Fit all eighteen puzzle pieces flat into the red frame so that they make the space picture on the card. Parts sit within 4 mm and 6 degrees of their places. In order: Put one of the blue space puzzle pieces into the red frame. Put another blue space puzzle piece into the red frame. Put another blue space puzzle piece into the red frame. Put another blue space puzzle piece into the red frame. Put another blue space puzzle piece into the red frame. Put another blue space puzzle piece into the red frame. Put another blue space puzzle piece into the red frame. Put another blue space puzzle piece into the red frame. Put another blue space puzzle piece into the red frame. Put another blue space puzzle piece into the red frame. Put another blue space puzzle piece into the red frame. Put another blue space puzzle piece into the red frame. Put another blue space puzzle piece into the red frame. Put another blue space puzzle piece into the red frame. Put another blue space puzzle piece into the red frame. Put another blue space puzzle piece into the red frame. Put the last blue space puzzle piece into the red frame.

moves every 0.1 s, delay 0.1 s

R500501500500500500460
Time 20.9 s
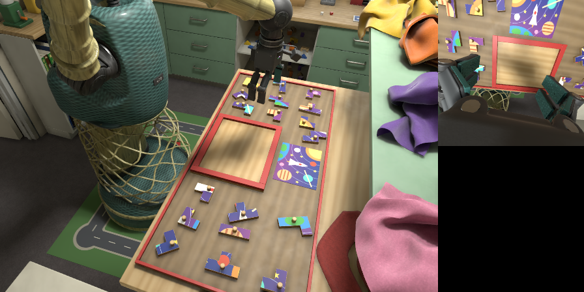C546 R536640440500600500452500412112e428540413

R501502497500500500460
R502504493500499500460
R504510480500498500460
R507517464500496500460
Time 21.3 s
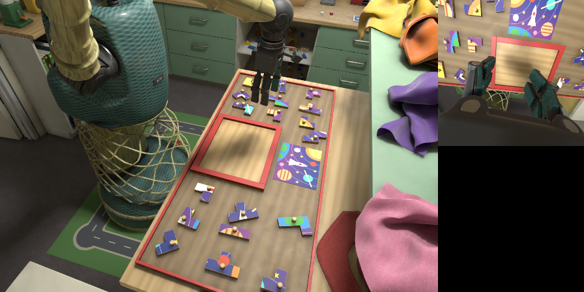C546 R537641437500600500453500412065e428540412

R510522451500494500471e505520473
R512525444500494500500e506524469
R512526443499494500500e507525470
R512526442499494499500
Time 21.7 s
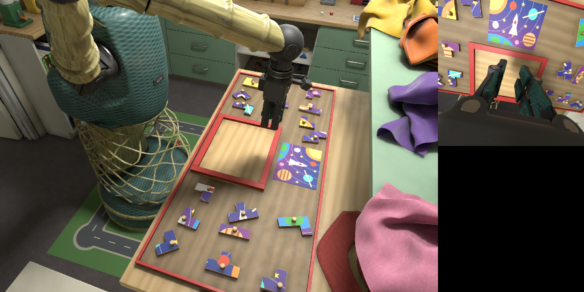C546 R542650415500600501460500408028e431549401

R512526442500494499500
R512526442499494500500
R512527442499493500500e509528476
R513526442499493499500e508531475
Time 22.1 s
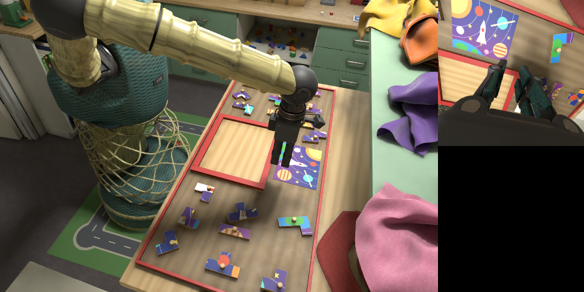C546 R547662389499600500469500405028e435561389

R512526442499494499500e509530479
R511525446499494500500e511529482
R509520458499495500500
R506514472499497499500
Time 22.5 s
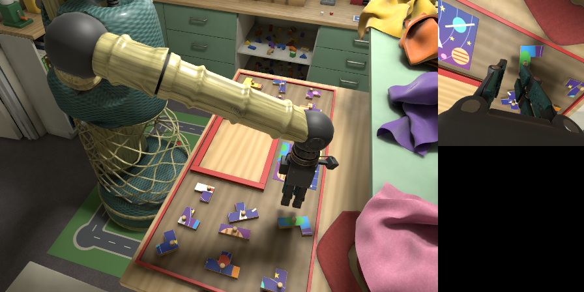C546 R551673364499600501478501402028e439575379

R503510486
R502507496
R501505501
R501503501
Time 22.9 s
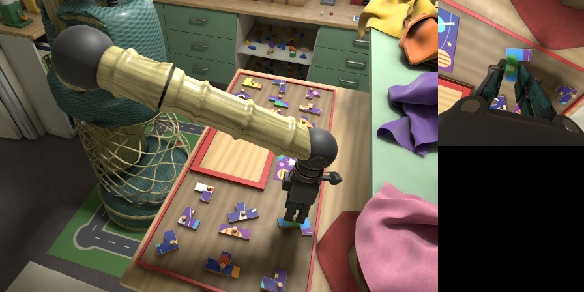C546 R553677358500600500480500402028e441580376

R500502501
R500501501
hold
hold
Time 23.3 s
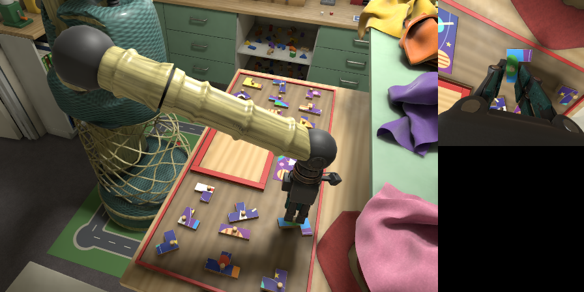C546 R553677359500600500480500402028e441580377

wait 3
R500501501
hold
hold
R500502500
R502505499
R503508498
R502510499
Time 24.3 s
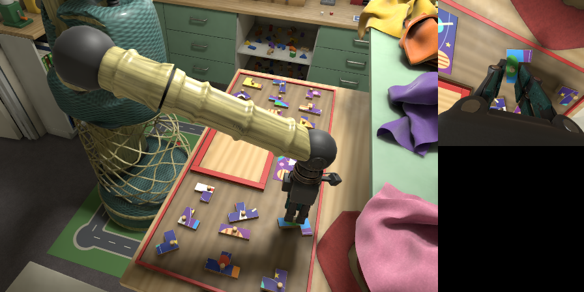C546 R553678358500600500480500402028e442580377

R501511500
R500510501
R500509501
hold
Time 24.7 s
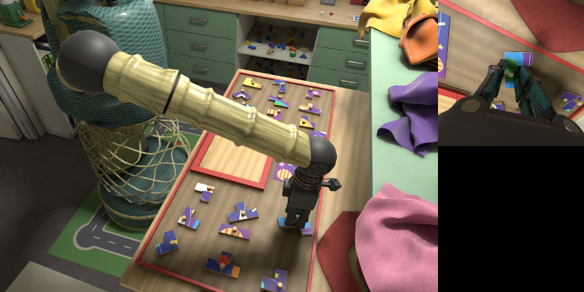C546 R554682358500600500480500402028e443582376

hold
R500500500500500500472
hold
hold
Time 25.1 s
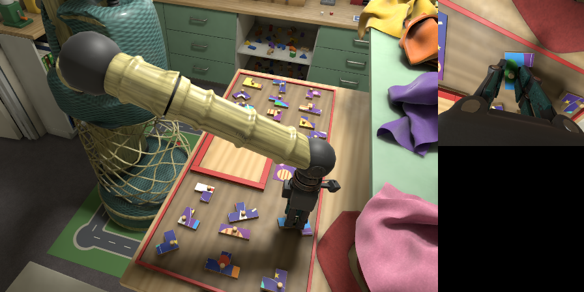C546 R554683358500600500480500402025e444582376

hold
hold
hold
R500494501
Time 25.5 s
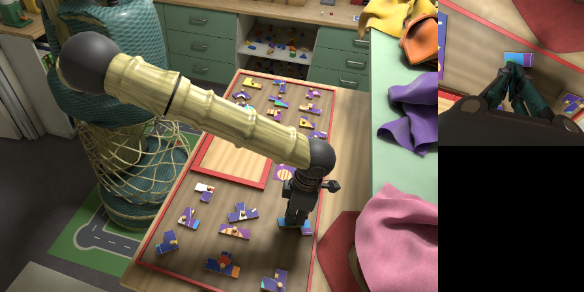C546 R554683358500600500480500402004e444582376

R500487502500499500500
R498480506500498500500e492492501
R494476514500496500500e487488502
R485479529500490500500e481482503
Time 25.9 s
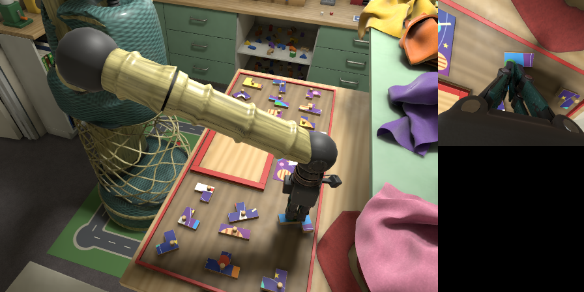C546 R553678359500600500482500402004e442580377

R478485543500485501500e477480503
R474492552500482501500e477481502
R473499556500480501500e478484502
R472501557501479500500e480487502
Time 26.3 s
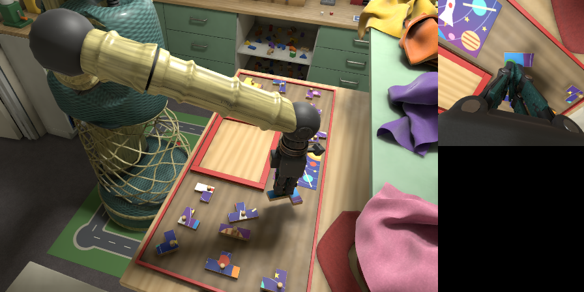C546 R545671376500600499502499400004e433572378

R471501557501480501500e482488502
R471500557501480501500e485489503
R472501558501480501500e488490504
R472501558501480501500e491491504
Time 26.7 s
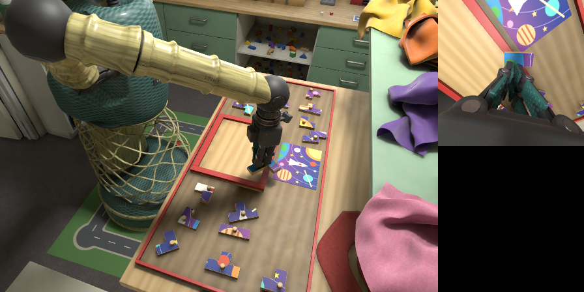C546 R532671401501600499533499405004e425566379

R472501558501479501500e493491505
R472501557501479500500e496492506
R472501557501480500500e499492507
R472501557501480501500e502492508
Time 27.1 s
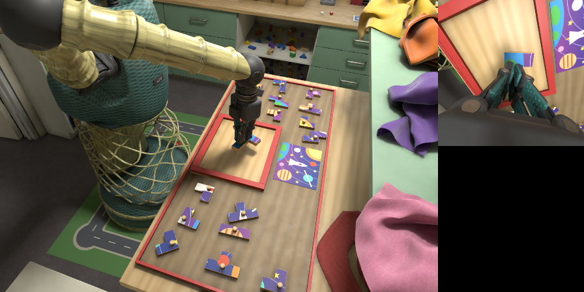C546 R520671426501600499560499420003e422562382

R473501554501481501500e505493509
R478503544501484501500e506495508
R484505532501489500500e506497506
R491508518501494500500
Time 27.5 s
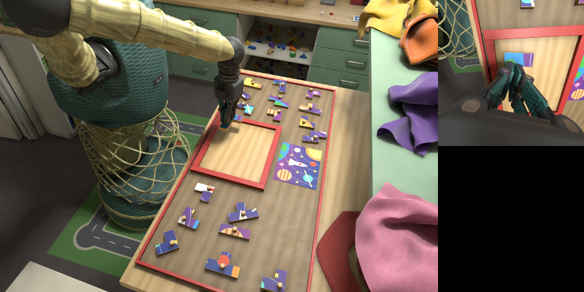C546 R509671449500600499580499440003e424558387

R497509507
R500507502
hold
hold
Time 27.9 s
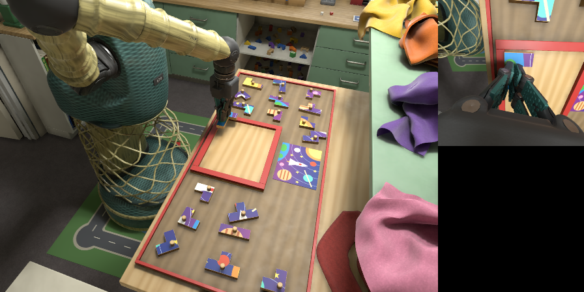C546 R507674454500600500583500444003e426558388

R501501500
hold
hold
R500505500
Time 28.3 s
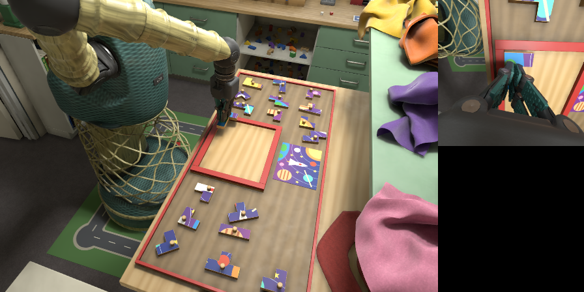C546 R507675454500600500583500444003e427558388

R500509500
R500512500
R499513501
R499512502
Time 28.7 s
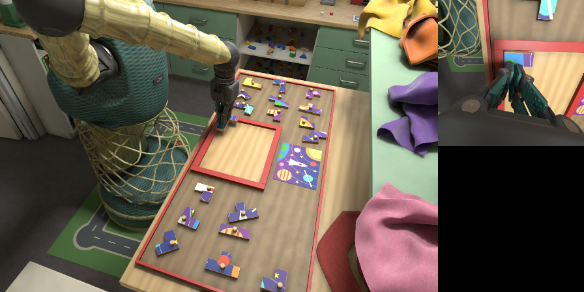C546 R507678454500600500583500444003e428559388

R499510503
R499507503
R499505502
R500503502
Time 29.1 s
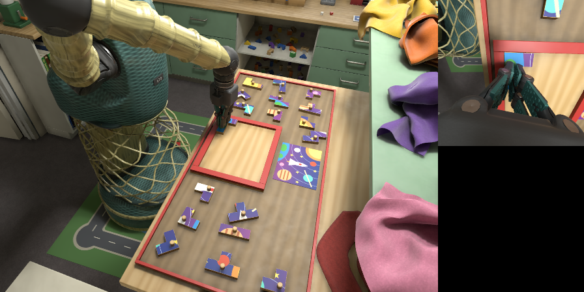C546 R507682454500600499583499444003e431559389

Re500504497
hold
hold
R500503502500499500510
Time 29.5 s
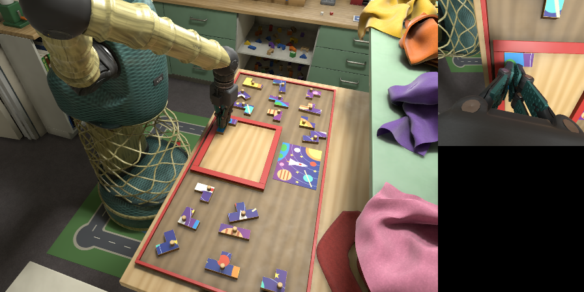C546 R507682454500600500583499444003e431560388

R500503502500499500507
R500503502501500500500
hold
R500500500500500500500
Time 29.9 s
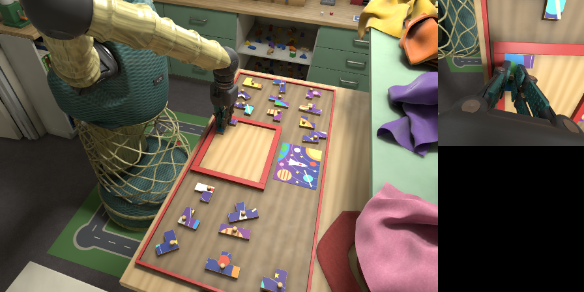C546 R507683455500600500583500444013e431560388

hold
hold
hold
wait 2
R500493500
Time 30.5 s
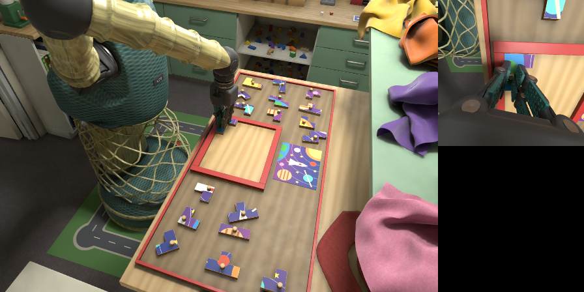C546 R507682455500600500583500444013e431560388

R500486501500500500515
R502484505500498500500
R506487512500495500500
R514492529500488500500e521499512
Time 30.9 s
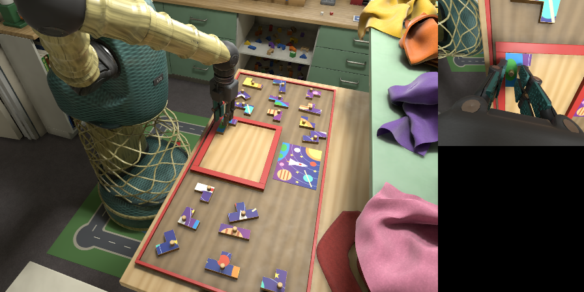C546 R507676456500600500584500446028e430558389

R521496545500481500500e538501520
R526499555500477500500e548503528
R528501560500475500500e551507531
R529502562500474500500e552511533
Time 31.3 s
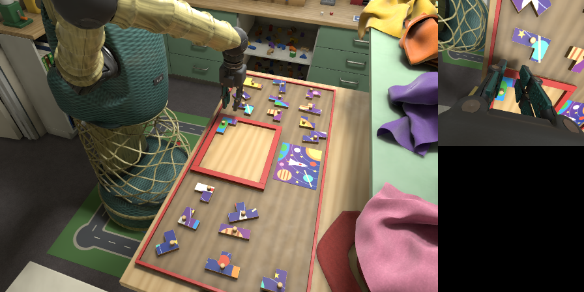C546 R516674473500600500595500469028e444558397

R529502563501474500500e550513535
R529501564501474500500e548515536
R529501562501474499500e545517537
R526503555501477499500e538516534
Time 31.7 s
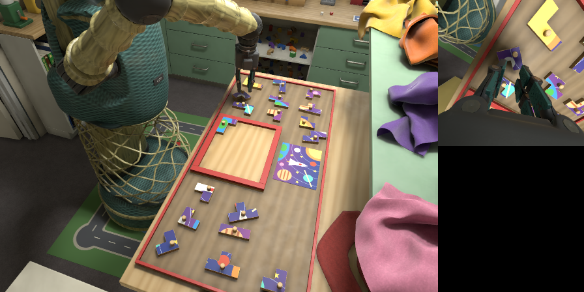C546 R528674500499600499600501508028e467564413

R521505545501481499500e531515529
R513506528501488499500e519511518
R506507512501495499500e509506507
R502505503
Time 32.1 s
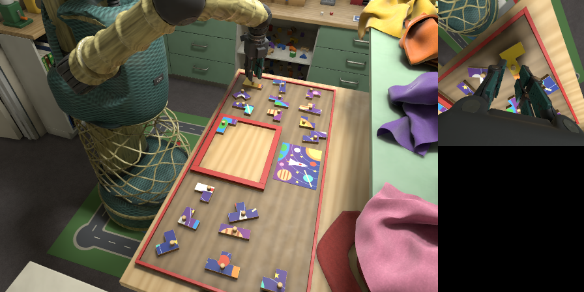C546 R538676520500600499593501536028e481570426

hold
R500502500500500500500
hold
hold
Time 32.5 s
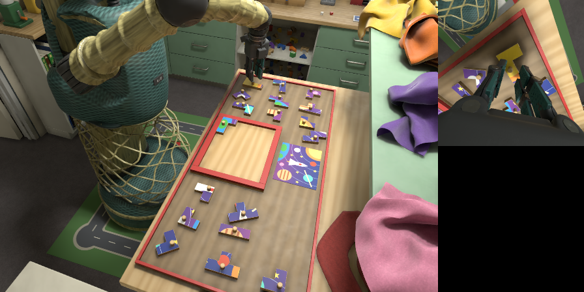C546 R538677521500600500593500537028e482571427

hold
R499509500500499500500
R498517500
R499518500500499500500
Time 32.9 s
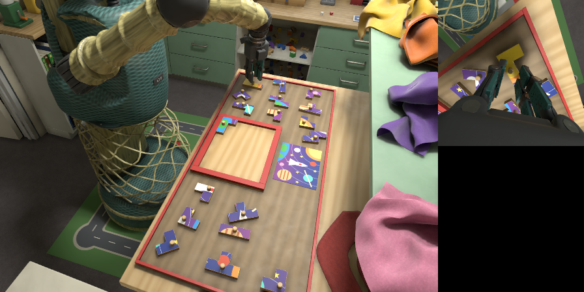C546 R538679521500600500593500538028e482572427

R500514499
R499508500
R499503500
R500501500
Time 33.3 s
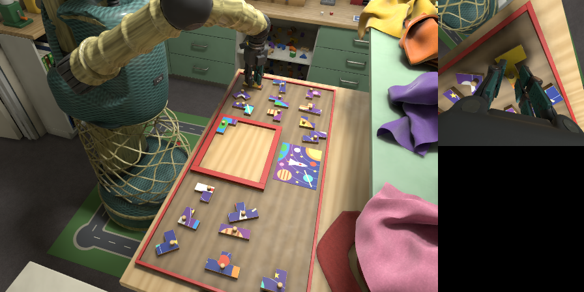C546 R538684520500600500592500538028e484574428

R500501500500500500472
hold
hold
hold
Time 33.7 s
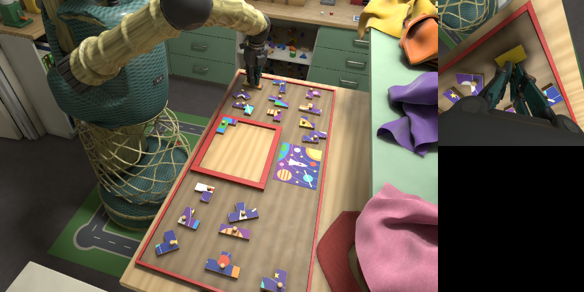C546 R538684520500600500592500538005e484574428

hold
hold
R500494500
R500487500500501500500e494496496
R500480496500505500500e490492494
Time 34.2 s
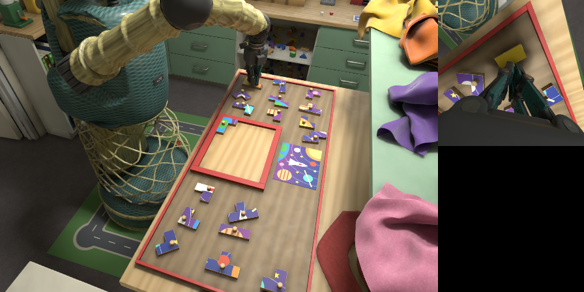C546 R538683520500600500592500538004e484573427

R501477491500511500500e486486494
R502479481500523500500e480480493
R502486472500535500500e476477493
R502494466500542501500e475477495
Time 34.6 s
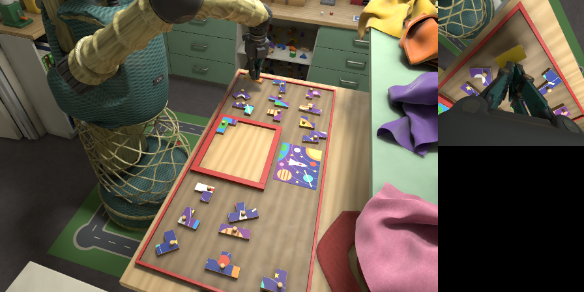C546 R538673516500600500598500519004e477567425

R502499464500544501500e475478497
R502501463499545500500e476478500
R502500463499546500500e477478503
R502500463500546500500e478479505
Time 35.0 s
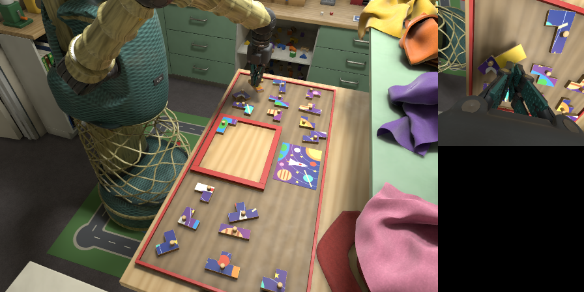C546 R539672500500600500589500454004e467558423

R502501463500546500500e479480507
R502501463499546500500e481481510
R502501463499546501500
R502500463499546501500
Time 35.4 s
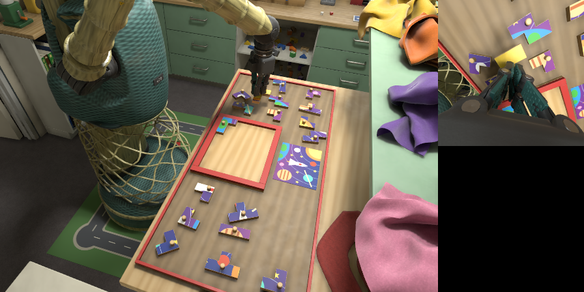C546 R540671483500600500537500407004e458549425

R503500463499546500500
R502501463499546500500e487486515
R502501463499546500500e490488515
R503501463499546500500e492488518
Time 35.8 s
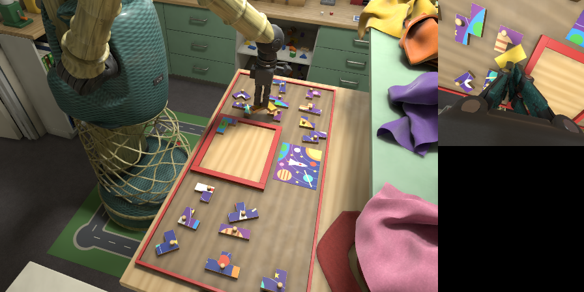C546 R540671467500600500466500406004e452543432

R502501466499543500500
R501502472499535500500
R501504480499525499500
R501507489500514500500
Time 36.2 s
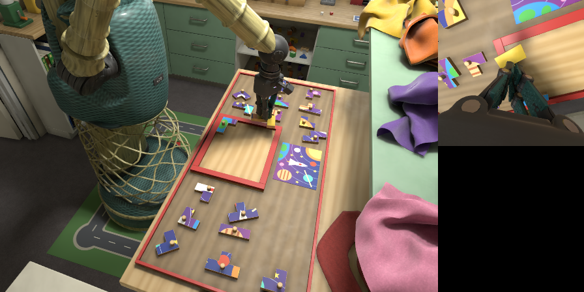C546 R541672452500600500417500445003e450539439

R500509497500505500500
R500507499
hold
R499501501
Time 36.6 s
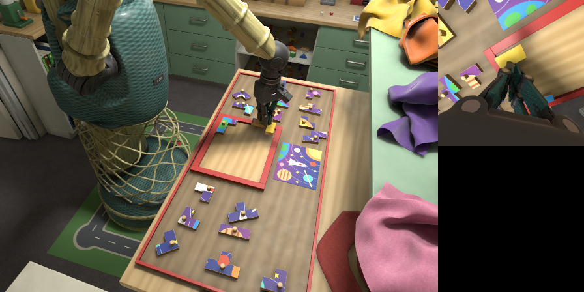C546 R542674449500600500410500456003e451539441

hold
hold
R500501500
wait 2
R500504501
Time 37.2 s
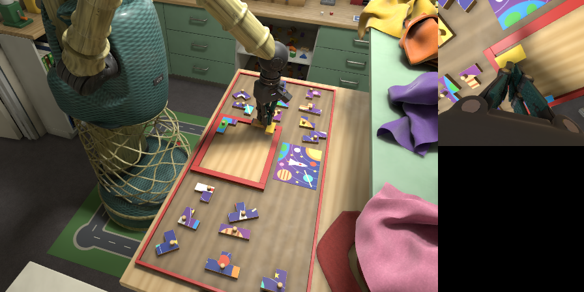C546 R541675449500600500410500456003e451539441

R500508501
R501512501
R501513501
R501512501
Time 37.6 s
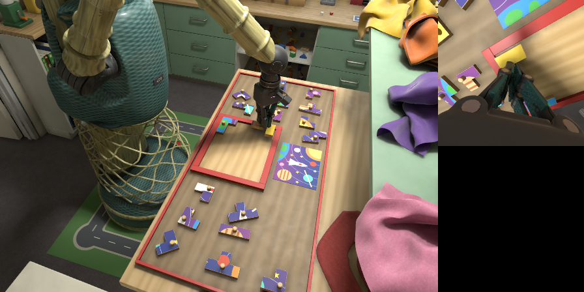C546 R542678449500600500410500456003e453540441

R502509501e505504498
R502507501
R501505501
R500503501
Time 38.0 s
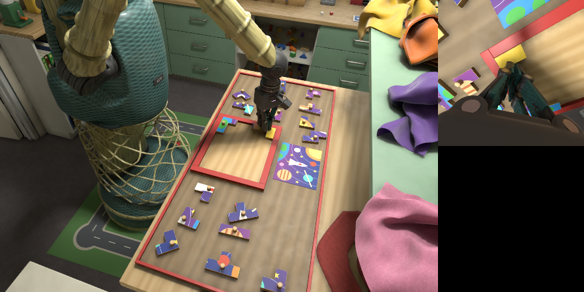C546 R542682450500600500410500456003e456542441

hold
hold
R500503500500500500510
R500503500500500500507
hold
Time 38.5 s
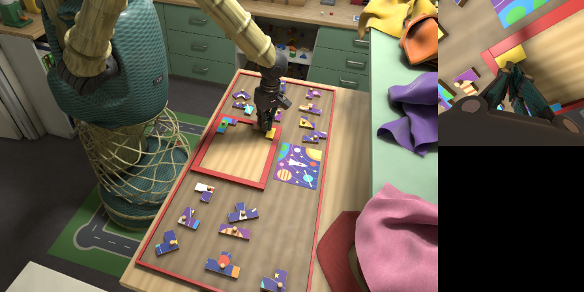C546 R542682450500600500410500456011e456542441

R500501500
hold
hold
hold
R500493500
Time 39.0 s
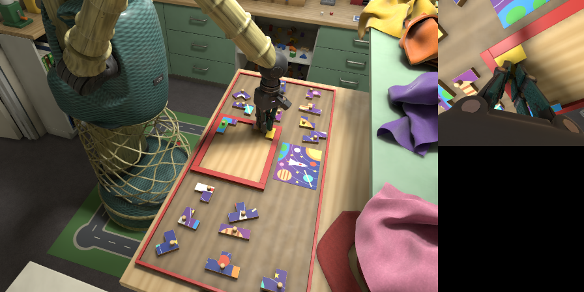C546 R542682450500600500410500456013e456542441

R500485501500500500515
R501484504500497500500
R504487509500491500500
R509491520500480500500
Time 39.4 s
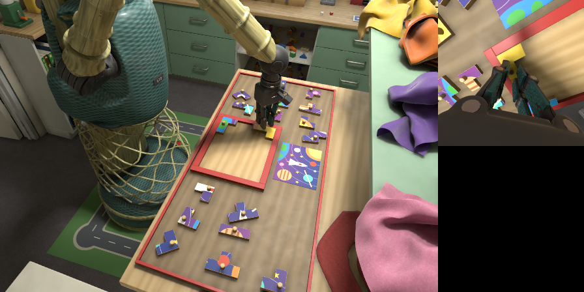C546 R542677450500600500411500454027e454540441

R513495530500470500500e508508490
R517499538500462500500e514513487
R518501542500458500500e519516489
R519501543500457500500e521518491
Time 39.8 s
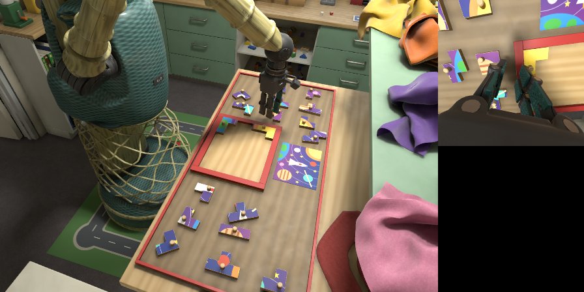C546 R548674462500600500438500421028e457543438

R519501543500457500500e522520492
R518502543501457500500
R518502542501459500500
R516503537501463500500
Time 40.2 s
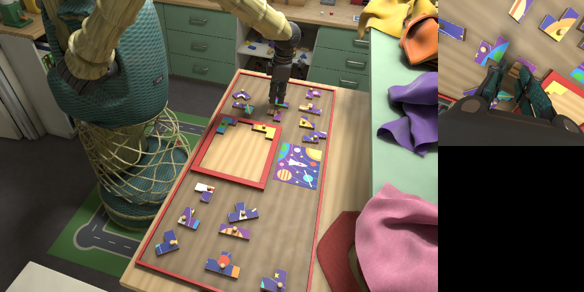C546 R556674482500600499501499400028e467553435

R513504531501469499500
R508506519501481499500e513513499
R503507509500492500500e507508498
hold
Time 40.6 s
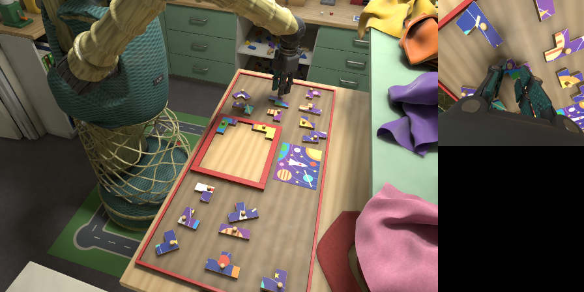C546 R562675495500600500545500411028e476560435

R500503500
hold
hold
hold
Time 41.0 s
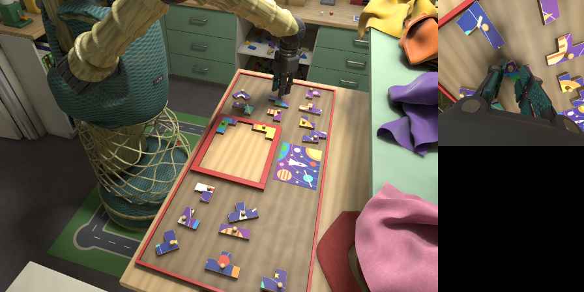C546 R563676495500600500547500412028e477562435

hold
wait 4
R500510501
R500518501
R500519501
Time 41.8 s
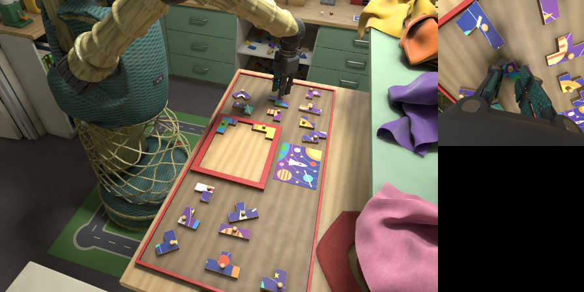C546 R563678495500600500547500412028e478562436

R500514501
R499508500
hold
hold
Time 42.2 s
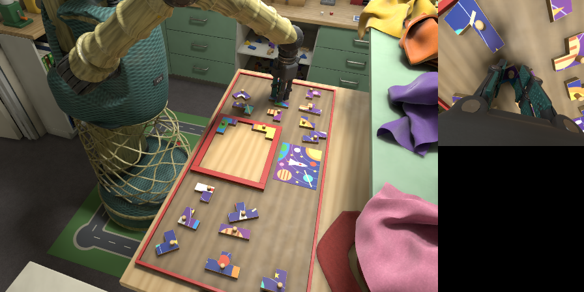C546 R562684496500600500547500412028e480564437

R500500500500500500472
hold
hold
hold
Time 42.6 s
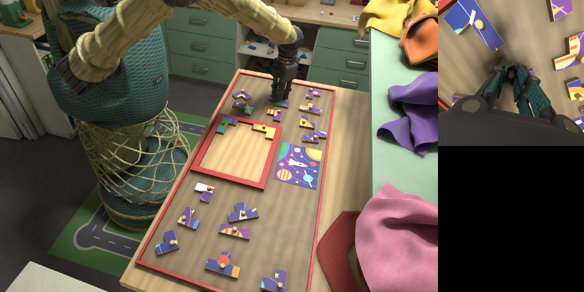C546 R562684495500600500547500412012e480564436

hold
hold
R500494500
R500487500
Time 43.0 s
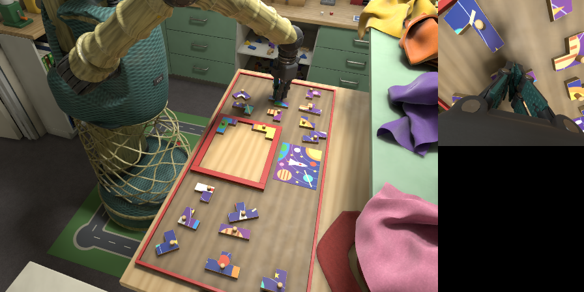C546 R562684495500600500547500412004e480564436

R496481496500504500500
R490478489500509500500e481484492
R478480476500518500500e470477488
R467486465500528500500e462471488
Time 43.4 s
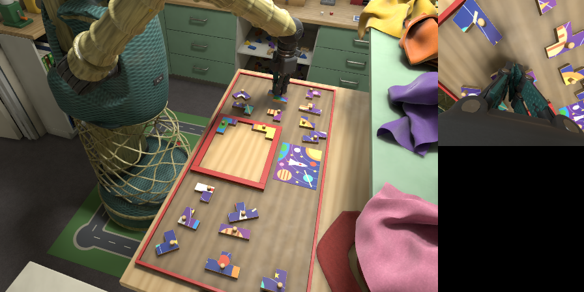C546 R559674492500600500537500407004e474559435

R461493458500534500500
R458498455500536501500
R457500453500537501500
R457500453500537501500e458475498
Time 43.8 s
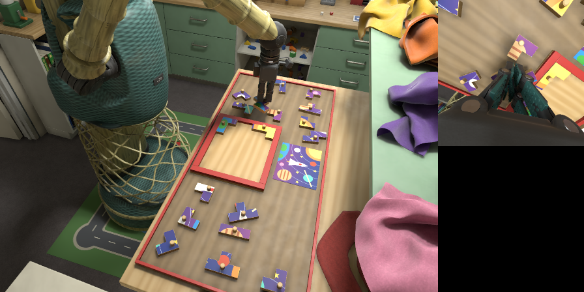C546 R542672473501600501486501401004e456546431

R457501454499537501500e459478500
R458501453499537501500e460479504
R458501454499536501500e461480506
R459501456499535501500
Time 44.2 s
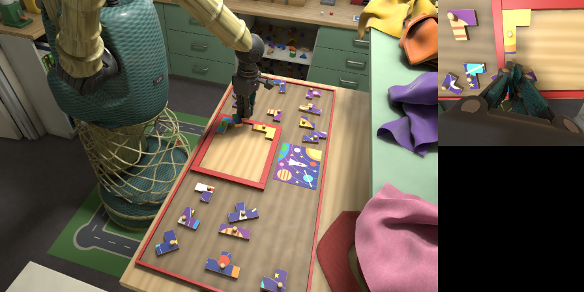C546 R523672453501600501435501424003e438536431

R467502464499529501500
R477504475499520501500
R487508486499511501500
R496509495
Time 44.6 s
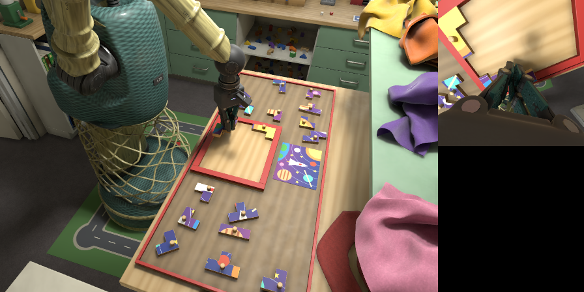C546 R509673439500600500411500454003e426530433

R500507499500501500500
hold
R499502500500500500500
hold
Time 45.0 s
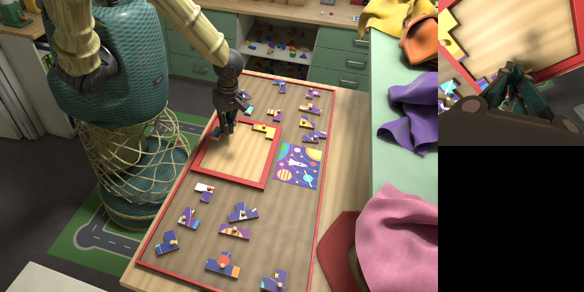C546 R509675438500600500410500456003e427530434

hold
hold
R500504501
R501507501
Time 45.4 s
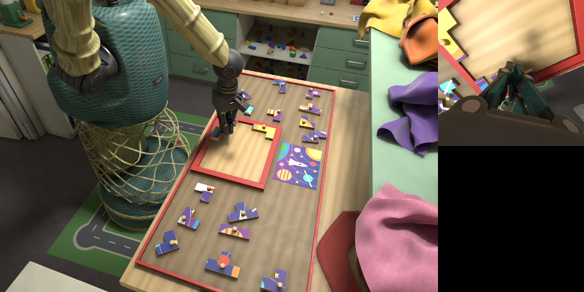C546 R509675438500600500410500456003e427530434

R501511501
R500513501
R498512501e506503497
R498509501
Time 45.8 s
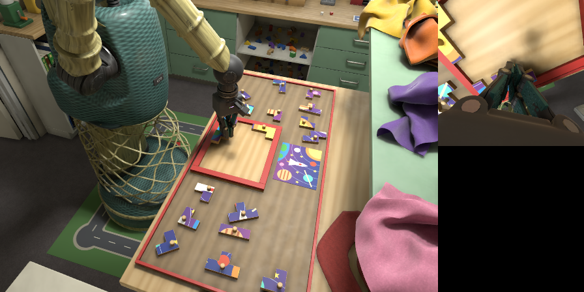C546 R509680438500600500410500456003e431532434

R499507501
R499506501500500500510
R499504501500500501507
hold
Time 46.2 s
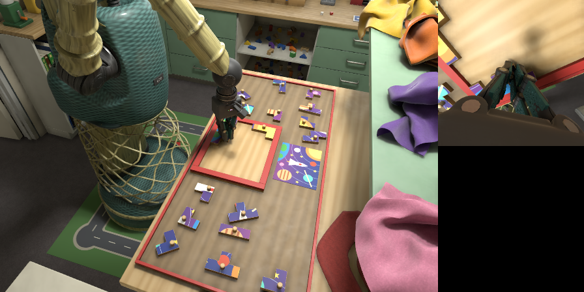C546 R508682439500600500410500456016e433532434

hold
hold
R500500500
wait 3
R500493500
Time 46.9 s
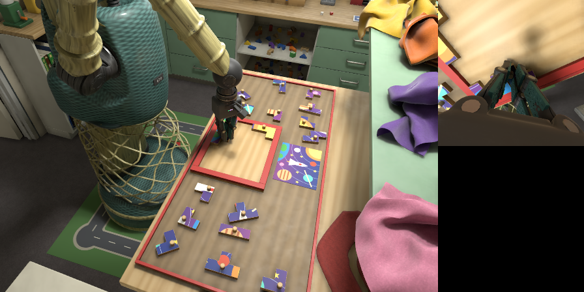C546 R508682439500600500410500456013e433532434

R500485499500500500515
R500483496500501500500
R501486489500504500500
R502491474500509500500
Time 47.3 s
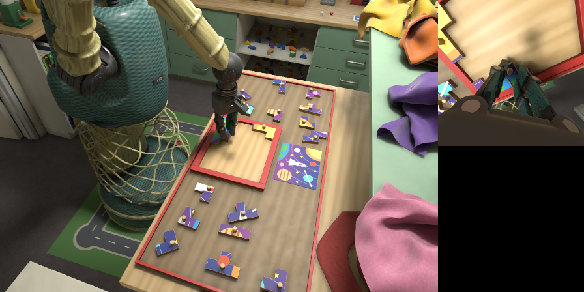C546 R508677438500600500410500457029e429531434

R503496459500513500500e492502486
R503499448500516500500e496505483
R503501444500518500500e499506484
R504501443499519500500e501507485
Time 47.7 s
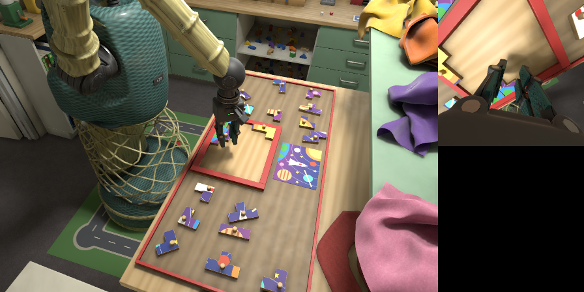C546 R509674421500600501403500474028e425532428

R504501443499518500500
R504501442499518500500
R504501442499519500500
R504501442499519500500e508510485
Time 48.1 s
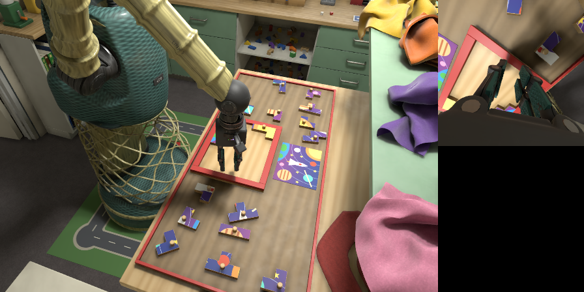C546 R511674395500600501400500502028e427536420

R504501441499519500500e508512483
R504502442499519500500e509513484
R504502443498518500500e511513485
R504502450498516500500e511513486
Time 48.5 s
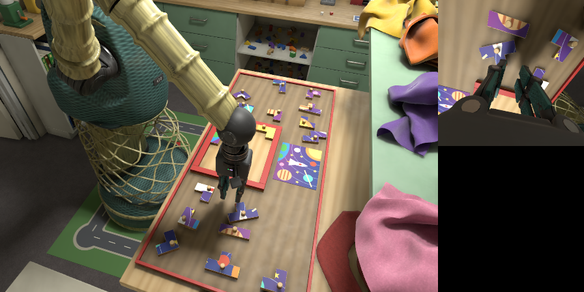C546 R512674369500600501405500531028e430541412

R503504459499513500500
R501506475499508500500
R501506489499504500500
R501504498
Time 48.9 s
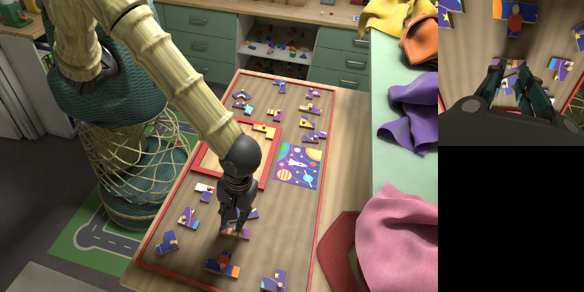C546 R513675351500600501413499549028e434547406

R501503500
hold
hold
hold
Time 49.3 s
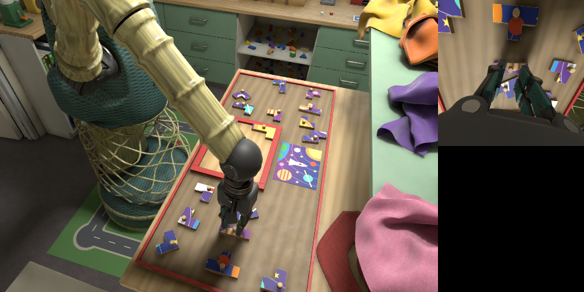C546 R513676350500600500413500550028e435548406

hold
R500501501
hold
R500501502
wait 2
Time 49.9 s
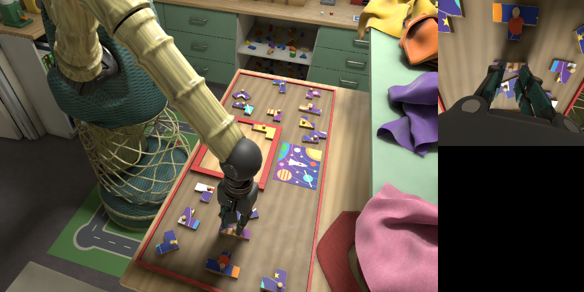C546 R513676351500600500413500550028e435547406

hold
R500509500
R501517500
R501519499
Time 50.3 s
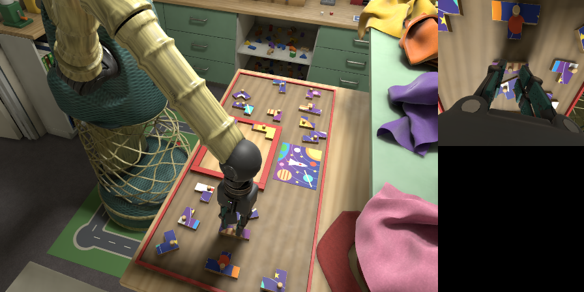C546 R513679351500600500413500550028e436548406

R500514500
R499507501
hold
hold
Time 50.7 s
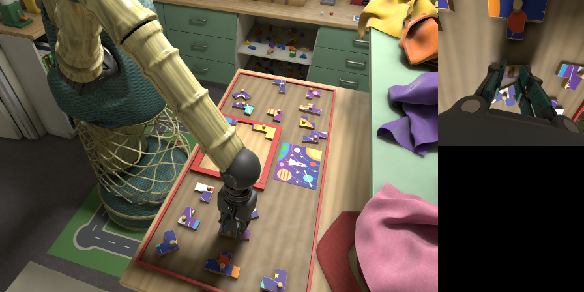C546 R514684351500600500413500550028e438550404

R501500500500500500472
hold
hold
hold
hold
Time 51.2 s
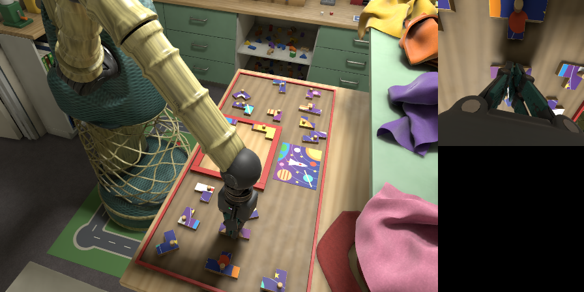C546 R514684351500600500413500550004e439550404

hold
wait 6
R500494500
R500486500
R499480503500496500500
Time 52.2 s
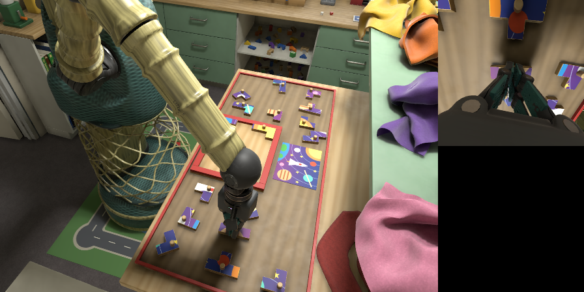C546 R514683351500600500413500550004e438550405

R498477507500489500500e481489501
R496480515500477500500e473490497
R493486522500465500500e469492493
R492493527500458500500e468496489
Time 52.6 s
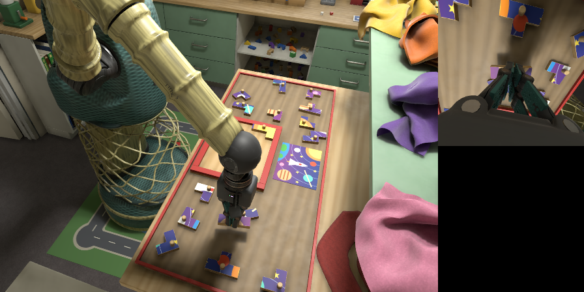C546 R513673354500600500405500532004e430546405

R492498529501455500500e469500485
R492501529501454501500e471503482
R492501528501454501500e472505481
R492501529500454500500e473507481
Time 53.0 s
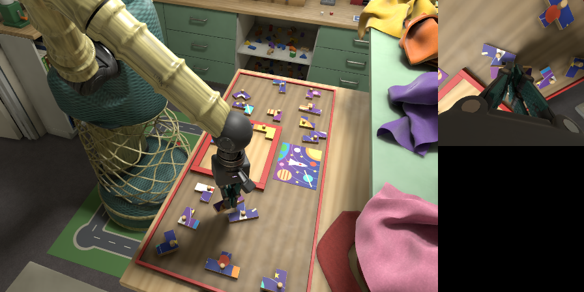C546 R509671366500600500406500466004e417545399

R492501529500454500500e474509481
R492500529501454500500e476510481
R492501529501455501500e478512481
R492501529500455501500e480514481
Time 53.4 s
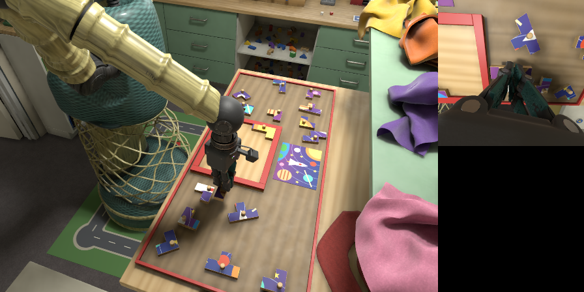C546 R506671379501600500452500412003e406549391

R492501529500454500500e482515481
R492501529501454500500e484515481
R492501529501455500500e487515482
R492501528501455501500e489516483
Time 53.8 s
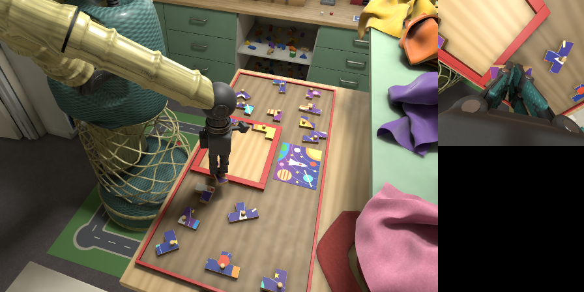C546 R502671392500600499521499402003e398555383

R492501527500457501500e491516485
R493502523500465500500e494513488
R495504516501474500500
R498508509501486500500
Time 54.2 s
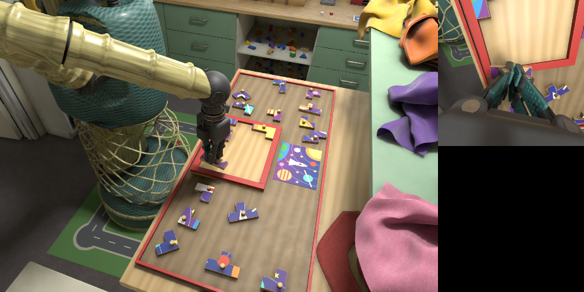C546 R499671403500600499575499434003e395561377

R500510503500495500500
R500506501500499500500
R500503501
hold
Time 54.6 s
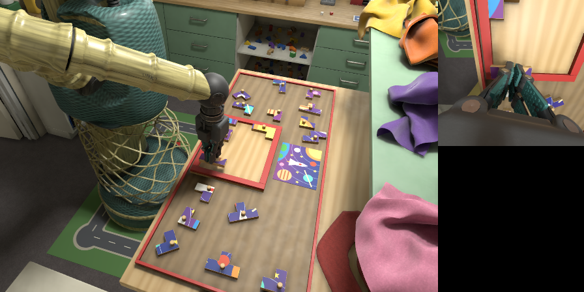C546 R498674405500600500583500445003e396563375

hold
hold
hold
R500504501
R500508501
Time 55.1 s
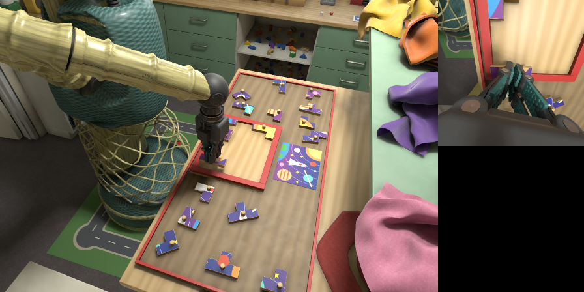C546 R498675406500600500583500444003e396563375

R500512500
R499513500
R498512500
R497509499
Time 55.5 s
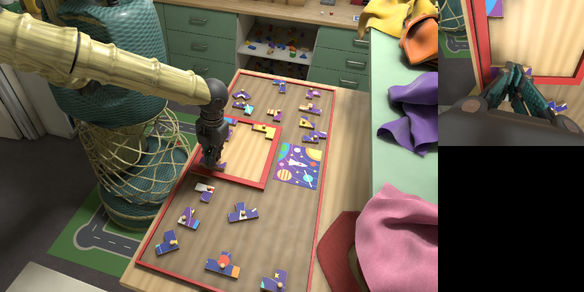C546 R498679406500600500583500444003e398564375

R498507499
R499505500
hold
hold
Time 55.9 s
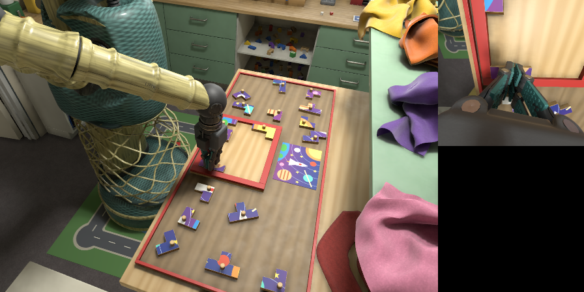C546 R497682405501600500583500444003e398564374

hold
R500501500500500500510
R500501500500500500507
hold
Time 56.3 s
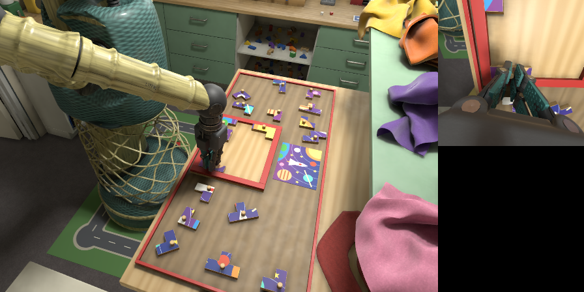C546 R497682405501600500583499444016e398564374

R500501501
hold
hold
hold
R500493500e495500500
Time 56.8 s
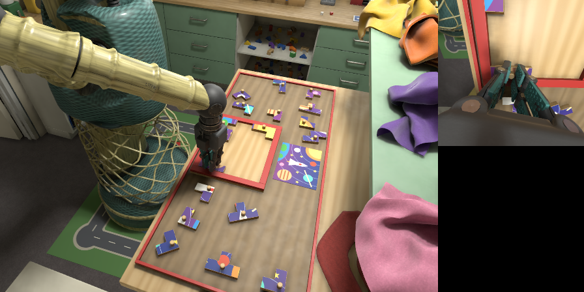C546 R497682405501600500583499444013e398564374

R500485499500501501515e490499500
R500483495500502500500
R502486489500504500500
R503491473500510500500
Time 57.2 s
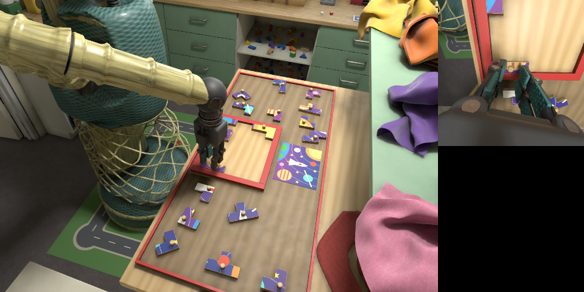C546 R497676404501600500582500442028e395564374

R505496456500516500500
R506499446500520500500e493506494
R507500442500522501500e497507493
R507501439499523501500e500506495
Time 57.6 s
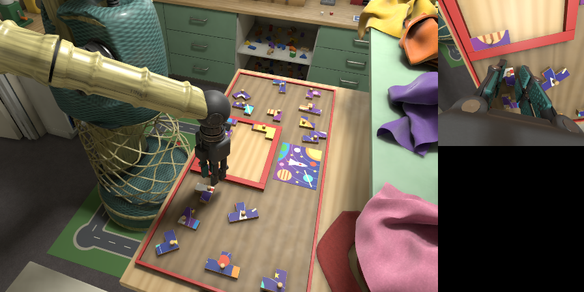C546 R499674384500600501564500423028e391566373

R507501438499523500500e502506496
R507501439499522500500e505506496
R507501439499522500500e509506496
R508501440499523500500e512506496
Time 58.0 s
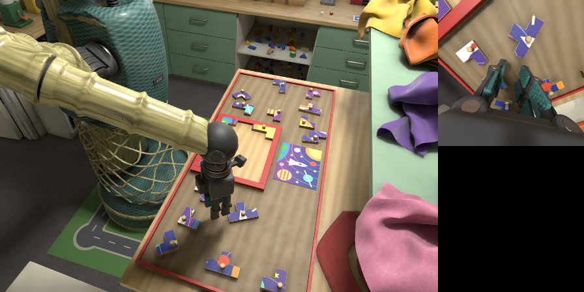C546 R502674356500600501535501406028e392569370

R507502441498522500500e515507496
R507503447498519500500e515507496
R505504456499516500500
R503505473499511500500
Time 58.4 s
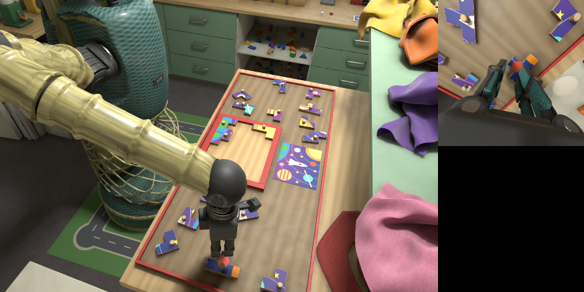C546 R505674331500600501504501400028e398573367

R502507489499505500500
R502505498
R501502500
hold
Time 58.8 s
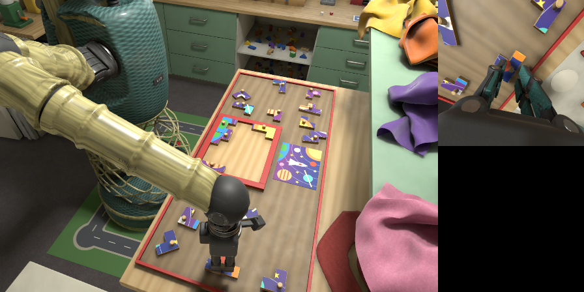C546 R505676326500600501496501400028e402575366

hold
R500501501
hold
R500502501
R500509501
R500517500
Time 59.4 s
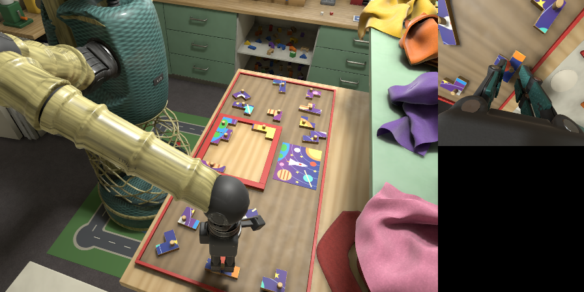C546 R505677326500600500497500400028e402575366

R500518500
R500514500
R500507501
R500502501
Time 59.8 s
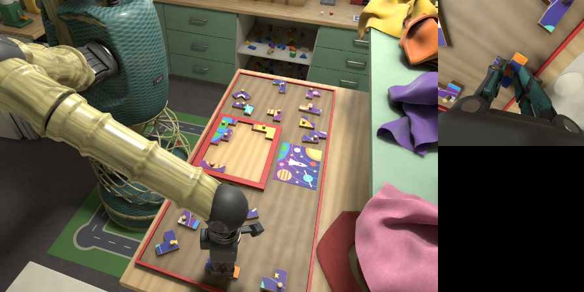C546 R505683326500600500497500400028e404577365

hold
R500500501500500499472
hold
hold
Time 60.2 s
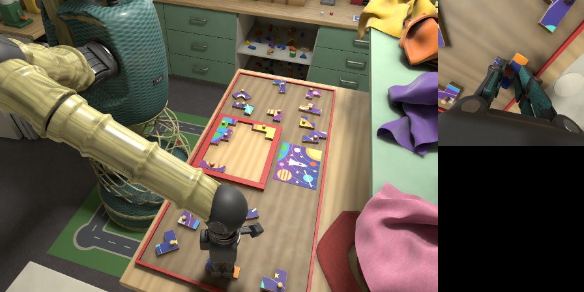C546 R505684326500600500497500400028e403577365

R500501500
hold
hold
hold
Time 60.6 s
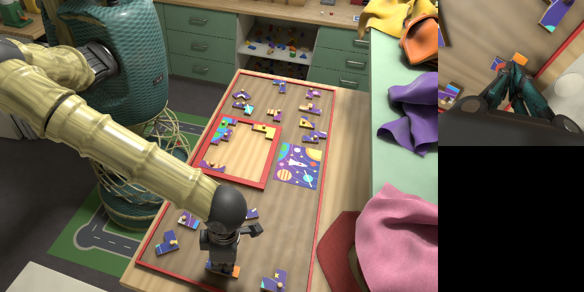C546 R505684326501600500497500400004e403577365

R500494501e497499501
R500486502e496496502
R502479507500498500500e496492505
R506476515499494501500e497489507
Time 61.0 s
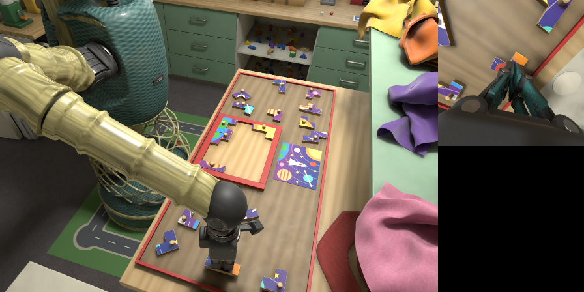C546 R505679326501600500497500400004e402577366

R511479531499487501500
R516485546500480500500
R520492556501476500500
R521498559501475500500e511494506
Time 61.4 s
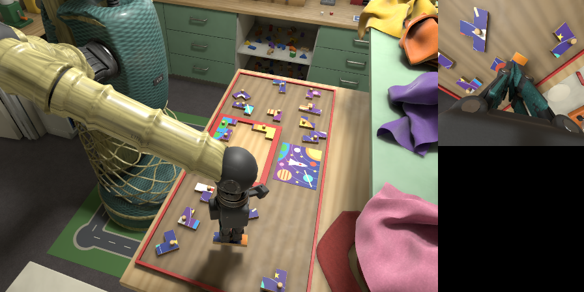C546 R511671342500600499521499402004e402571369

R521501560501474500500e513497505
R521501560501474500500e516496506
R521501561501474500500e519496507
R522501561501473500500e521496508
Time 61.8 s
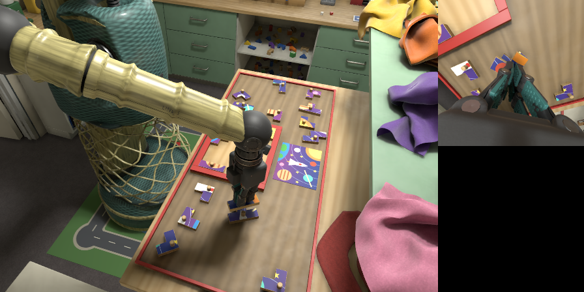C546 R520671368500600500557500418004e409569372

R521501560501474500500e523497509
R521501561501474499500e525498510
R521502561501474499500e527499510
R521501560501474500500e530499512
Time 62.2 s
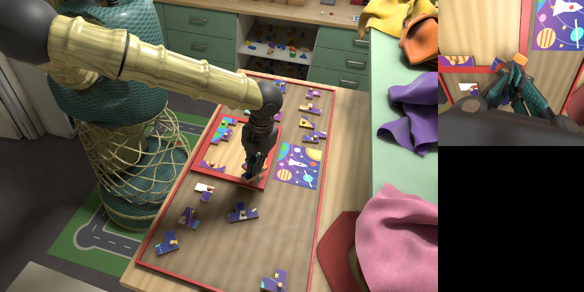C546 R530671395500600500585500447003e420567377

R521501559501474500500e531500513
R520502557501475500500e531502513
R516503547501480499500e526503511
R512505534501485499500e519503508
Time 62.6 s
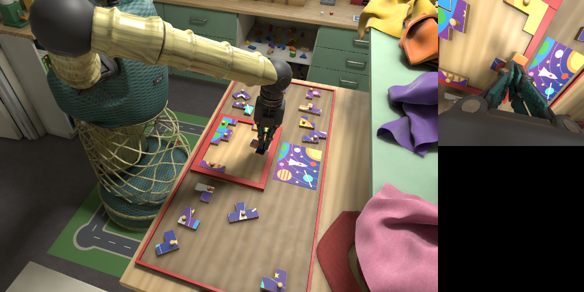C546 R539671420499600499598501483003e434566383

R506507518501492500500e512504504
R503508506e505503500
R501507501500500499500
hold
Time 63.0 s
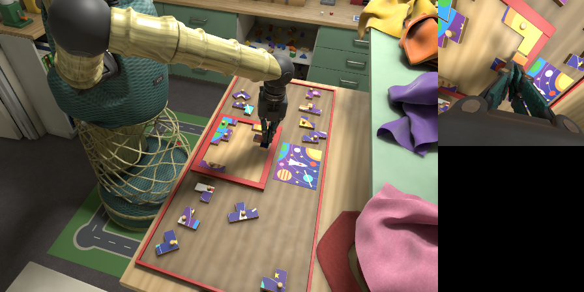C546 R541674427500600500600500493003e440568386

R500502500500500500500
hold
hold
hold
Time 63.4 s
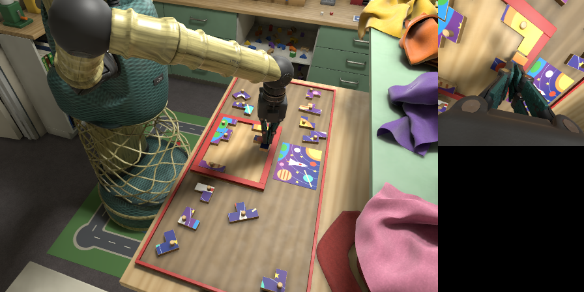C546 R542674427500600500600500493003e441568386

R500503500500499500500
R500507500
R500511500
R500512500
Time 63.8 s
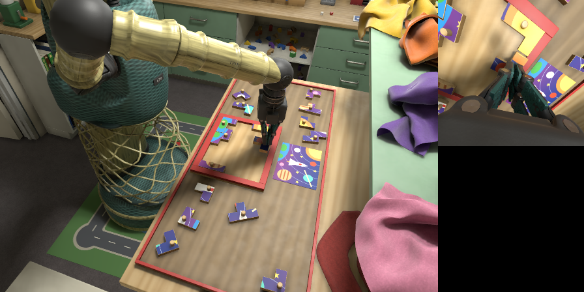C546 R541676427500600500600500494003e441569385

R501511501
R503509501
R502507500
R501506500500500500510
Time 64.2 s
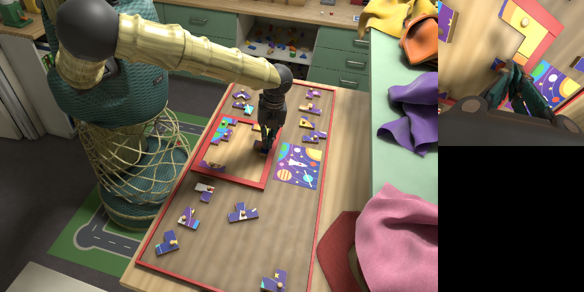C546 R542680427500600500600500494003e443570385

R500504500500500500507
hold
hold
hold
hold
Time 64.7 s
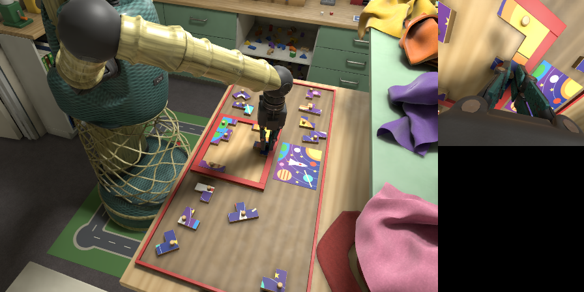C546 R542681427500600500600500494013e444570385

R500493500
R501486501500499500515
R504484503500497500500e496497500
R509487508500493500500e502501501
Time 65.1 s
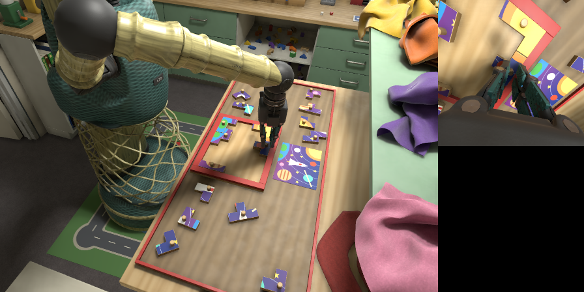C546 R542677427500600500600500495025e443569386

R520492517500483500500e516505506
R532496527500474500500e530511511
R540500534499468500500e539516515
R543502537500465500500e542520517
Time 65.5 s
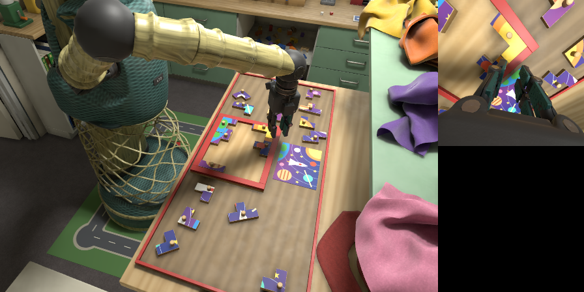C546 R553673436500600500597500525028e450572388

R543502538500464500500e542521519
R542502537500465499500e540522521
R538503534500469499500e535520521
R532504528500474499500e529518518
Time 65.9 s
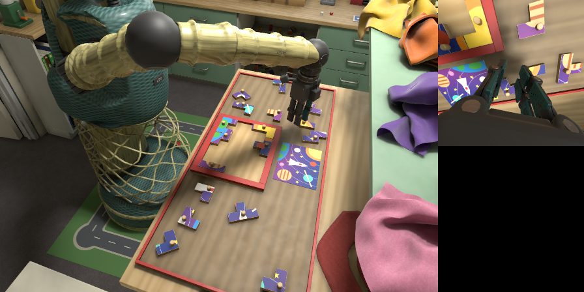C546 R572674452499600500570501571028e469582397

R520506517500483499500e518512511
R509507507500492499500
R502505502
hold
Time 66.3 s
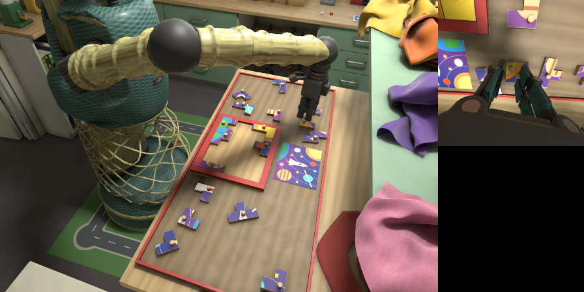C546 R580676459500600500553501585028e479588403

hold
hold
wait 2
R500510499
R499518499
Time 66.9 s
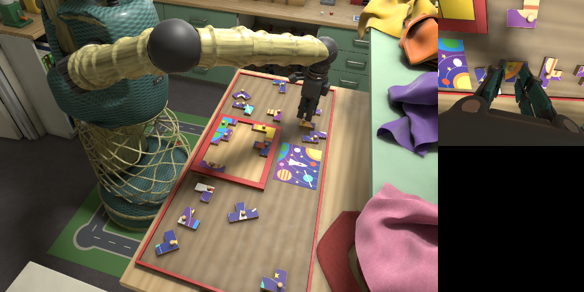C546 R580676459500600500553500585028e479588403

R499519500
R500514501
R500508501
hold
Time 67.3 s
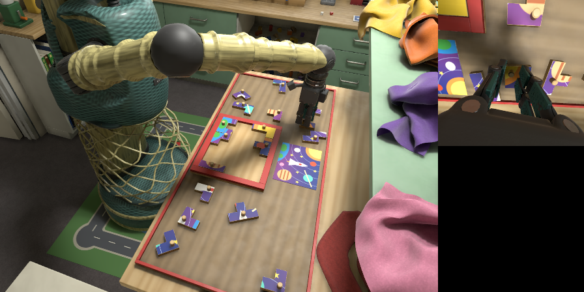C546 R580683458500600500553500585028e480590403

hold
R500500500500500500472
hold
hold
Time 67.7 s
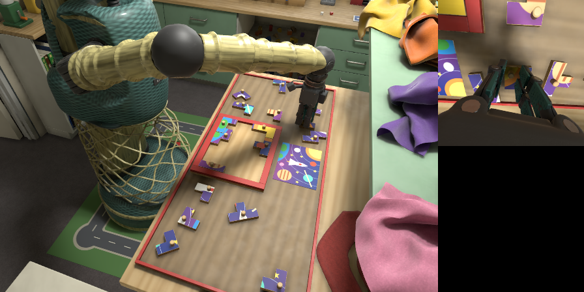C546 R580683458500600500553500585026e480590403

hold
hold
hold
R500494500
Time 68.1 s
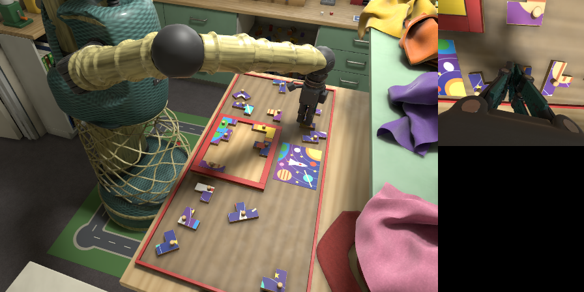C546 R580683458500600500553500585004e480590403

R499487500500501500500
R498480499500504500500
R496477498500510500500e490487499
R491479497500522500500e487483499
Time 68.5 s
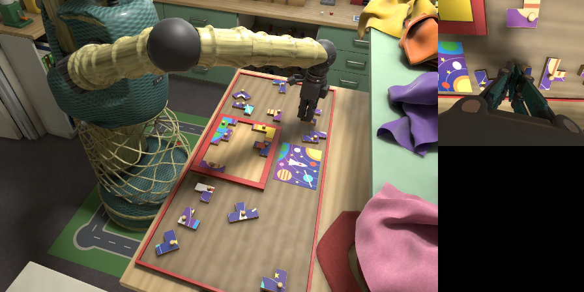C546 R579677458500600500557500582004e479587403

R485485495500532500500
R483493494500538500500
R482499493501541501500
R481501493501542501500e484478504
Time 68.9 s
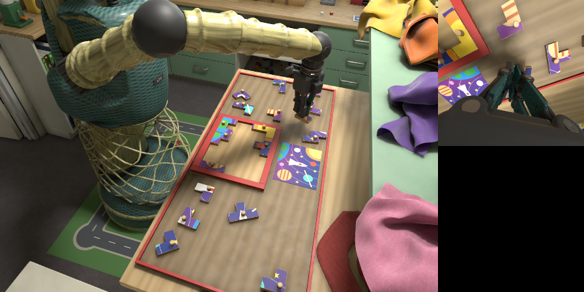C546 R572671456500600500590500544004e472578403

R481500493500543500500e484477506
R481500493499543500500e484476509
R482500493500543501500
R482501492500542501500
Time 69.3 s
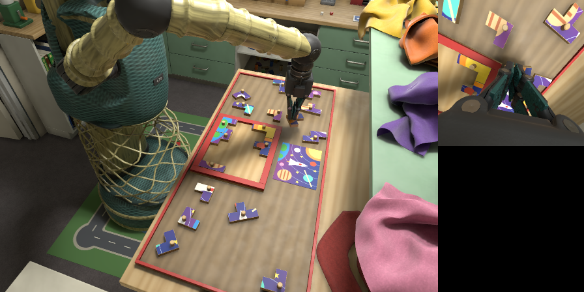C546 R564671453500600500598500479004e465568406

R481501492500542500500
R481500493500542500500
R481500493500543500500e485476518
R482501493500543501500
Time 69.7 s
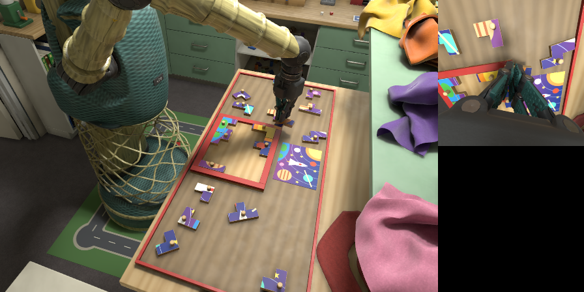C546 R556671449501600500565500424004e458557413

R481501493500542501500
R481500493500542500500
R481500493499543500500
R482501493500542501500e489481528
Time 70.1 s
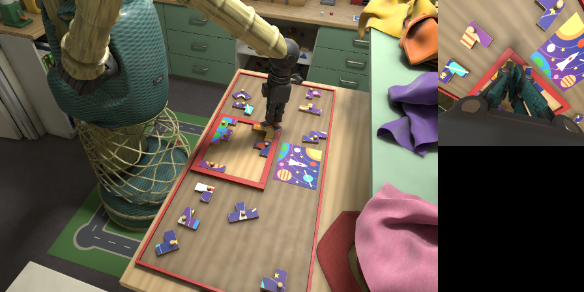C546 R547671446501600500504500400004e452546424

R483501493500540501500e490484525
R486502494500532500500
R489504496500523500500
R495507498499513501500
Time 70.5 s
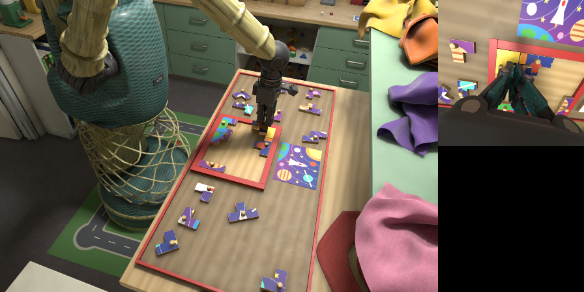C546 R540671443501600500451501413003e448539435

R498509499
R500507501500501500500
R500503500
hold
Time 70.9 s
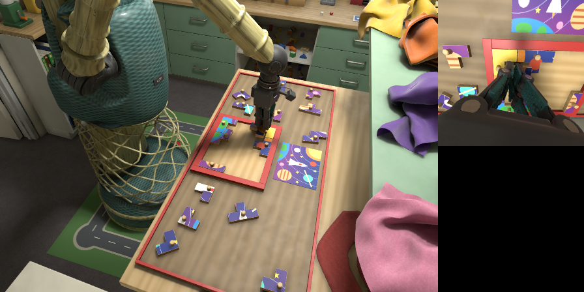C546 R540674443500600500444500417003e449539439

hold
R500501501
hold
R500502500
R500505500
R500508501
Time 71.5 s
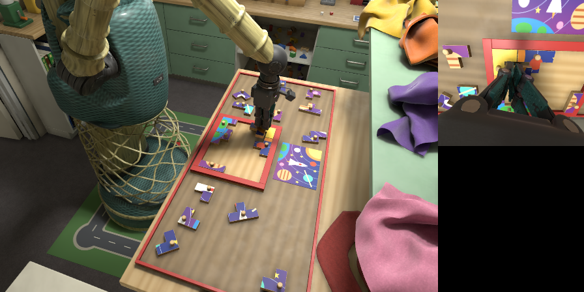C546 R540674443500600500444500417003e450539438

R500511501
R500513500
R500512500
R501509500
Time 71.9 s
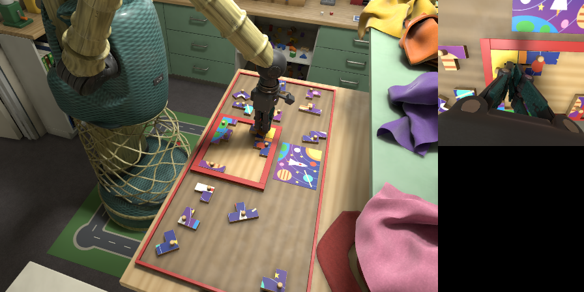C546 R540678443500600500444500417003e452540439

R501506500
R500505500
R500504500
R500502500
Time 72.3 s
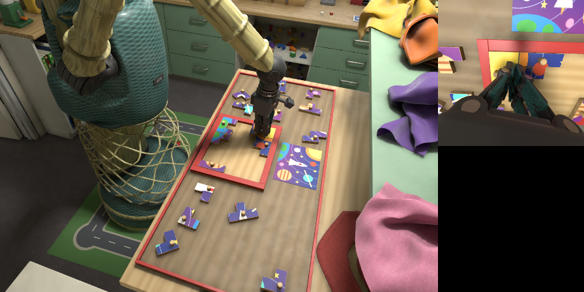C546 R540681443500600500444500417003e454541439

hold
hold
R500502500500500500510
R500502500500500500507
hold
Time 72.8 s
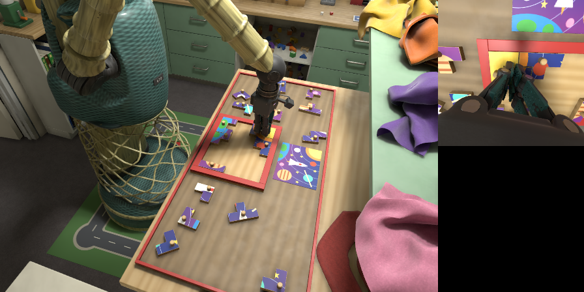C546 R540681443500600500444500417011e454541439

hold
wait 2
R500493500
R500486501500499500515
R499484505500497500500
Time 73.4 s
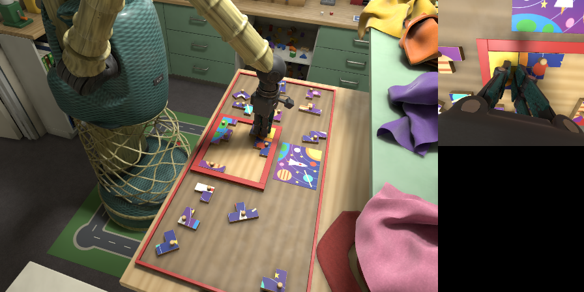C546 R540681443500600500444500417013e453541439

R497487511500493500500e489494497
R494492527500483500500e491496497
R491496542500473500500
R488498553500466500500
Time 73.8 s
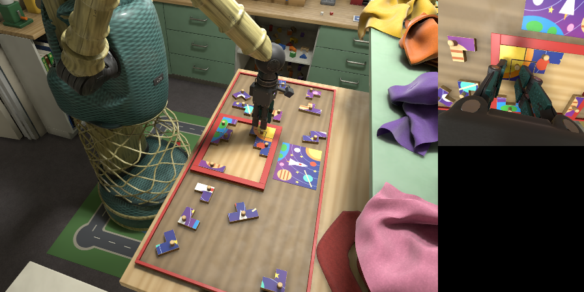C546 R539674449500600500456500410028e449539438

R487500557500463500500
R487501558501462501500
R487501558501462501500e508505497
R487501558501462500500e510506498
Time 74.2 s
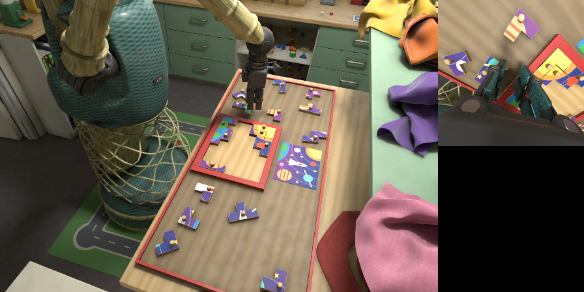C546 R533674474500600499510499401028e450538440

R487502558501462500500e512508500
R488503552501466500500e514509502
R490504542501473500500e514508502
R494506526501483500500
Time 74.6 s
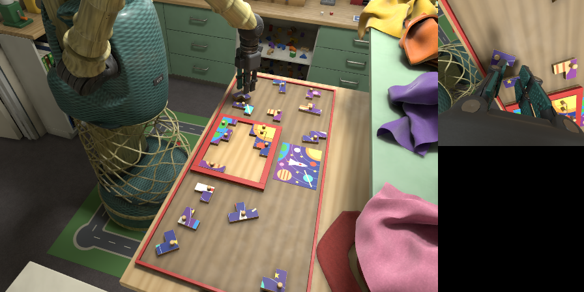C546 R528674498500600499562499422028e455541441

R498507512501492500500
R499506504
hold
R500502500
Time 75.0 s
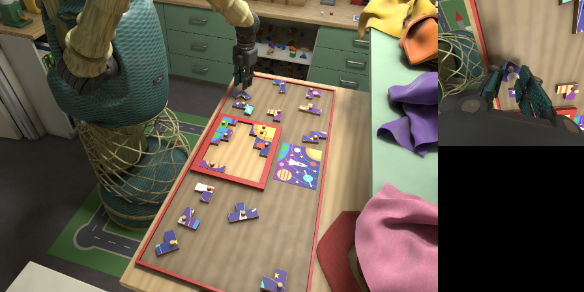C546 R526676506501600500574499433028e458543443

hold
hold
hold
R500510500
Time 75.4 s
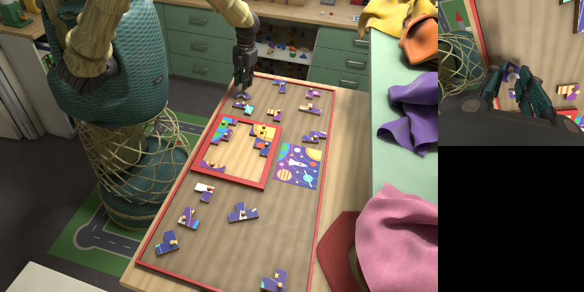C546 R526676506500600500574500433028e459543442

R500518500
R500519500
R500514500
R499507500
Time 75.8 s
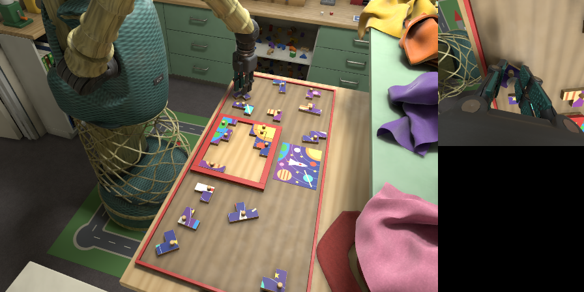C546 R526683505500600500574500433028e462545444

hold
hold
R500501500500500500472
hold
hold
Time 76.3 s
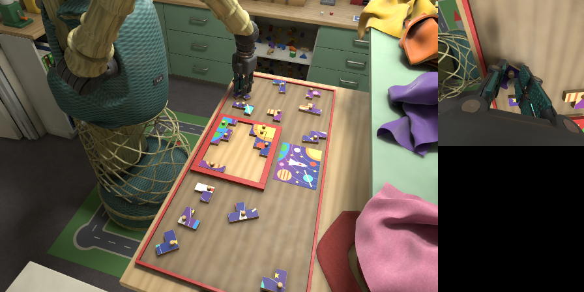C546 R526684505501600500574500433025e463545445

hold
hold
hold
R500494501
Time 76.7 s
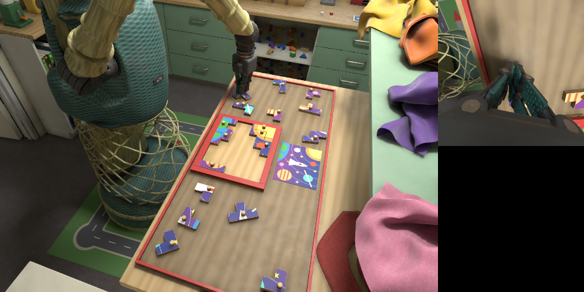C546 R526684505501600500574500433004e463545445

R500487499500501500500
R500480493500503500500
R501476485500507501500
R502480468500516501500e477490483
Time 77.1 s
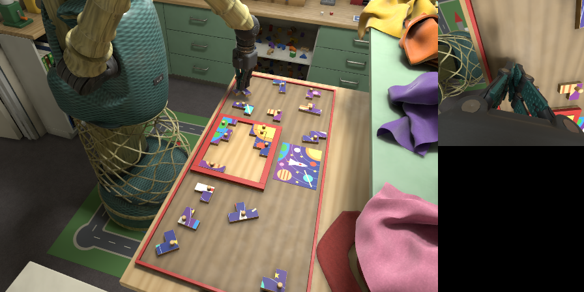C546 R526677503501600500572500430004e459543443

R503486451500525500500e473490481
R503493441500530500500e474491483
R504499436499531500500e477492487
R504501436499532500500e481493490
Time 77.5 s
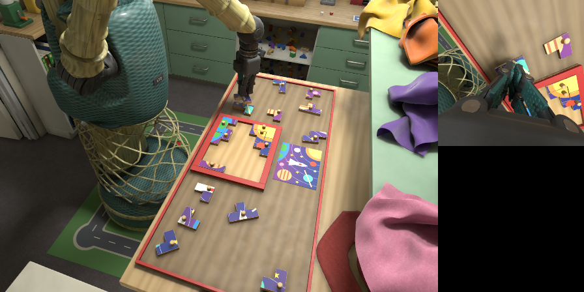C546 R527671481500600501540501408004e448539435

R503502439499531500500e484495493
R502502450499525500500e489496496
R502504465498518500500e495498499
R502508481498510500500e501500502
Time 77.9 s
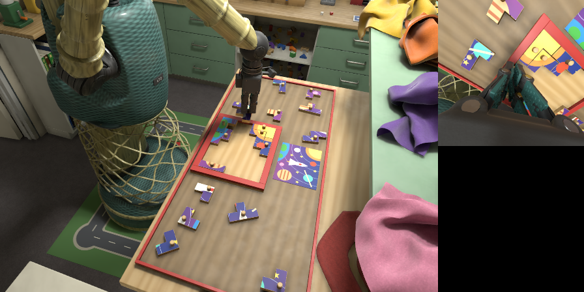C546 R528671457500600501499501400003e441537430

R501510493e504501503
R500507499e503501503
Re501500501
hold
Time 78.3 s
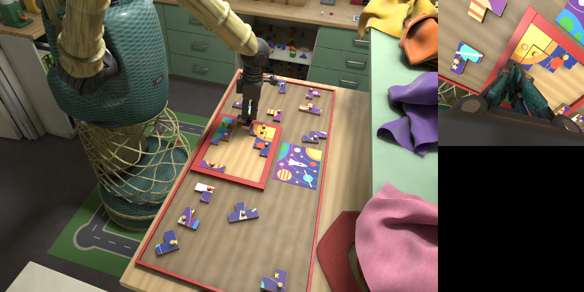C546 R529674454500600500493500400003e442538430

hold
R500502500
hold
hold
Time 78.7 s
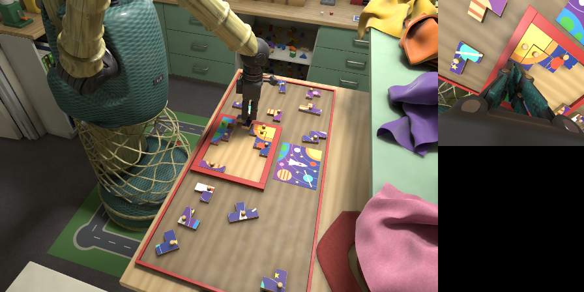C546 R529674454500600500494500400003e442538430

hold
R500504501
R500508501
R500511500
R500513500500501500500
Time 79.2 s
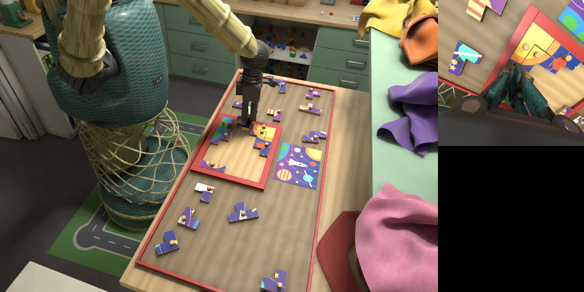C546 R529677454500600500494500400003e443538430

R501512501
R502509502
R501507502
R500505501500500500510
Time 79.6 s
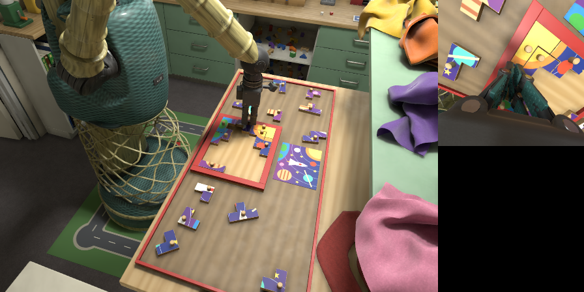C546 R529681454500600500493500400003e447540431

R500503501501500500507
hold
R500501500500500500500
hold
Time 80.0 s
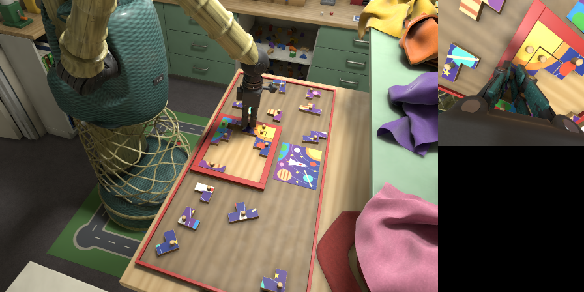C546 R529682454500600500493500400013e448540431

hold
R500493500
R500485500500499500515
R502484502500497500500
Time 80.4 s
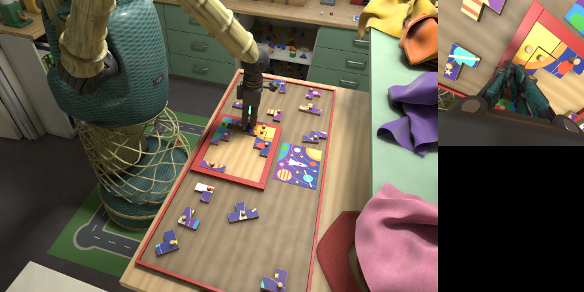C546 R529679454500600500493500400013e447540431

R505487503500492500500
R513492508500480500500
R520496513500469500500
R525499516500463500500
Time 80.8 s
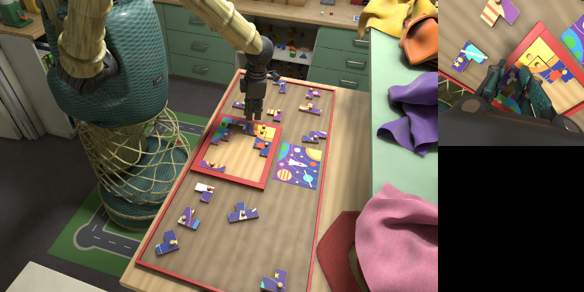C546 R533674457500600500516500401028e445540428

R527501518500459500500e522525477
R528502519500458500500e524528478
R528502518500458500500e524528481
R527501518500458499500
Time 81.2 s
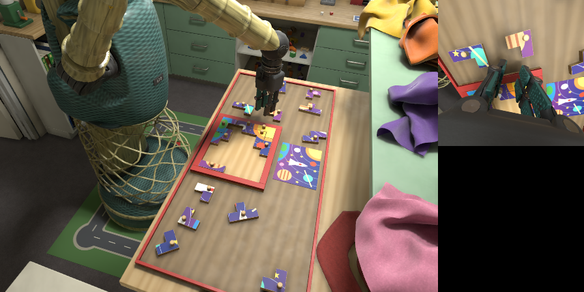C546 R545674465499600500571500429028e455551419

R526501518501458499500
R524503516501462500500
R520505512500470500500
R512506508500482499500
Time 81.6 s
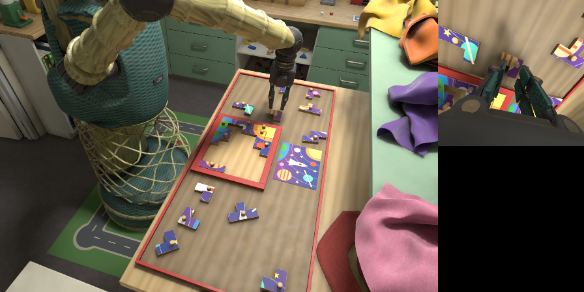C546 R556674472499600500598501482028e466563414

R505506504500492499500
R501505502
R500504501
R500502500500500500500
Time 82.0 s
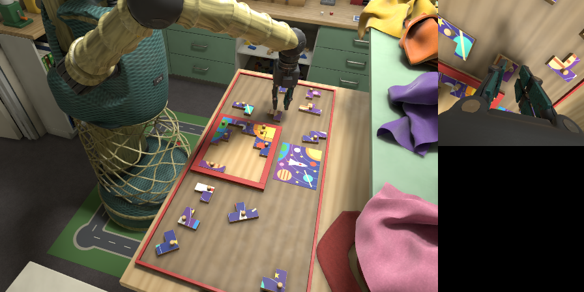C546 R559676473500600500600500494028e469566414

R499501500
Re499502496
hold
hold
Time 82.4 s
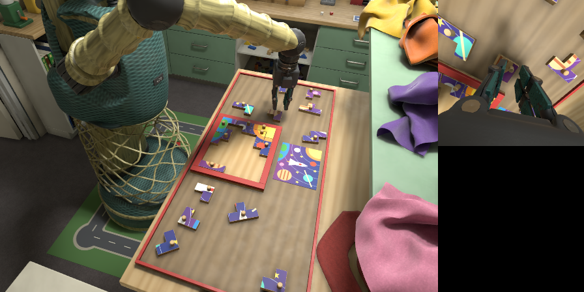C546 R559676473500600500600500495028e470567413

R500509501
R500518501500499500500
R500519500
R500514500
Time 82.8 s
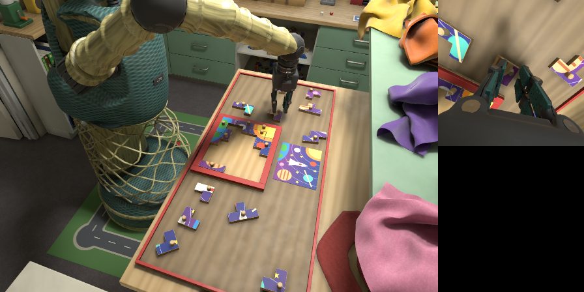C546 R559681473500600500600500495028e471569413

R499508500
hold
hold
R500500500500500500472
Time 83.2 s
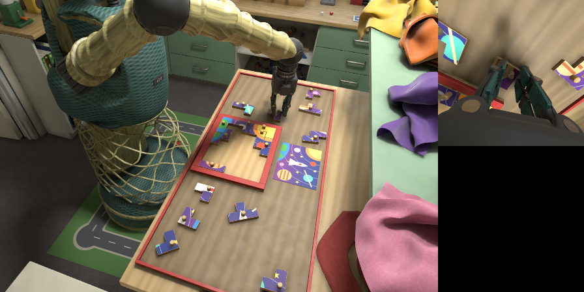C546 R559684473500600500600500495028e472570413

hold
hold
hold
hold
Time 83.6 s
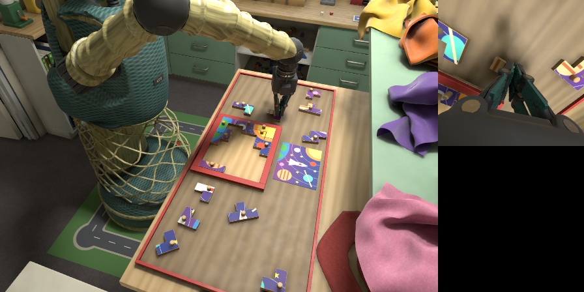C546 R559684473500600500600500495004e472570413

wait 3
R500495501
R500487500500501500500
R497479497500505500500
R493477494500510500500
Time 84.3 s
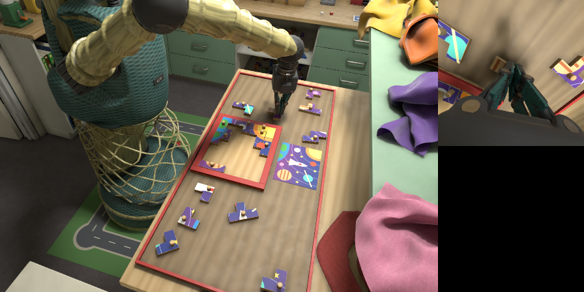C546 R559681473500600500600500495004e471568413

R485480486500521500500e476479497
R477486479500532500500e470476497
R472492475500538500500e468473500
R470498473500541501500
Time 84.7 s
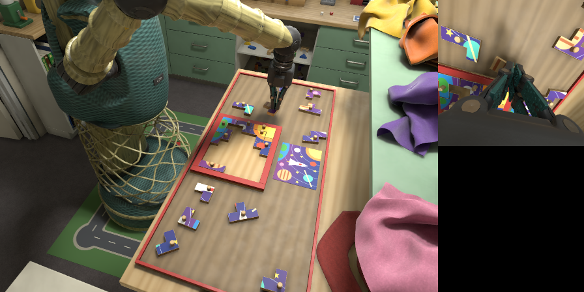C546 R552672467501600500593500464004e461559412

R470501473500542501500
R470501472500543501500
R470500472499543501500e470475513
R470500473499542501500
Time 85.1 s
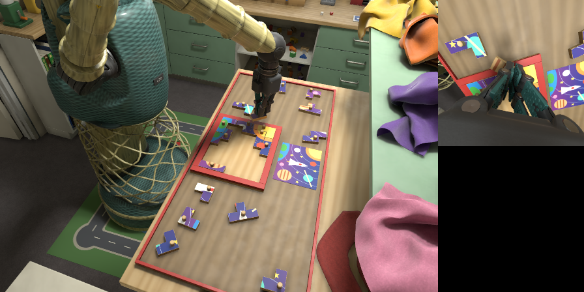C546 R539671455500600501552500415004e447547416

R470501473499542500500
R470500473500542500500
R470500473500542501500
R470501472499542501500e478482521
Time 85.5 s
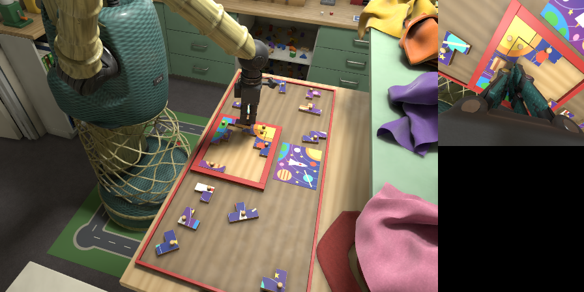C546 R525671443501600500489501401004e435537423

R470501472499542501500e480483522
R470500472500542500500e482484525
R470500473500542500500e484486526
R470501473499542501500e487488527
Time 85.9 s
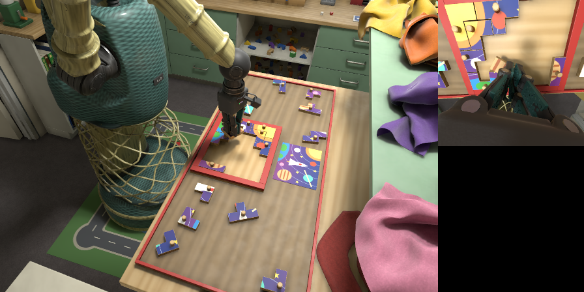C546 R512671430501600501431501428003e426530433

R470501473499542501500e490490526
R472501475499540501500
R477502479499532501500
R484504485499522501500
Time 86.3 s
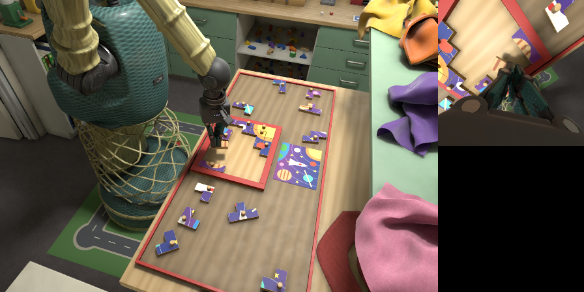C546 R498671419501600500401501485003e421526443

R491507492500513500500
R497509498
R499507500
hold
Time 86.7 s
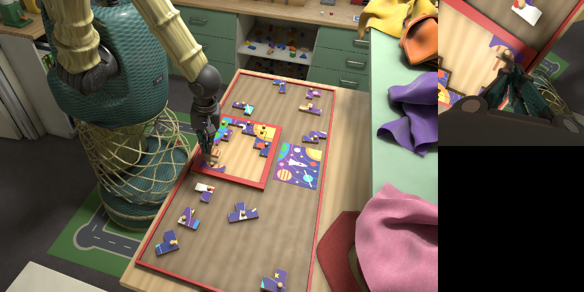C546 R494674414501600500400501507003e423525446

hold
R500501500
hold
hold
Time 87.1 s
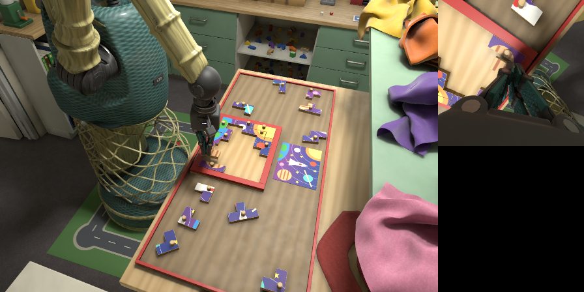C546 R493674414500600500400500507003e423526446

R500504501
R500508501
R501511500
R500513500
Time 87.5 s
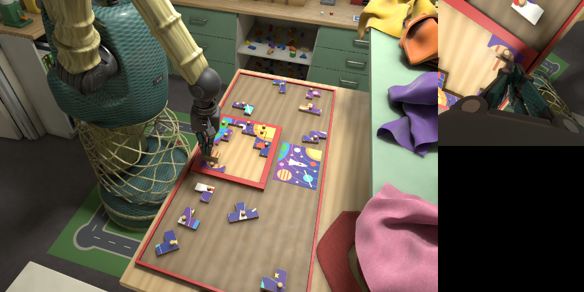C546 R493676415500600500400500506003e425526446

R498512499
R497509499
R498507499
R499505500500500501510
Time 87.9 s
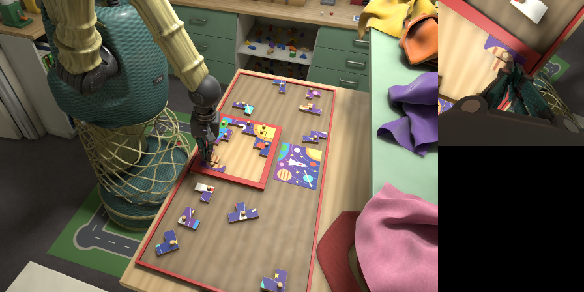C546 R493681414501600500400501507003e428527444

R499504500500500501507
hold
hold
hold
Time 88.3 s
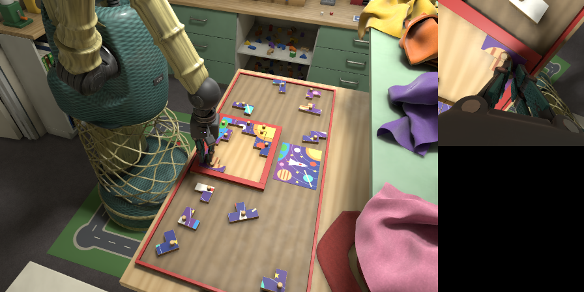C546 R493682414500600501400500507013e429528443

hold
R500493500
R500485500499500500515
R499483496e483494502
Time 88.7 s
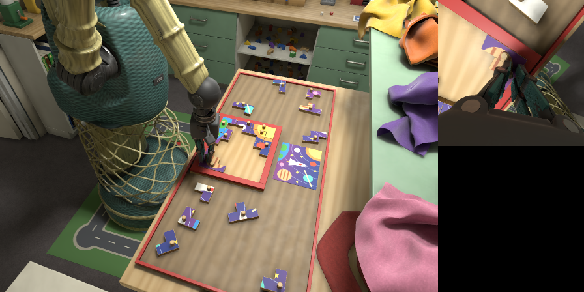C546 R493681414500600500400500507013e428528444

R497487488e484497494
R493493469501501500500
R490496453500502500500
R487499443500502500500
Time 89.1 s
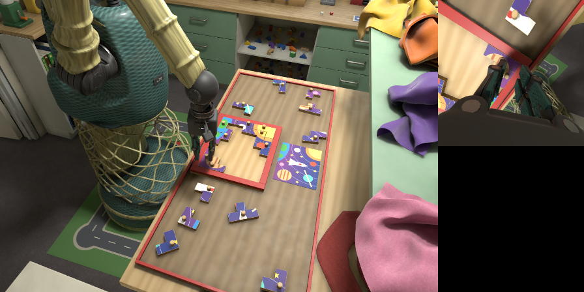C546 R491674407500600500400500507028e421526441

R486500437500502500500
R485501435500503500500e489510465
R485502436499503500500e489511466
R486503443499502501500e492511471
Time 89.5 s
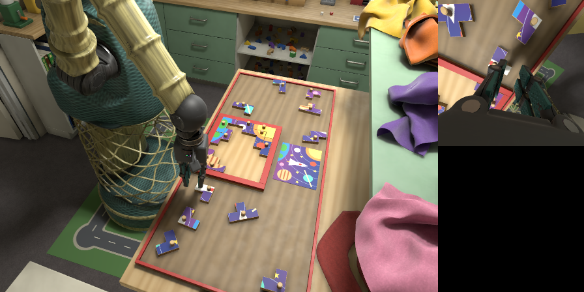C546 R485674380501600501401501511028e416530426

R489504453499502501500e496510477
R494505471e499507486
R498506487
R499505497
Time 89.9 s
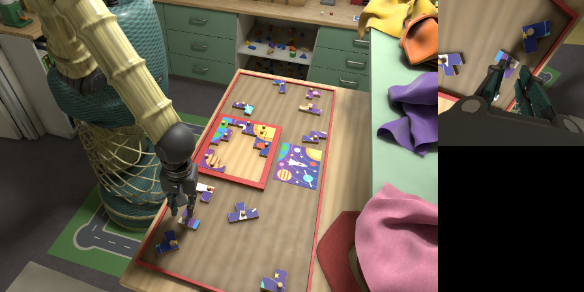C546 R480675360500600501401500514028e413535414

R500503500
hold
hold
hold
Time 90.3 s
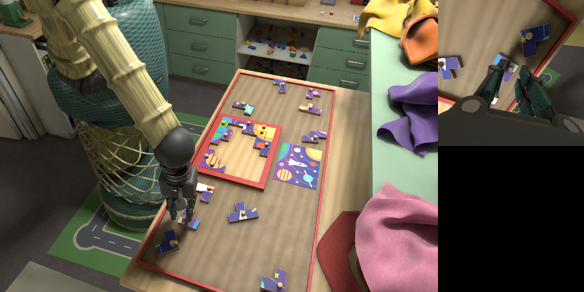C546 R480676359500600500401500514028e414535414

R500509500
R500518500
R501519500
R501514500
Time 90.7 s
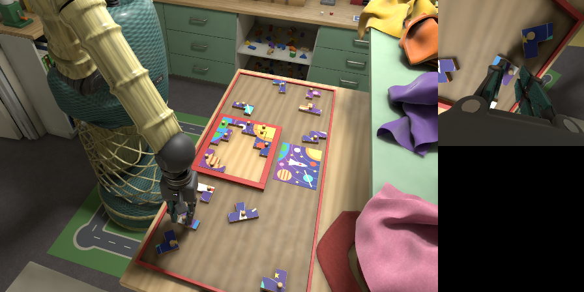C546 R480681359500600500401500514028e416537412

R499507501
hold
hold
R501501501500500500472
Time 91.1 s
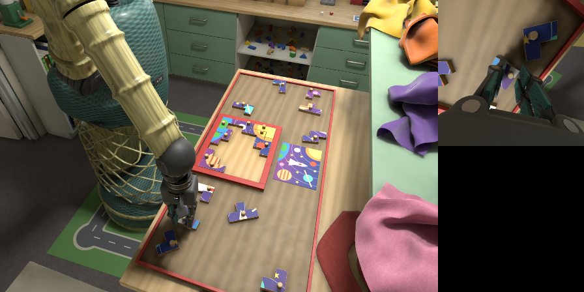C546 R480684359500600500401500514028e418538411

hold
R500501500
hold
hold
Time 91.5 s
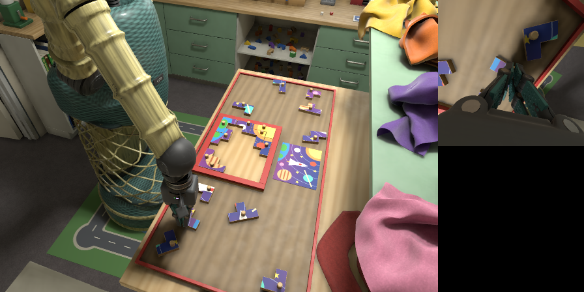C546 R480684359500600500401500514004e418538411

hold
R500494501
R501486501500499500500
R502479505500496500500
R504477511500490500500
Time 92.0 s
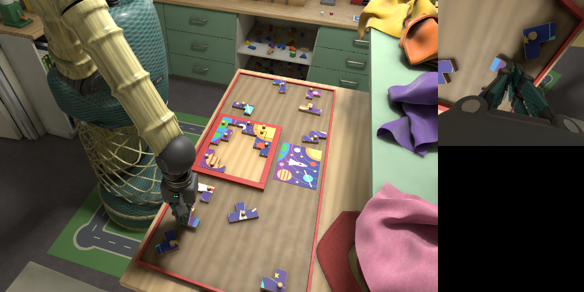C546 R480681359500600500401500513004e417537412

R509480522500478500500e480492505
R514486532500468500500e479495499
R517494538500461500500e483499495
R519499542501458500500e486503491
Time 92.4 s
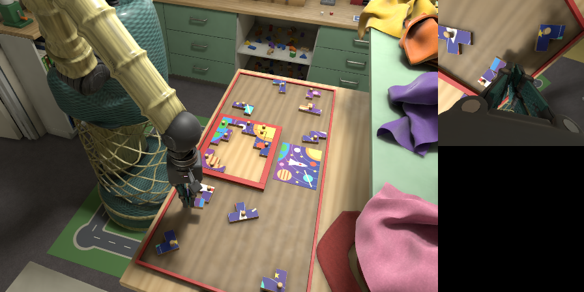C546 R484672368500600500402500481004e409533415

R519501543501458500500e489505488
R519501542501457500500e491507485
R519501543501457500500e494508483
R518501543501457500500e498509483
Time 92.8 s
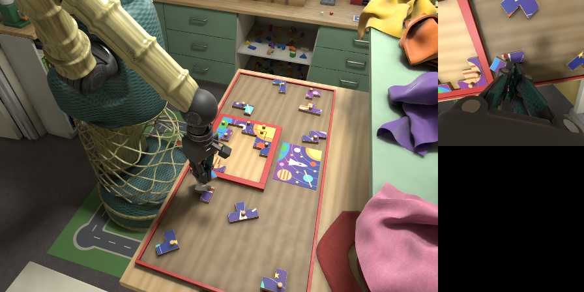C546 R492671387500600499434499425004e405535411

R518501543501457500500e501510483
R519501543501457500500e504512482
R519502542501457499500e508513482
R519502543501457499500e511514483
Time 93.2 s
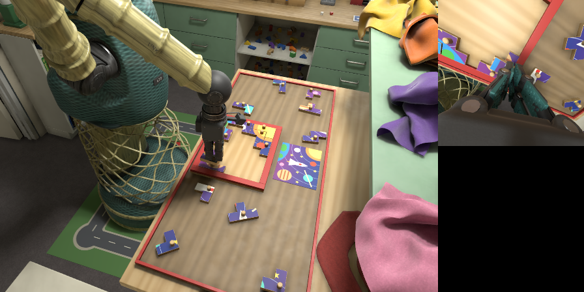C546 R500671406499600499495499400003e407540404

R518501543501458500500e515514485
R518501543501458500500e519515486
R519501543501457500500e522515487
R519502543501457500500e525516489
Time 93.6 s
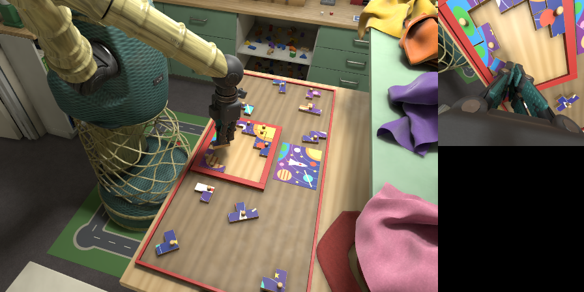C546 R509671424500600499557499418003e415545398

R519502542501457500500e526516491
R518502540501459500500e527516493
R514503533501467500500e523513496
R510505524501477500500e518510498
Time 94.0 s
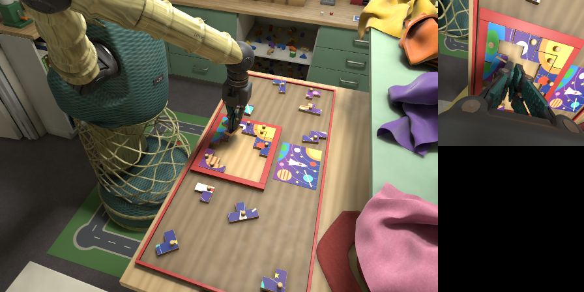C546 R517671443500600499596500471003e427552395

R506507513501488499500
R502509504501496499500
R500507501500499500500
hold
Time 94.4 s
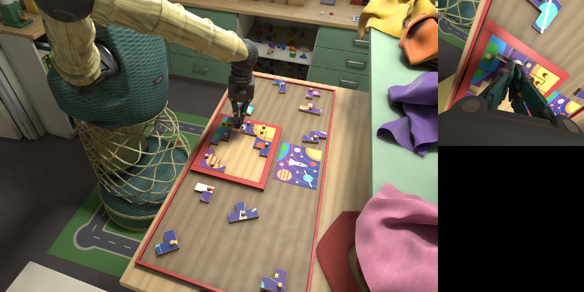C546 R520674449500600500600500493003e433555395

hold
hold
hold
R500505501
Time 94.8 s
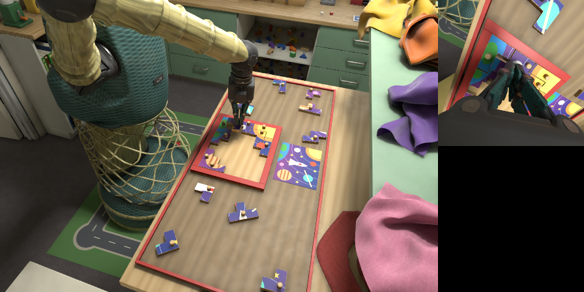C546 R520675449500600500600500493003e434555395

R500509501
R500512500
R500513500
R499512501
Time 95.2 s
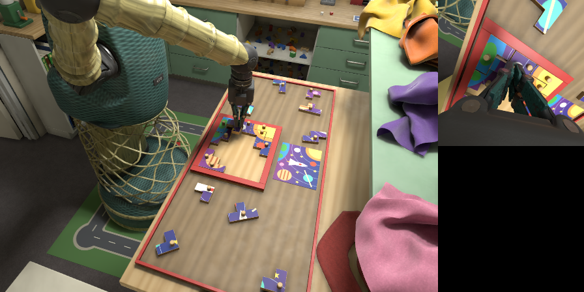C546 R520678450500600500600500493003e436556395

R499509501
R500507500
R500505500501500500510
R500503500501500500507
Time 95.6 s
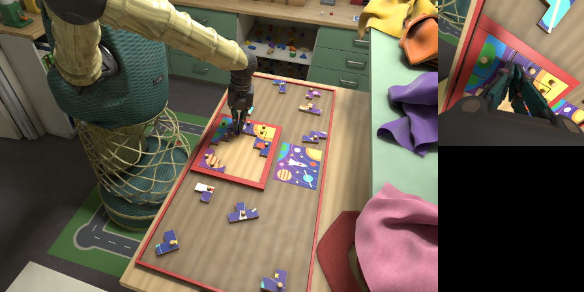C546 R520682450500600499600500493003e438557396

hold
hold
R500501501
hold
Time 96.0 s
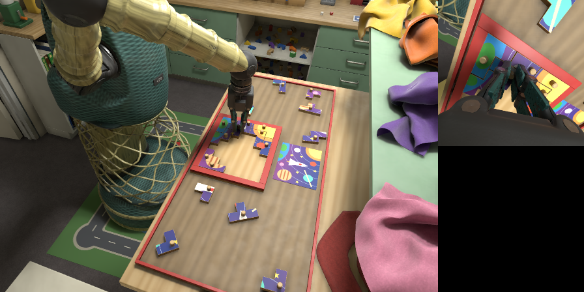C546 R520682450500600500600500493013e438557395

hold
R500493500
R501485501500500500515e491496498
R504483504e494496500
R509486507499498500500e501497504
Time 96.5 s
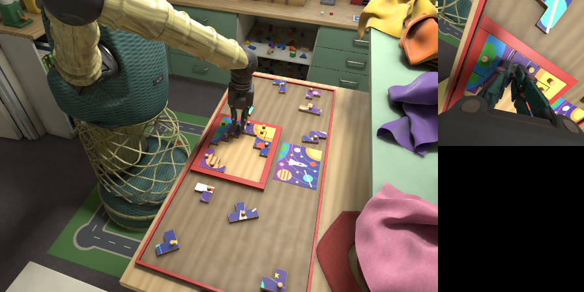C546 R520679450500600501600500493014e436556395

R523491518499495500500
R536496528500493500500
R546500535500492500500
R549501538500491500500e546513525
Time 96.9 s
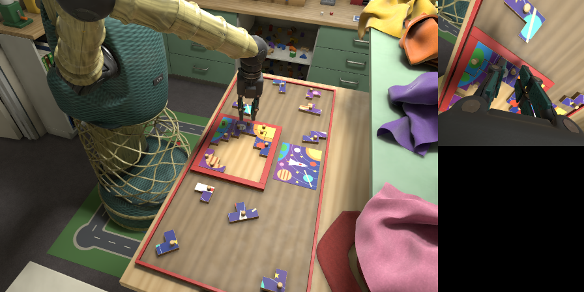C546 R530674457500600500600500500028e444556400

R550501539500490500500e546516525
R550502539501490499500e545517528
R551502540501490499500e543518530
R550502539500491499500e541520531
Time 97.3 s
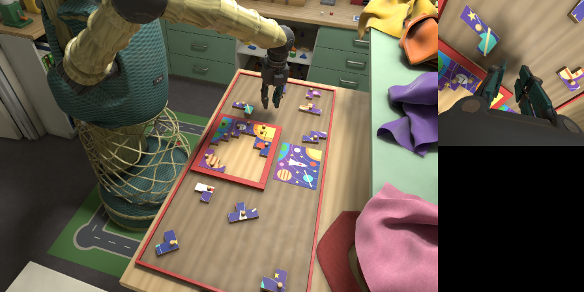C546 R552674474499600500599501514028e465563412

R551502539500491499500e540522533
R551501539500490499500e538523535
R551501539500490499500e537525537
R549502538500491499500e534527538
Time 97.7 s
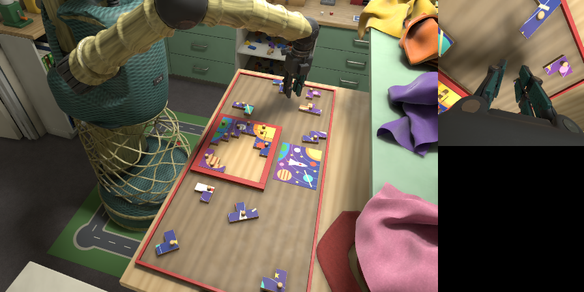C546 R574674491499600500596501529028e484573427

R544504534500492498500e529526535
R536505527500493498500
R523506516500495499500
R511507507
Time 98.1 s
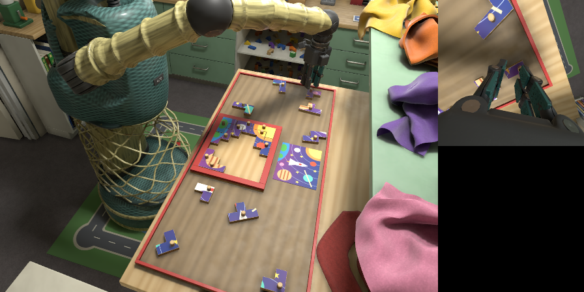C546 R593674506499600500591501541028e497585443

R503505502
R500503500
R500501500500500499500
hold
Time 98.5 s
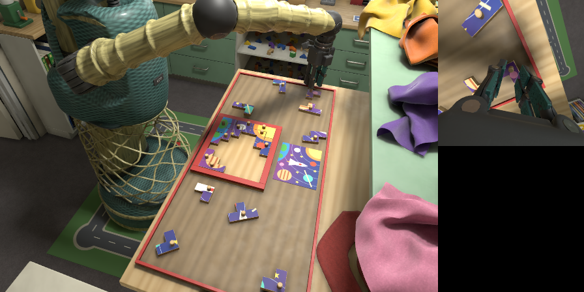C546 R596676508499600500591501542028e499588445

hold
hold
R500510500
R500518500
R500519500
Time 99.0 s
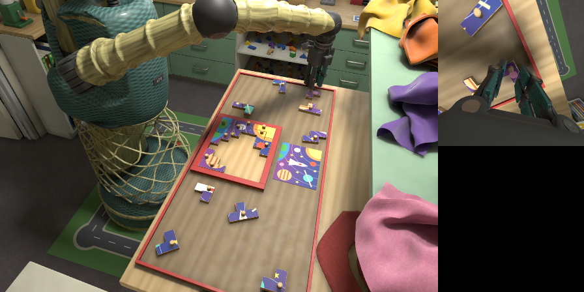C546 R596678508500600500591500542028e500588445

R499514500
R499508500
hold
hold
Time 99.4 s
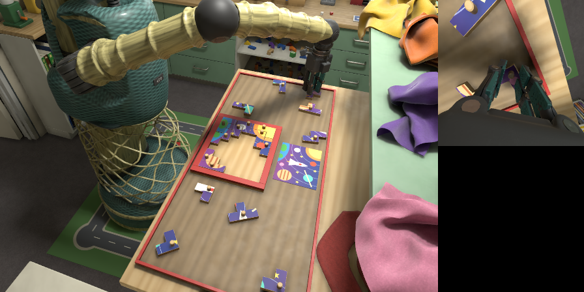C546 R596684508500600500591500542028e501590446

R499501500500500500472
hold
hold
hold
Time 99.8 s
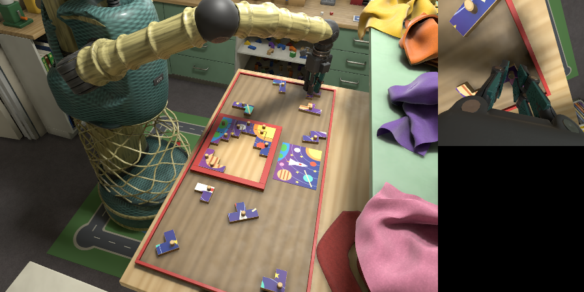C546 R596684508500600500591500542009e501590445

hold
hold
R500494501
R500486500
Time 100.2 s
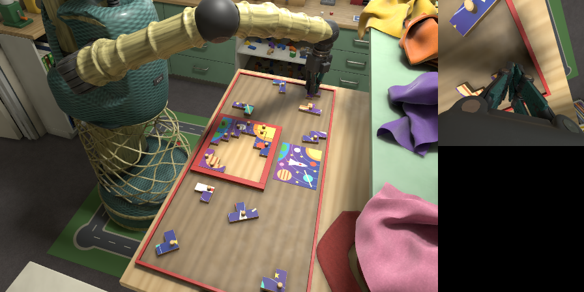C546 R596684508500600500591500542004e501590445

R496480496500504500500
R490477490500510500500e487481490
R478480480500521500500e479473482
R467486470500532500500
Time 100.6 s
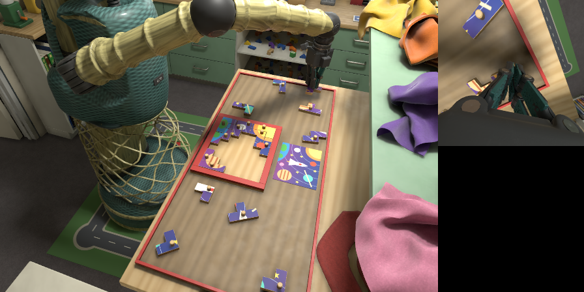C546 R594675506500600500593500536004e497585444

R461493464500538501500
R458498461500541501500
R458501461500542501500
R457500461500542501500e462465486
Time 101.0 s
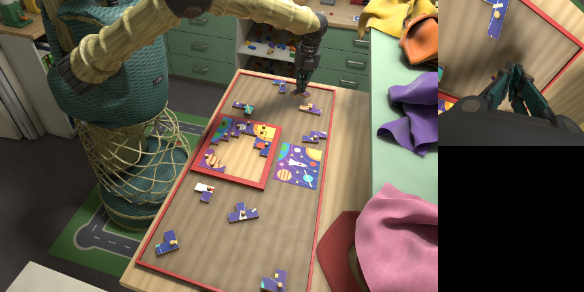C546 R578672491501600500598499481004e482568435

R457500460500542501500
R457501460500542501500
R457501461500542501500
R458500461500542501500
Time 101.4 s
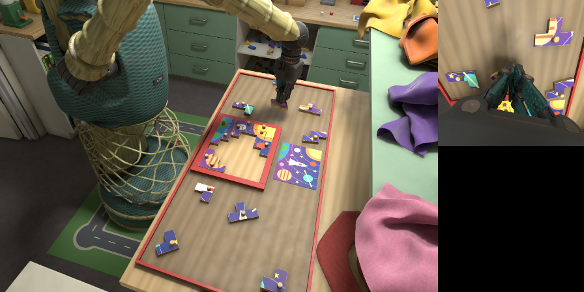C546 R559672474501600500567500425003e465552431

R458500461500542501500
R458500461499542501500e463474509
R457500461499542501500e465476511
R457501460500542501500
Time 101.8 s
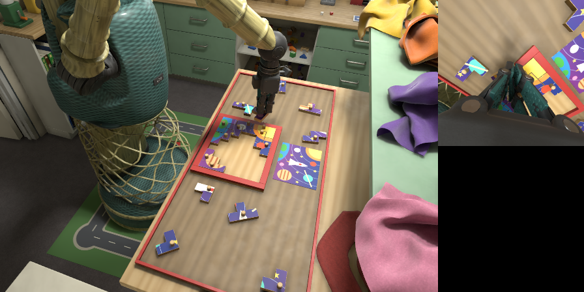C546 R540671457501600500508500400003e449540433

R458501460500542501500
R458501461499542501500
R458500462499541501500
R460500464499539501500
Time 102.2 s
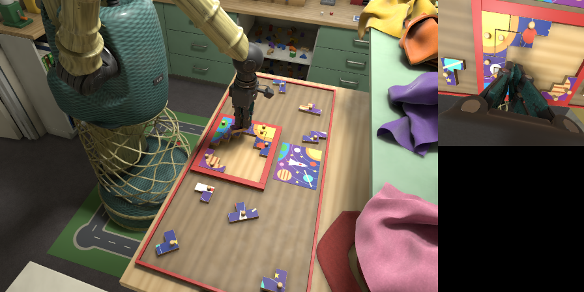C546 R520672439501600501445501416003e434531440

R468502470499532501500
R477505478499523501500e491495510
R488508488499512501500
R496509496499504501500
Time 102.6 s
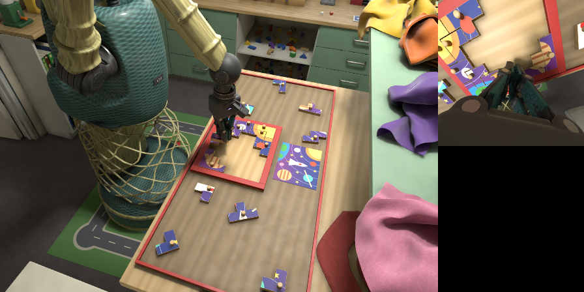C546 R506672426501600501412501452003e427527445

R500507500
R500503501500500500500
hold
R500501499
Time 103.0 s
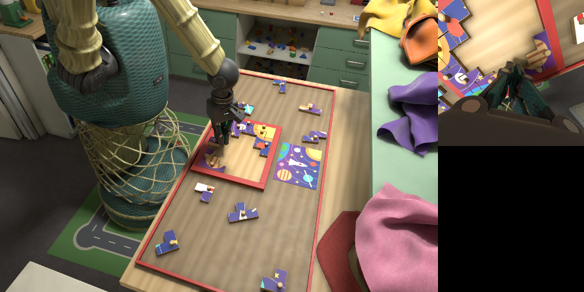C546 R505675425500600500410500456003e429527446

hold
hold
R500504501
R500508501
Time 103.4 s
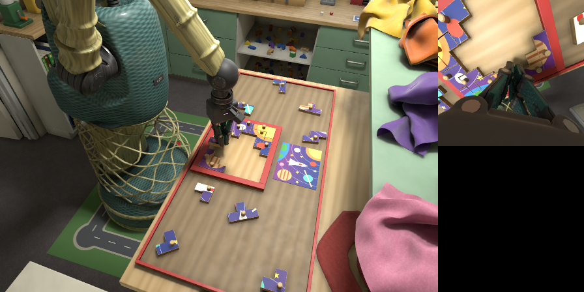C546 R505675425500600500410500456003e429528445

R500512500
R499513500
R498512501
R498509502
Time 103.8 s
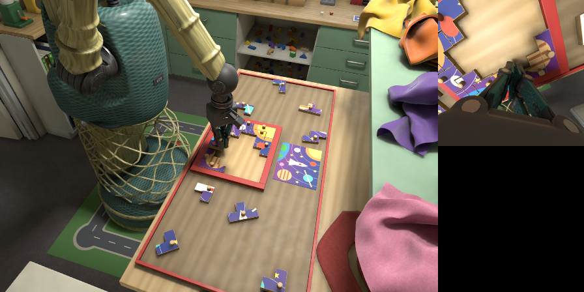C546 R505679425500600500410500456003e432529445

R499507502
R499505501
R499504500
hold
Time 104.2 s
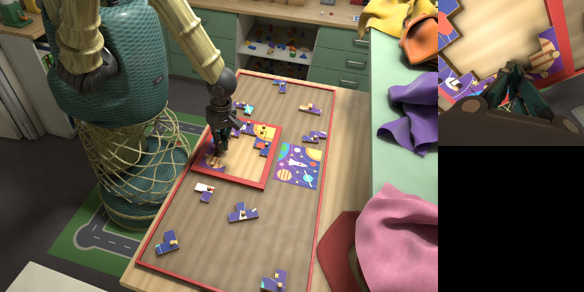C546 R504682425500600500410500456003e434530444

hold
R499502501500500500510
R499502501500500500507
hold
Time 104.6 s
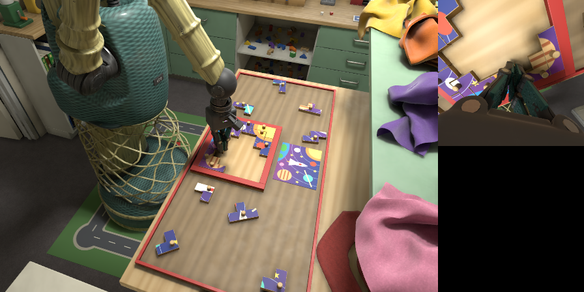C546 R504682425500600500410500456008e434530444

hold
hold
hold
R501492500
R501484500500500500515
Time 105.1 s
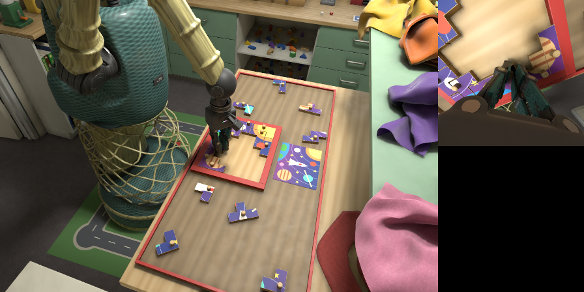C546 R504682426500600500410500456013e434530444

R505482501500501500500
R512486502500502500500
R529492505500504500500
R545496507500505500500
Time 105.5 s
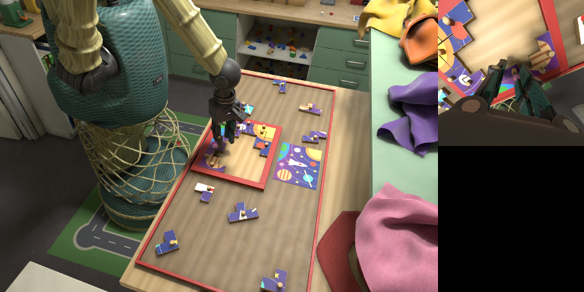C546 R508674426500600500409500458028e431528447

R556499510500506501500e537514509
R561501510500508500500e541517510
R563502510500508499500e542519512
R563502510500508499500e541521512
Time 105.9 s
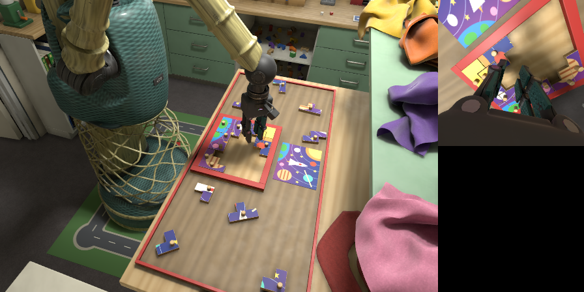C546 R534673430499600500405500468028e447534451

R563502510500508499500e540524512
R563502510500508499500e539526512
R562501510500508499500e538528511
R561501510500507499500e537529510
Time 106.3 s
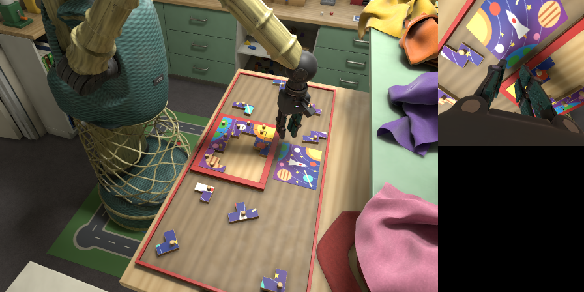C546 R562673434499600500402499480028e465545457

R555503509499507499500e533529508
R545505507499506499500e526526500
R528506504e515517492
R512507501500502498500e506507490
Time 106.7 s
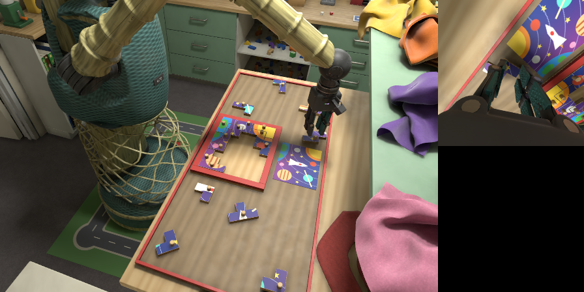C546 R584674438499600500401499489028e481558459

R503505500
R501502500500500499500
hold
hold
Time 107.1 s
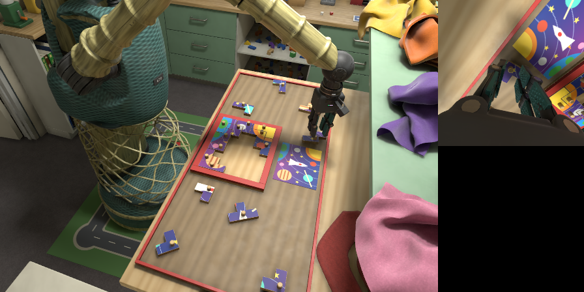C546 R586676438500600500400500490028e483561457

hold
hold
R500510500
R500518500500499500500
R500519501
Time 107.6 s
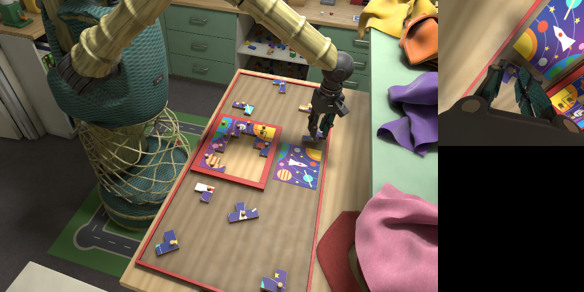C546 R586677438500600500400500490028e483561456

R500514501
R499507500
hold
R500501500
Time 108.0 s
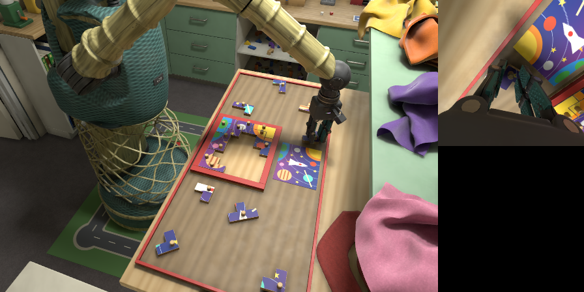C546 R586683438500600500401500489028e485564456

R500501501500500500472
hold
hold
hold
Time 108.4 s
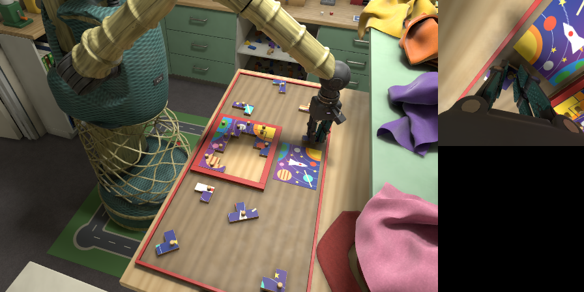C546 R586683438500600500401500489012e485564456

hold
hold
R500494500
R500487500
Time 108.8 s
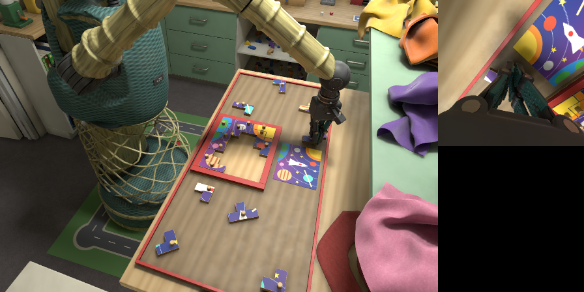C546 R586683438500600500401500489004e485564456

R497480500500496500500
R492478500500489500500
R483481500500478500500
R476486501500467500500
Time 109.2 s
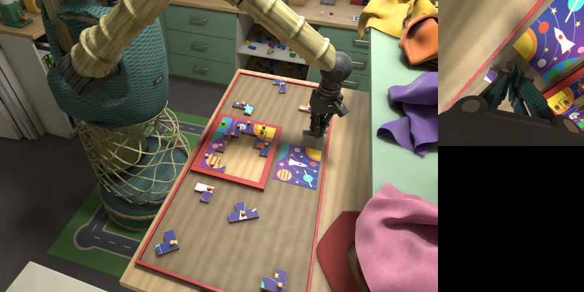C546 R584675438500600500402500481004e481559456

R471493501501460501500e474483468
R469498501501456501500e473487463
R468501501500455501500e473489463
R468500501500456501500
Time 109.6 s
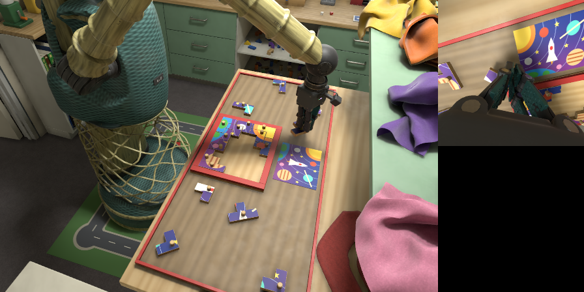C546 R572672439501600500429500430004e470552443

R468500502500456501500
R468501501500456501500
R468501501501456500500
R468500501501456500500e473502459
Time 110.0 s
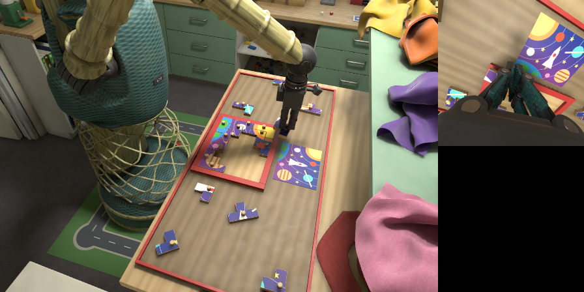C546 R557672439500600499490499401003e458548428

R468500501500456501500e474505460
R469501501500456501500
R469501502500455501500
R468500501500455501500
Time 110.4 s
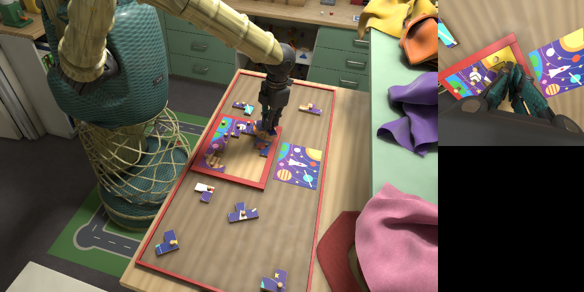C546 R543672440501600500555500416003e446550411

R468501501500456500500e474513464
R470501501500459500500e475515465
R475503501500466501500
R483505501500475501500
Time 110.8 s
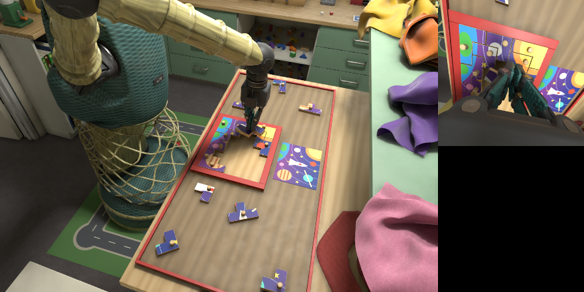C546 R529672440501600500595499469003e435555395

R491507501500487501500
R497509501500496501500
R500507500
hold
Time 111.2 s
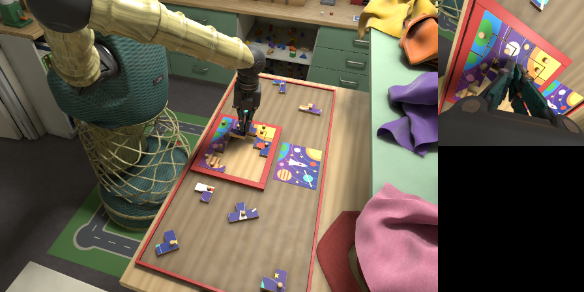C546 R524674440500600500600500493003e433558391

hold
hold
R500501501
hold
hold
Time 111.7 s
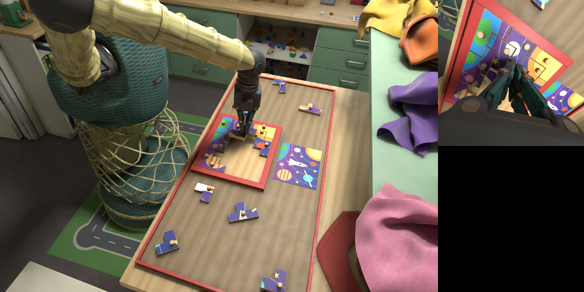C546 R524675440500600500600500493003e433558391

R500504500
R500509500
R500512501
R500513501
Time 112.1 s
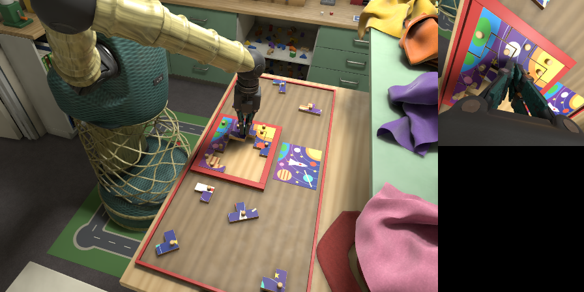C546 R524677440500600500600500493003e434559391

R500512502
R499510502
R499507501
R500505501500499499500
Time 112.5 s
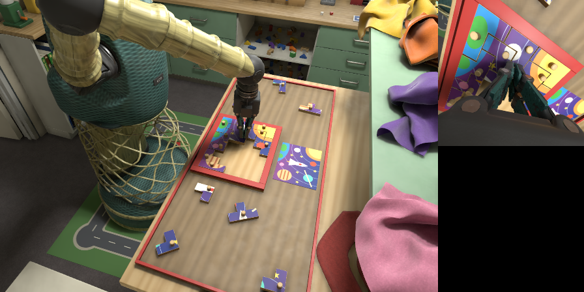C546 R524682441500600500600500493003e437560391

hold
R500502500501500500500
hold
hold
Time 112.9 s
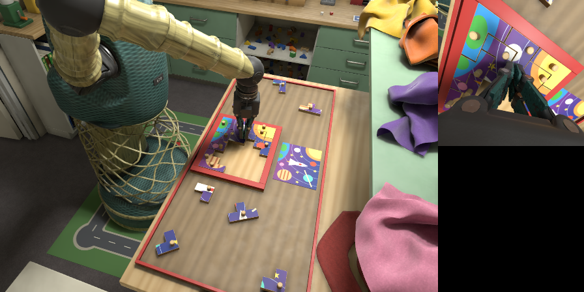C546 R524682441500600500600500494003e437560391

R500502500500500500510
R500502500500500500507
hold
hold
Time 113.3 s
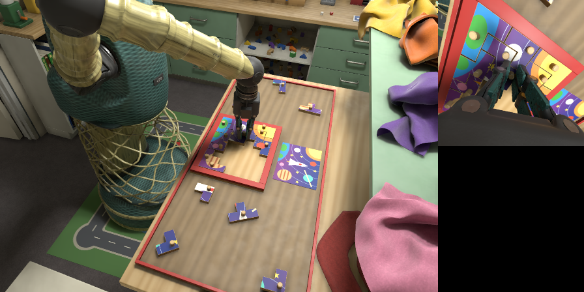C546 R524683441500600500600500494013e437560391

hold
hold
R500492501e495499498
R501484501500500500515
R504483502500502500500
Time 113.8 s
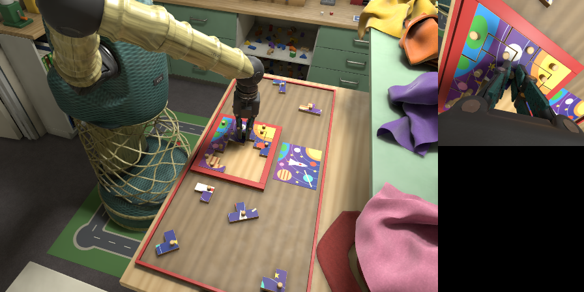C546 R524681441500600500600500493013e436560390

R510485506500505500500
R523491514500511500500
R536496522500518500500
R546500528500522501500e541496536
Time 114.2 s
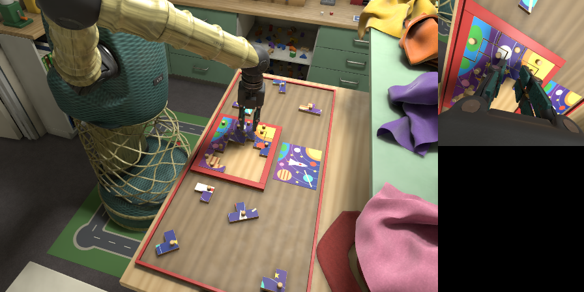C546 R529674444501600500599500484028e438557395

R550501530500524500500e544499539
R551501529500525499500e542501542
R550501530500525499500e540503543
R550501530500525500500e539506543
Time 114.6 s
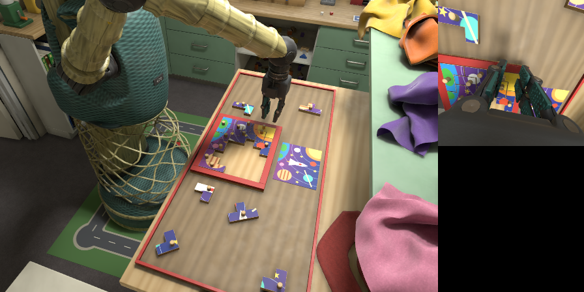C546 R551674456500600500587500450028e457557412

R551501530500525499500e538508543
R551502530500525499500e536512543
R550502529500524499500e534514543
R544503526499521499500e530515538
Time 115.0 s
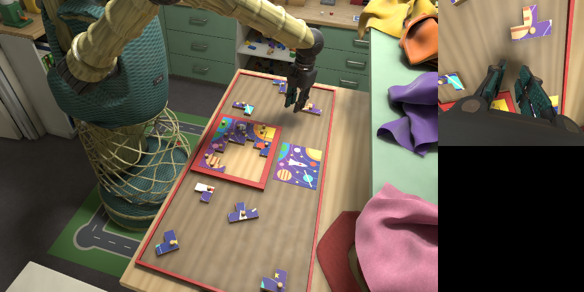C546 R573673470499600500562501421028e475561432

R536504521499518499500
R522506513500512499500
R510507505
R503505500500501499500
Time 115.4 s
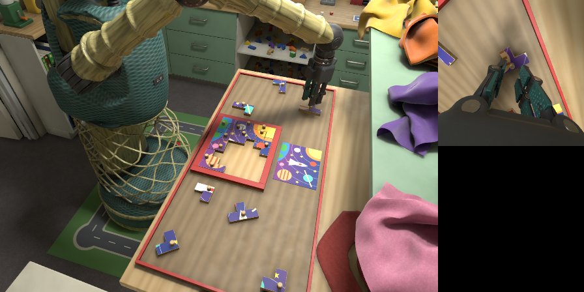C546 R589675479499600500539500408028e486568445

hold
R500501500
hold
hold
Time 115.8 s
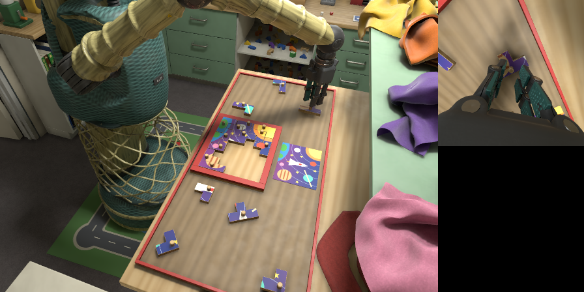C546 R590676480500600500538500407028e487569446

hold
R499510500
R499518500
R499519500
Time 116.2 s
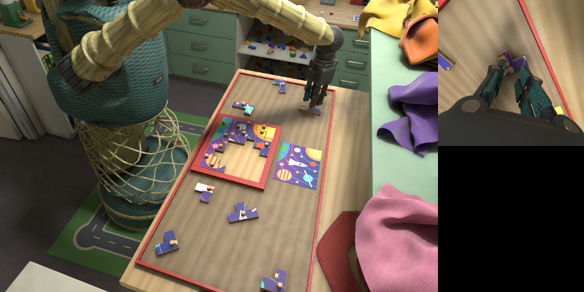C546 R590677479500600500538500407028e487569446

R500514500
R500507500
R500503500
R499501500500500500472
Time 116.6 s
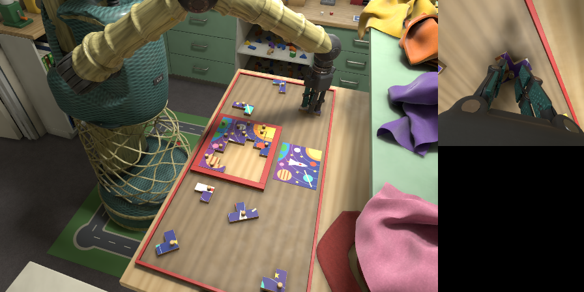C546 R590683479500600500538500407028e489571446

hold
hold
hold
hold
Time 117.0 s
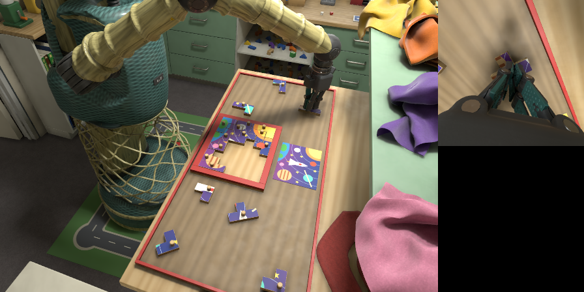C546 R590683479500600500538500407004e489571446

hold
R500495501
R500487500
R496480496500498500500
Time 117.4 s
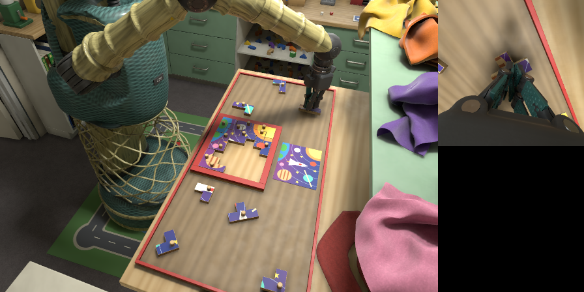C546 R590682479500600500538500407004e489571446

R489477491500494500500
R476480481500486500500
R463486471500479500500e468482459
R456493465501475500500
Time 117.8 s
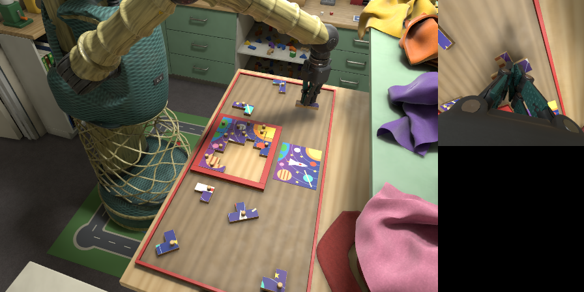C546 R582673473500600499552499415004e482564441

R453498463501472501500
R452500463500472501500
R452501463499472501500e461496452
R453501462499472501500e459500451
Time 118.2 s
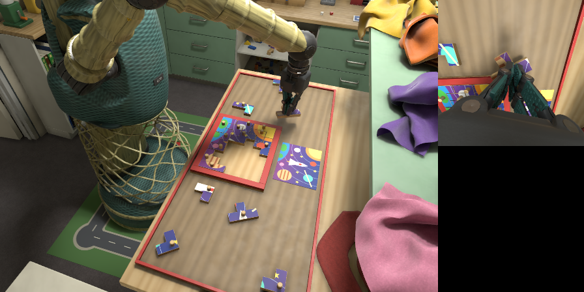C546 R561671457501600500582499443003e465559419

R452501462500472501500
R452501463500472501500
R452501463500472501500
R452501462499472501500e450512455
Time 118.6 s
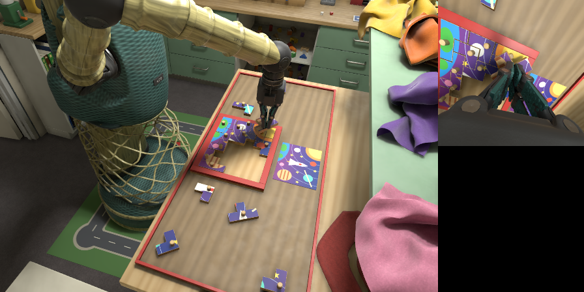C546 R540671440501600500598499483003e445559398

R452501461499472501500
R453501462500473501500
R455501465500474501500
R463503471499478501500e457518472
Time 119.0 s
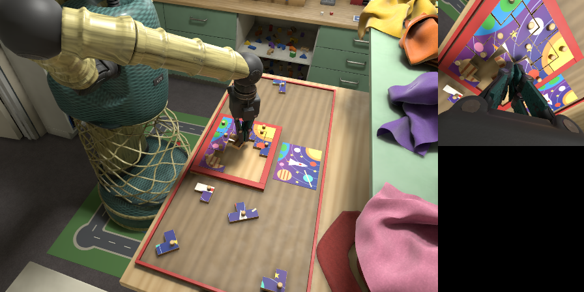C546 R519671424501600501597499525003e422565379

R474505479499484501500e470516480
R486508489499491501500
R495509497
R500506500
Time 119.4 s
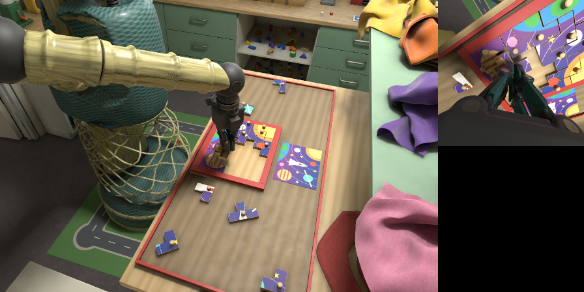C546 R509674416501600500590499544003e407572370

R501503500500500501500
R500502500
hold
hold
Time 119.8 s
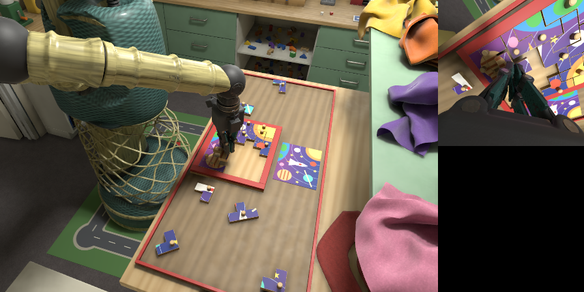C546 R509675416500600500590500544003e408572370

hold
R500504500
R500508500
R500512500
R499513501
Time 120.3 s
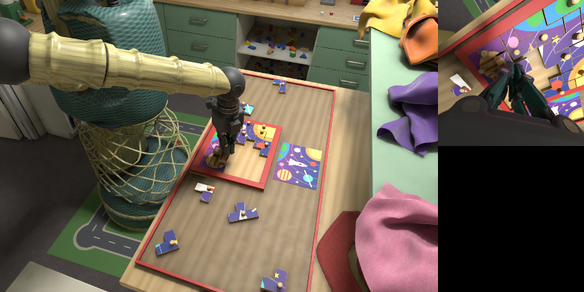C546 R509677416500600500590500544003e409573369

R498512501
R498509501
R499507501
R499505500
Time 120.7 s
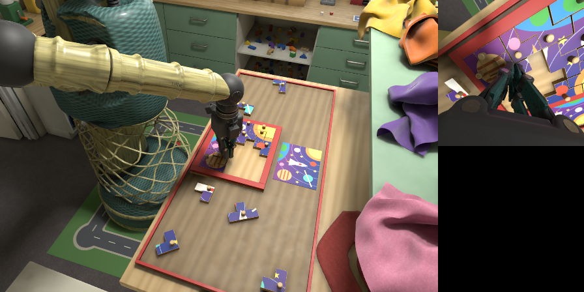C546 R508681416500600500590500544003e411574369

R500503500
hold
hold
R500502500500500500510
R500502500500500500507
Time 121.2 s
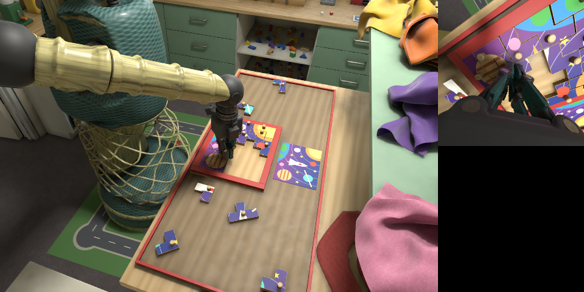C546 R508682416500600500590500544003e411574369

hold
hold
R500500501
hold
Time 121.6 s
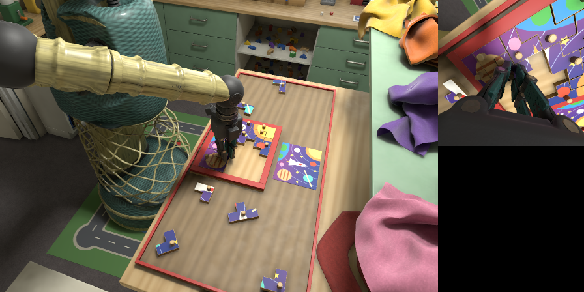C546 R508682416500600500590500544013e411574369

hold
hold
R500493500
R500485500500501500515e491497500
R498483497500504500500
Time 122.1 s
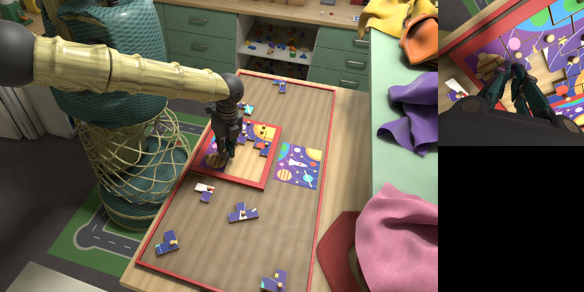C546 R508680416500600500590500544013e410574369

R496486490500509500500
R491491476500522500500
R486496463500534500500e470498497
R483499454500542500500e467499497
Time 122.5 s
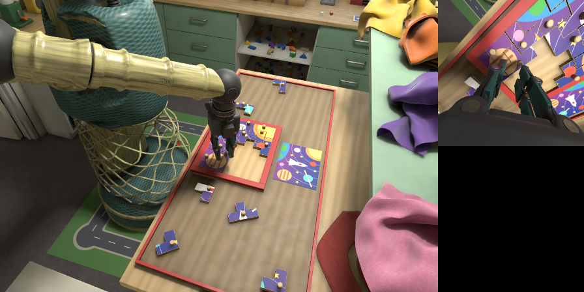C546 R505674408500600500598500520028e403572369

R482500451500546500500e467498498
R483502456499542500500e473498500
R486504463499535501500
R492505477499522501500
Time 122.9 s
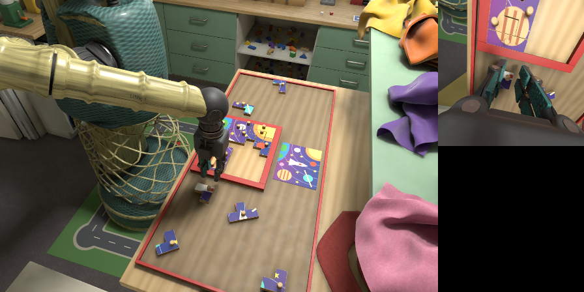C546 R497675388501600501590500457028e389572367

R496506490499510500500
R499505497
R500503500
hold
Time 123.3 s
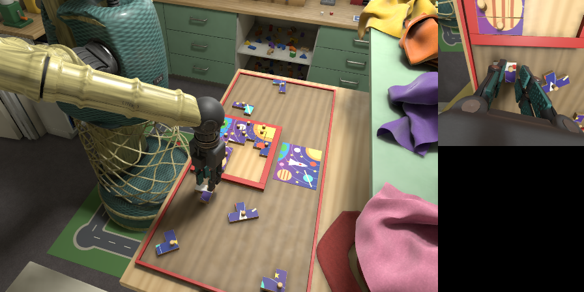C546 R496676384501600500583500444028e386572368

hold
hold
R500510500500501500500
R500518501
R500518501
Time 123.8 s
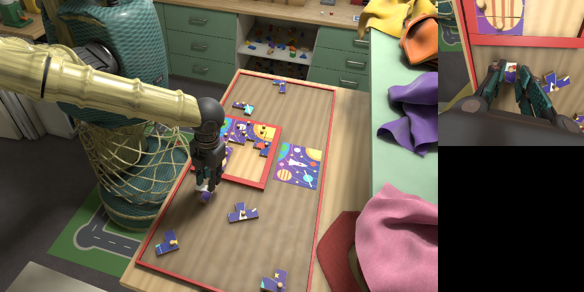C546 R495678384500600500583500444028e387572368

R499514500e503505496
R500508500
R500503501
hold
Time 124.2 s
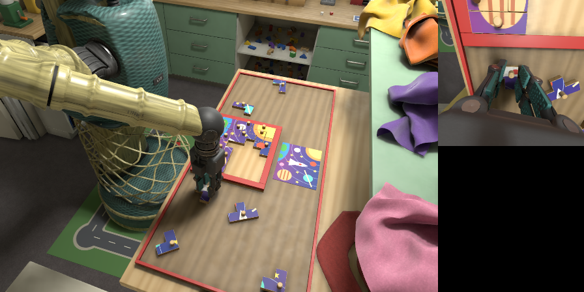C546 R495684384500600500583500444028e389574366

R500500501500500500472
hold
hold
R500501500
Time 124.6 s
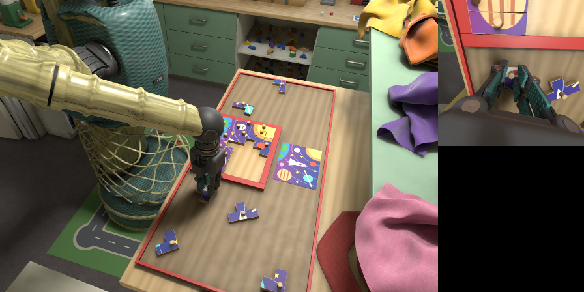C546 R495684384500600500583500444012e389574366

hold
hold
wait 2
R500494500
R501486501
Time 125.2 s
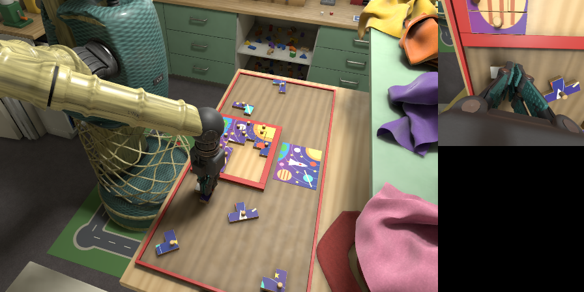C546 R495684384500600500583500444004e389574366

R503479507
R507476514
R516480528e516485512
R524486542e530483516
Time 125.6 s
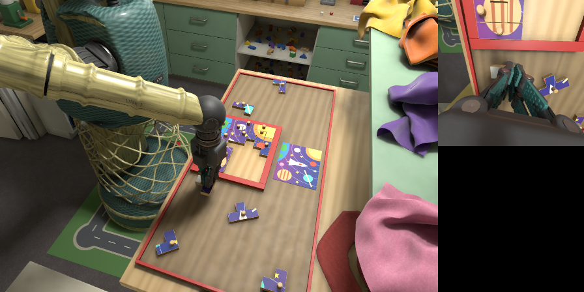C546 R497675387501600500583500444004e388570369

R528494551e539481519
R529498554e544482521
R529501554e545485523
R529502552e543488523
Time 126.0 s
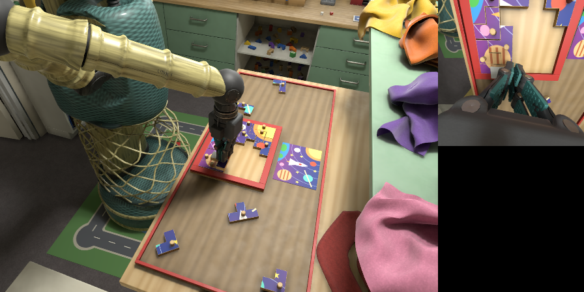C546 R509671407500600499583500444003e406562378

R523503543501499500500
R517504532
R509508517
R503509505
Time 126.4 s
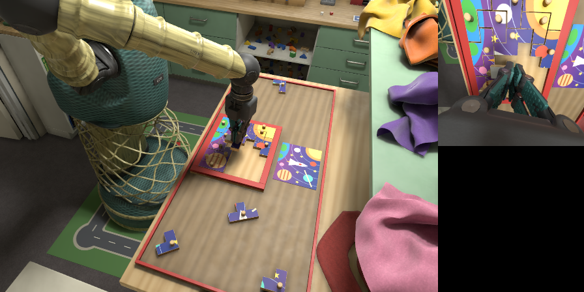C546 R519672426499600499583500444003e422557387

R500507500
hold
hold
hold
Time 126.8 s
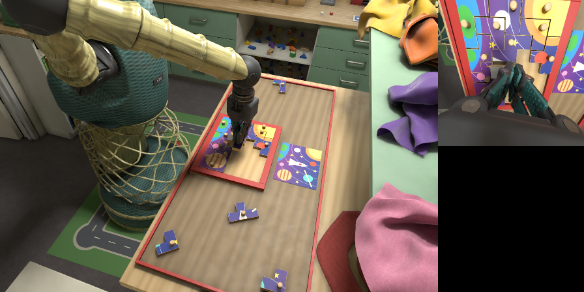C546 R520674427500600500583500444003e424558387

hold
R500504501
R500508501
R500512500
R500513500
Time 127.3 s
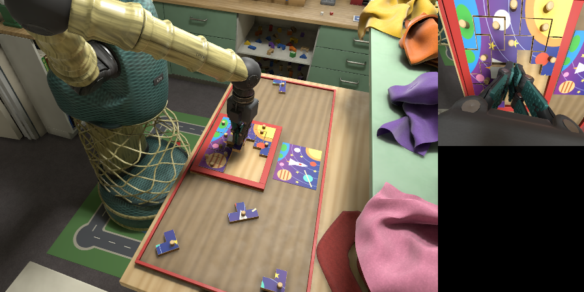C546 R520677427500600500583500444003e425558387

R499511501
R499509502e501504497
R499507501e501504497
R500506500500500500510e501501499
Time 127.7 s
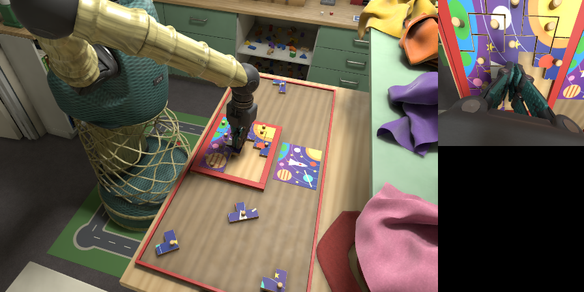C546 R520681428500600500583500444003e427559387

R500504500500500500507
hold
hold
hold
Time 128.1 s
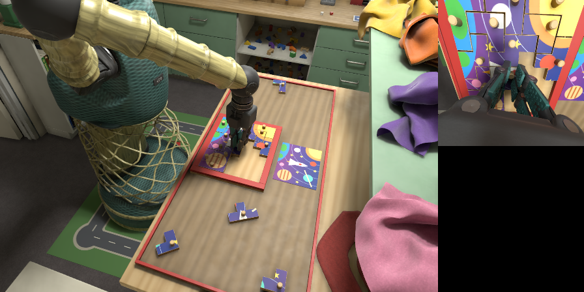C546 R519682428500600500583500444013e428560387

R500500501
hold
hold
hold
R500493500
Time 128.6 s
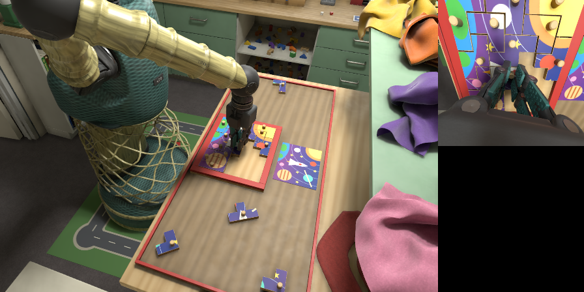C546 R519682428500600500583500444013e428560387

R500486501500500500515
R502484505
R506486511500501500500
R514491524500503500500
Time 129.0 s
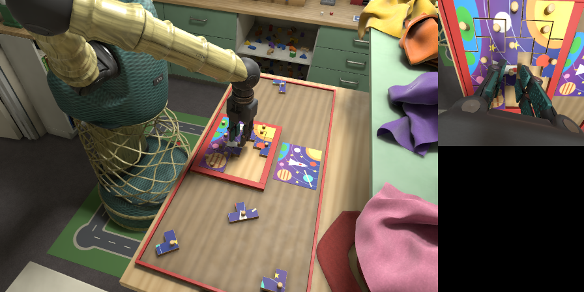C546 R520676429500600500583500444028e426558388

R520496537500505500500e527492523
R525499547500505500500e535493529
R527501551500506500500e538493534
R528501552500506500500
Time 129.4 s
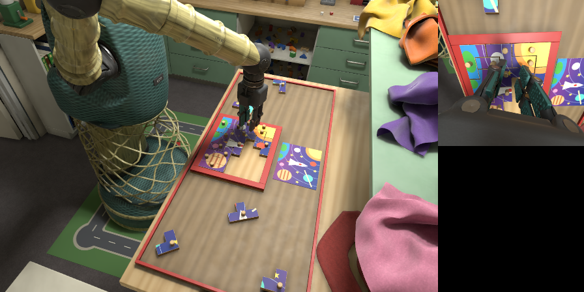C546 R530674446500600500579500438028e437554398

R528501552501506500500
R528501553501506499500
R528501553500506499500e534500538
R528502552500506500500e533503538
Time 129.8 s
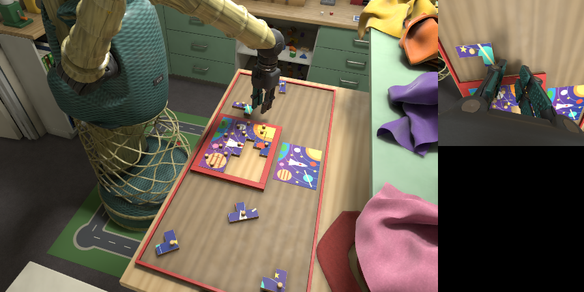C546 R542674469500600499572500431028e454552416

R529502552501506500500e531504540
R528501552501506499500e528505540
R528501552501506499500e527506540
R528501552500506499500e526508541
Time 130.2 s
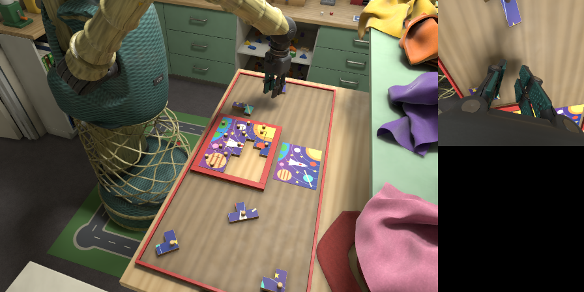C546 R555674493500600500566500425028e469554434

R528501551500506499500
R525503546501506499500
R520504537501505500500
R512506522
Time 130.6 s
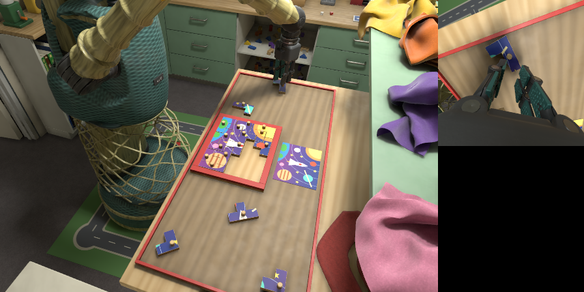C546 R567674514500600500559500419028e480559452

R506507509500501499500
R502505502
hold
hold
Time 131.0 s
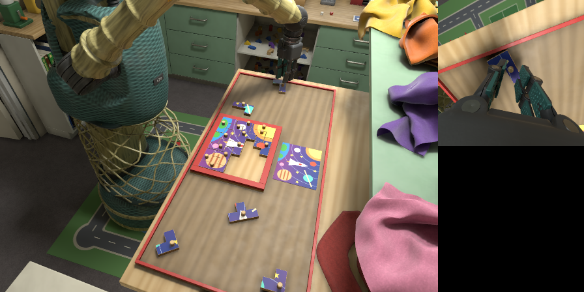C546 R569676518500600500557500418028e484561458

hold
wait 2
R500510500
R499518500
R500519500
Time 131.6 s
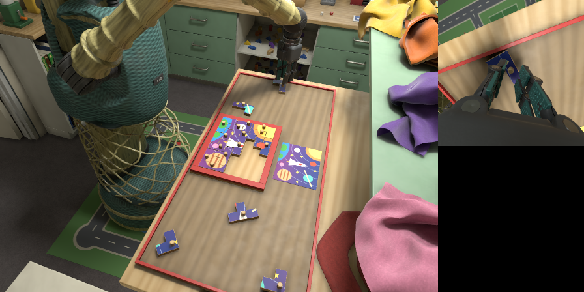C546 R569679518500600500557500418028e484562458

R500514500
R499507500
R500502500
hold
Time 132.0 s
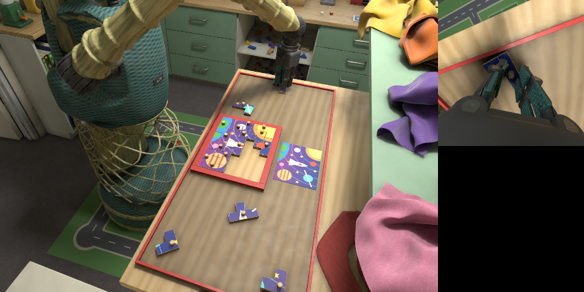C546 R569683518500600500557500418028e486564459

R500501500500500500472
hold
hold
hold
hold
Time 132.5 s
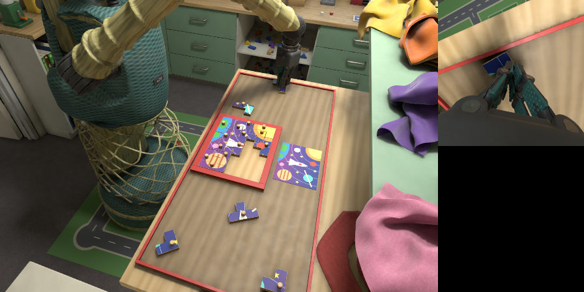C546 R569684518500600500557500418005e486564459

hold
hold
hold
R500494501e498499495
R500487500e495495494
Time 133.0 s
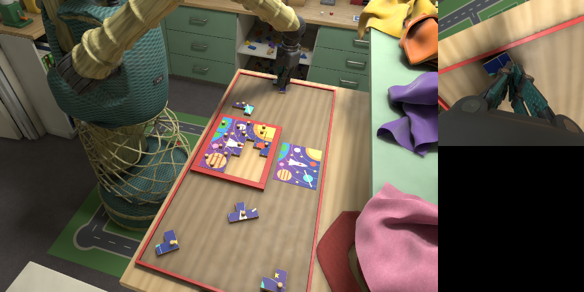C546 R569683518500600500557500418004e486564459

R498480494500502500500
R495476486500506500500
R489480471500512500500
R484486456500517500500
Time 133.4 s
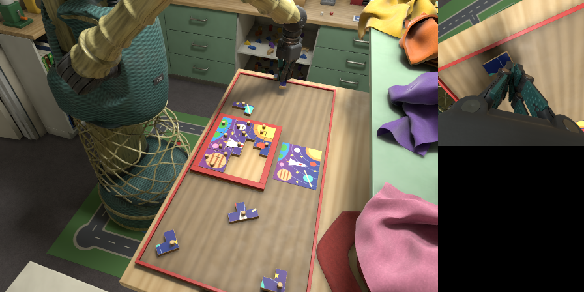C546 R567674514501600500551500414004e482560456

R481493448500520501500e473481475
R480498445500523501500e473483475
R480501444500523501500e473484479
R479501443499523501500e473484481
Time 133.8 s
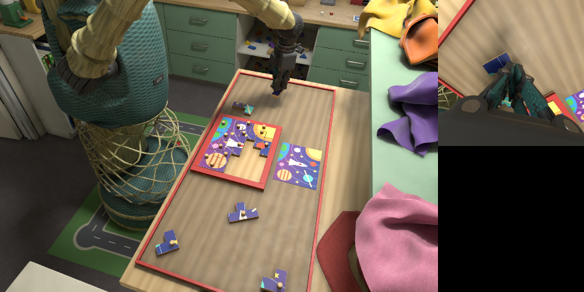C546 R559671490500600501521500402004e470551446

R479501443499523500500
R480501444499523500500
R480501444500523501500
R480500444499523501500e475490484
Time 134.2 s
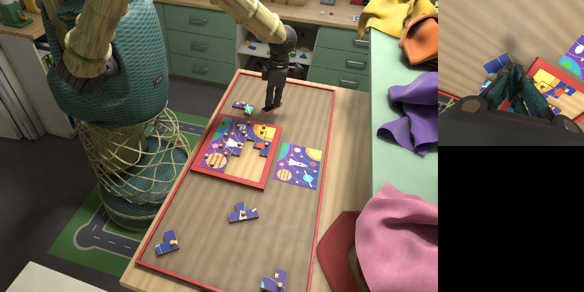C546 R549671465500600500486500401004e458544438

R479501443499523500500
R480500444499523500500
R479500444499523501500
R480500444499523501500e480494488
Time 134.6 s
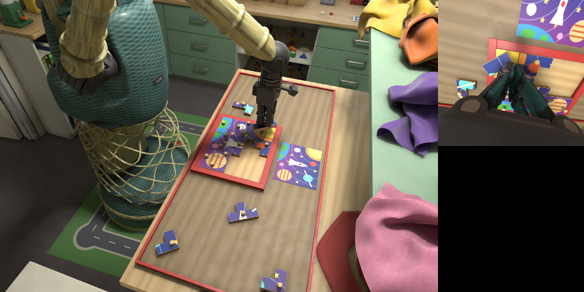C546 R540671440500600501452501412003e447541431

R480501443499523500500
R480501443499523500500
R480500445499523500500
R481501447499522501500e487498490
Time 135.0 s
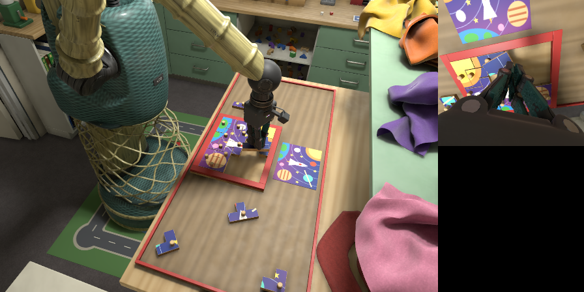C546 R531671415501600501424501435003e439539425

R484503456499517501500
R488505468499512500500
R494506484499507500500
R499507496
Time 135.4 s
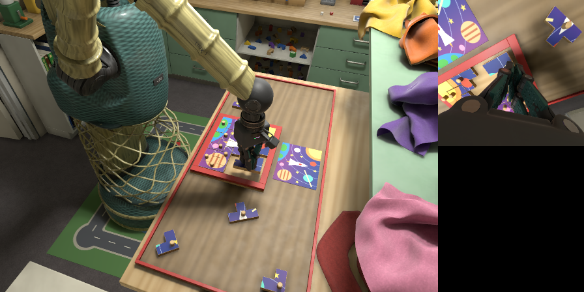C546 R524672397500600500411500455003e435539420

R501507500
hold
hold
hold
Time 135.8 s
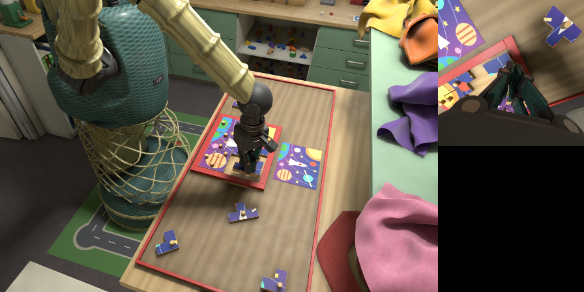C546 R524674397500600500410500456003e436539420

R500505500
R500509500500501500500
R500512501
R500512501
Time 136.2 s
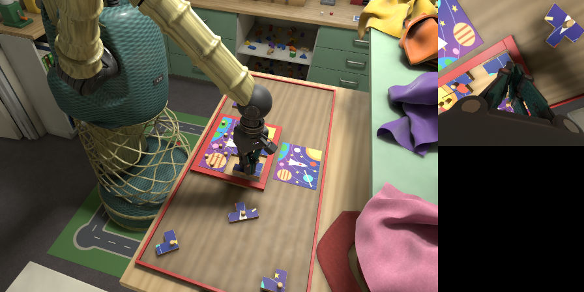C546 R524677397500600500410500456003e437540420

R501511499
R501509497
R501507498
R500506499500500500510
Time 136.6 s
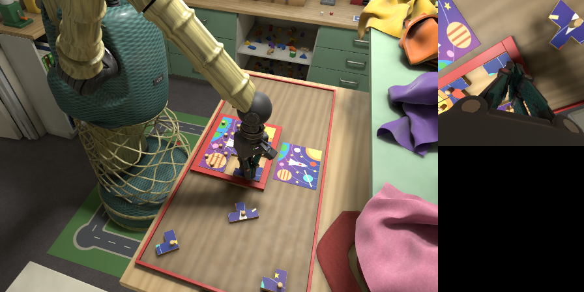C546 R524681396500600500410500456003e440542419

R500504500500500500507
hold
hold
hold
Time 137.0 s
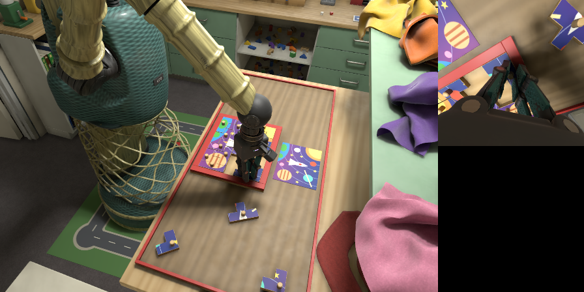C546 R524682396500600500410500456016e441543418

hold
hold
hold
hold
R500493500
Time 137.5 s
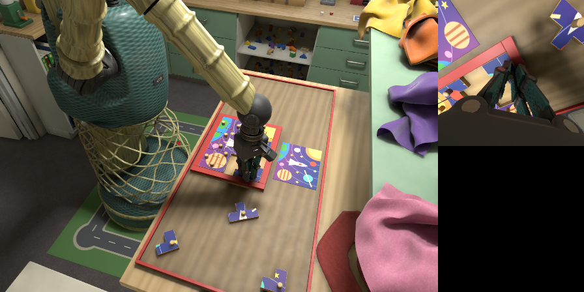C546 R524682396500600500410500456013e441542418

R500485499500500500515
R501483495500502500500
R503486488500504500500
R506492471500510500500e498503492
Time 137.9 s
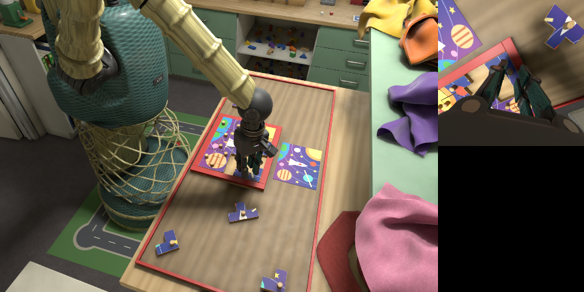C546 R524676395500600500409500458028e438541419

R508496455500516500500e504509487
R510500444500520500500e510513484
R511502440499521500500e514517483
R511501438499522500500
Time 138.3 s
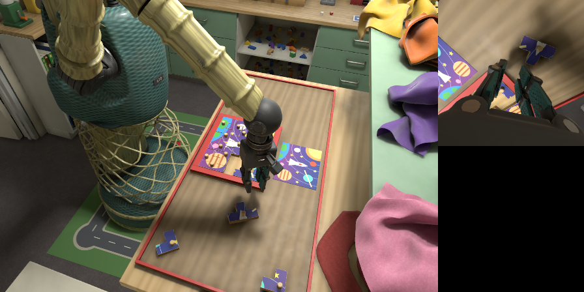C546 R528674377500600501402500479028e440544414

R511501437499523500500
R511501438499522500500
R511502438499522500500
R511502437499523500500e518530478
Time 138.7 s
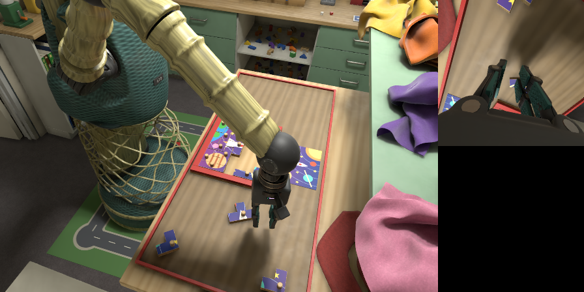C546 R532673349500600501401500512028e448554406

R511502438499522499500
R510503445499519499500
R509504456499516500500
R506506473498510500500
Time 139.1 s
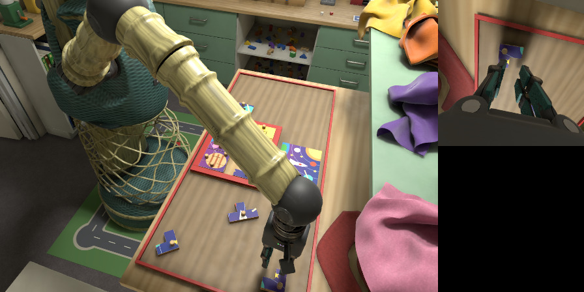C546 R537674322500600501410499544028e456569396

R503507488498504499500
R501504498499501499500
R500502501
hold
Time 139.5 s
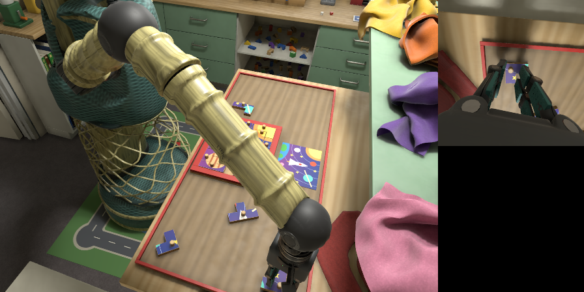C546 R538676315500600500415500552028e459575393

hold
hold
R500510501
R501518501
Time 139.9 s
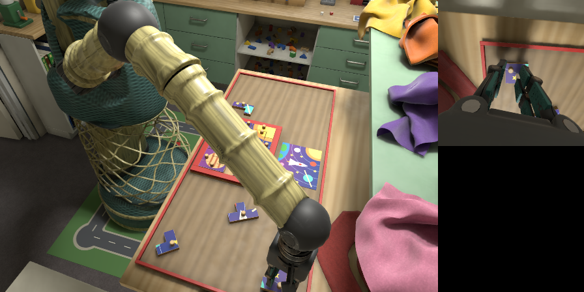C546 R538676315500600500415500552028e459575393

R501519501
R500513500500499500500
R499506501
hold
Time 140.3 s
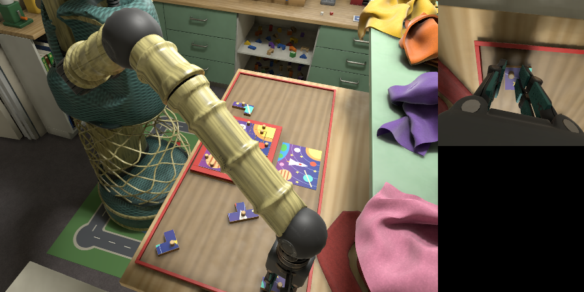C546 R538683315500600500414500551028e460578392

hold
R500501500500500500472
hold
hold
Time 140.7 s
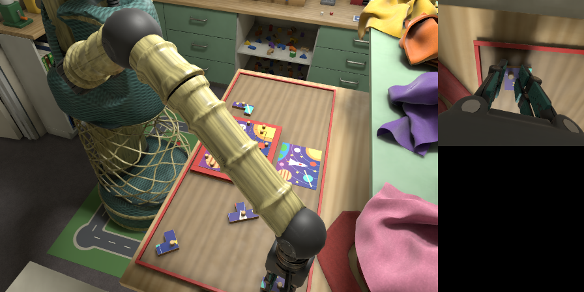C546 R538684315500600500414500551018e460578392

hold
hold
hold
R500494501
R500486501
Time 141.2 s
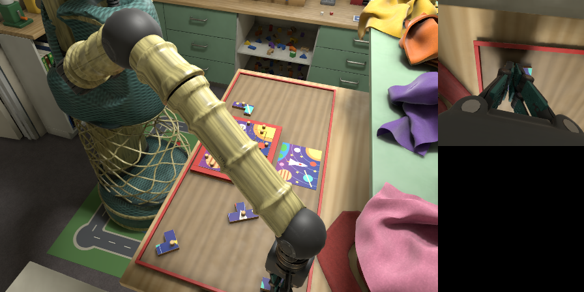C546 R538684315500600500414500551004e460578392

R499479505500496500500
R498476511500490500500
R494480523500479500500e481476506
R491486534500469501500e475472506
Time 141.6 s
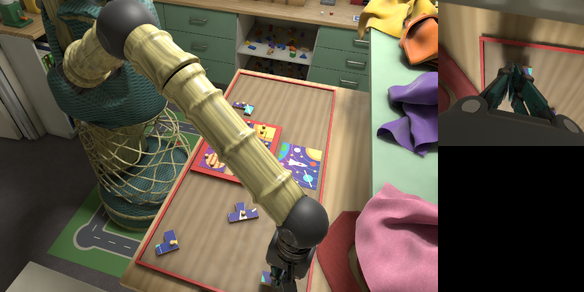C546 R538676317501600500411500545004e457573394

R489492540500463501500
R488497543501460500500
R488500544501458500500
R488500544501458501500
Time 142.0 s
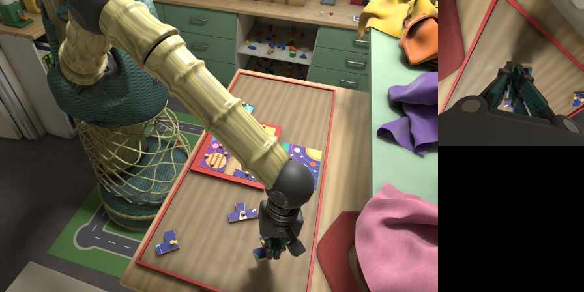C546 R533672334500600499400500492004e446561396

R488500544501458501500e471487496
R488501544501459501500e470490493
R488501543501459500500e472492493
R488500543501459500500e473494493
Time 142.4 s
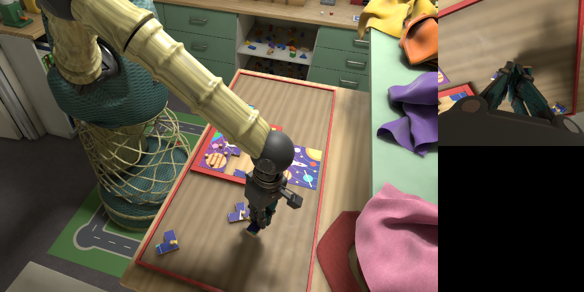C546 R528672353500600499425500433003e433554395

R488500544501459501500e474496492
R488501544501458501500e477498492
R488501543501459500500e478500491
R488501544501459500500e479502490
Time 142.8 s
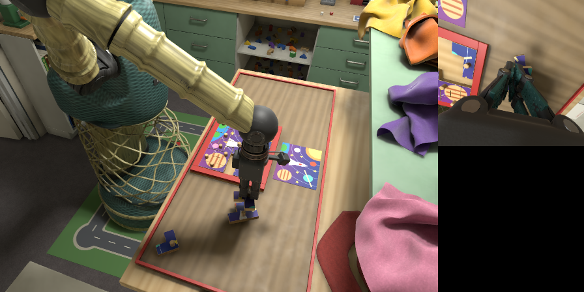C546 R523671372500600500481500402003e423552392

R488500544500459500500e482503489
R488500543500459501500e485504489
R488501543501459501500e487506489
R489502541501461500500e489507490
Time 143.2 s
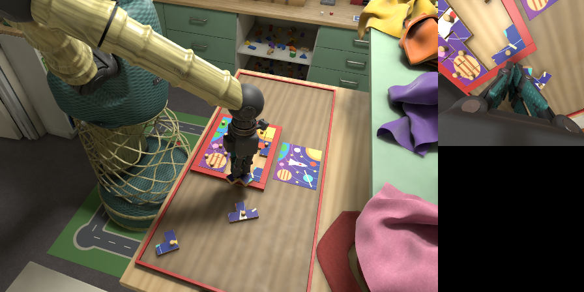C546 R517671392500600499543499410003e415553388

R491503533501469500500e493507492
R494505524501478501500e497506493
R497508513501487500500
R499509505
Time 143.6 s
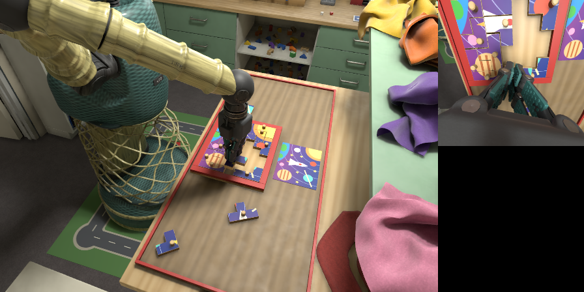C546 R513672407500600500581500441003e412556385

R500506501
R500503500500500500500
hold
hold
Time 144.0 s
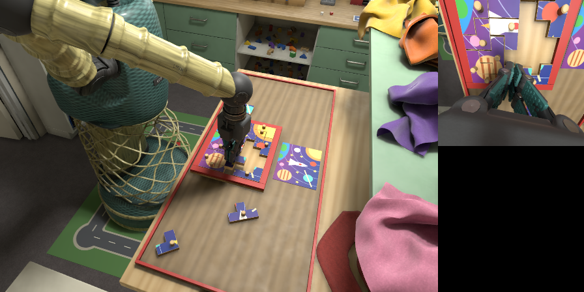C546 R513675408500600500583500444003e413557384

hold
R500504501
R500508501
R500512500500501500500
R500513500
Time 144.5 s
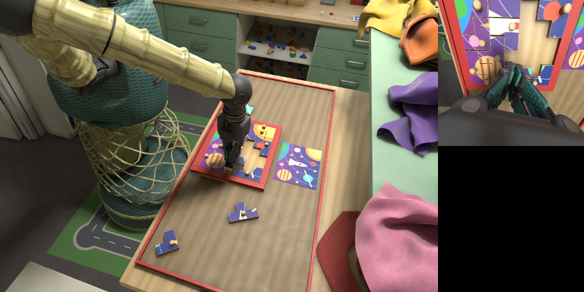C546 R513676408500600500583500444003e414557384

R499512500
R498510499
R498507499
R499505500500500500510
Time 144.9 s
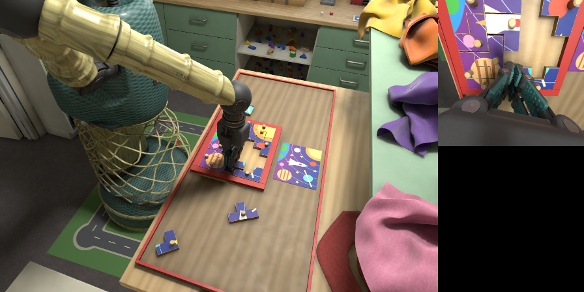C546 R513681407500600500583500444003e416558384

R500503500500500500507
R500502500
hold
hold
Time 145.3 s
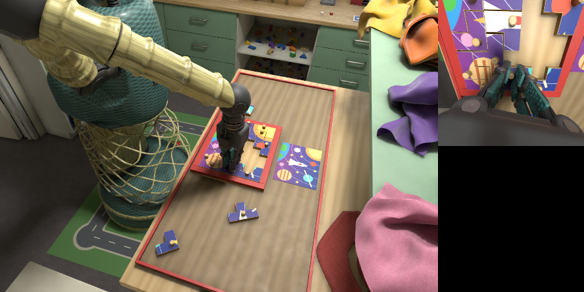C546 R512683407500600500583500444013e416558384

hold
R500492501
R500484500500500500515
R501483496499501500500e490497500
R502486490500503501500
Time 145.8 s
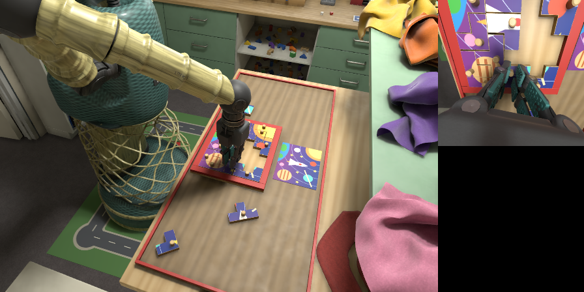C546 R513679407501600500583500444019e414557384

R505491476500508501500
R506496462500512500500
R508499453500515500500
R509501449500516500500e499508491
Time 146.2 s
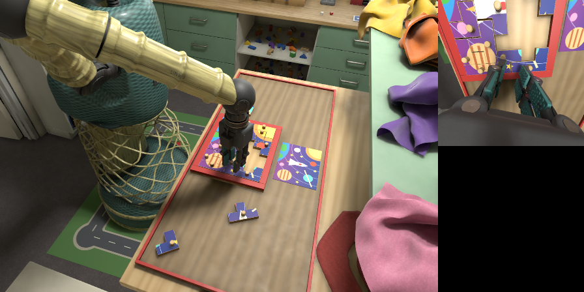C546 R514674397500600500576500435028e411558383

R509501448499516500500e501509491
R508501448499517500500e503508493
R508502455499515500500e505507495
R507504463499512500500
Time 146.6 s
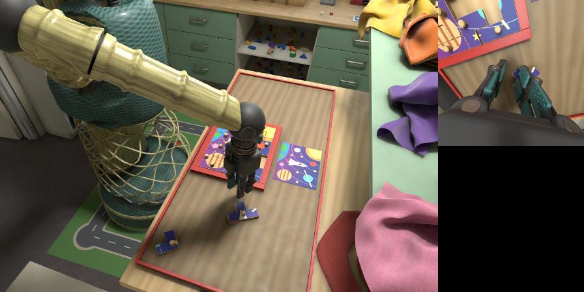C546 R518674374500600501557501418028e411562378

R504506477499507500500
R502506490499503500500
R500505498
hold
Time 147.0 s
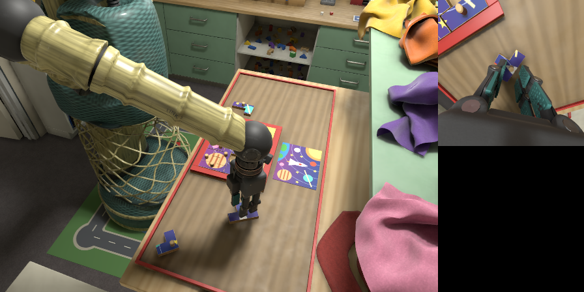C546 R520676362500600501546501411028e414565377

R500502501
hold
hold
hold
R500509500
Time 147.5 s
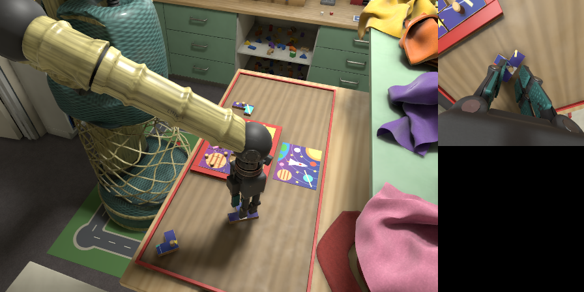C546 R520677362500600500546500411028e414565377

R500518500
R500519501500501500500
R500513501
R500506501
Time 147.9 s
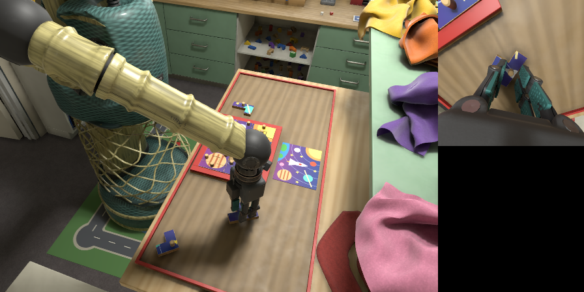C546 R520682362499600500546500411028e416566376

hold
hold
R500501500500500500472
hold
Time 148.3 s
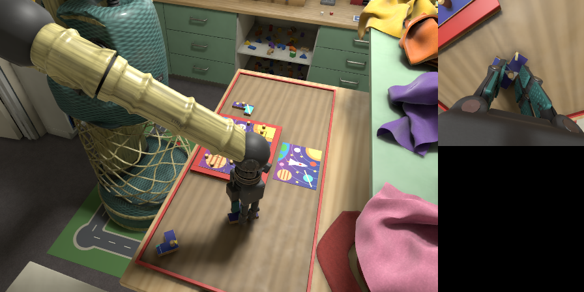C546 R520684362500600500546500411028e417567376

hold
hold
hold
hold
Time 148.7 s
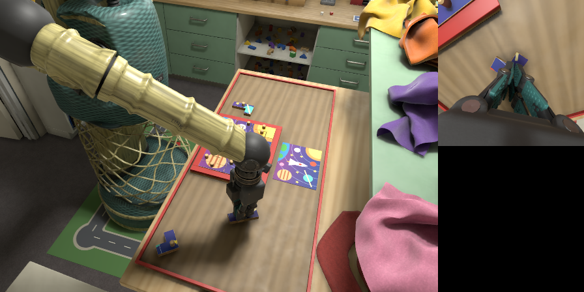C546 R520684362500600500546500411004e417567376

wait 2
R500494501
R500486501
R500479505500504500500e492492505
R502476511500510500500
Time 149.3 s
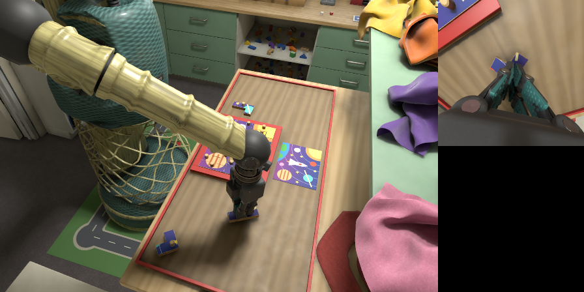C546 R520681362500600500546500411004e416566377

R503480522500521500500
R504485533500531500500
R504492540500537500500
R504498542500540500500e519471540
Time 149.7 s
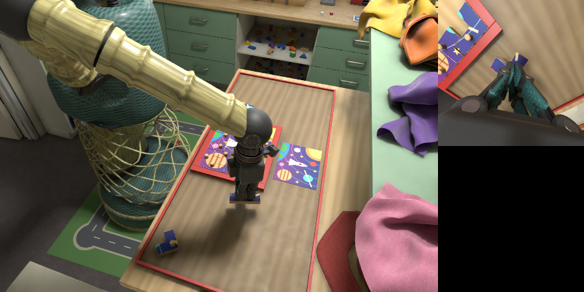C546 R521672372500600500516500401004e417557386

R504501542500541500500e521474542
R504501542501541500500
R503501543501541500500
R504500543500541500500
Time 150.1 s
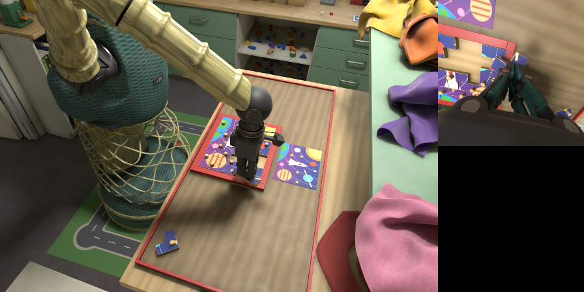C546 R523671390500600500455500411003e427544405

R504501542500541500500
R504501542500541500500e519484554
R504501541500541500500e518487554
R504501540501539500500e516490555
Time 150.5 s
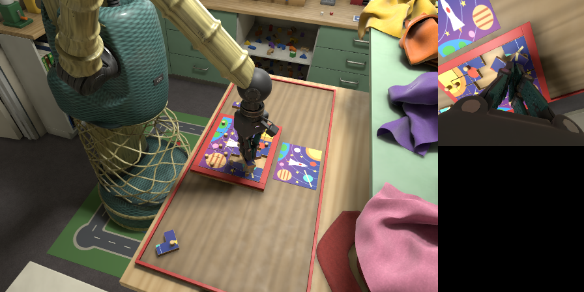C546 R525671409500600499410500455003e437535430

R504502533501531500500e513494545
R502504524500522500500e509497532
R501507512501513500500e506499515
R500509504e504502503
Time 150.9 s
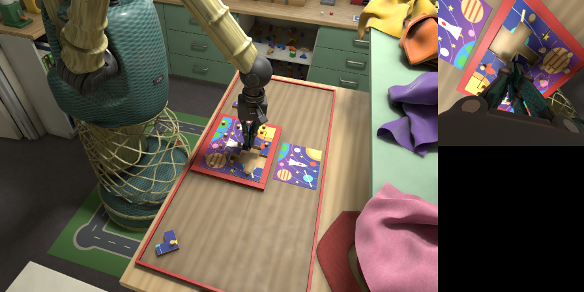C546 R526672424500600499400500502003e444533451

R500507500e502501499
R500503500500500500500e500500499
hold
R500501500
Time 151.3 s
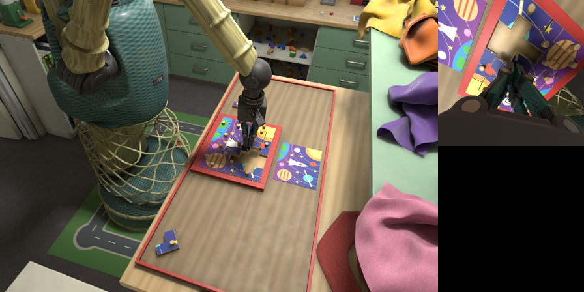C546 R526674425500600500400500507003e446533452

hold
hold
R500504501
R500508501
R500512500
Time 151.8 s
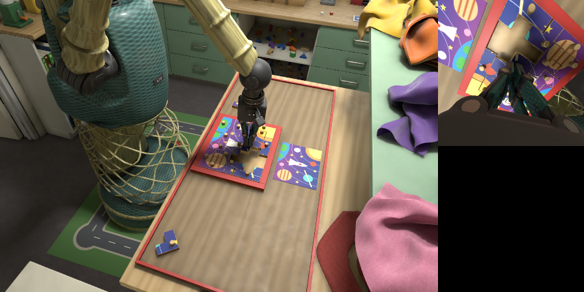C546 R526675425500600500400500507003e446534451

R500514500
R499512502
R498509503
R498507502
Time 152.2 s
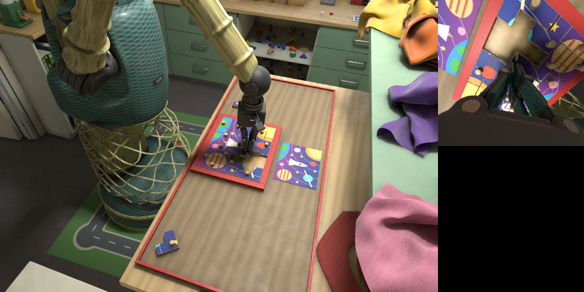C546 R526680425500600500400500507003e449535451

R499505500500500499510
R500504500500500500507
hold
R500501501
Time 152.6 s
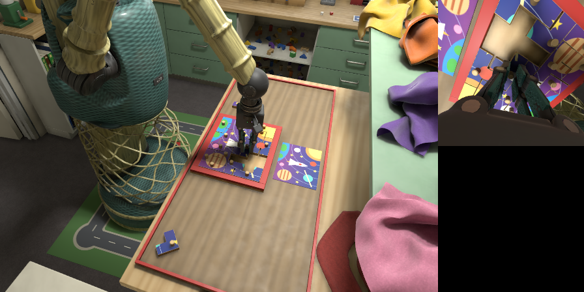C546 R526682426500600500400500507015e450536451

hold
hold
hold
R500493500
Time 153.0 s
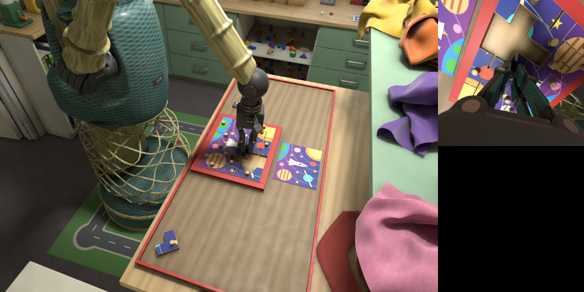C546 R526682426500600500400500507013e450536451

R500485501500499500515
R500483504500498500500
R500486510500495500500
R500492525500488500500
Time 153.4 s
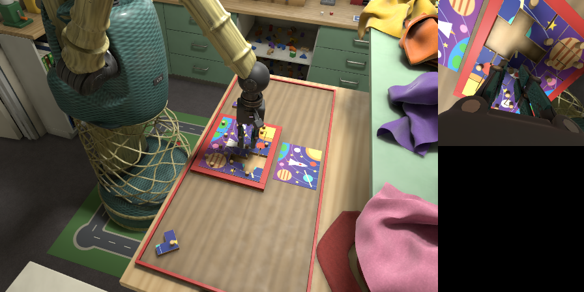C546 R526677426500600500400500505028e447534452

R500496540500481500500
R500498550500476500500e493495507
R500500554500473500500e494496504
R500501554500473500500
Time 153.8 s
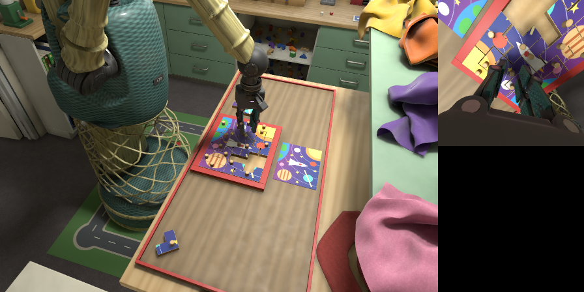C546 R526674442500600500402500478028e443531456

R500501555501473500500
R500501556501472500500
R500501554501473500500
R500502548501476501500
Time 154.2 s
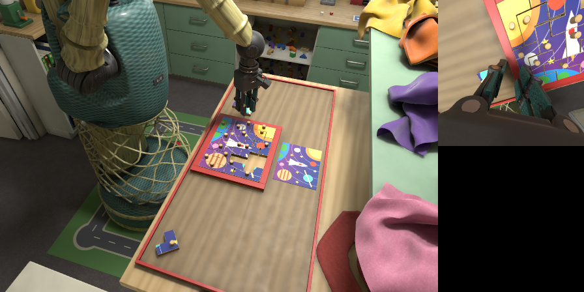C546 R526674467500600499420500440028e443531460

R500504540501481501500
R500506525501488500500
R500507510501494500500
R500505503
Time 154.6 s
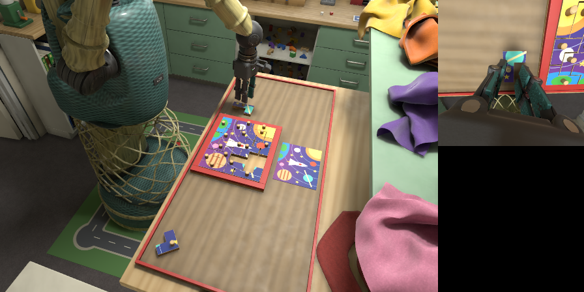C546 R526675484500600499440499420028e446532464

hold
R500502500
hold
hold
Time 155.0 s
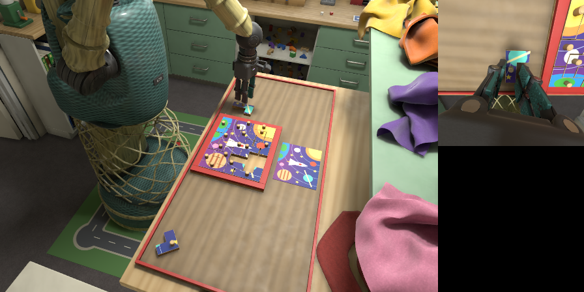C546 R526676485500600500442500418028e447532463

hold
R500510501e504503498
R499518501e510506499
R500518500
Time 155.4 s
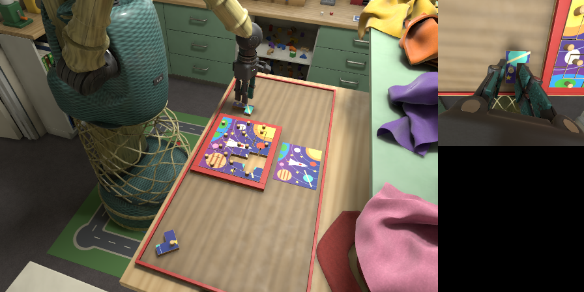C546 R526678485500600500442500419028e448533463

R500513500
R499508501
hold
hold
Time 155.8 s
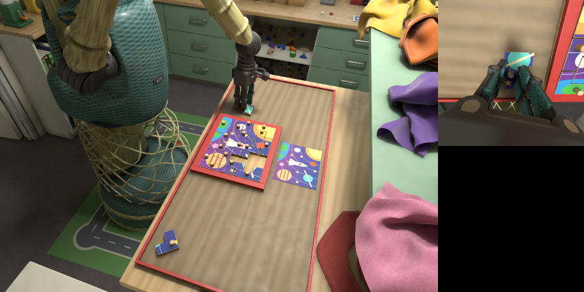C546 R526684485500600500442500419028e452535463

R500501500500500499472
hold
hold
hold
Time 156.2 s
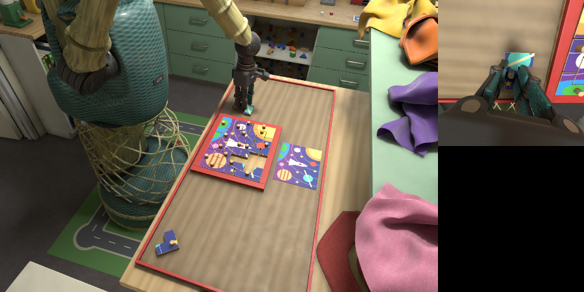C546 R526684485500600500442500419014e452535464

hold
hold
hold
hold
R500494500
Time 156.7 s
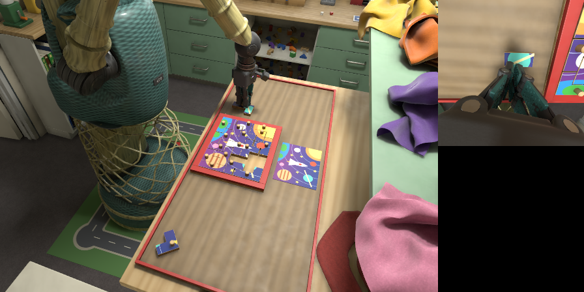C546 R526684485500600500442500419004e452535464

R500486499
R500480494
R500477486
R499480471
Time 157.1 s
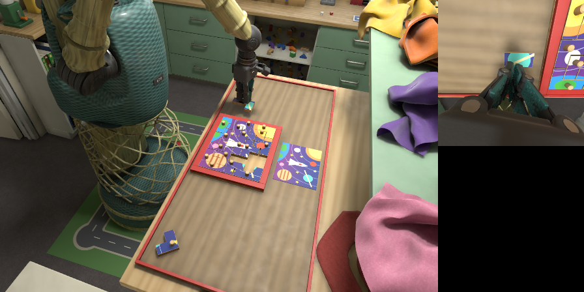C546 R526677483501600500442500419004e448533462

R498486456
R497494446500499501500e486500463
R497499443e488502462
R497501442499499500500e489503466
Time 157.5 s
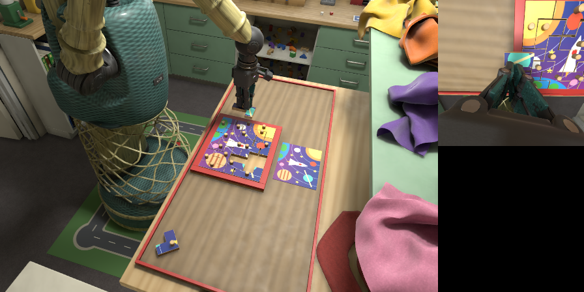C546 R525671463500600501443501418003e440531449

R497501442e488504468
R497501442e488505468
R497501442e488506469
R498501443499499500500e488507470
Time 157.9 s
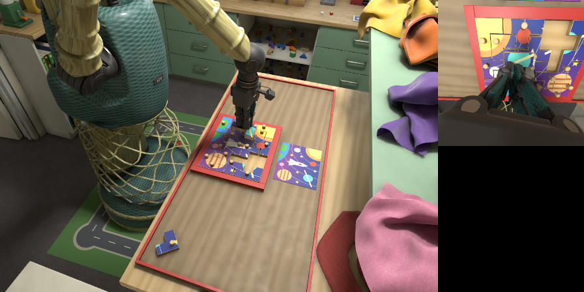C546 R523671437500600501443501418003e435534433

R498502445e489508472
R498503455e492507478
R498504468e495505485
R499507483
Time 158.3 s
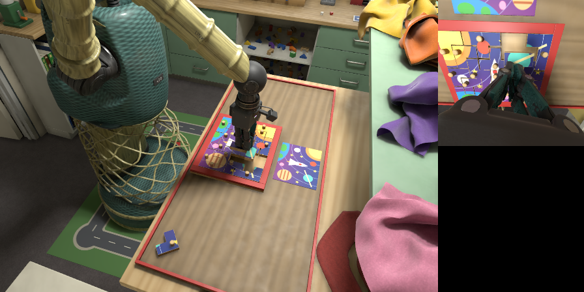C546 R522672415500600501444501417003e431538419

R500509495
R501507500
hold
R500501500
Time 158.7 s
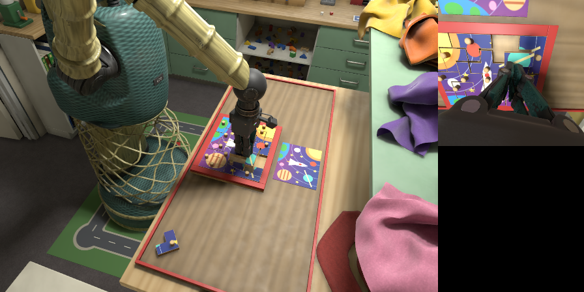C546 R522674412500600500444500417003e432539417

hold
hold
hold
R500504500500499500500
R500508500
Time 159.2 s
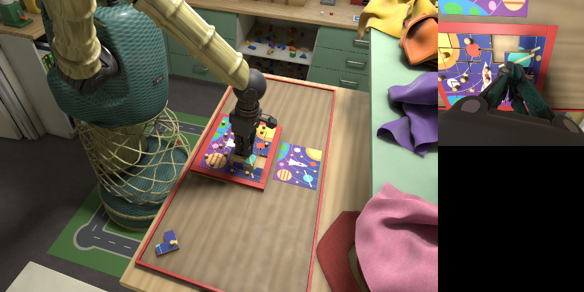C546 R522675412500600500444500417003e432539417

R500512500
R499513501
R498511501
R498509501
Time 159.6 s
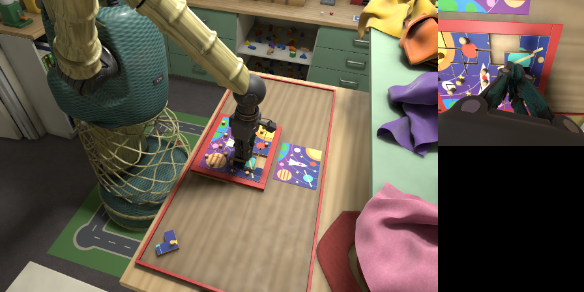C546 R522679412500600500445500417003e434540417

R499507501
R499506501
hold
hold
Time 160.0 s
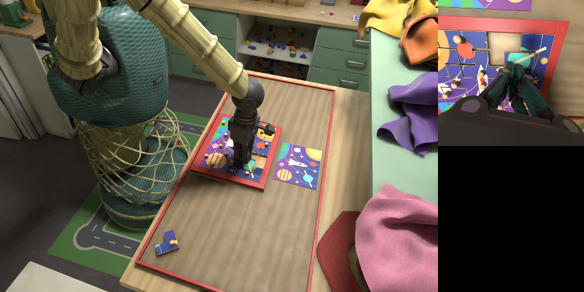C546 R521682412500600500445500417003e436541417

R499501500500500500510
R499501500500500500507
hold
hold
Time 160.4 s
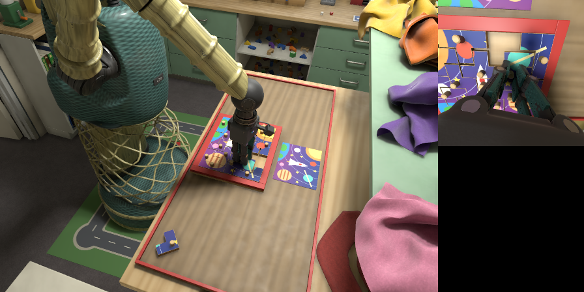C546 R521682412500600500445500417014e436541417

hold
hold
R501493501
R500486500500500500515
R497484496500501500500
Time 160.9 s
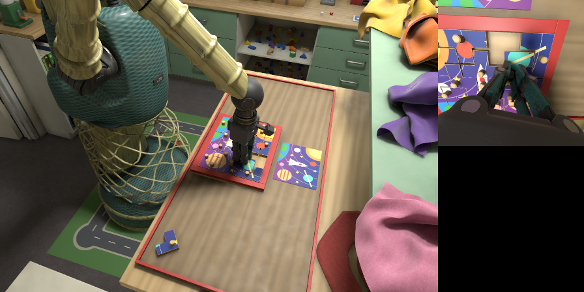C546 R521681412500600500445500417013e435541417

R493487489e483496495
R484491474500503500500e477498488
R474496460500506500500e471499483
R467499451500507500500e468500480
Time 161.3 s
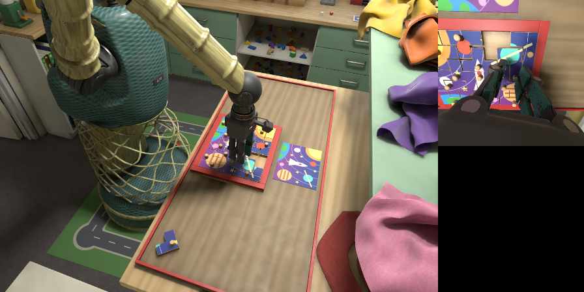C546 R518674406500600500442500418028e427539414

R465500447500507501500e467502480
R464500446499508501500e468503481
R464501445499508500500
R463501445499508500500
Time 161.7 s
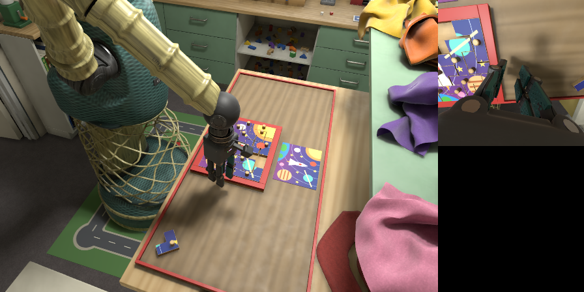C546 R502674383500600500433501425028e413540405

R463501444499508501500
R464500444499508501500e472508484
R465500446499508501500e472510483
R468502451499506501500e478509486
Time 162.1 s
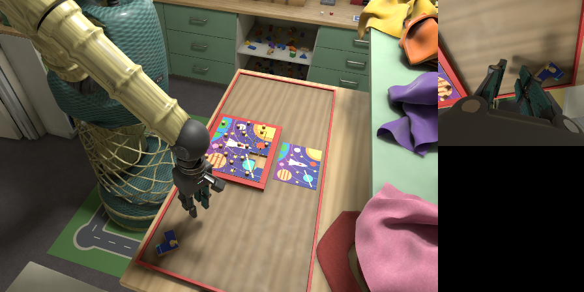C546 R486674359501600501425501434028e399543397

R475504461499505500500
R485504476499504500500
R493505489
R498504496
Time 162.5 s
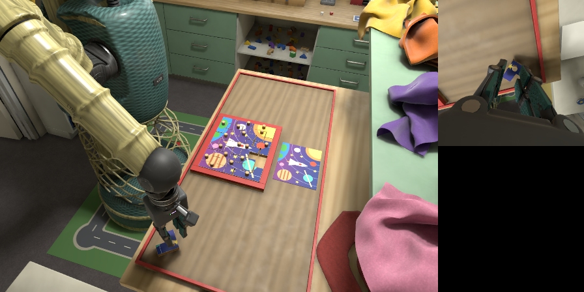C546 R474675342501600501420501440028e391547391

R501503500
hold
hold
R500500500
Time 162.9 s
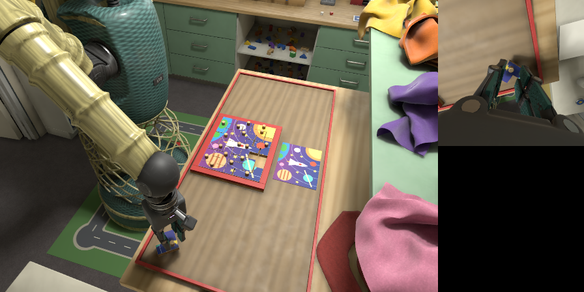C546 R474677341500600500420500441028e392548391

hold
R500502500
R500509501
R501517501
R501518501
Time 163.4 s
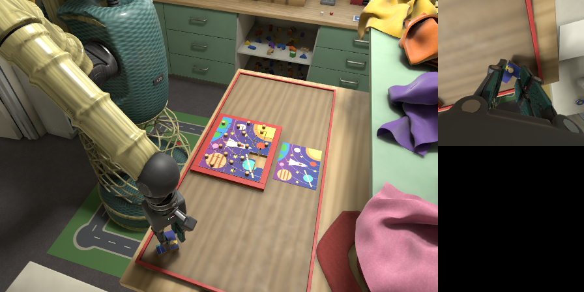C546 R474678341500600500420500441028e392548390

R500514500
R499507501
R500502501
hold
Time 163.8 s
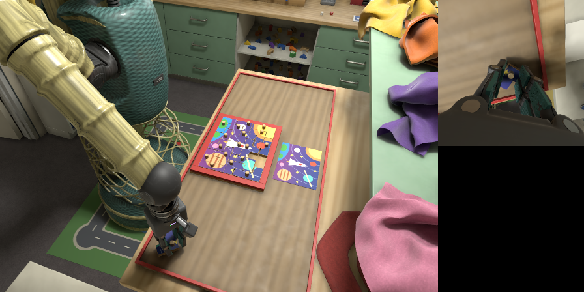C546 R474684341500600500420500441028e395550388

R500501500500500500472
hold
hold
hold
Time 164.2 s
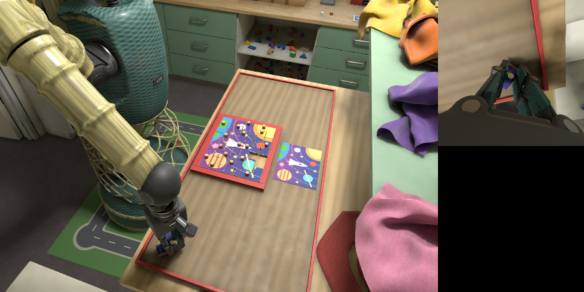C546 R474684340500600500420500441009e395550388

hold
hold
R500493501
R501486502e493495505
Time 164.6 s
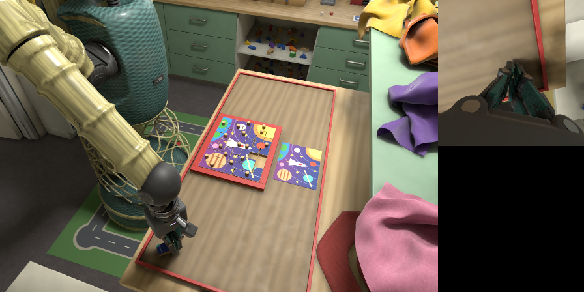C546 R474684340500600500420500441004e395550388

R505479506500499500500e492493507
R511476512500496500500e495491510
R522479526500491501500e504491512
R533486539500487501500e513492512
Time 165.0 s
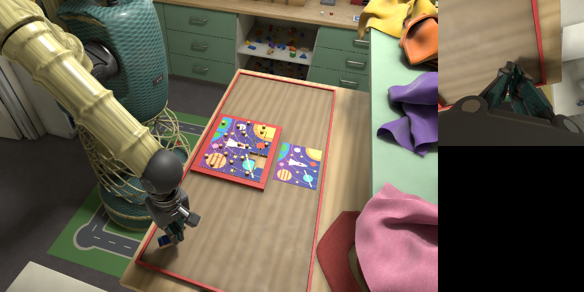C546 R476675343501600500421500438004e393547392

R539493546500485500500e520494510
R542499550501484500500e524496508
R542502550501483500500e527499507
R543502550501483499500e528500507
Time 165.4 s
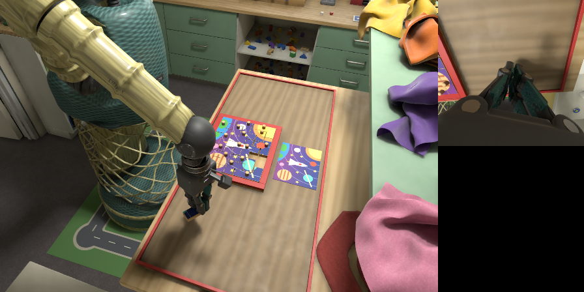C546 R492671362499600500437499422004e402544396

R543501551501483499500e529500508
R543501552501483499500e531502508
R543501551501483499500e531503508
R543501550501483499500e533504509
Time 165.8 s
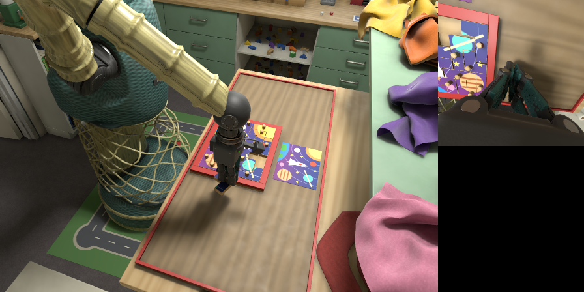C546 R512671385499600500459499409003e416544401

R543501550501483499500e534506510
R541502549500484499500e533507511
R533503539500487499500e528507509
R523505528501490500500
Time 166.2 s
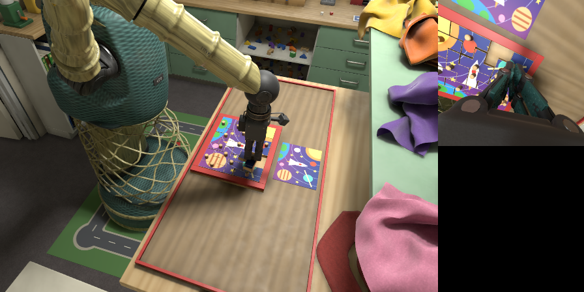C546 R530671406500600499484499401003e432546406

R513508515
R505509505501498499500
R501506501
R499503500
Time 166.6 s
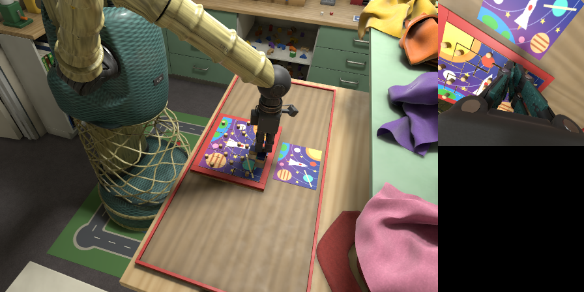C546 R537674414500600500494500400003e439548408

R500502500
hold
hold
hold
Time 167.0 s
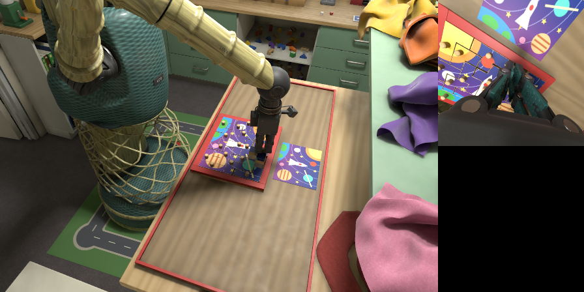C546 R537674414500600500494500400003e440548407

R500504501
R500508501500501500500
R500511500
R500512500
R500511500
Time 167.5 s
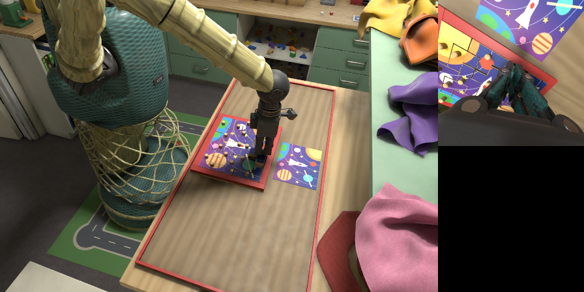C546 R537677414500600500493500400003e441549408

R500510500
R500508500
R500505500
R499503500
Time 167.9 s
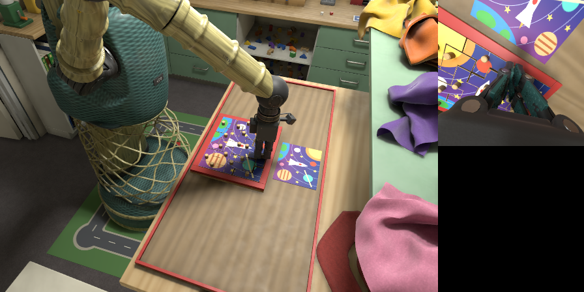C546 R537681414500600500493500400003e443551407

hold
hold
hold
R500501501500500500510
R500501501500500500507
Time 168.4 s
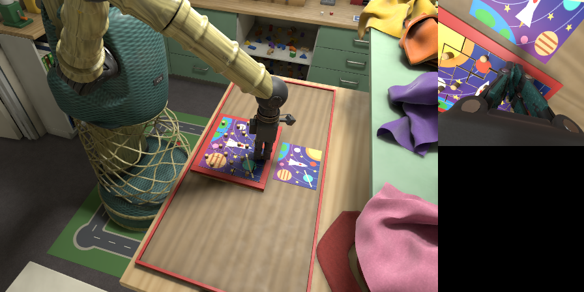C546 R537682414500600500493500400003e443551407

hold
hold
hold
hold
R500493500
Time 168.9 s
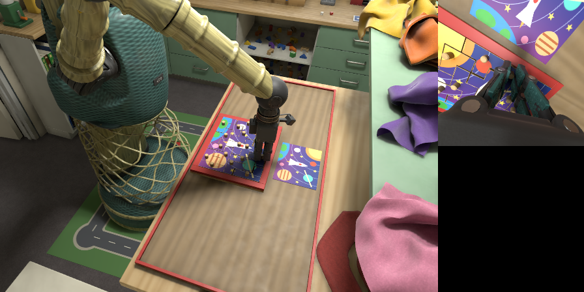C546 R537682414500600500493500400013e443551408

R499483500500500500532
R496473502
R494466503500500500540e477486503
R489461505500500500540e472484503
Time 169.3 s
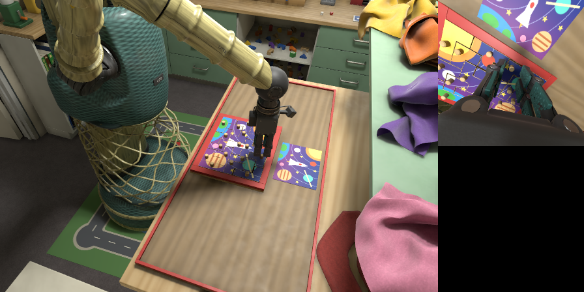C546 R536672415500600500493500400044e439548408

R484459506500500500524e468483505
R481460508e467483506
R480464509e468485506
R481472508e472488506
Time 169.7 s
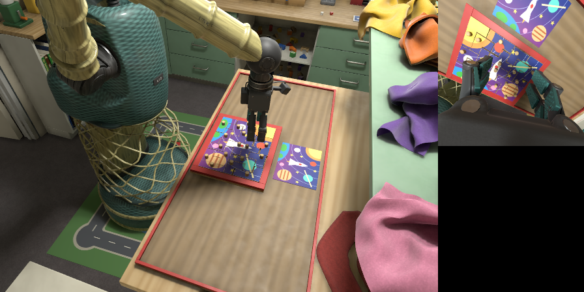C546 R529654418501600500493500400079e426540410

R484480506500500501500e479492504
R492490503
R498498501
hold
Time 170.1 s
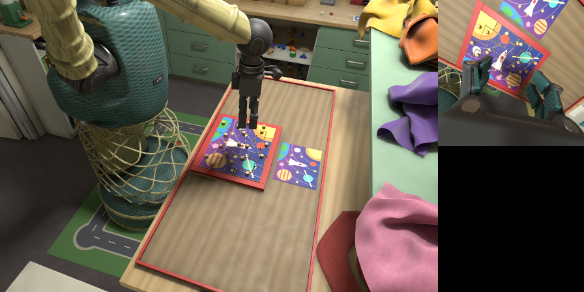C546 R523647420501600500493500400079e416536412

hold
hold
hold
hold
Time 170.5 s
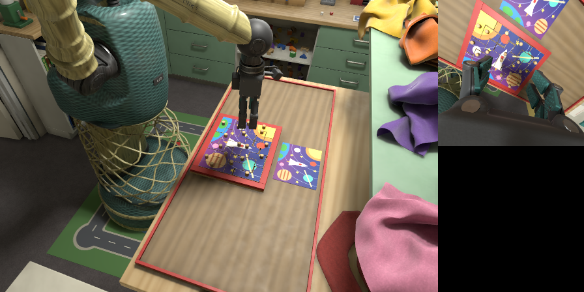C546 R523647420500600500493500400079e416536412

hold
hold
hold
hold
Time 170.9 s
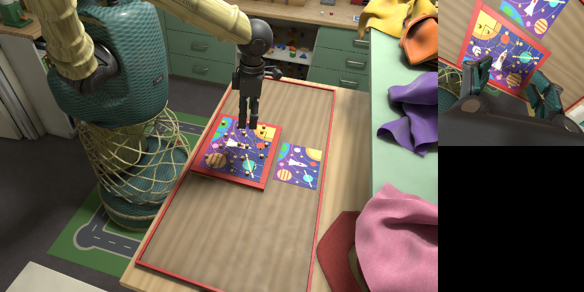C546 R523647420500600500493500400079e416536412

hold
hold
hold
hold
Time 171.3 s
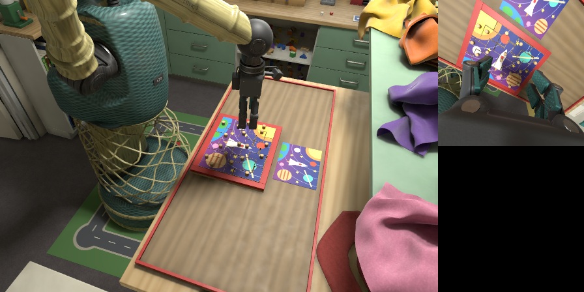C546 R523647420500600500493500400079e416536412

done
